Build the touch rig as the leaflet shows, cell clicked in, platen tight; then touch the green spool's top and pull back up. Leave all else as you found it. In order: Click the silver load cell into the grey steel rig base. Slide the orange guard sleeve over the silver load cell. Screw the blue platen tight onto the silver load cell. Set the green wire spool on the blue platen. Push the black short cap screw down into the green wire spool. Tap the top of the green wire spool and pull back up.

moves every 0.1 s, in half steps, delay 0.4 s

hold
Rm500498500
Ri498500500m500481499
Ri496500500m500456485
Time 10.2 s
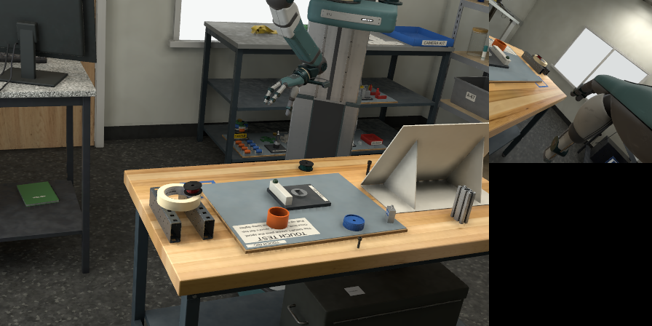C524 R546666760469588464435453440096t515488623i521606624m504606625e534569755

Ri495500500m501445462
Rm502460457
Ri498500500m502483470
hold
Rm500499493
Rt500501500i500499500m500500495
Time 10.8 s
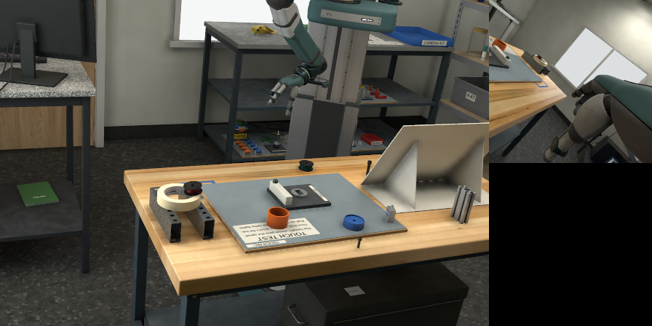C524 R546666760469588464435453440073t515488623i516604624m505548591e534569755

R504496486502494499500t500512501i500489501
R514490466505486496500t500513501i500487501
R523484440509476492500t500514501i500485501
R531480418514470491500t500513500i500487500
R537476403515466490500t500506500i500494500
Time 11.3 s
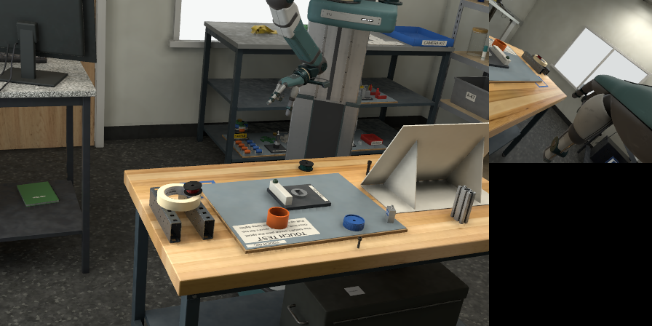C524 R547665760470588464436453439066t515491624i516601625m506544575e535569754

R541472398517468492500t501518499i501483499m500500497
R542472396517470492500t500505500i500494500m500500499
R542472396518472493500t501517498i501484498m500500498
R543472398518474493500t499495500i499507500m500500502
R542472396518476493500
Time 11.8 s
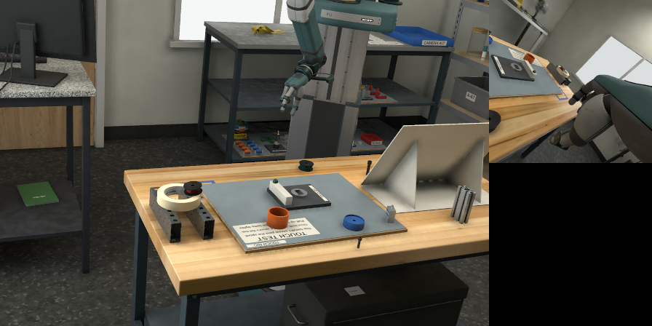C524 R555660739485594469451465420036t515511624i516581625m506544574e551545740

R545474397519478495500
R545474397519480495500
R543474398519482495500
R543474401517482496500
R539476412516484497500
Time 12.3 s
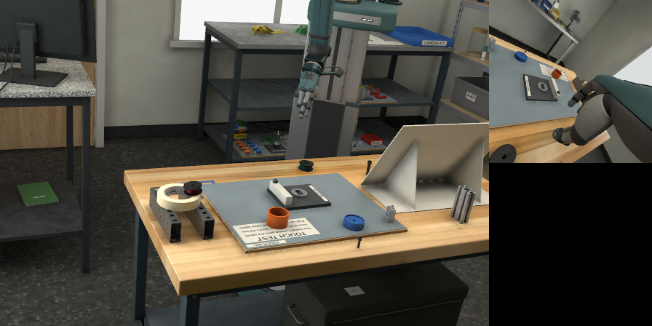C524 R566654713496598482470482406035t515512624i515581625m506544574e570520738

R533480427514488499500
R524486447509492498500
R515490465504496499500
R509496482503498500500
hold
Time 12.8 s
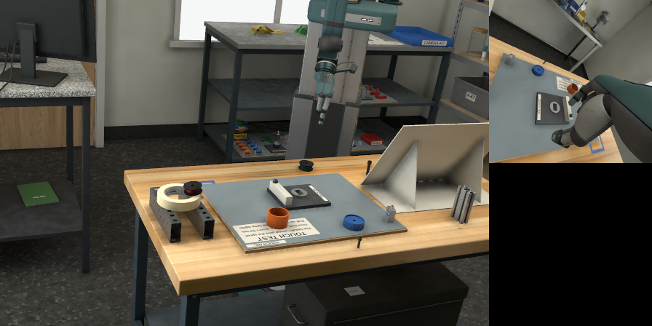C524 R576648689500600497484497401037t515511624i515582625m506544575e581510740

R502500499500500500500
hold
hold
B500500497
B500500491
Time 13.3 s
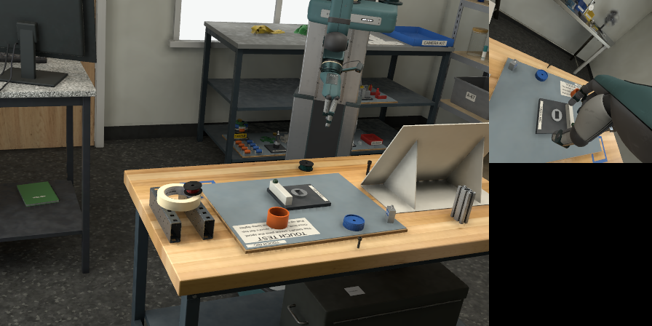C524 R578647684500600500486500401037t515511624i515582625m506544575e582510739

B500500481
R498500501 B500500471
B500500462
R498500501 B500500454
R498500501 B500500446
B500500438
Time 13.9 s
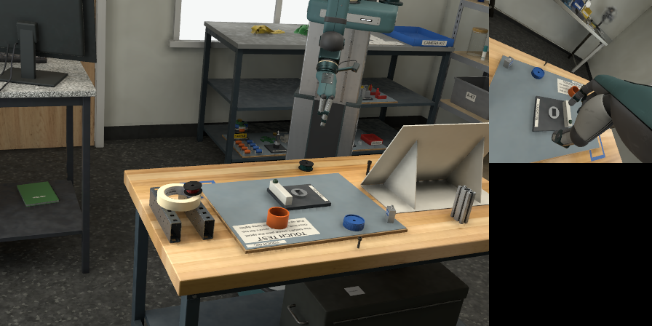C524 R572647686500600500481500402037t515511624i515582625m506544575e578510740

R497500500 B500500432
B500500427
B500500423
B500500419
B500500416
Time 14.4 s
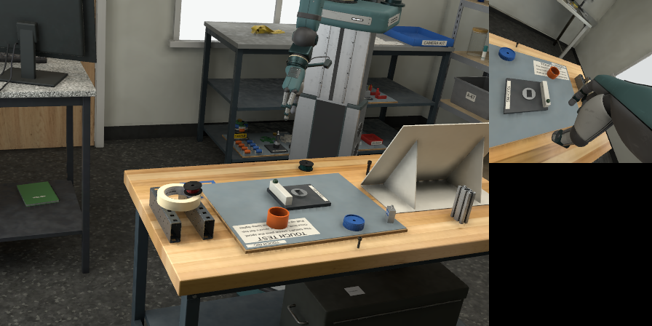C524 R543647694500600500461500408037t515511624i515582625m506544575e560510746

B500500415
B500500415
B500500416
B500500418
B500500421
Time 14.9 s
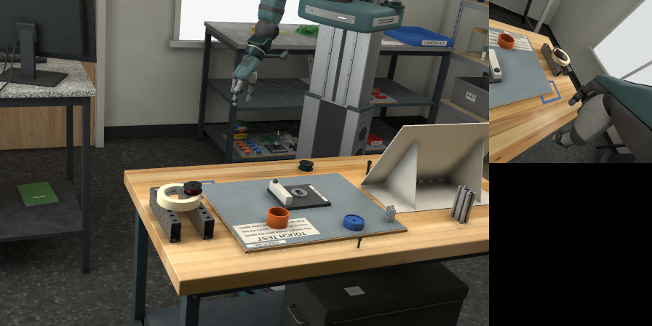C524 R506647715500600500436500423037t515511624i515582625m506544575e538510760

B500500425
B500500431
B500500438
B500500445
B500500452
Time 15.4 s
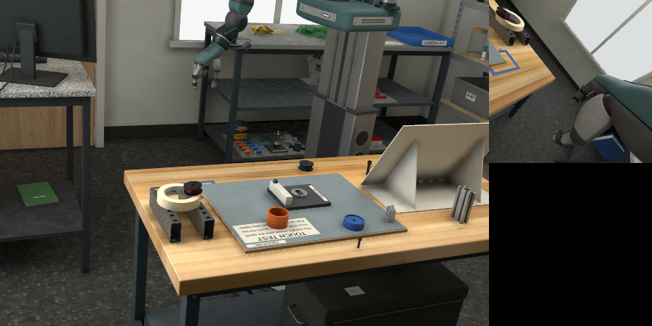C524 R477647746500600500417500445037t515511624i515582625m506544575e521510780

B500500460
B500500469
R502500499 B500500479
B500500489
R502500499 B502500497
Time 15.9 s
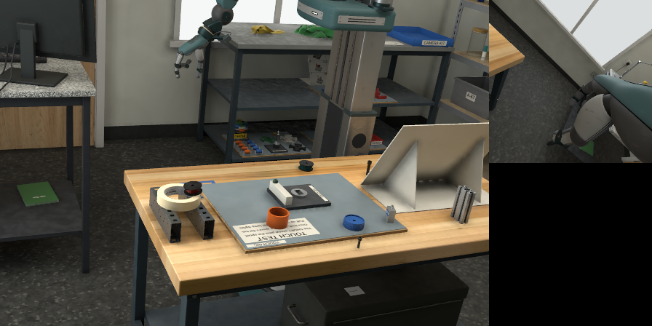C524 R463647771500600500408500462037t515511624i515582625m506544575e513510795

B507500502
B514500505
B522500507
B531500508
B538500510
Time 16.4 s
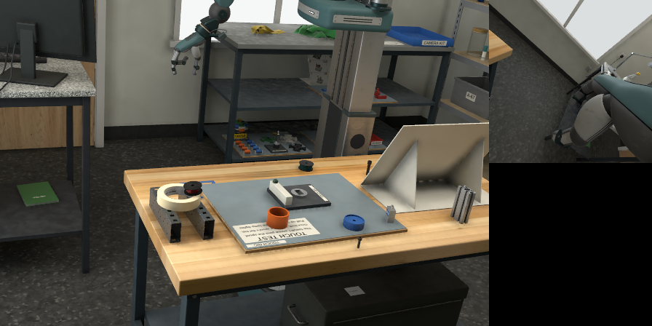C524 R461647776500600500406500465037t515511624i515582625m506544575e510510798

B545500512
R499500498 B551501514
B557501514
B561501515
B566501515
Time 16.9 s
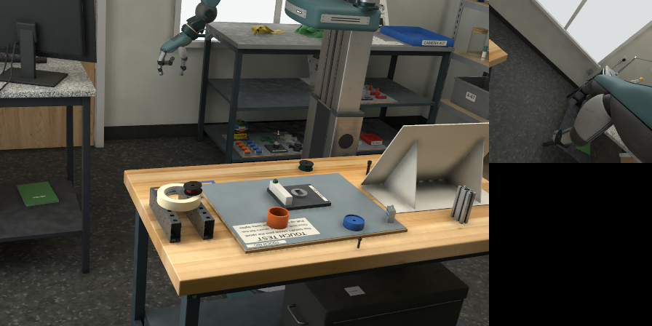C524 R446647767500600500407500463037t515511624i515582625m506544575e495510791

B569501517
B572501517
B574501518
B575501519
B575501519
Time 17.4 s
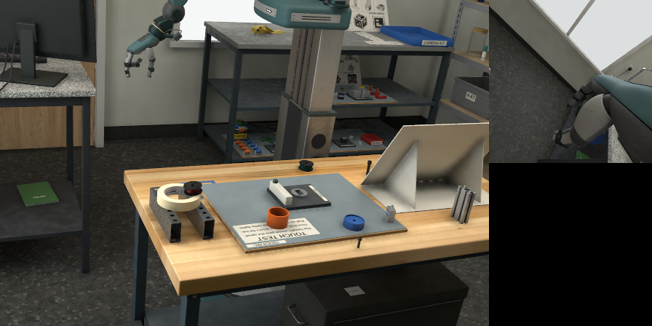C524 R419647748500600500410500457037t515511624i515582625m506544575e467510775

B574502519
B572501518
B570501516
B566501516
B562501516
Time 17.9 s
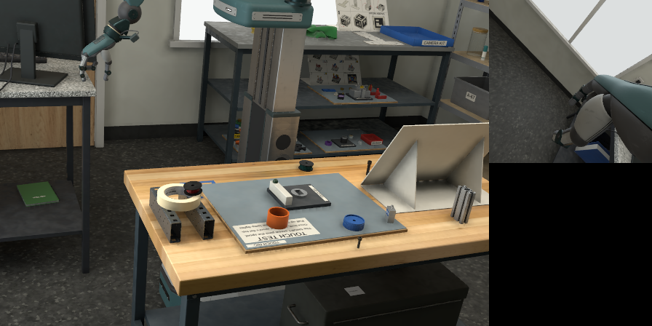C524 R387647724500600500413500451037t515511624i515582625m506544575e434510755

B557501514
B551501512
B545501511
B539501508
B531501507
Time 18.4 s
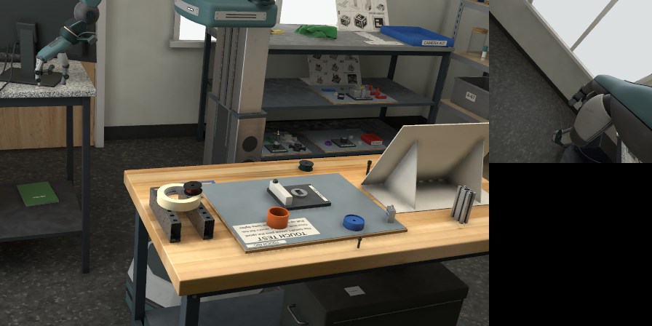C524 R361647702500600500416500446037t515511624i515582625m506544575e406510735

B523500504
B516500502
B508500502
B502500504
B499500508
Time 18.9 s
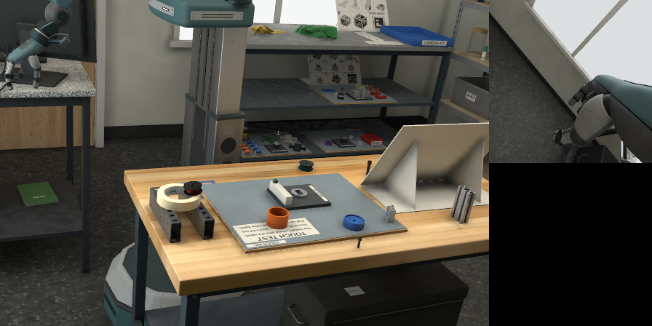C524 R347647689500600500417500444037t515511624i515582625m506544575e391510723

B500500515
B500500522
B500500528
B500500534
R503498500 B500500540
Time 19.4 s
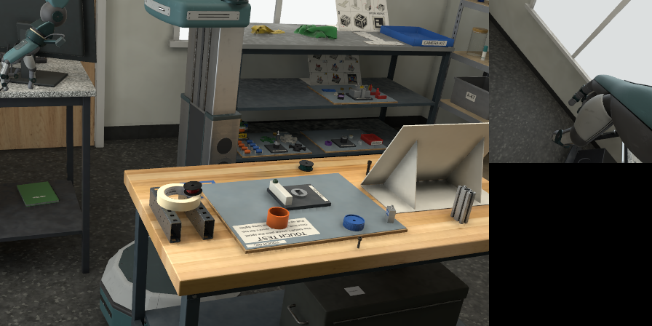C524 R348647686500600500419500442037t515511624i515582625m506544575e390510721

R502500499 B500500546
B500500552
B500500557
B500500563
B500500567
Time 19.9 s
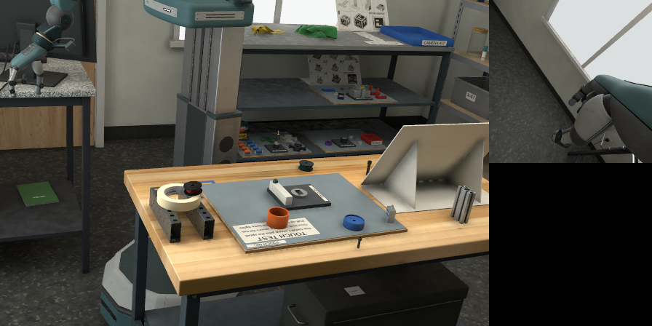C524 R362647669500600500428500430037t515511624i515582625m506544575e398510712

B500500571
R502500499 B500500574
B500500579
B500500582
B500500584
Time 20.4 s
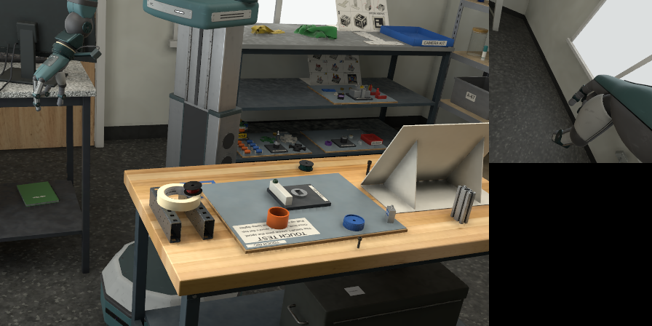C524 R386647650500600500444500417037t515511624i515582625m506544575e413510698

B500500586
B500501587
B500501588
B499501588
B499501588
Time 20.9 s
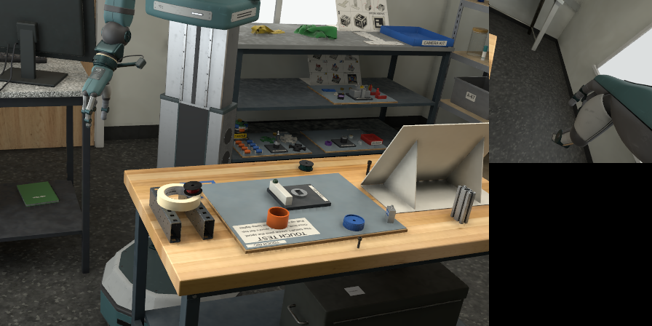C524 R426647632500600500471500404037t515511624i515582625m506544575e437510686

R501498502500500500500 B500501588
B500501587
B500501585
B500501582
B500501580
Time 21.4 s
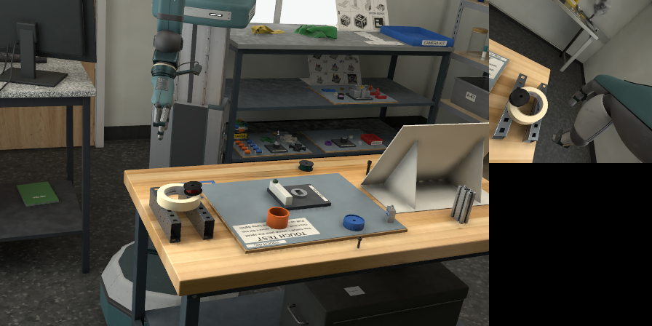C524 R472647628500600500503500400037t515511624i515582625m506544575e466510682

B499501577
B499501573
R500500500 B500501569
B500501565
B500501560
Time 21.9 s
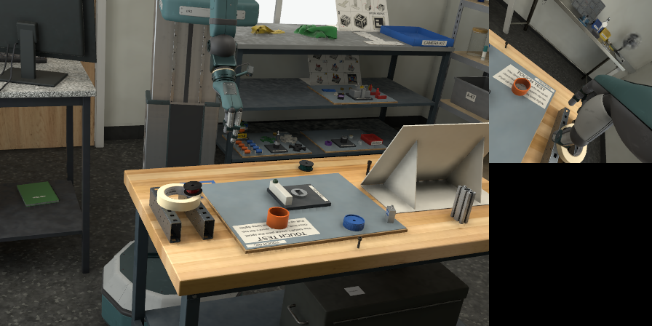C524 R514647636500600500532500405037t515511624i515582625m506544575e492510687

B499501554
R498500501 B499501548
R497500500 B499501543
B500501538
B500501531
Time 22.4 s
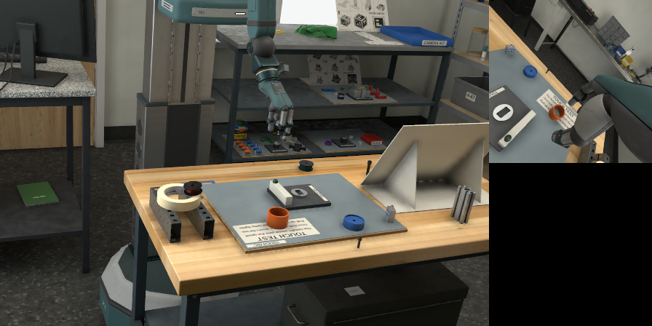C524 R544647651500600500553500415037t515511624i515582625m506544575e511510695

B500501523
B499501516
R499498498 B499501511
hold
hold
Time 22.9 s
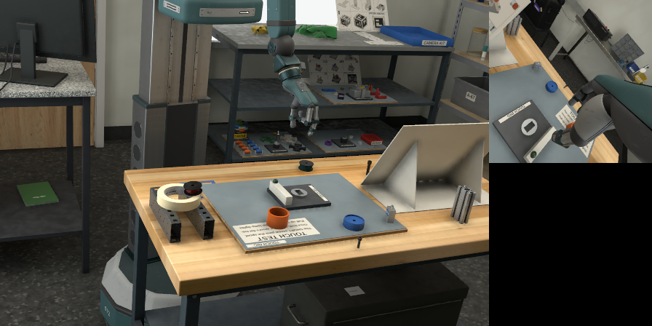C524 R558647662500600500564500423037t515511624i515582625m506544575e520510702

hold
R517490492501506494500 B500500500
R536476484503512487500
R557464475505518481500
R573456469505522475500
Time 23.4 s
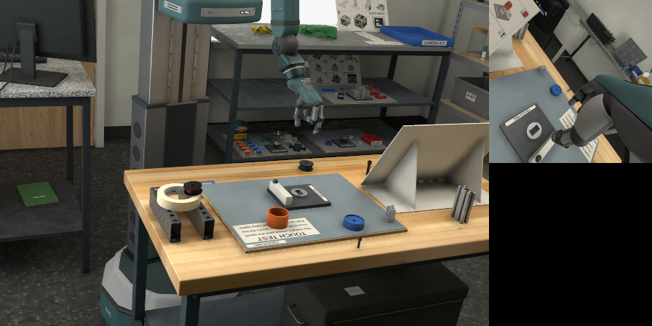C524 R560647664500600500565500424037t515511624i515582625m506544575e521510703

R580452466507524471500
R582450465509524470500
R582450465509524470500
R582450465510524468500
R582450465510524468500
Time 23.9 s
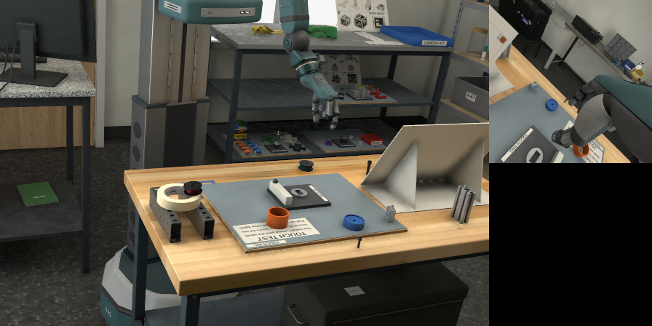C524 R576638657518598503551493414037t515511624i515582625m506544575e523508706

R582452465510522468500
R582452465512522467500
R579454464512522467500
R578454466512520467500
R574458468513518469500
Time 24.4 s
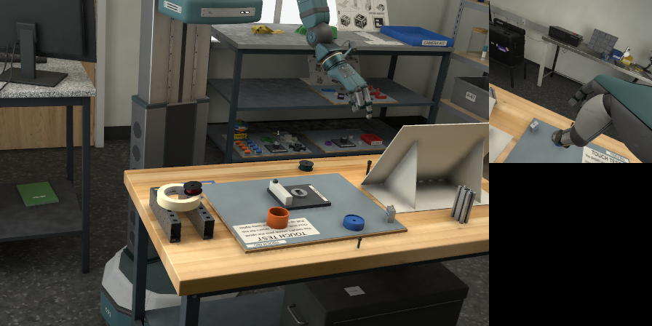C524 R599624648545589506529491405037t515511624i515582625m506544575e526510707

R563462472511516473500
R549472478508512478500
R533480484506508485500
R520488489502504490500
R509494495501502494500
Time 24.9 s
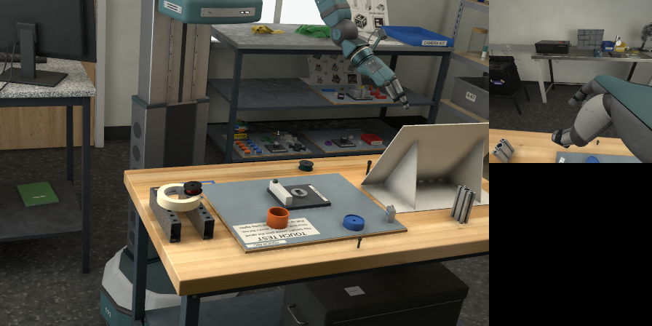C524 R619612640569573506511498401037t515511624i515582625m506544575e531516708

hold
hold
hold
hold
R500506500e500506500
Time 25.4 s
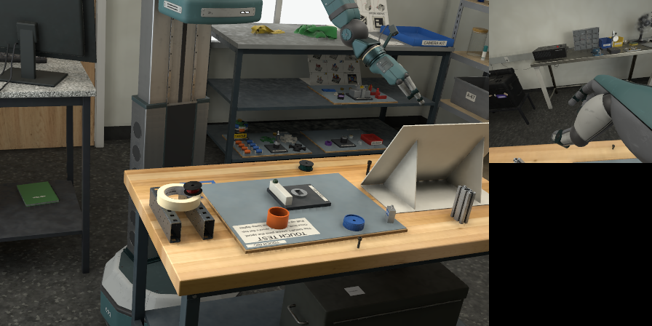C524 R625609637575566505506500400037t515511624i515582625m506544575e532519707

R500516500e500516500
R500526500e500526500
R500532500e498532501
R500540500e500540500
R500548500e502546499
R500550500e502548499
R499548498e500546500
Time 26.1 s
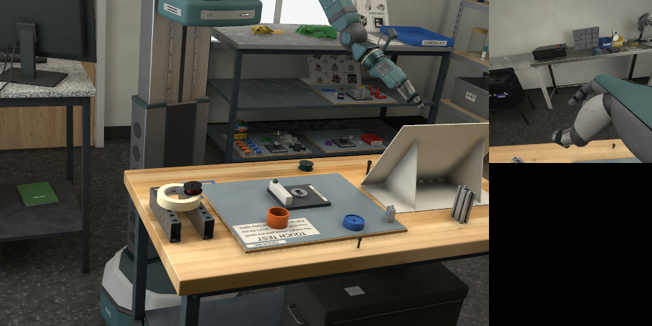C524 R625613637575567505507500400037t515511624i515582625m506544575e532524707

R499546498e500546500
R500544500e500544500
R500544500e500542500
R500540500e500538500
R500534500e498534501
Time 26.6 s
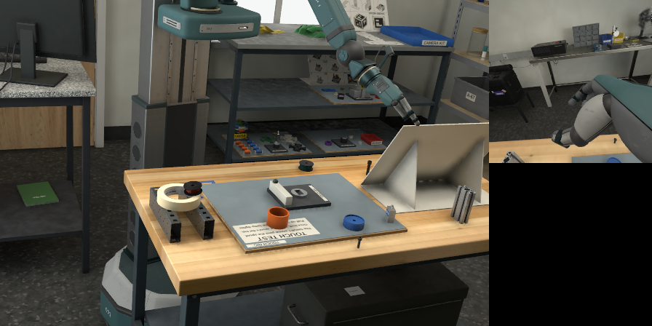C524 R625626637574567505506500400037t515511624i515582625m506544575e532536707

R498534501e498534501
R498536501e498536501
R500542500e500542500
R500542500e500542500
R500542500e500542500
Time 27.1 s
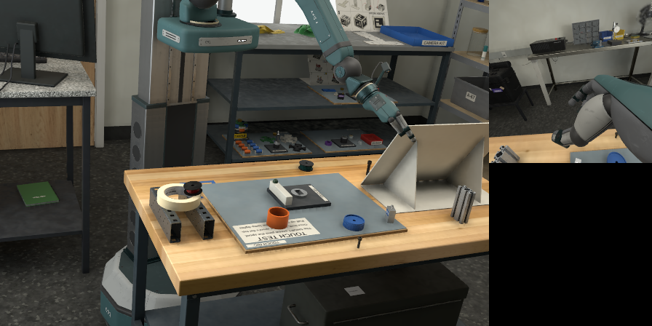C524 R625637637575566505507500400037t515511624i515582625m506544575e532546707

R500538500e500540500
R500538500e500540500
R499542498e500542500
R499542498e500542500
R500540500e500542500
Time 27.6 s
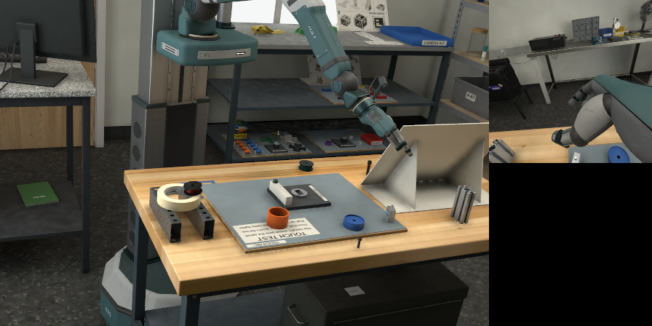C524 R625647638575567505507500400037t515511624i515582625m506544575e532557707

R500544500e500544500
R500544500e500544500
R500542500e500542500
R500538500e500540500
R498542501e500542500
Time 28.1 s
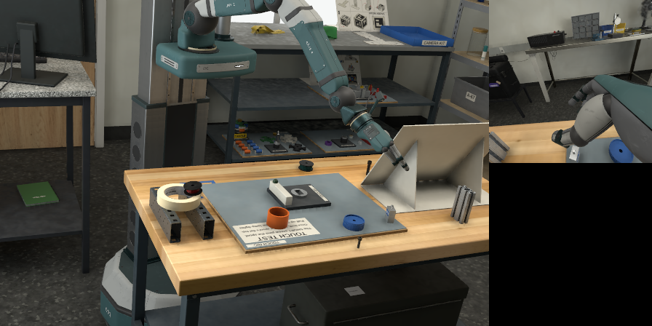C524 R625658637575567505507500400037t515511624i515582625m506544575e532568707

R500544500e500544500
R500546500e500544500
R500542500e500542500
R500538500e500540500
R500538500e498540501
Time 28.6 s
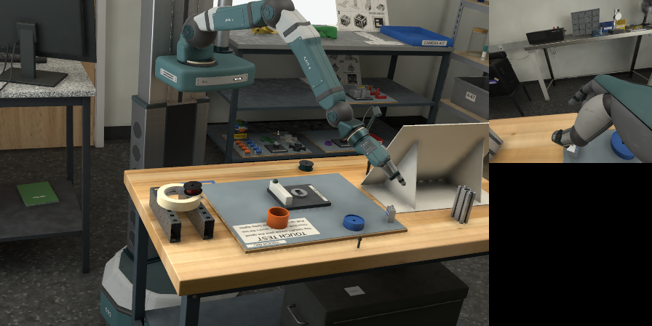C524 R625669638575567505507500400037t515511624i515582625m506544575e532579707

R500536500e498538501
R500528500e497532503
R499518498e498522501
R499510498
R500504500
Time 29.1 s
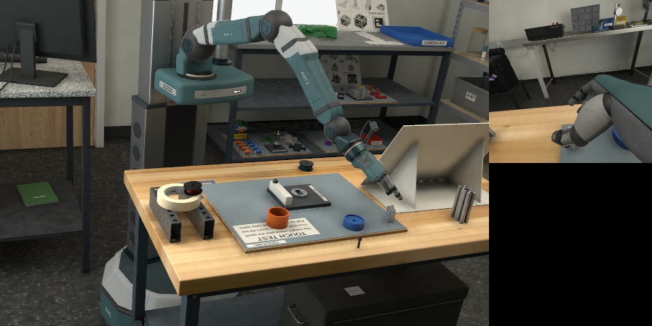C524 R625680637575567505507500400037t515511624i515582625m506544575e532590707

hold
hold
hold
R498516501t501506500i500495500
R497532500
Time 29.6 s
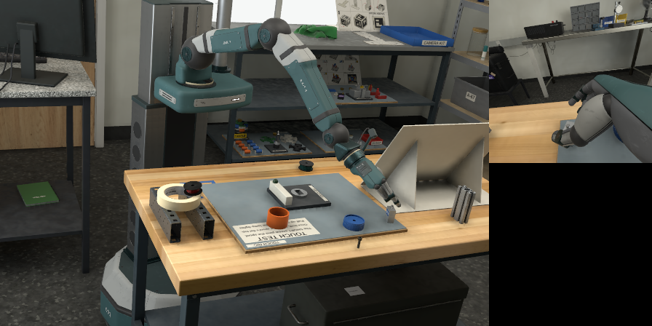C524 R625683637575566505507500400037t515511624i515582625m506544575e532593707

R499540498t500506500i500495500
R500538500t500504500i500495500
R498528501t500503500
R500518500t500503500i500496500
Rt500504500i500496500
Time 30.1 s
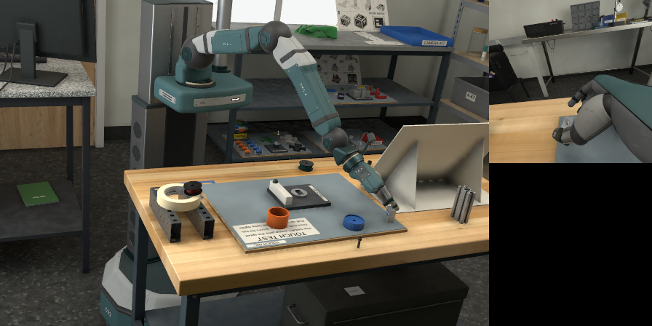C524 R625688637574567505506500400029t515517624i515577625m506544575e533596707

R500504500t500504500i500496500
Rt500504500i500496500
Rt500504500i500496500
Rt500504500i500496500
Rt500504500i500496500
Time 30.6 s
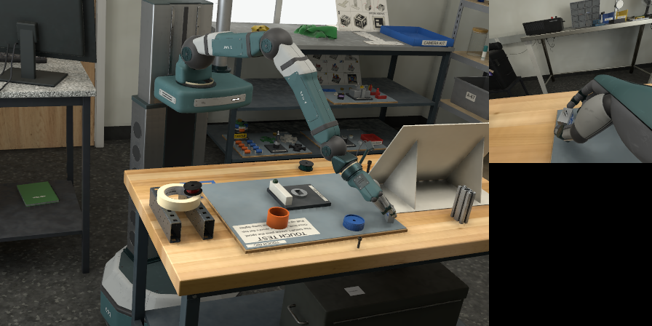C524 R625693638575567505507500400021t515522624i515571625m506544575e534600706

Rt500499500i500498500
Rt500503499i500497499m500500499
R499500498500500503500t500508498i501493498m500500497
R502502499499496511500t500510498i501493498
R502502499498490520500t500508498m500500497
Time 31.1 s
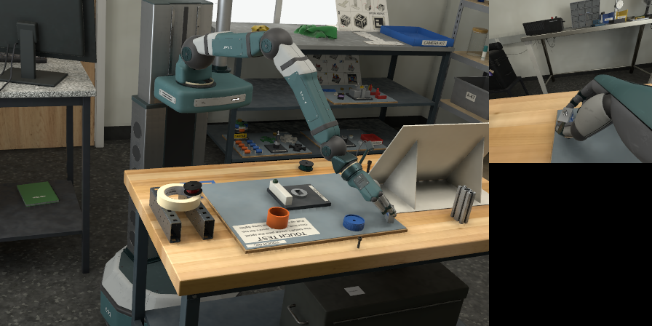C524 R625693638575567505507500400016t516525625i515567626m506544575e534600706

R504500499495482532500m500500497
R506500498493474542500t500507499i500494499m500500497
R509500498492468545500m500500497
R507500499490466542500t499506499m500500497
R508500501487462538500i501494499m500500497
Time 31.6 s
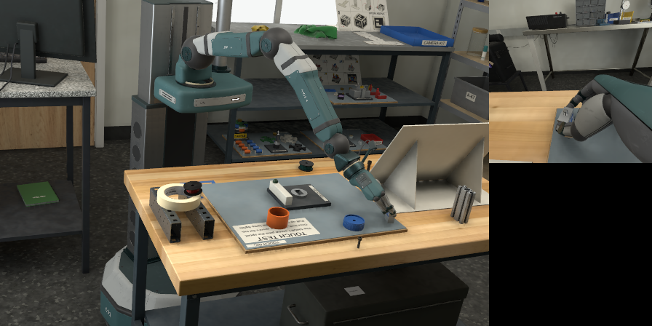C524 R625693637564576508514499401014t516526624i516566625m506544570e534599706

R508502501486460537500
R508502501484458534500m500501497
R507502502483460529500
R505502503485464523500
R504504502485470517500
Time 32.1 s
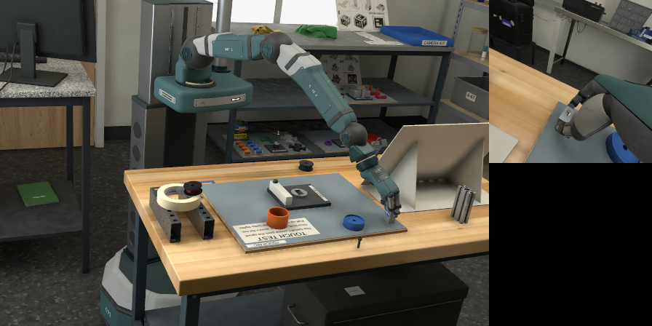C524 R625693637528595514544500410014t516526624i515567625m506544566e535604706

R503504500490480510500
R501500502495488507500
R501488502
R500474500498498501500
R502470499
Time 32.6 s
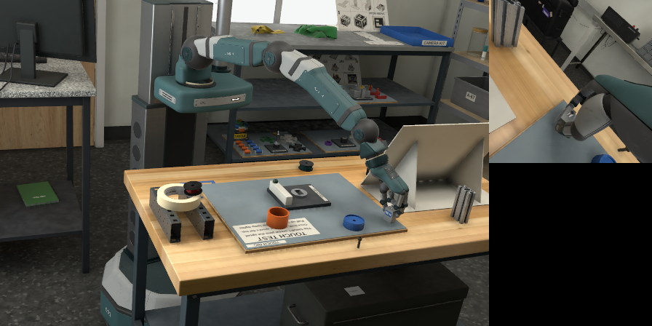C524 R626694637506600506569500427015t516526624i515567625m506545564e537609706

R500478500
R500488500
hold
R500500500
hold
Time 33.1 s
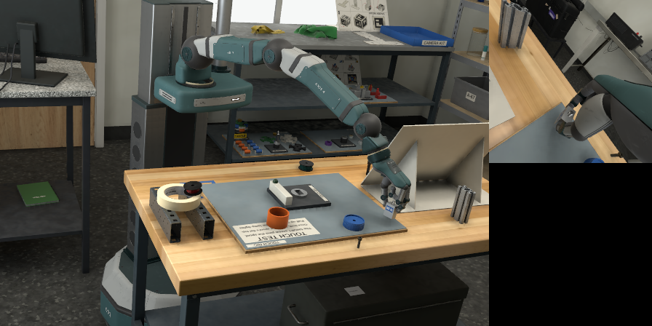C524 R626689638505600505571500429015t515526624i515567625m506545564e537607706

R497498500
R482490507500502500500
R462482513502504499500
R434482523502508499500
R410488529503510497500
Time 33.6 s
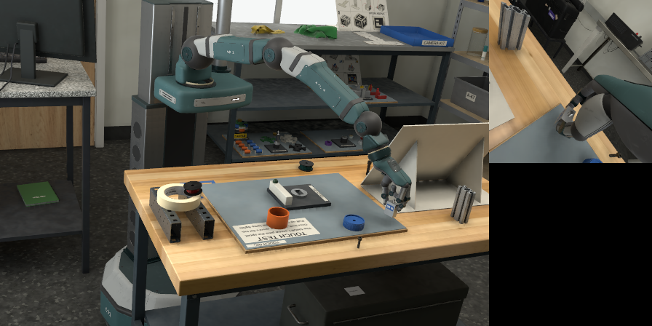C524 R626688638505600505570500429015t515526624i515567625m506545564e536606706

R397492535503512497500
R394494537503512497500
R392496536504514499500
R392496536504514499500
R394496534504514499500
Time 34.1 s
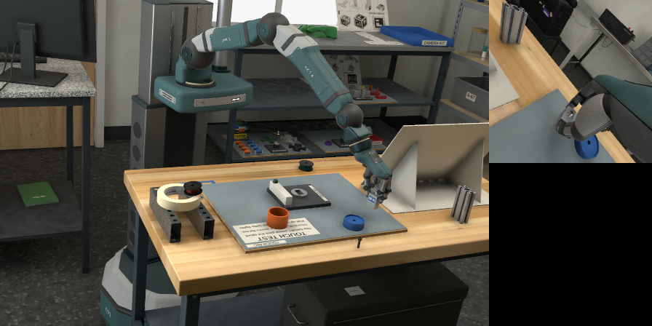C524 R608685644507600506565500424015t515526624i515567625m506545564e528584709

R397496535504514499500
R404498531504514499500
R413500526503512500500
R424502523503510500500
R437506520503510500500
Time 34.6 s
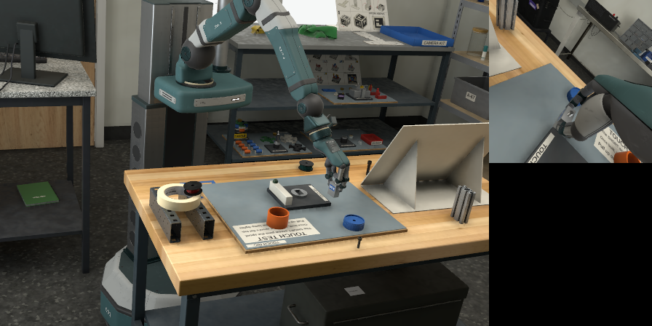C524 R580684653511599507555500417015t515526624i515567625m506545564e515567714

R460510511
R483516504
R494512499500502500500
hold
R497500500500500500500
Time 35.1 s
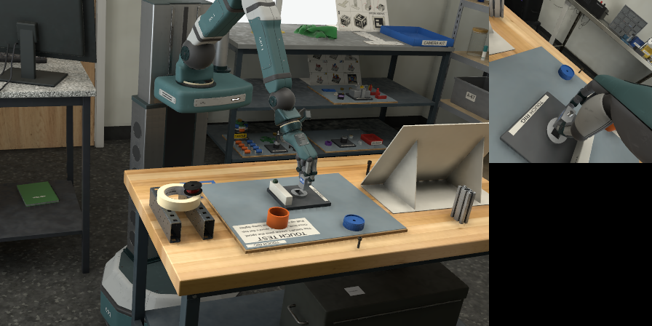C524 R563685659512599508547501412015t515526624i515567625m506545564e508560717

hold
hold
R502506499t501505499m500500501
R500510500496498498500
R500512500
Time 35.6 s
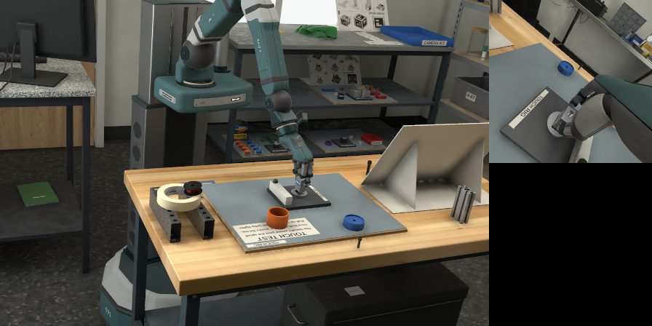C524 R562687659512599508547501412015t515526624i515567625m506545564e508561716

R500510500
R500510500
R500510500501500502500
hold
R500502500
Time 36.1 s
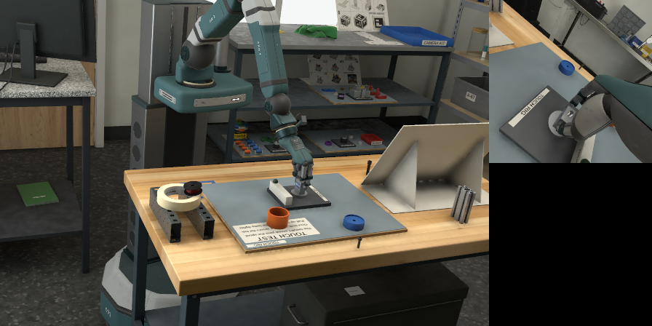C524 R562689659513599506547499412015t515526624i516567625m506545565e509562715

hold
hold
R500502500t502509498i501491497
R500504500t503520494i503480493m500499501
Rt504531488i505470487
R500504500t504534487i505468486m500500499
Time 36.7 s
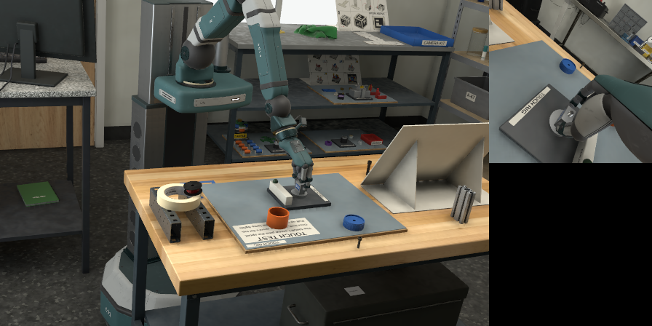C524 R562690659512599507548500412015t515526624i516567625m506545565e510563714

R500506500t504534487
R502510499m500501498
R502516499t504534486
R500522500
R500526500
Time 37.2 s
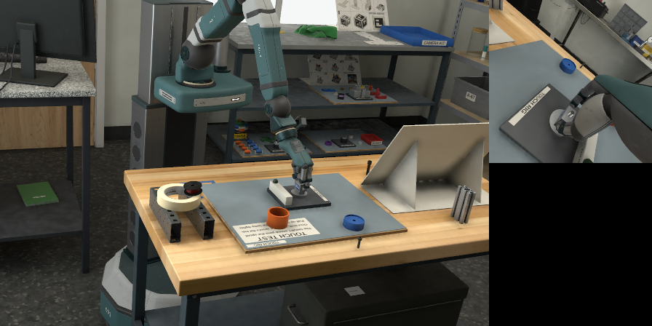C524 R562690659512599507548500412013t516527624i516565625m507544565e510563714

R503528500
hold
R500522500
R500512500
R501502502
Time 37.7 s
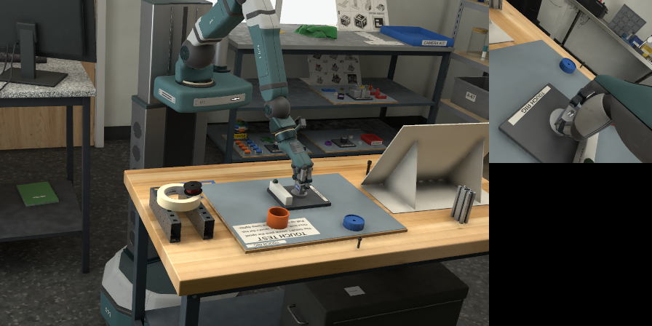C524 R562691659513599506547500412013t516527624i516565625m507545563e511564713

R501496502
R501492502
R500490500
hold
hold
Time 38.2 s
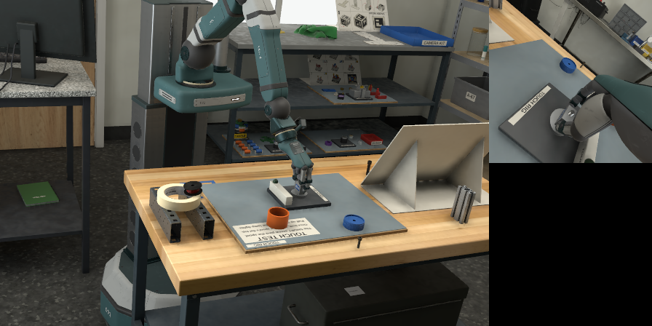C524 R562691659512599507547500412013t516527624i516565625m507545563e510564714

Rt502527491i503475491
R503492500t501509498i501491498
Rt500499500i501501500
Rt501498500i501503500
Rt501496500i501505500
Rt500489499i500513500m500499505
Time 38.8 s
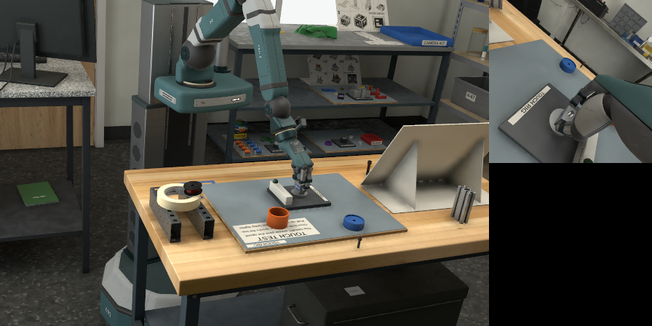C524 R562691659512599507548500412014t516526624i515565625m507545563e510563714

Rt499490499i499510500m500500506
Rt499494500i499506500m500500506
Rt499499500m500500506
Rm500499505
Rt500501500
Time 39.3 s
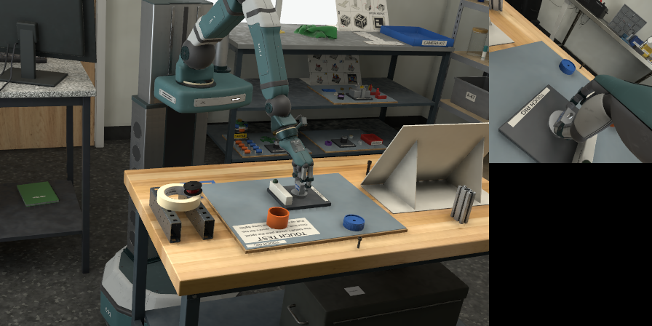C524 R562690659512599507548500412027t516518624i516575625m507544566e510563714

hold
R500498500
R500490500m500500501
R498480501
R498464501
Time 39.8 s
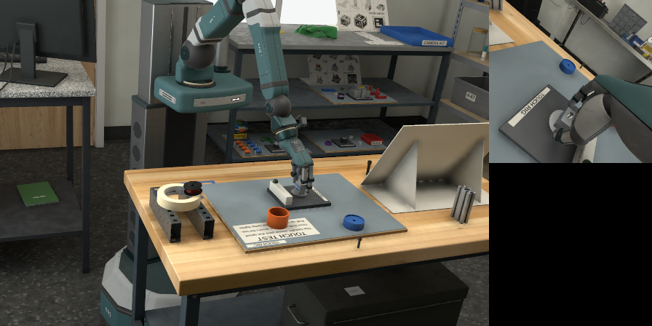C524 R562690659512599507548500412031t515515624i515578625m507544574e510563714

R500454500
R500458500
R500472500
hold
hold
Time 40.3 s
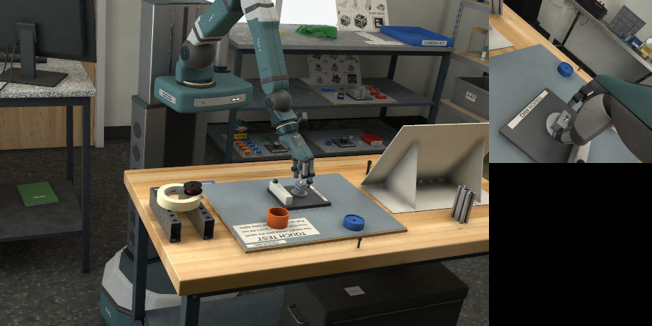C524 R562683659512599507548500412031t515515624i515578625m507544574e507559718

R500500500
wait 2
Rt500498501i500504501m499500504
Rt500489502i503513502m499505522
Rt500480500i505518501m498528543
Rt500478498i506522498m499551543
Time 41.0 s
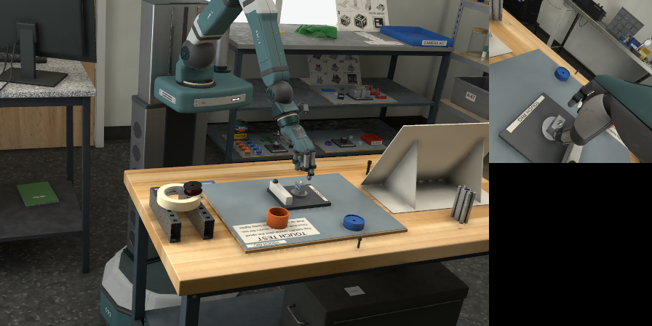C524 R562680659512599507548500412031t515515624i515578625m507544574e505557720

Rt500484497i506515497m500554526
Rm503533507
Rm502517500
hold
Rt500499500
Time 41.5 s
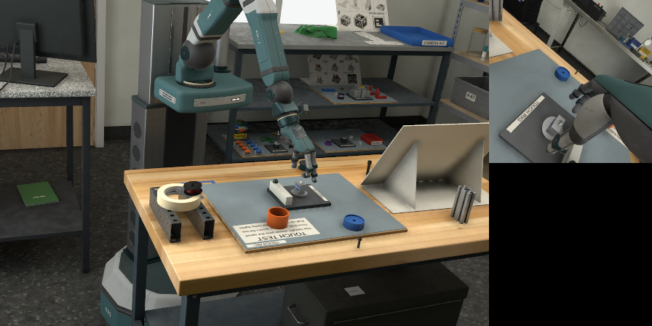C524 R562680659512599507548500412090t515491624i522604625m504590625e506557720

hold
hold
R491502476498502501500t500507501i500495501m500497500
R481504451498504504500t500511501i500491501m500489500
R468506426498504507500t500508501i500492501
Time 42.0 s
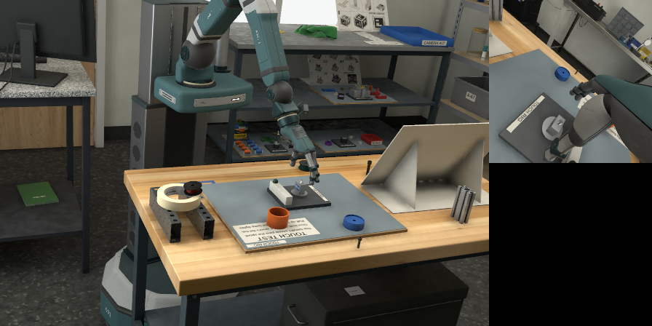C524 R562680659512599507548500412096t515487623i524606624m506606625e506557720

R461508408496504508500t500504500i500495500m500495500
R455508397493504508500t500504500
R454508396493504508500t500501500m500499500
R457508406495504507500
R462510415495502507500
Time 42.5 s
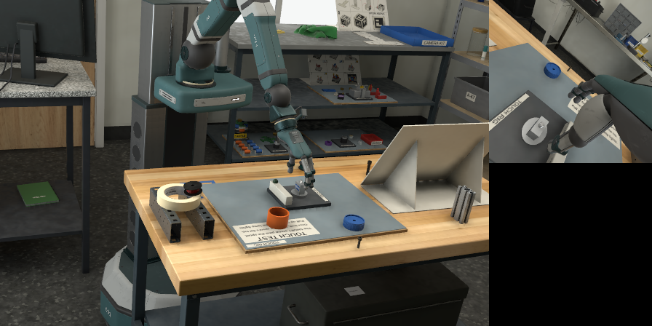C524 R557681645508600505545501411084t515497624i524596625m506596625e504561713

R465510425495500507500
R470512437497500505500
R481514461
R491518482498500501500
hold
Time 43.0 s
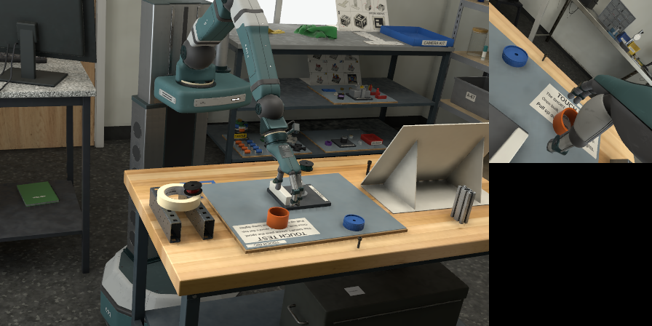C524 R547683621501600501543500410082t515498624i524595625m506596625e502569702

R497504500
hold
hold
R500520500t500506500i500494500m500495500
R501540502
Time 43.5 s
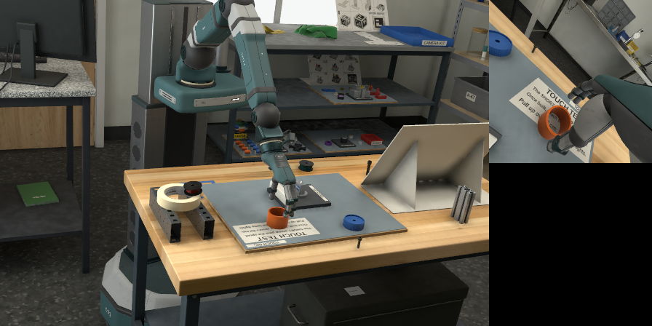C524 R544686616500600500543500410082t515498624i524595625m506596625e502573699

R500540500t500506500i500494500m500495500
R500528500t500506500i500494500m500495500
R500512500t500506500i500494500m500495500
Rt500505500i500494500m500495500
Rt500505500i500495500m500495500
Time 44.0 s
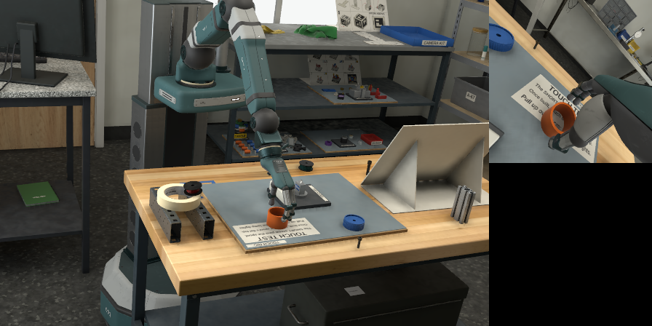C524 R544692616500600500543500410071t515504624i524589625m506591625e503576696

Rt500505500i500495500m500495500
Rt500504500i500495500m500495500
R500500500t500499500i500499500m500495500
Rm500495500
Rt500504500i500499500m500499500
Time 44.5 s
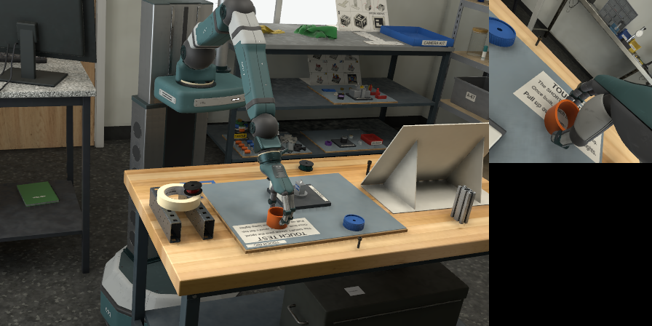C524 R544694616500600500543500410055t515511624i524581625m506583625e503577696

Rt500511500i500496500m500498499
Rt501516499i499494500m500496499
Ri499494499m500495498
Rt501514498i499492499m500493498
R500496500
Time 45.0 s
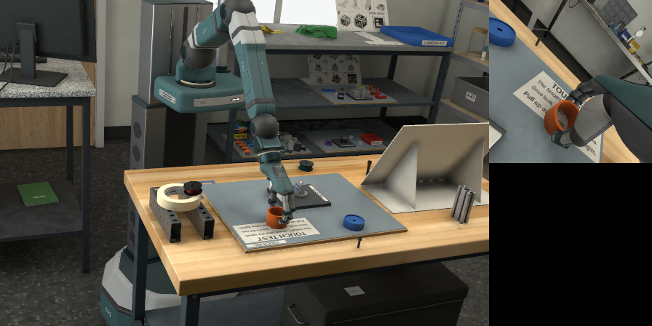C524 R544694616500600500543500410053t515512624i524579625m506580626e503577696

R500476500m500493499
R501454504
R511438527500496500500
R523436554500492500500
R533450576500488500500
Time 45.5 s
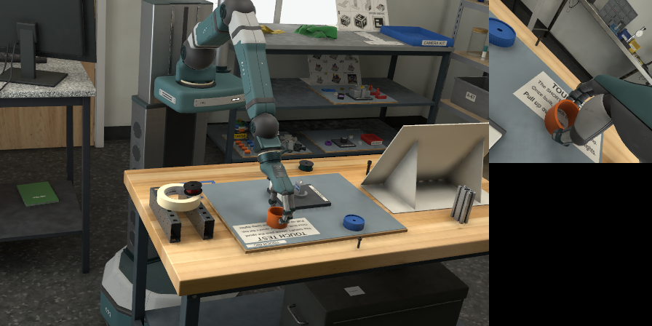C524 R544692616500600500543500410051t515513624i524579625m506580625e503576696

R537466591501486502500
R541478598503484500500
R544482598503484500500
R541484593500484500500
R537486584500484500500
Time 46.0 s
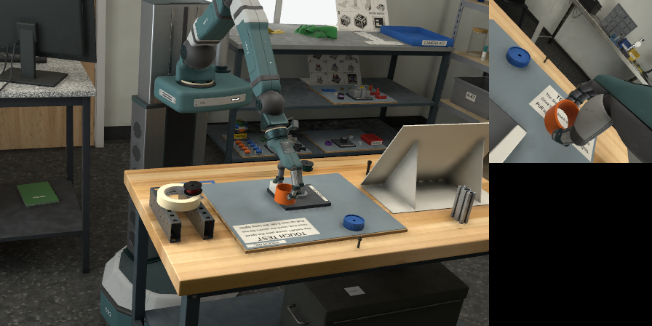C524 R551678633500600499551500414051t515513624i524579625m506580625e502564708

R535490575500486500500
R531498567503488500500
R520520543503492500500
R511540520
R504550505
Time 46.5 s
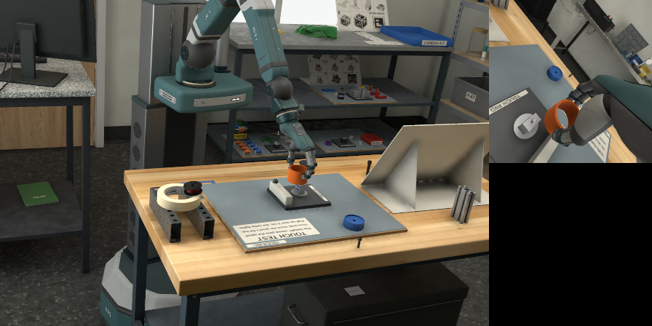C524 R559675653500600499561499421051t515513624i524579625m506580625e503556720

R503548500
R501538502
R501526502
R500512500
hold
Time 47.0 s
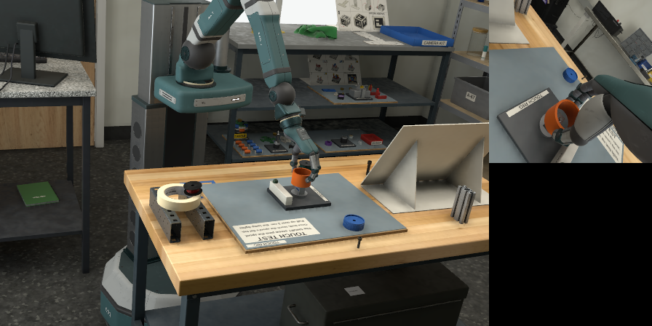C524 R562684659500600500564500423051t515513624i524579625m506580625e508559718

hold
R500506500
R500512500502502499500
R499512498
R499510498
R500510500499500498500
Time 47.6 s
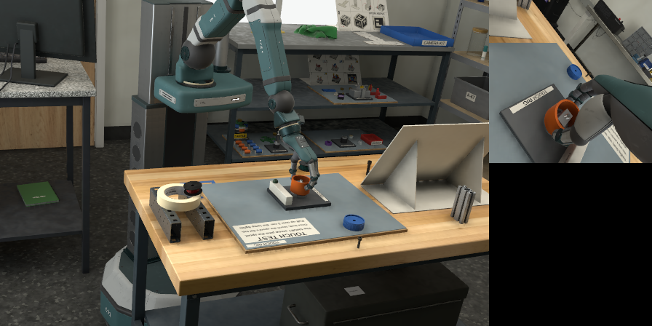C524 R562687659500600500564500423051t515513624i524579625m506580625e510562716

R500512500
hold
R500502500
hold
hold
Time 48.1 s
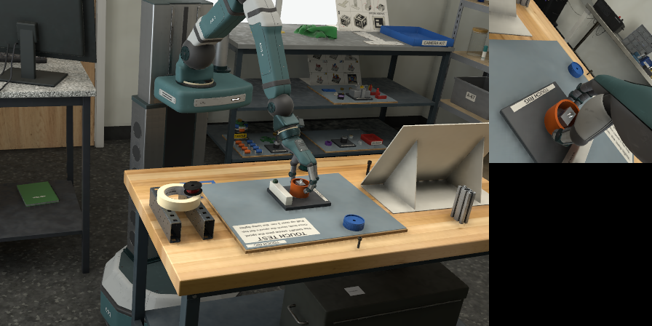C524 R562691659501600500563500423051t515513624i524579625m506580625e511564714

Rt500507500i500496500m500497500
Rt501500500i500499500m500499500
Rt500498500i500502500m500502500
Rt500496500i500504500m500504500
Rt500490500i500511500m500511500
Rt500487500i500515500m500515500
Rt500490500i500511500m500511500
Rm500505500
Rt500499500
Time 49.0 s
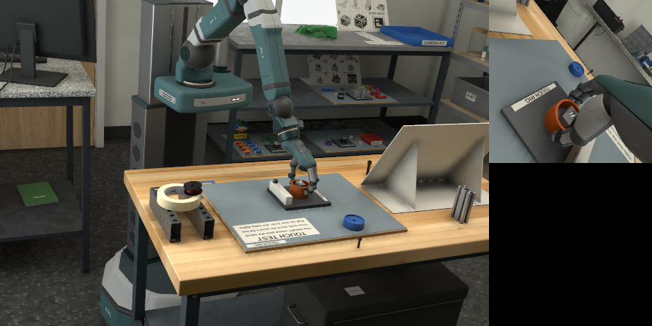C524 R562691659501600500563500423062t515508624i524585626m506585625e511564714

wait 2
R500498500
R500494500
R500486500
R503470495
R510450490
R529450472500498500500
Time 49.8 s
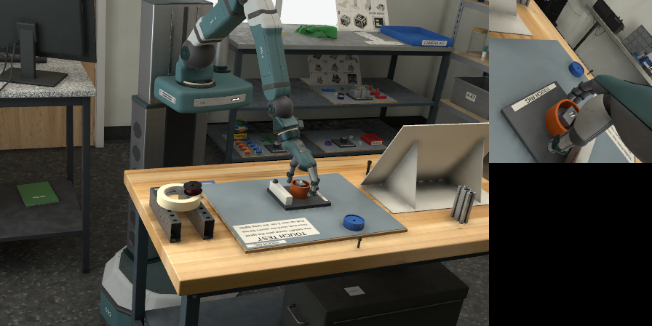C524 R562691659501600500563500423082t515498624i524595626m506596626e511563714

R554470449
R571496432501498502500
R576510426501498502500
R575514427500498500500
R573516428497498500500
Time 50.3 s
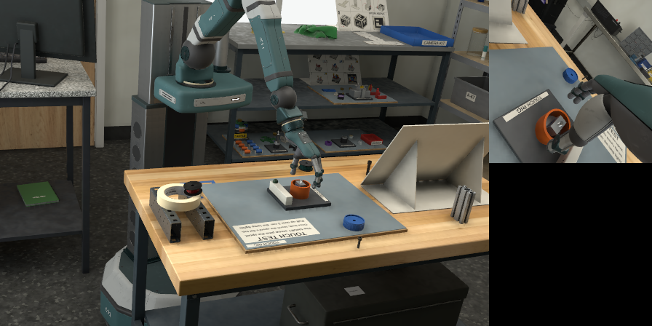C524 R566682655501600500564499423082t515498624i524595626m506596626e510562716

R568518432497498500500
R562516440497498500500
R555516448
R548516454
R535520467499500498500
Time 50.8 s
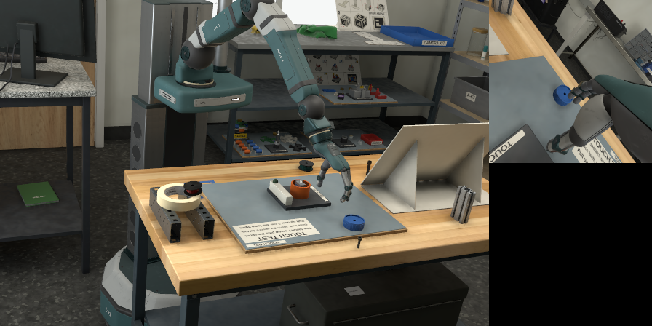C524 R586684636499600501565501424082t515498624i524595626m506596626e520578706

R517520483
R505514496
R500506500
R500502500
hold
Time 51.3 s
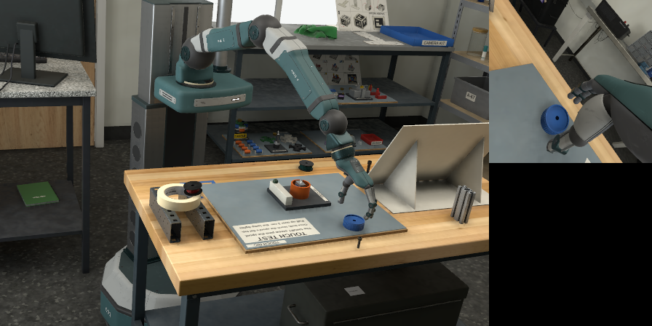C524 R598689625500600501566501425082t515498624i524595626m506596626e525593701

hold
R500520500t500505500i500496500m500495500
R500538500
R500540500i500496500m500495500
R500526500t500504500i500496500m500495500
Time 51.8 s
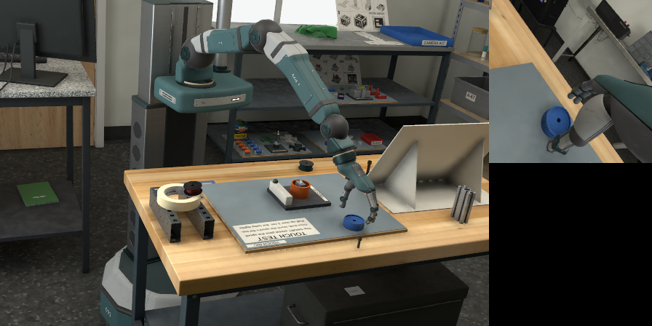C524 R598690624500600500566500425082t515498624i524595626m506596626e525593701

R498514501t500504500i500496500m500495500
Rt500504500i500496500m500495500
Rt500504500i500496500m500495500
Rt500504500i500495500m500495500
Rt500504500i500495500m500495500
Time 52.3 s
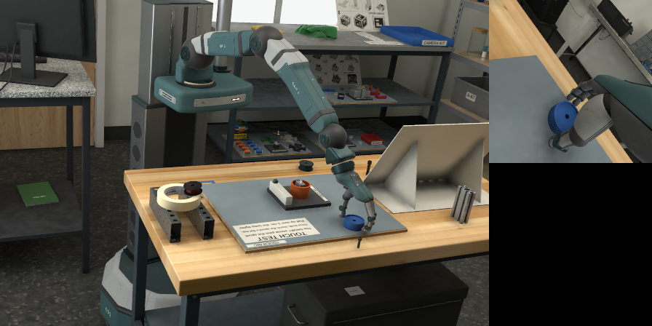C524 R598698624500600500566500425068t515505625i524589626m506588626e526598699

Rt500504500i500495500m500495500
Rt500504500i500495500m500495500
Rt500504500i500495500m501500500
Rt500499500i500495500
Rt500503500i500499500m500497499
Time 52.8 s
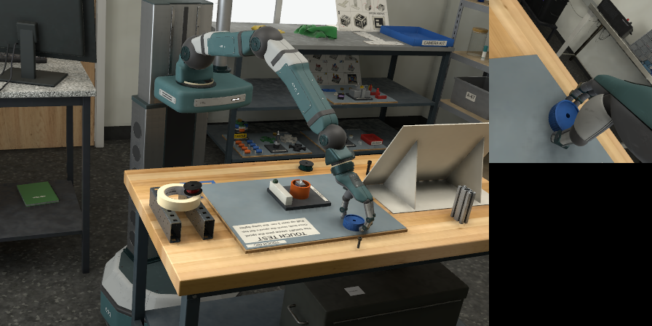C524 R598698624500600500566500425055t515511625i524582626m506580626e526598699

Rt500508499i499497499m500494498
Rt501514498i499495499m500493498
R500496500t501514499
R497476503t501514499i499493500m500492499
R490456510
R467446532
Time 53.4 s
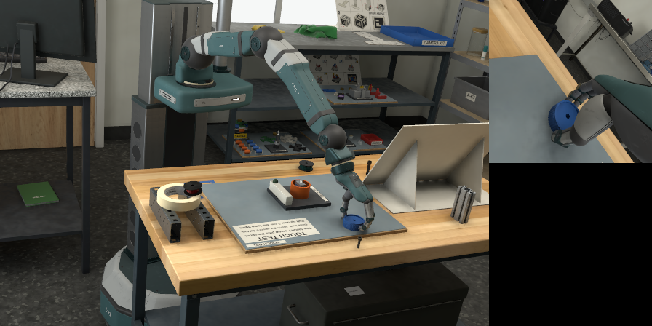C524 R598698624500600500566500425052t515512624i524579625m506579625e526598699

R443452557
R427460569
R423468573
R422472576501502502500
R424474574
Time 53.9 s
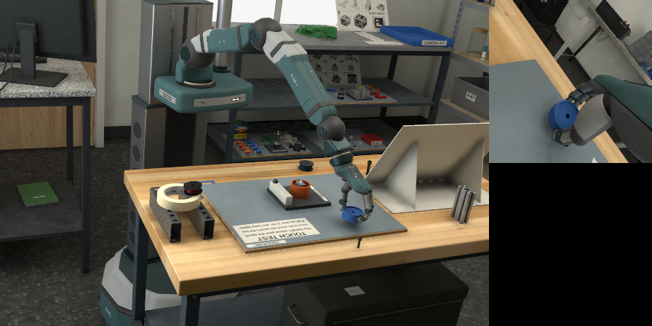C524 R593690629500600500566500425051t516512624i524578626m506578625e522584704

R429476568501502502500
R437480559501502502500
R445486552
R452492546501502502500
R469502528
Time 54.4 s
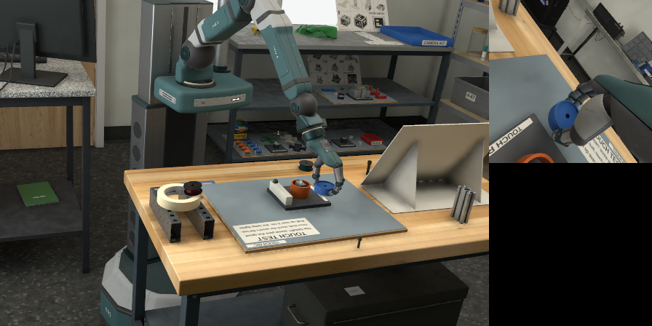C524 R574682648500600499565499424051t516512625i524578626m506578625e512564715

R486510511
R497510503
hold
hold
R502504499502502499500
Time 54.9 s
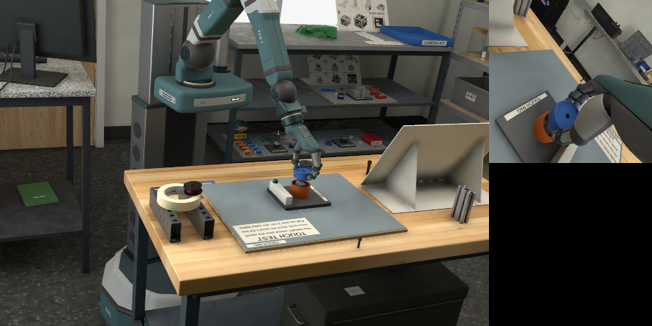C524 R562680659500600499564499423051t516512625i524578626m506578625e506558720

R500510497504504499500
R500512497
R500508500
R500508500t500514499
R500508500499500498500
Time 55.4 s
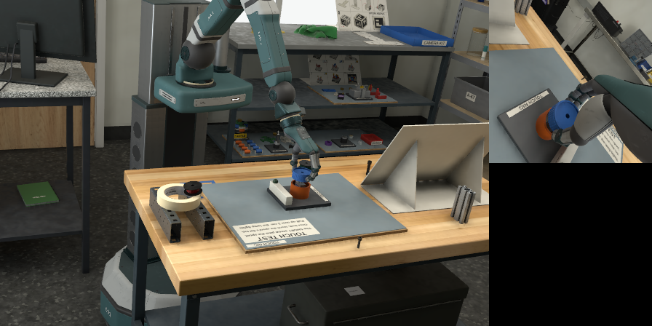C524 R562682659500600500564500423051t516512625i524578626m506578625e507558719

hold
hold
R503504497t500511499i500496499m500495499
R503504495t500504500i500499500m500498500
R508502491t500499500i500502500m500501500
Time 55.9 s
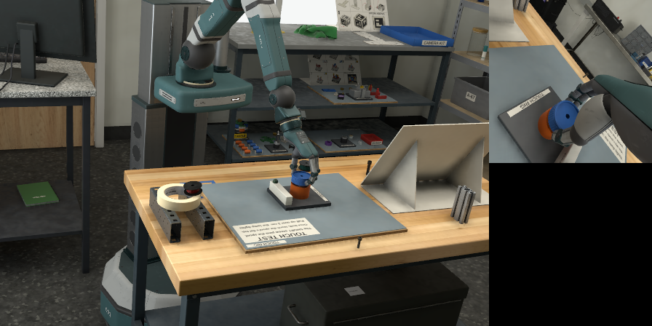C524 R562684659501600501563500422051t515512625i524577626m506578625e508560718

R510502487t500498500i500504500m500504500
R512500483t500497500i500506500m500507500
R513498484t501489500i500517500m500517500
R518498493500498500500t501491500m500515500
R525500505500496500500
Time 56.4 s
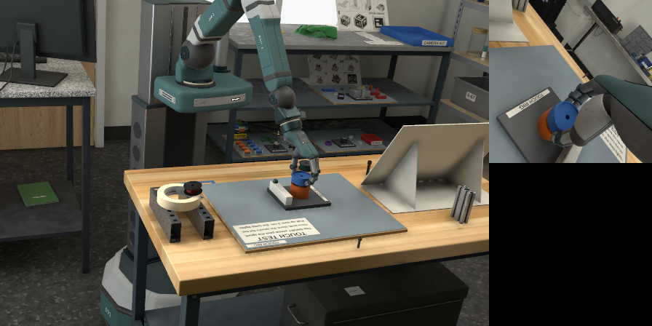C524 R563684658500600501563501422056t515506625i524578626m506578625e508560717

R536500507500494500500
R547500501500494500500t500502501
R548500487500494500500t500504501
R543500473t500507501
R527500460499502498500t498508501
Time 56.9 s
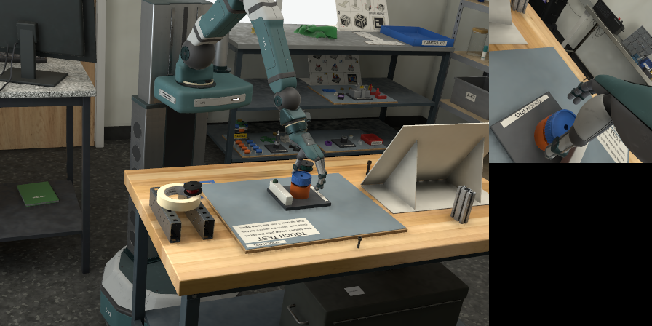C524 R568684657500600501564501423089t515491624i524595626m506595625e511562717

R511502450499504498500t495507501
R493502449500508500500t493505500
R475502453500508500500t489503500
R461502467500508500500t488499499
R451502481498508501500t491496499
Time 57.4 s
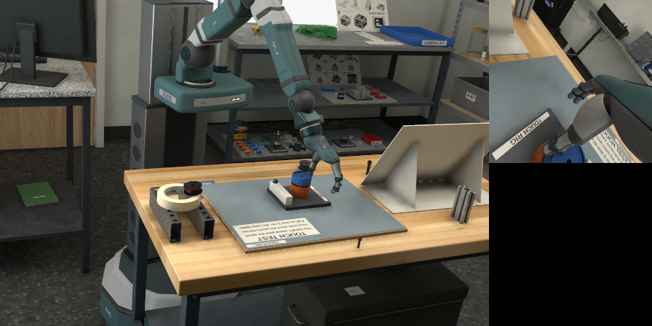C524 R577684651501600501566501425086t522495624i524596626m506596625e515567713

R448502499500508500500t494494499
R449500513500506500500t498492499
R457500530t501491499
R469500541t503492499
R487500547500496500500t505493499
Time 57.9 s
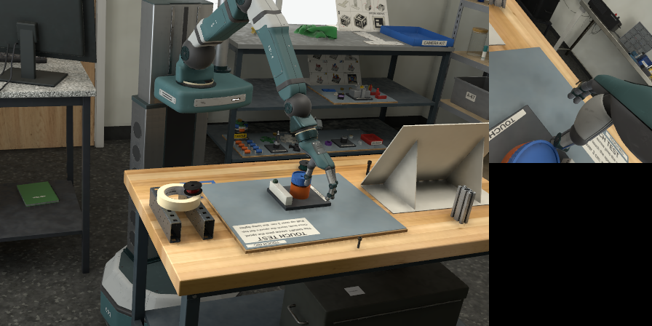C524 R569684641501600501560501420078t511503625i524596626m506596625e511567710

R505500550500492500500t507495499
R522502546500490500500t508498500
R537500537500490500500t508501501
R546500519500490500500
R551500505501492502500t503504501
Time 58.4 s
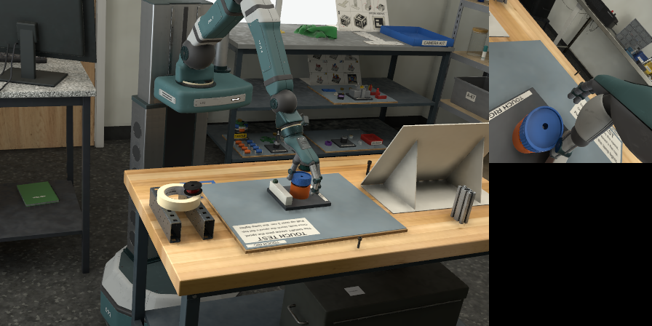C524 R562684650501600501560500420088t509493623i524596626m506596625e508562715

R548500489t501505501
R541502474500498500500t499506501
R527500460499502498500t498507501
R512500452500504500500t496507501
R493500449500508500500t494505501
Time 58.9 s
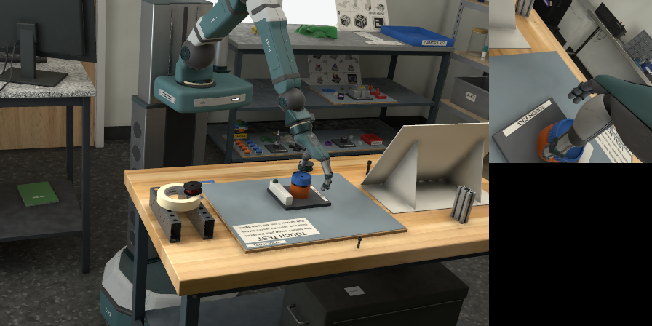C524 R573684656500600501566501425090t519491623i524596626m506596625e513564716

R475502453500508500500t490503501
R460502466499508498500t489499500
R451502481499508498500t492496499
R446500497500508500500t494494498
R447502514500506500500t497492498
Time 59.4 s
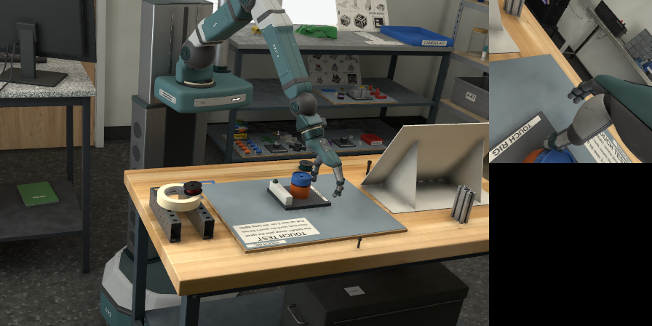C524 R575684644500600502563501422079t519502625i524596626m506596625e514569711

R457502530t500491498
R469500541501500502500t503491499
R485500548501496502500t505492499
R503502552500494500500t507494500
R522502546500492500500t508497500
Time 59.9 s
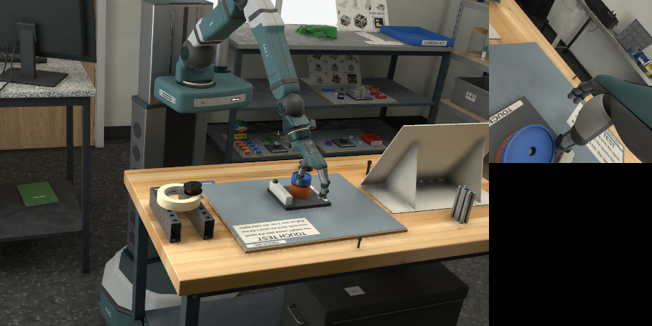C524 R565684643501600501558500419080t509501624i524596626m506596625e509565711

R536500535500490500500t507500501
R546500519501490502500t505503501
R551500505501492502500t503504501
R548500489500494500500t501505501
R541500474t499506501
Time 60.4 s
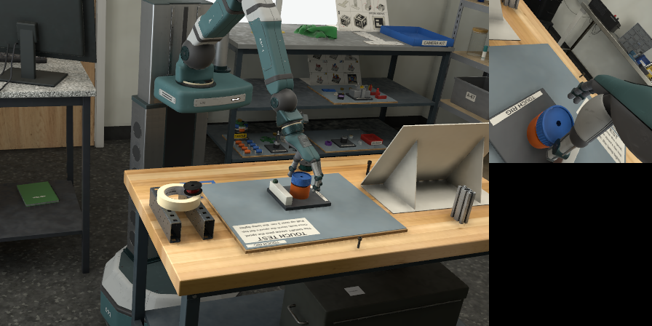C524 R565684655501600501563500422090t514490623i524596626m506596625e510562716

R527500460500502500500t498506501
R511500453500506500500t496507501
R491500451500508500500t494505501
R475502453499508498500t490503500
R460504466500508500500t489499499
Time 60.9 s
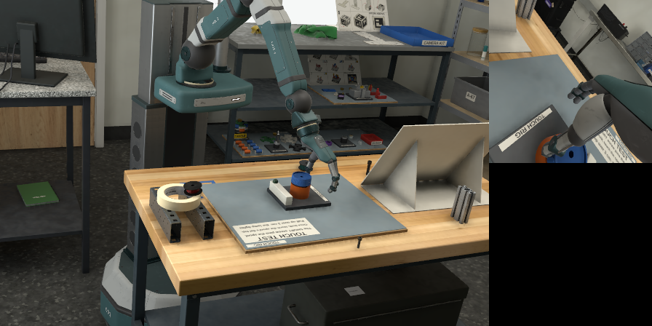C524 R577684653500600501567501425088t521493624i524596626m506596625e515566714

R451502481500508500500t491496499
R448500499500508500500t493494499
R449500513t496492499
R457500530t500491498
R467502542t503492498
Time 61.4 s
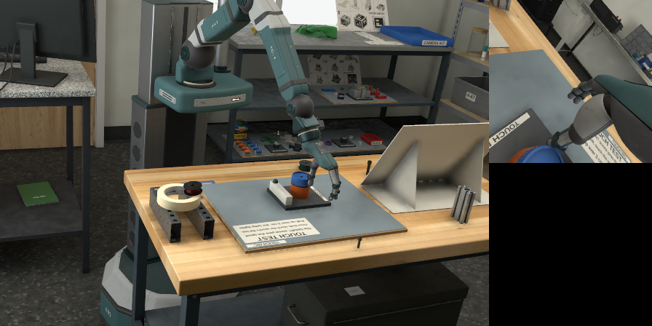C524 R572684642501600502561501421077t515504625i524596626m506596625e512568710

R485500548500496500500t505492499
R505500550500494500500t506494500
R524500545500492500500t507498500
R537502537500490500500t506501501
R546500522501490502500t504503501
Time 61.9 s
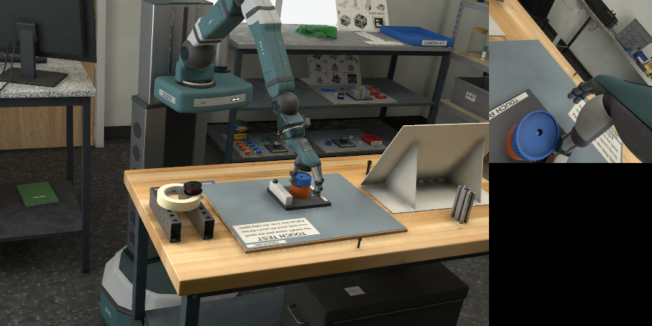C524 R562685648501600501559500419085t509495623i524596626m506596625e508563713

R551500505501492502500t503504501
R548500487500494500500t501505501
R543500473t500506501
R527500460500502500500t498507501
R511500453500506500500t495507501
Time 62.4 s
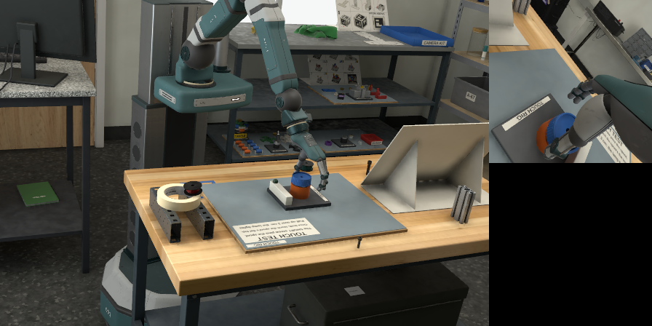C524 R570684657500600501565501424090t517491623i524596626m506596625e512563716

R491500451499508498500t493505501
R475500453499508498500t490503501
R460502466500508500500t489499500
R454502478500508500500t491496499
R467502491t494494498
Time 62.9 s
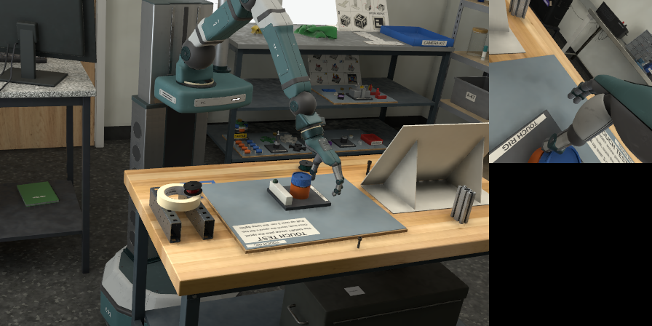C524 R577684648500600502565501424082t523498625i524596626m506596625e515568712

R485502497500502500500t497492498
R496500501t499491498
Rt501492499
Rt503492499
R488498504t505491499
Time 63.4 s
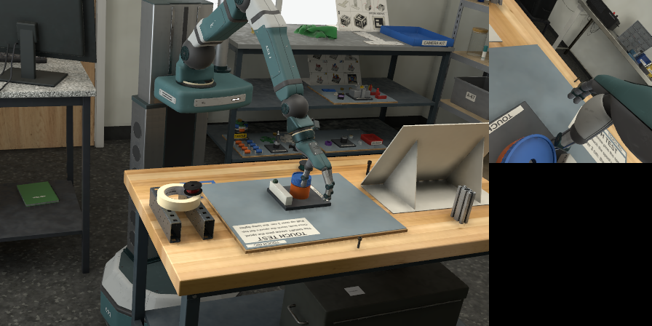C524 R569685641501600501560500420079t511501625i524596626m506596625e512568709

R469500512500504500500t506491499
R458500524t507491499
R461498537t509491498
R477500544501498502500t511493499
R495500551501496502500t512495499
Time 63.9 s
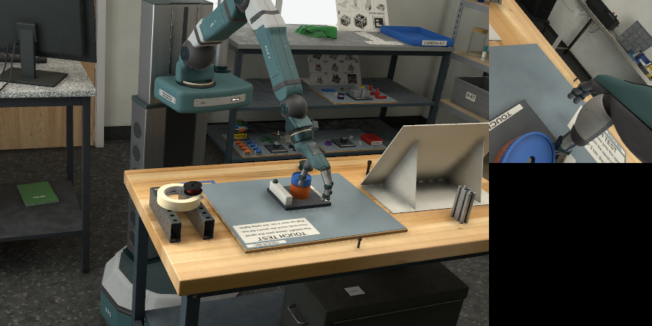C524 R568685641501600501559500420082t509499625i524596626m506596625e510567710

R508500542500494500500t510499500
R514500530500494500500t507503501
R512500518t502504501
Rt496507501
R503500503t494507501
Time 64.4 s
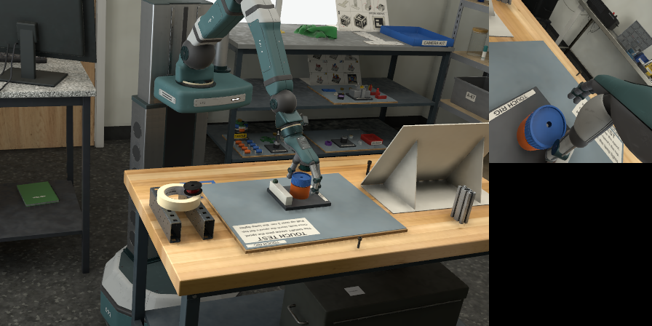C524 R563684652501600501561500421092t517488623i524596626m506596625e509562715

hold
Rt496505501
R501500502497494503500t497503501i500496500m500495500
R499500506492486506500t498503501
R496500511489476512500t499502500i500496500m500495500
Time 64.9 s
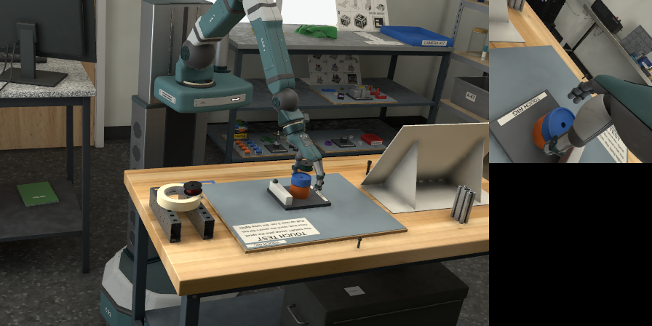C524 R565685655501600501562500422086t517494624i524596626m506596625e509562716

R493500516484470515500t499503501i500501500m500500499
R494500518483468514500t500507501i500499500m500498500
R494500515484474513500t500512501i500496500m500495500
R496500511489480509500t500502499i500497499m500499500
R496500508493486508500t500499499i500499500m500501500
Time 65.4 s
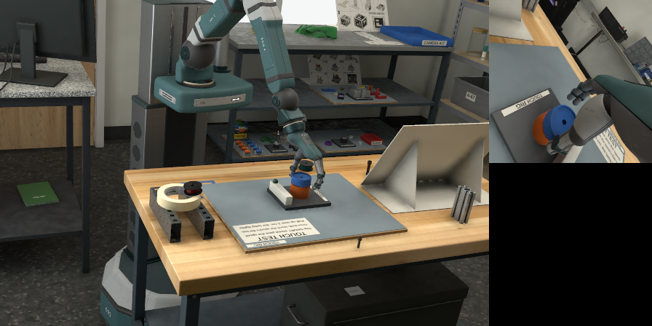C524 R563685657494600493574500432079t515497625i524592626m506591625e509561717

R498500504495492504500t500496499m500502500
Rt500501499
R500500500500500500500t500502500
hold
hold
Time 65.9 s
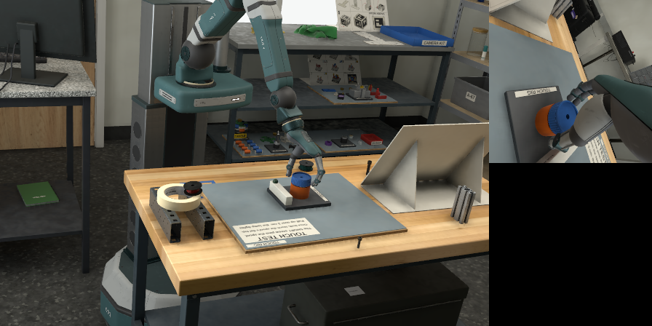C524 R562685659488598482584500446073t515502625i524590625m506589625e509560719

Rt500505500i500496500m500495500
hold
Rt500505500i500496500m500495500
Rt500505500i500496500m500495500
Rt499505500i500496500m500495500
Rt499504500i500496500m500495500
Rt500499500i500495500m500495500
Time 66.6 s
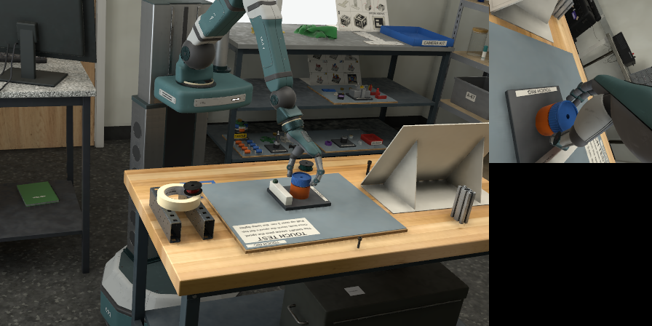C524 R562685659488598482584500446062t516508624i524586626m506585625e509560719

Ri500495500m500500501
Ri500495500m500501500
Rt500501500i500499500m500499500
Rt500508500i500497500m500495499
Rt500515499i500494499m500492498
Rt501518498i499491499m500491498
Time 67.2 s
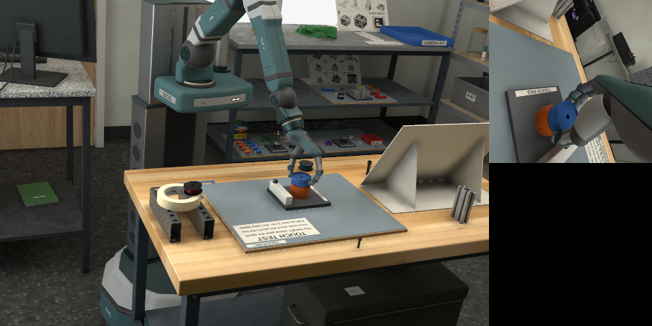C524 R562685659489598482584500446053t515510624i524579626m506579626e509560719

hold
Rt501518498i499490499m500490498
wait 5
R500500500503506497500
R499500498508514494500
R497500497512520490500
R497498497514524489500
R497498497512522490500t505518497
R497500497511520491500
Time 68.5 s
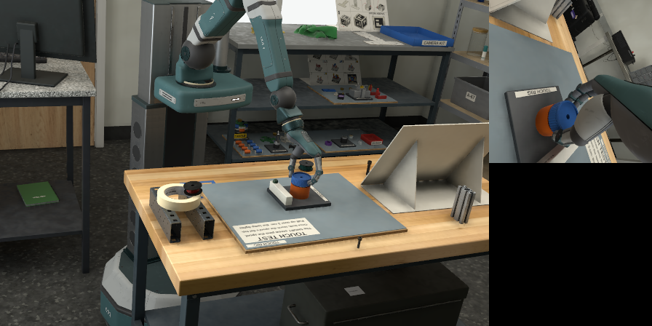C524 R562685659490599486580499441050t513512624i524577626m507578625e509560718

R496500498508514494500
R496500498505508496500
hold
R497500500502502499500
hold
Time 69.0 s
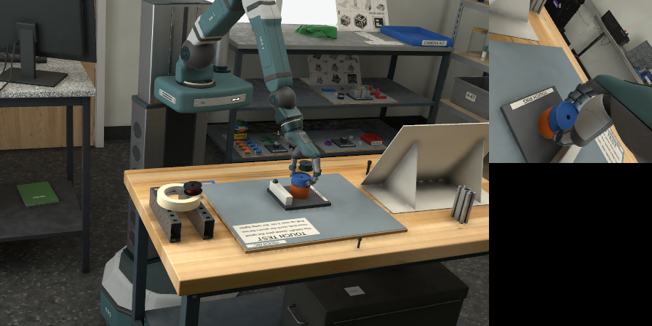C524 R562685659496600496570500429050t514512624i524577626m507578625e509560718

Rt505518498m499490498
R496500498502502499500
R496500498503508497500
R496500498507514492500
R495500497510522490500
R495500497510526487500
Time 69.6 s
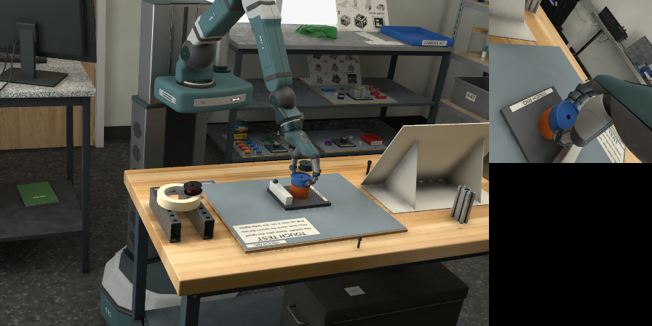C524 R562685659497600497569500427050t515513624i524577626m506578625e508560718

R495500497510524487500
R493500498507520489500
R493500498507514492500
R496500498503510495500
R496500498t506517498i498491498
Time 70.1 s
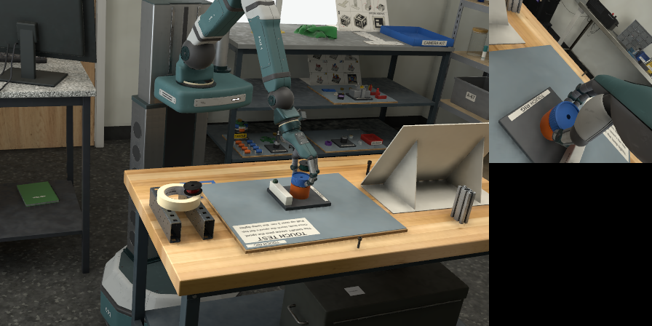C524 R562685659506600504556500417049t515513624i524576626m506578625e508560717

hold
hold
Rt503509499i499496499m500495499
R496498498t499500500i500500501m500500501
Rt499498500i500502500m500502500
Rt499496500i500504500m500504500
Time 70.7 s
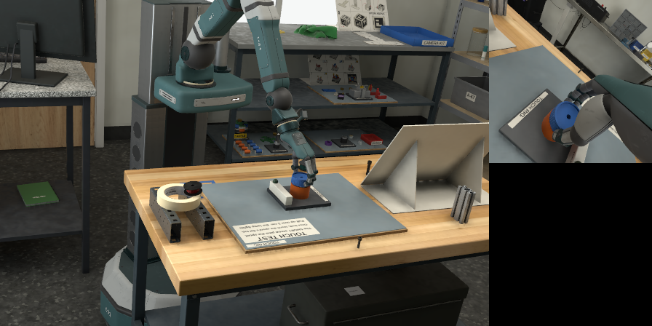C524 R562684659511599506550500413051t515513624i525577626m507580626e508560717

Rt500490500i500512499m500510499
Rt500490500i499514499m500510499
Rt501495500i499509500m500506500
Ri499502500
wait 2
R500492500
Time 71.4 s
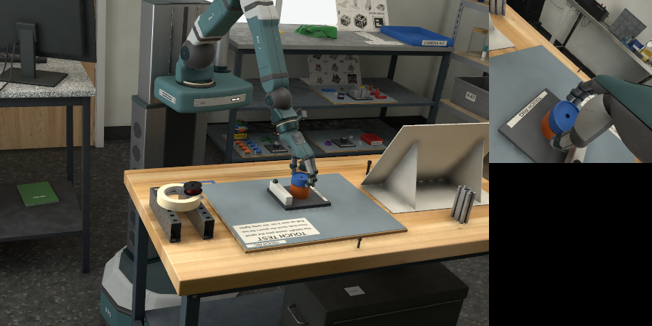C524 R562684659511599506549500413073t515503624i524592625m507590625e507560717

R500480500
R502474519500496500500
R508474548500488503500
R514482578498480504500
R518496599497474505500
R521508609497472505500
R522514613497470505500
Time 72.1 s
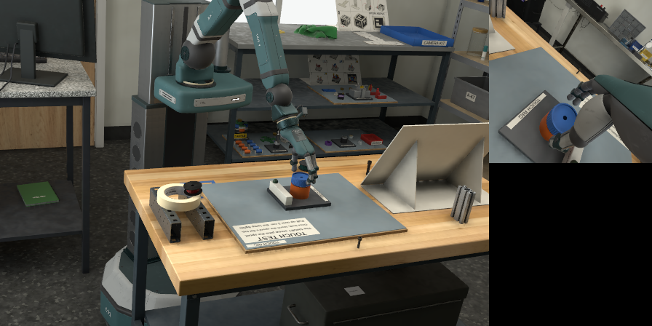C524 R562680661511599506551500414072t515503624i524591625m507590626e506556721

R523514615495468504500
R523516615495466504500
R524514612498466504500
R524514609498468504500
R521514602497470503500
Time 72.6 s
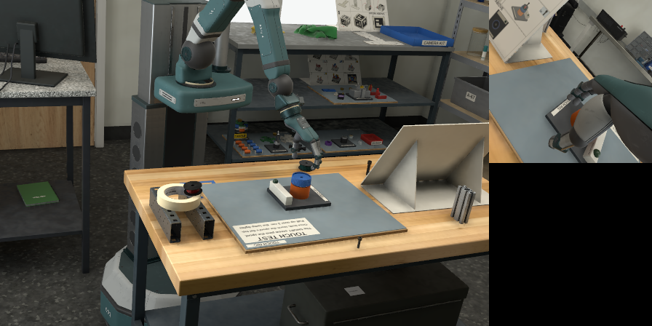C524 R566681687505600504571500429072t515503624i524591625m507590626e507552732

R519518593497472503500
R516526577498476501500
R514538558498482501500
R509540536500488500500
R504532517
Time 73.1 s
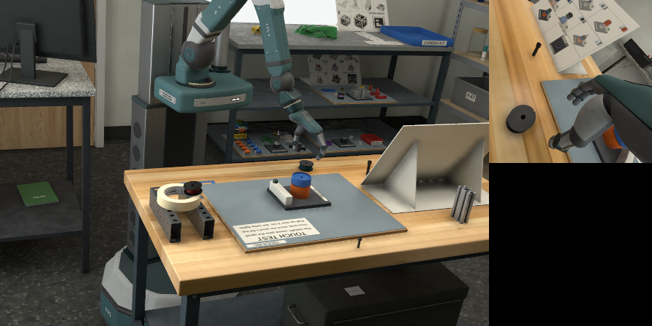C524 R570684713501600501588500452072t515503624i524591625m507590626e512552740

R501520507
hold
R501502502500500500500
hold
hold
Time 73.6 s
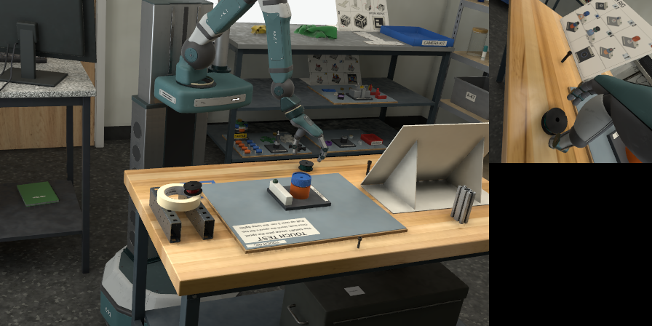C524 R572693723500600500593500463072t515503624i524591625m507590626e520556741

R502518499t500506500i500495500m500495500
R502534499
R502536499t500506500i500495500m500495500
R500524500t500505500i500495500m500495500
R498512501t500505500i500495500m500495500
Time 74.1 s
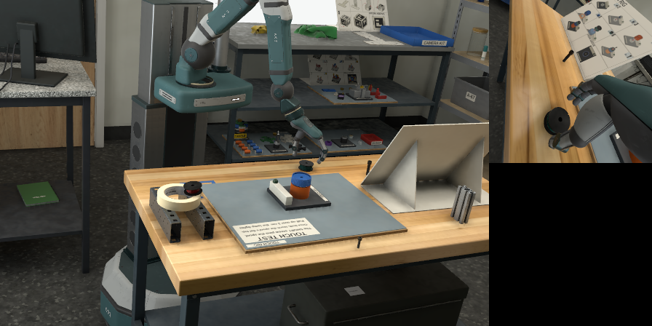C524 R573695724500600500593500463070t515504624i523590625m507589626e521558740

Rt500504500i500495500m500495500
Rt500504500i500495500m500495500
Rt500504500i500495500m500495500
Rt500504500i500495500m500494500
Rt500504500i500495500m500494500
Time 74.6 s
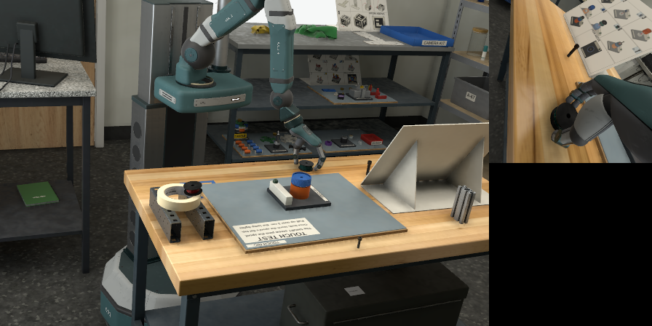C524 R573700724500600500593500463053t516513624i523581625m507581626e526562738

Rt499504500i500495500m500494500
Rt499504500i500495500m500497500
Rt500499500i500495500m500500499
Rt500503500i500499500m500497499
Rt501508499i500499500m500495499
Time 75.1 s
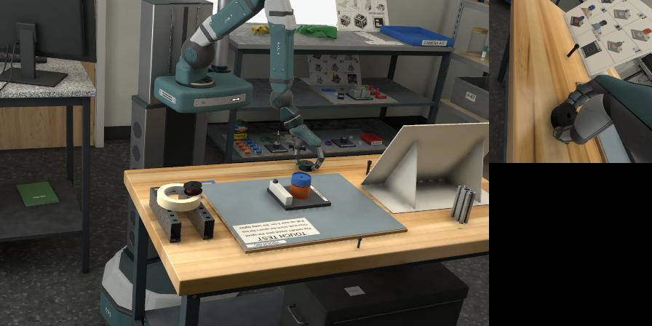C524 R573700724500600500593500463041t515517624i523574625m506573626e526562738

Rt501513498i500497499m500494499
R500496500
R500476500t501511498i499494499m500493498
R499454496500502500500
R494438474500508500500
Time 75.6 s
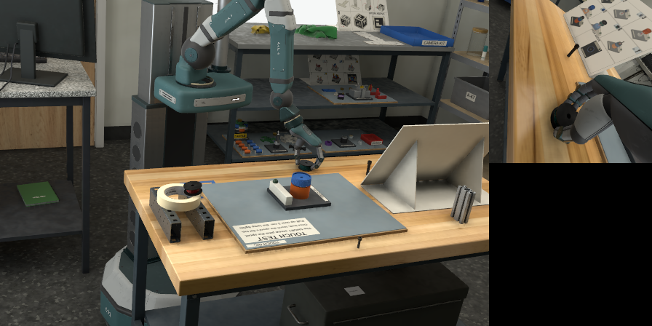C524 R573700724500600500593500463037t515519624i524572626m507572626e526562738

R490436446500514500500
R487448420500520500500
R483462403500524500500
R481474394500524500500
R480476393498524501500
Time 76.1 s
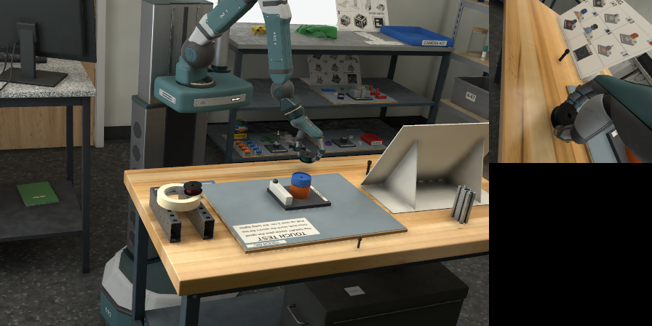C524 R572689719500600500591500458036t516520624i524571625m507571625e516554740

R479478391498524501500
R478478390500524500500
R479480391500522500500
R479478394498520501500
R480480403498518501500
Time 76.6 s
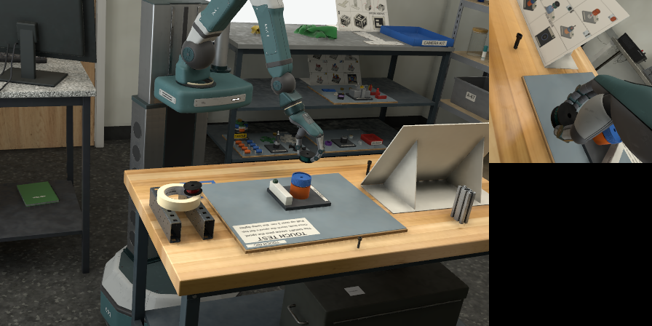C524 R568681693500600500580500440036t516520624i524571625m507571625e508552733

R482484414498514501500
R484490426497512500500
R485496437499510498500
R489504458500508500500
R494512479
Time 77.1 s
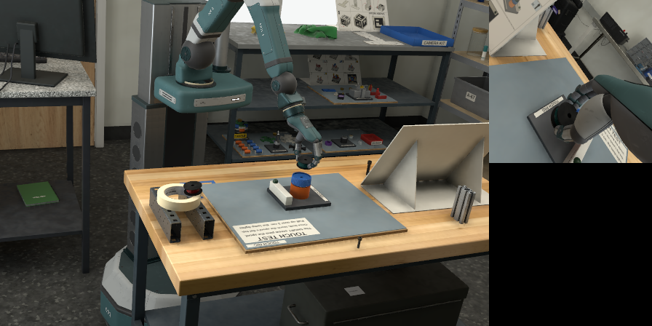C524 R564676668500600501568501427036t516520624i524571625m507571625e505554726

hold
R499504498
hold
hold
R500504503494496499500
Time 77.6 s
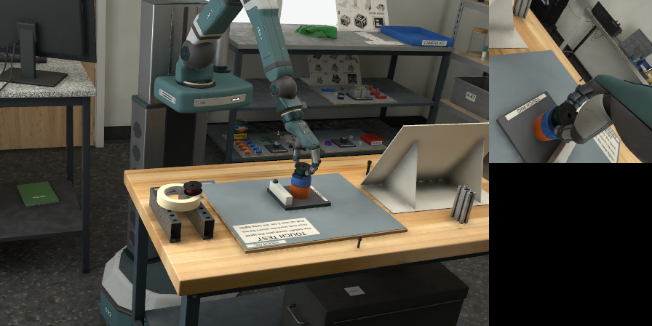C524 R562677659500600500564500423036t516520624i524571625m507571625e505556721

R500506503490492500500
R500508503490490500500
R501508502491492502500
R501508502493494501500
R501508502
R500508500
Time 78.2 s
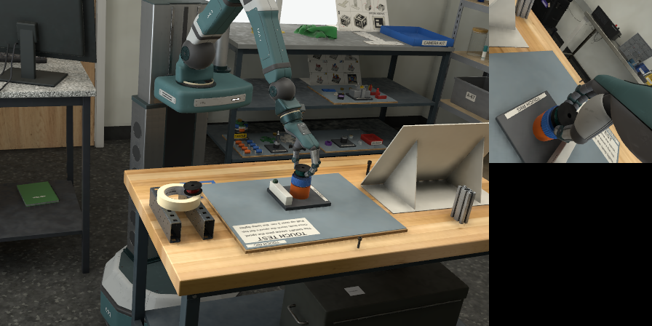C524 R562678659500600496567497426036t516520624i524571625m507571625e506556721

R500508500
hold
hold
R500500500
R500494500
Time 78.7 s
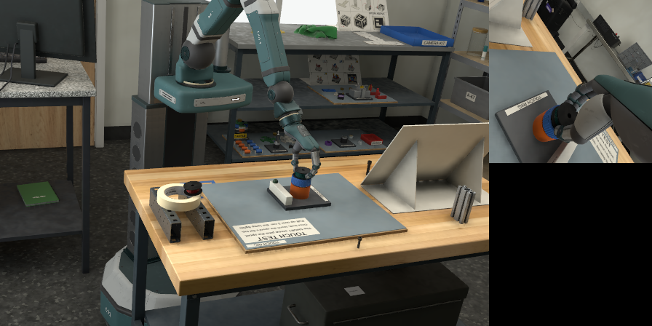C524 R562680659500600492570494428036t516519624i524571625m507571625e506557720

R500492500
hold
hold
hold
R500502500
R500506500
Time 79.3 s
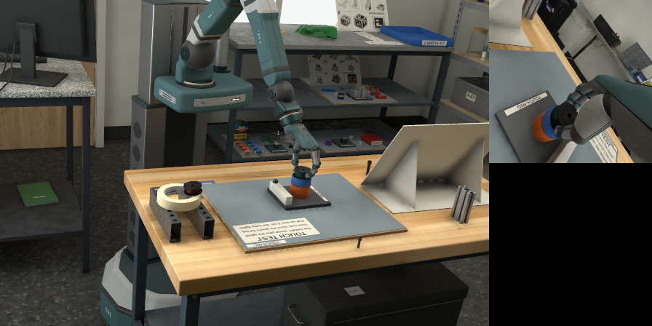C524 R562679659500600492570495428036t516519624i524571625m507571625e506557721

R500510500
R500508500
hold
R500506500
hold
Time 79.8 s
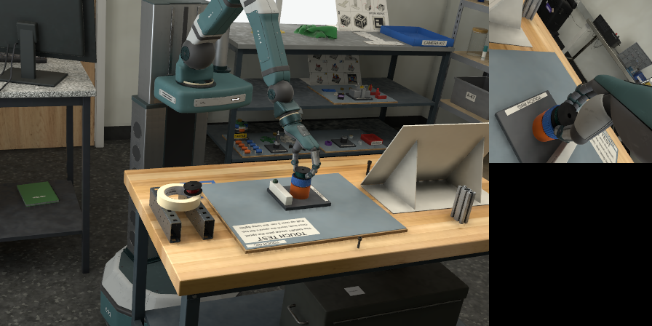C524 R562680659500600492570494428036t516519624i523571625m507571625e506557720

hold
R500500500
R500494500t499510499i500495499
R500492500
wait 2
Rt501511499
hold
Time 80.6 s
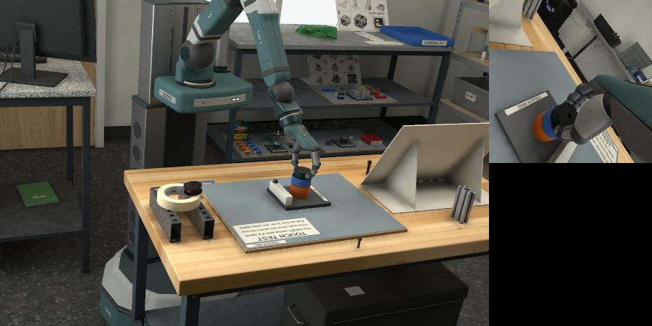C524 R562679659500600492570495428036t515519624i524571625m507571625e506557721

R500502500
R500508500
R500510500
R500508500
hold
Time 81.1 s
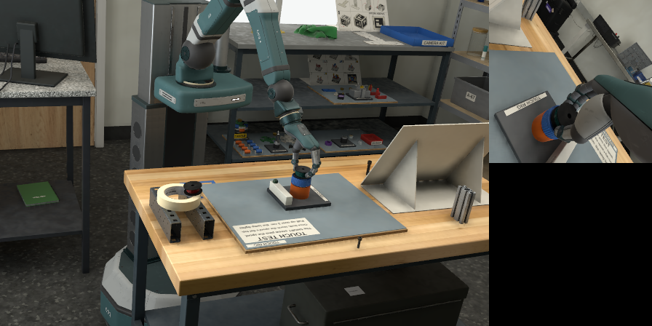C524 R562679659500600492570494428036t515519625i524570625m507571625e506557721

hold
Rt501506499i499498499m500497499
Rt500501500i500499500m500499500
Rt500498500i500502500m500502500
Rt500496500i500504500m500504500
Rt500489500i500512500m500512500
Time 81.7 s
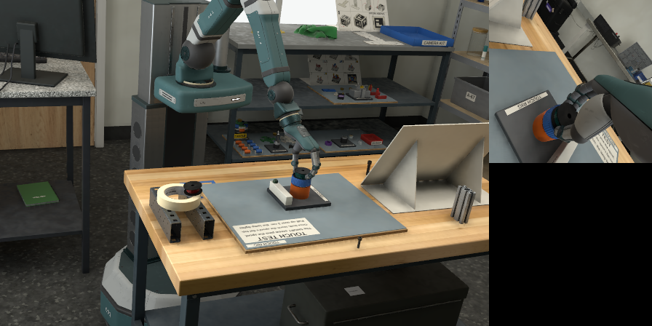C524 R562680659500600492570494428037t515519625i524571625m507571625e506557720

Rt501480500i500519500m500518500
Rt501479499i500514500
Rt501490499m500507499
Rt500501500
Rt500505500
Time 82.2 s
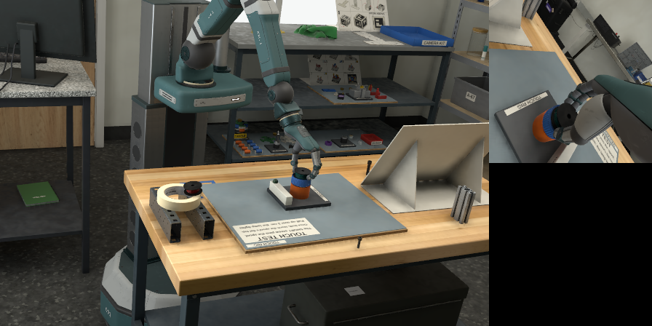C524 R562680659500600492570494428060t515508625i524583626m507583626e507557720

hold
hold
hold
hold
R500494500
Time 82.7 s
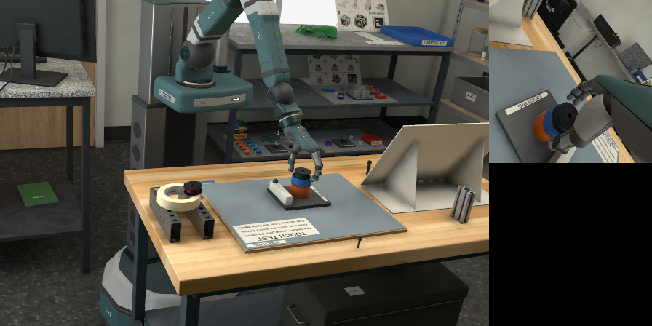C524 R562681659500600492570494428072t515503624i524590625m507590625e507558720

R500486500
R501472502
R500458500
R500454500
R500464500
R500480500
hold
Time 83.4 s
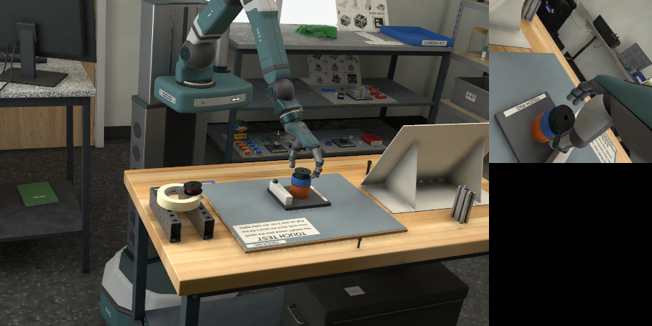C524 R562675659500600492570494428072t515503624i524590625m507590625e504555723

R500498500
hold
hold
Ri500501500m500499500
Rt500497501i498505501m499488498
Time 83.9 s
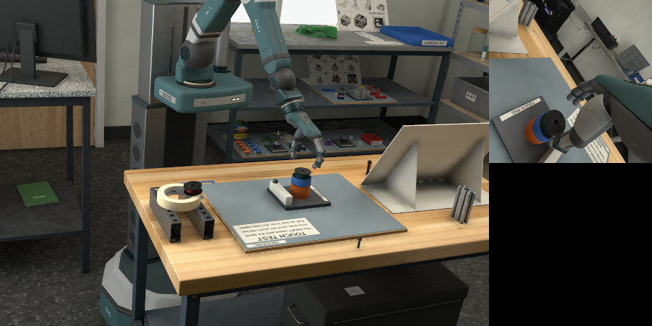C524 R562670659500600492570494428072t515503624i524590625m507590625e502553725

Rt500491500i495510500m498469484
Rt500487499i494512499m499457461
Rt500489499i493510498m500469456
hold
Rm501497487
Rm501499495
hold
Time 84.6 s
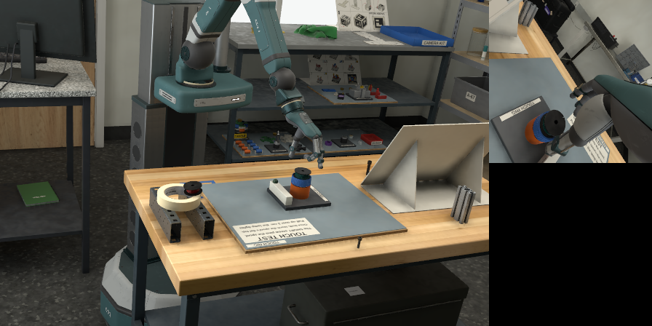C524 R562670659500600492570494428070t515490624i518604624m505546588e502553725

Rm500500499
hold
R502500499t500506501i500496501
R509504485498498501500t500517501i500487501
R519510469498494504500i500488501
R533518448495492507500t500512500i500492499
R544522431492490506500t500513500i500492499
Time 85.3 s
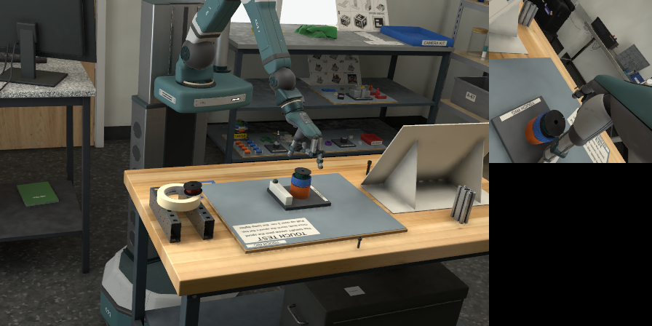C524 R562670659500600492570494428070t515488623i515604624m506543574e502553725

R550524421492488506500t500514500i500490500
R551524417492488509500t500513500i500488500
R553524416491488508500t500510500i500488500
R553524416491488508500t500508500i500488500
R551526417491488508500t500501500i500497500m500500499
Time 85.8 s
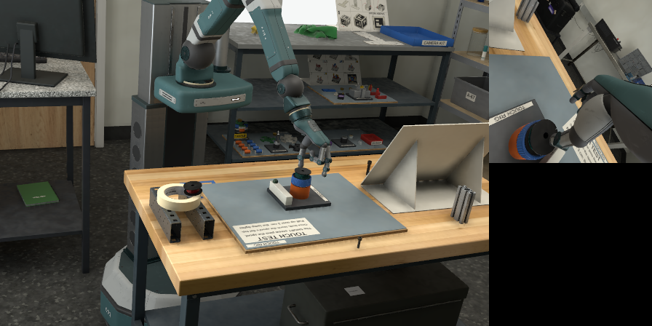C524 R570674647496599488574495433039t515511624i515586625m506543574e509562716

R551526417491488508500t500499500i500497500m500501500
R551524417491488508500t500500499i500497500m500501500
R550524421491488508500t500506499i500492499m500500499
R546522427491488508500t500501500i500498500m500499500
R541520433491490505500t500504500i500496499m500500499
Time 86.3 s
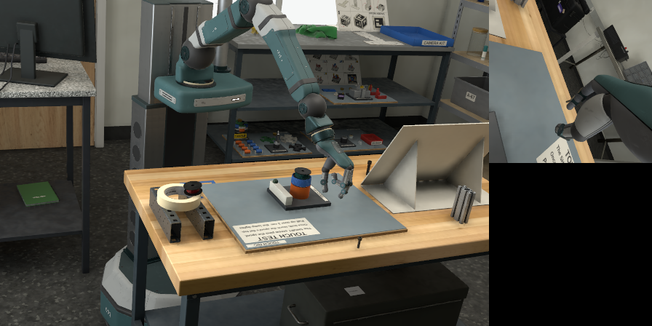C524 R583681625489598481581498442020t515523624i515572626m506543574e519580703

R534520444493492503500t500499500i500502500m500500501
R529522453494492502500
R519522469
R508520488497498500500
R502510496
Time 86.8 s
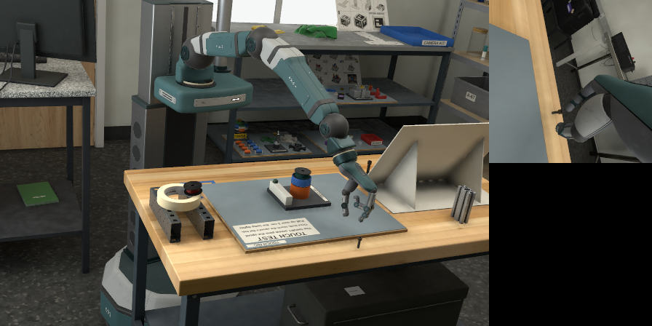C524 R595686606485595474587500451014t515526624i515566625m506544573e525606695

hold
R500500500
hold
hold
R500516500
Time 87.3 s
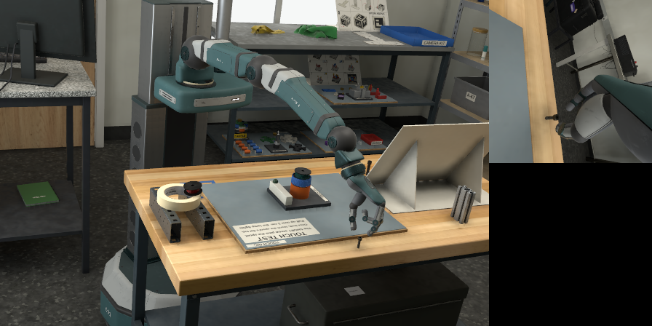C524 R598691601485594471588500453016t515525624i515568625m506544574e526619693

R500532500
R500532500
R500520500
R500510500
hold
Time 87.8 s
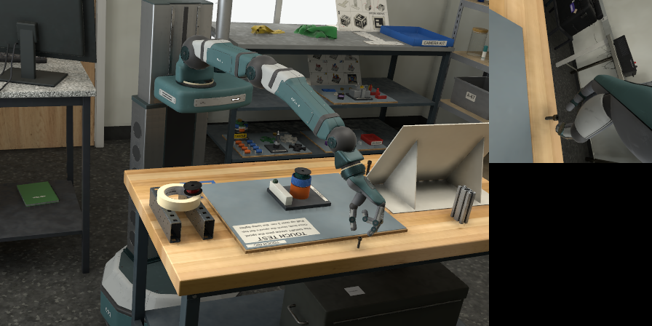C524 R598693601485594471588500453016t515525624i515568625m506544574e526621693

hold
hold
Rt500504500i500496500
hold
Rt500503501i500496500
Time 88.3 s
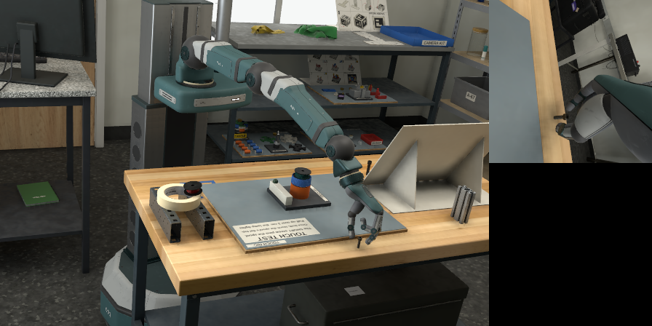C524 R598697601485594471588500453016t515525624i515568625m506544574e526623693

Rt500503501i500496500
Rt500503500i500496500
Rt500505500i500496500
Rt500505500i500496500
Ri500496500
Rt500505500i501495500
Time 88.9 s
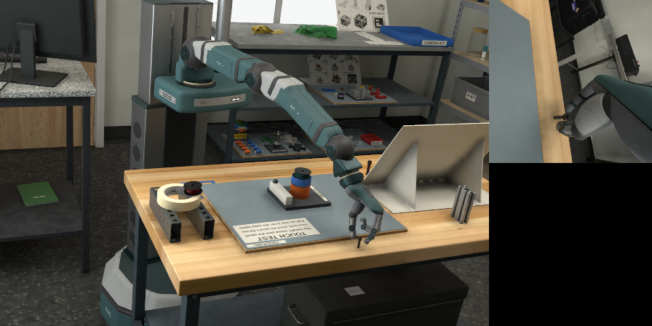C524 R598697601485594471588500453009t515529625i516563625m506544574e526623693

Rt500505500i501495500
Rt500503499i500497499
Rt501506497i501494497m500500497
Rt500506497
Rt500508498i501493498m500500497
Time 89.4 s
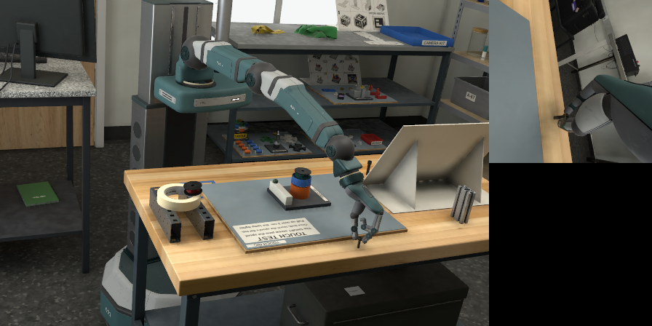C524 R599697601485594471588500453001t515534625i516558626m506544574e526623693

Rm500500497
Rm500500497
hold
Rt501507498m500500497
hold
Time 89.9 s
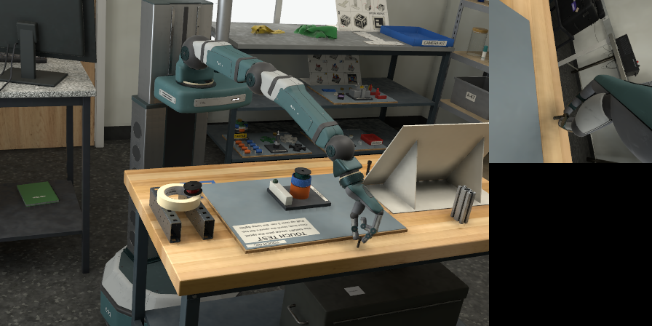C524 R598697601485594471588500453000t515535624i516557625m506544571e526623693

hold
Rm500500497
hold
hold
hold
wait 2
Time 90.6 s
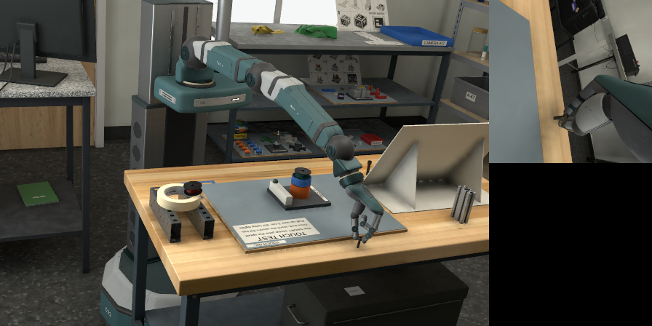C524 R598697601485594471588500453000t515535624i516557626m507544564e526623693

R498478504
R493456511
R481446531
R467454552501498502500
R457458571
R450462581501498502500
R447464587
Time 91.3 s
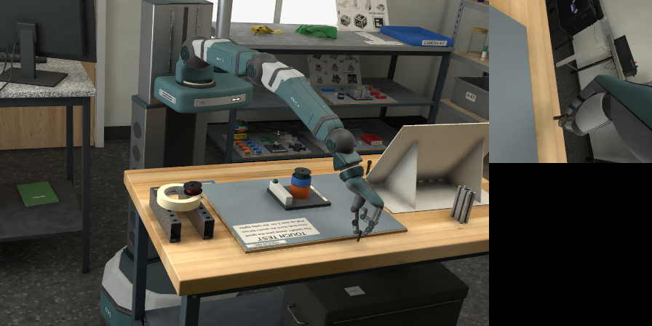C524 R597690603485594471588499453000t515535624i516557626m507544564e525610694

R446466590501498502500
R446466590501498502500
R446466590501498502500
R445466588501498502500
R447466587501498502500t502507498
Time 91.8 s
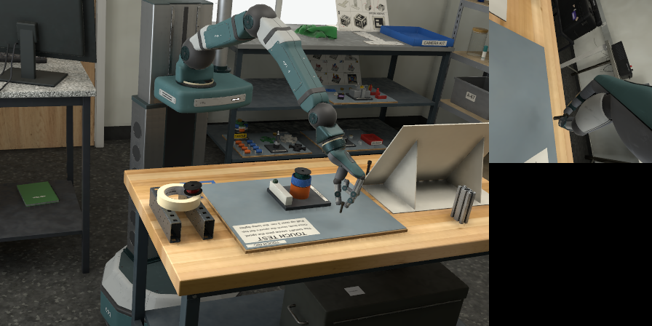C524 R584680624486594470589499455000t515535624i516557626m507544564e518578705

R450470581501498502500
R455474572501498502500
R462478564503498503500
R467484558503498503500
R476494540501498502500
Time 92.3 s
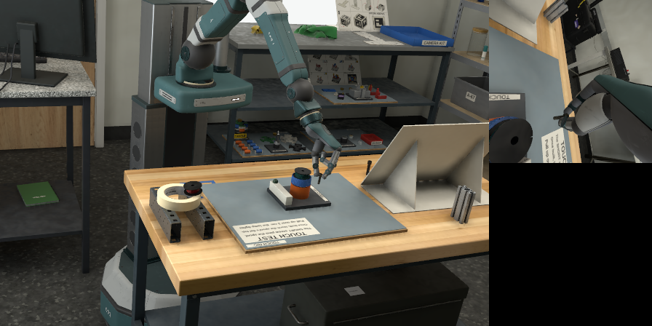C524 R570671647487594469590499457000t516535624i516557626m507544564e508559719

R488508520
R497512505
hold
hold
hold
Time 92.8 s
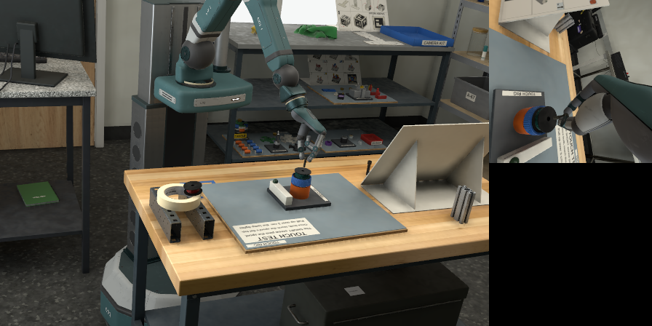C524 R562668659487594469591499459000t516535624i516557626m507544564e502552727

R500500500497502497500
R498502501497502493500
R498502501495502494500
R498502501496502495500
R500502500
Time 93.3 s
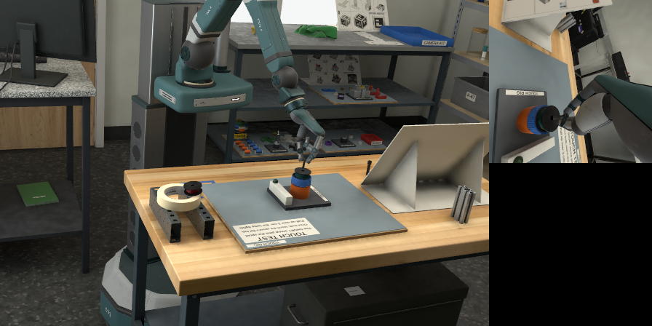C524 R562669659488594469591498458000t516535624i516557626m507544564e503552727

hold
hold
R499502498
R499504498
hold
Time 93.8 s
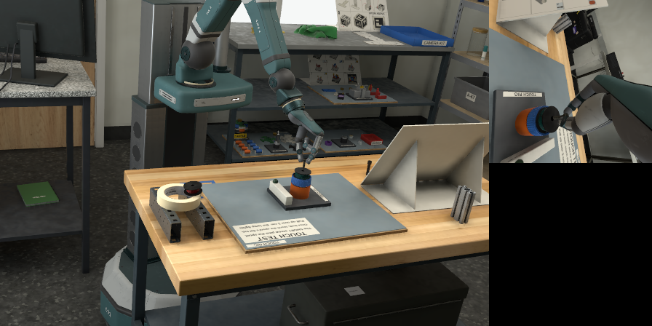C524 R562670659490594467590494457000t516535624i516557626m507544564e503552727

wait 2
R500504500
R500506500
R500508500
R500510500
R498514501
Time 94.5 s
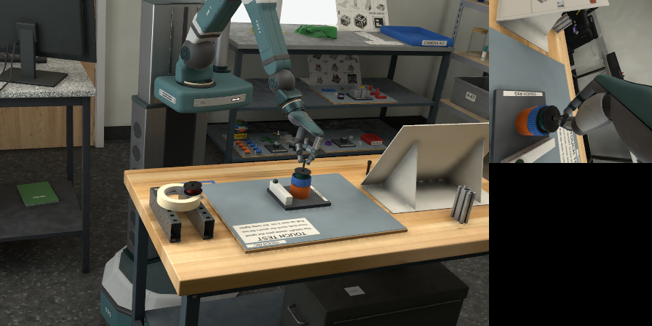C524 R562671659490594467590495457000t516535624i516557626m507544564e503552726

R498516501
R500516500
R499516498
R500512500
R500508500
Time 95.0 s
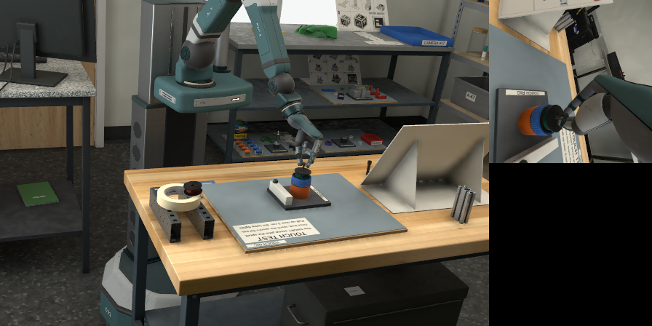C524 R562674659490594467590495457000t516535624i516557626m507544564e504554725

R500508500
hold
hold
Rt501503499i501496499
Rt500499500i500499500
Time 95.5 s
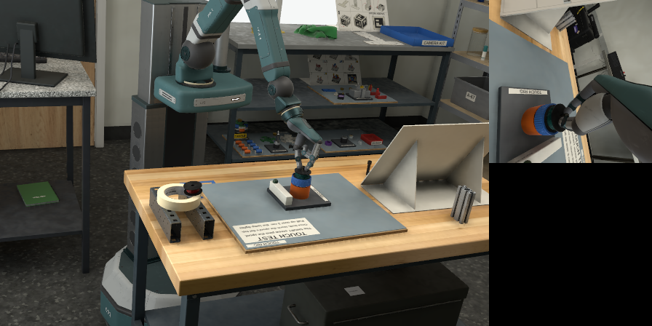C524 R562675659490594467590494457000t515536624i516558626m507544564e505555724

Rt500498500i500502500
Rt500495500i499504499
Rt500488500i499510499m500500502
Rt500485501i499512499
Rt501484501i500508500m500499507
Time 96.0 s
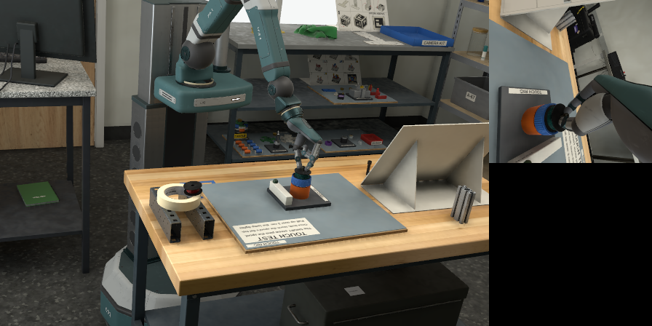C524 R562676659490594467590495457001t515536624i516559626m507544564e505555724

Rt501486501i500502500
Rt502488501m500500506
Rt502495501i500501500m500501504
R500498500t501507500i501497500m500501502
R500492500t501513499i501494499m500500497
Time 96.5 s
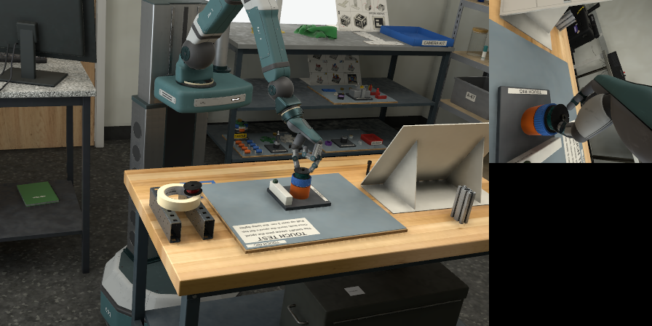C524 R562676659490594467590494457018t513524623i515571625m507543570e505555724

R500482500
R500470500t500504500i500498500
R501466502t499497501i499504501m500500502
R500472500i499504501
R500484500
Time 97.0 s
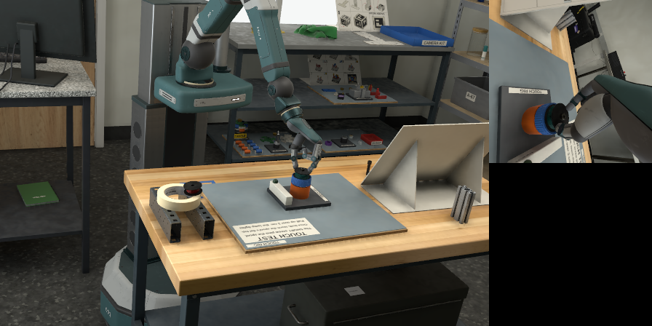C524 R562675659490594467590495457013t516527624i516566624m507543571e505554724

Rt500499500m499500502
hold
Rm500500501
hold
Rt504502500i500503500m500500501
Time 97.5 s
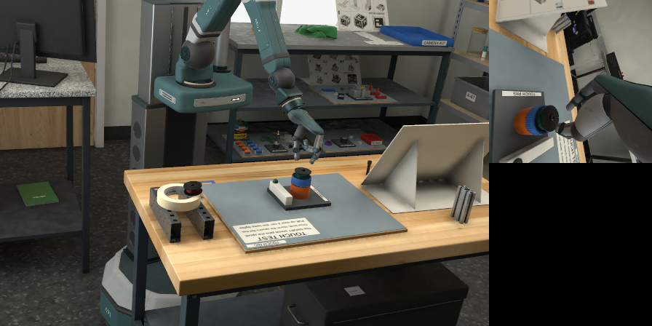C524 R562669659490594467590495457017t515524625i515569625m506543574e502552727

Rt527513498i500522499m499500514
Rt547534486i504549491m497529546
Rt546552469i508562477m497582544
Rt521560457m499601513
Rt495549462i508522484m501575485
Rt486527479i505507493
Rt490508496i501499501m500507494
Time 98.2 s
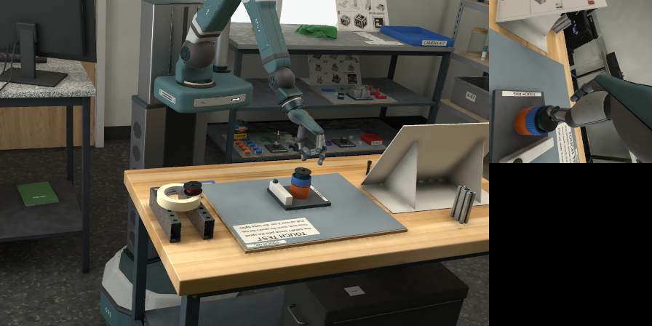C524 R562669659490594467590495457032t569565604i520627612m503596627e502552727

Rt497494506i494478517m499481511
Rt494479512i490445527m499433515
Rt483466511i493422519m501405483
Rt471457501i498437506m503424457
Rt472463496i500466498m502465458
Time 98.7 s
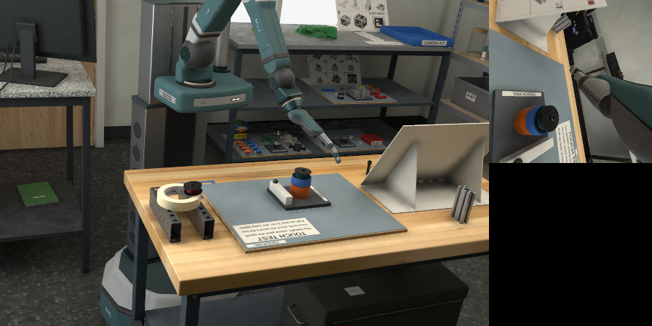C524 R562669659490594467590495457023t559600578i524633608m504642612e502552727

Rt482478494i500489498
Rt490489497i500496499m500498493
Rt497498497i500498499m500500495
R507506497t498498499i501496499
R524520491499498498500t499499499i500497499
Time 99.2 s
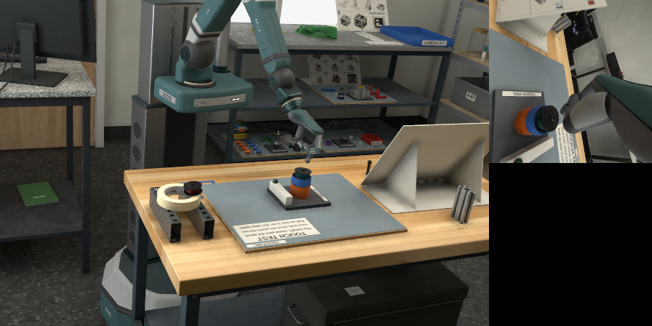C524 R562669659490594467590495457000t526549584i516555626m506544580e502552727

R530530489t499499499m500500499
R521532494500498500500t499499498
R509524498
R501516502
R500510500
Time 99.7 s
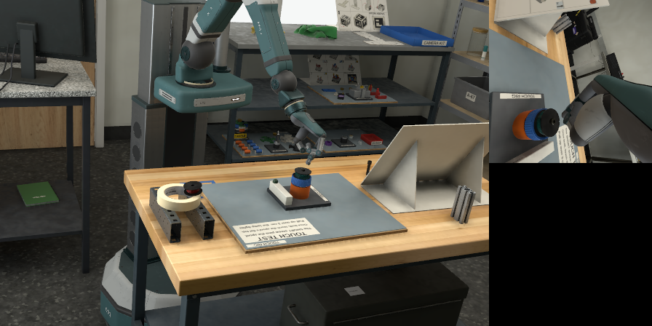C524 R566673658491594467591494458000t522545582i517548625m506544575e505554724

R500506500i500498500
R498508501
Ri500501500
hold
hold
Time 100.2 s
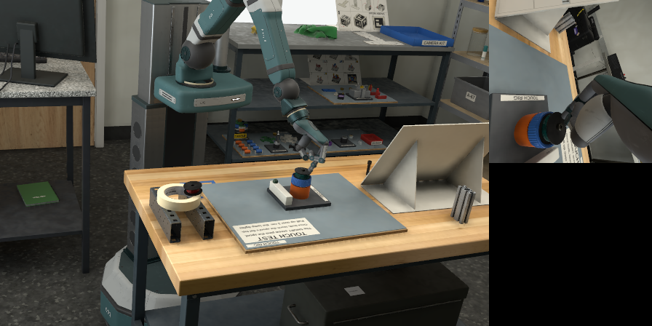C524 R567676657491594467591494459000t521544580i517547624m506544574e508557722

hold
R498486501
R498464501
R500438500
R500428500i500502501
R500432500
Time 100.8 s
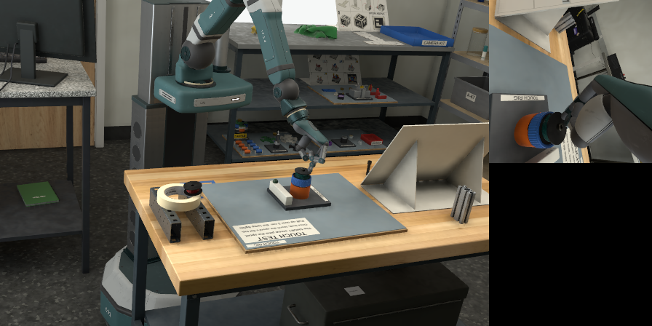C524 R567675658491594467591494459000t521544580i518546624m506544574e507556723

R500444500
R500462500
R500476500
hold
hold
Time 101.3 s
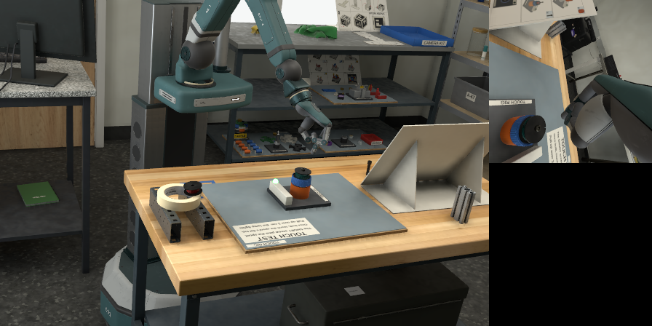C524 R567659658491594467591494459000t521544580i518547624m506544574e500550731

R499500498
hold
R500500500
hold
Rt500501502i499503501m500500501
Rt499499516i499512503m500501510
Rt497483537i500532504m498513533
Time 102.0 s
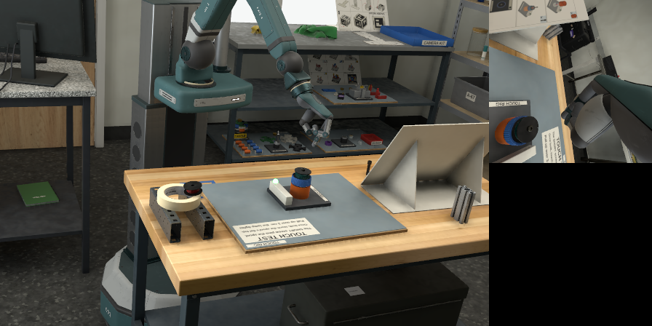C524 R567656658491594467591494459000t521544580i518548625m506544574e499549732

Rt495454540i501550499m498541546
Rt496449525i503542498m498554537
Ri504526496
Rt499483499m501521503
Rt499493499i502508498m500513500
Rt500496499
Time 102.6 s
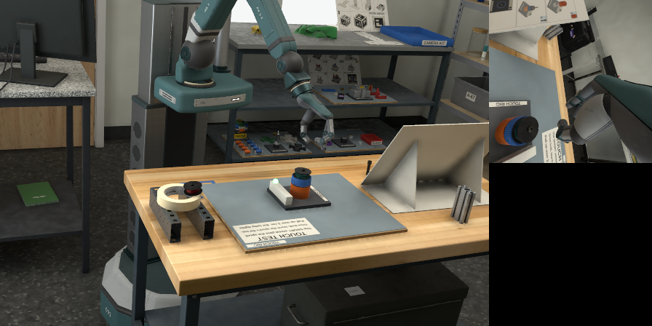C524 R567656658491594467591494459064t516506625i518592628m504579623e499549732

Rm500505499
hold
hold
hold
hold
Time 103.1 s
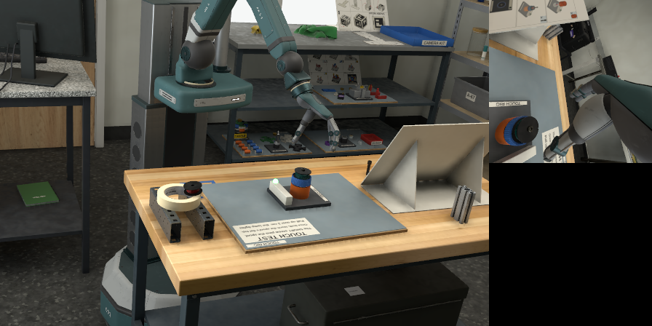C524 R567656658491594467591494459096t515488623i521604625m504606626e499549732

hold
hold
hold
hold
hold
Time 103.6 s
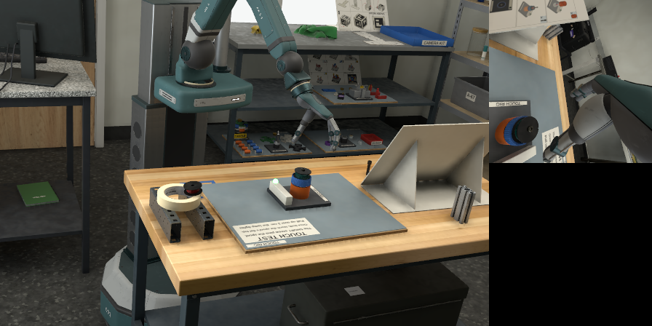C524 R567656658491594467591494459096t516488623i521604625m504606625e499549732

hold
hold
hold
hold
hold
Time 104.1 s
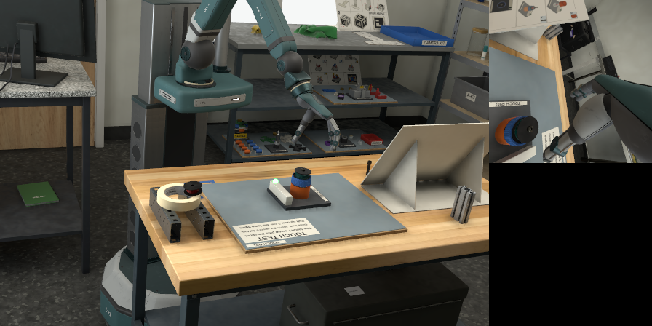C524 R567656658491594467591494459096t516488623i521604625m504606625e499549732

done
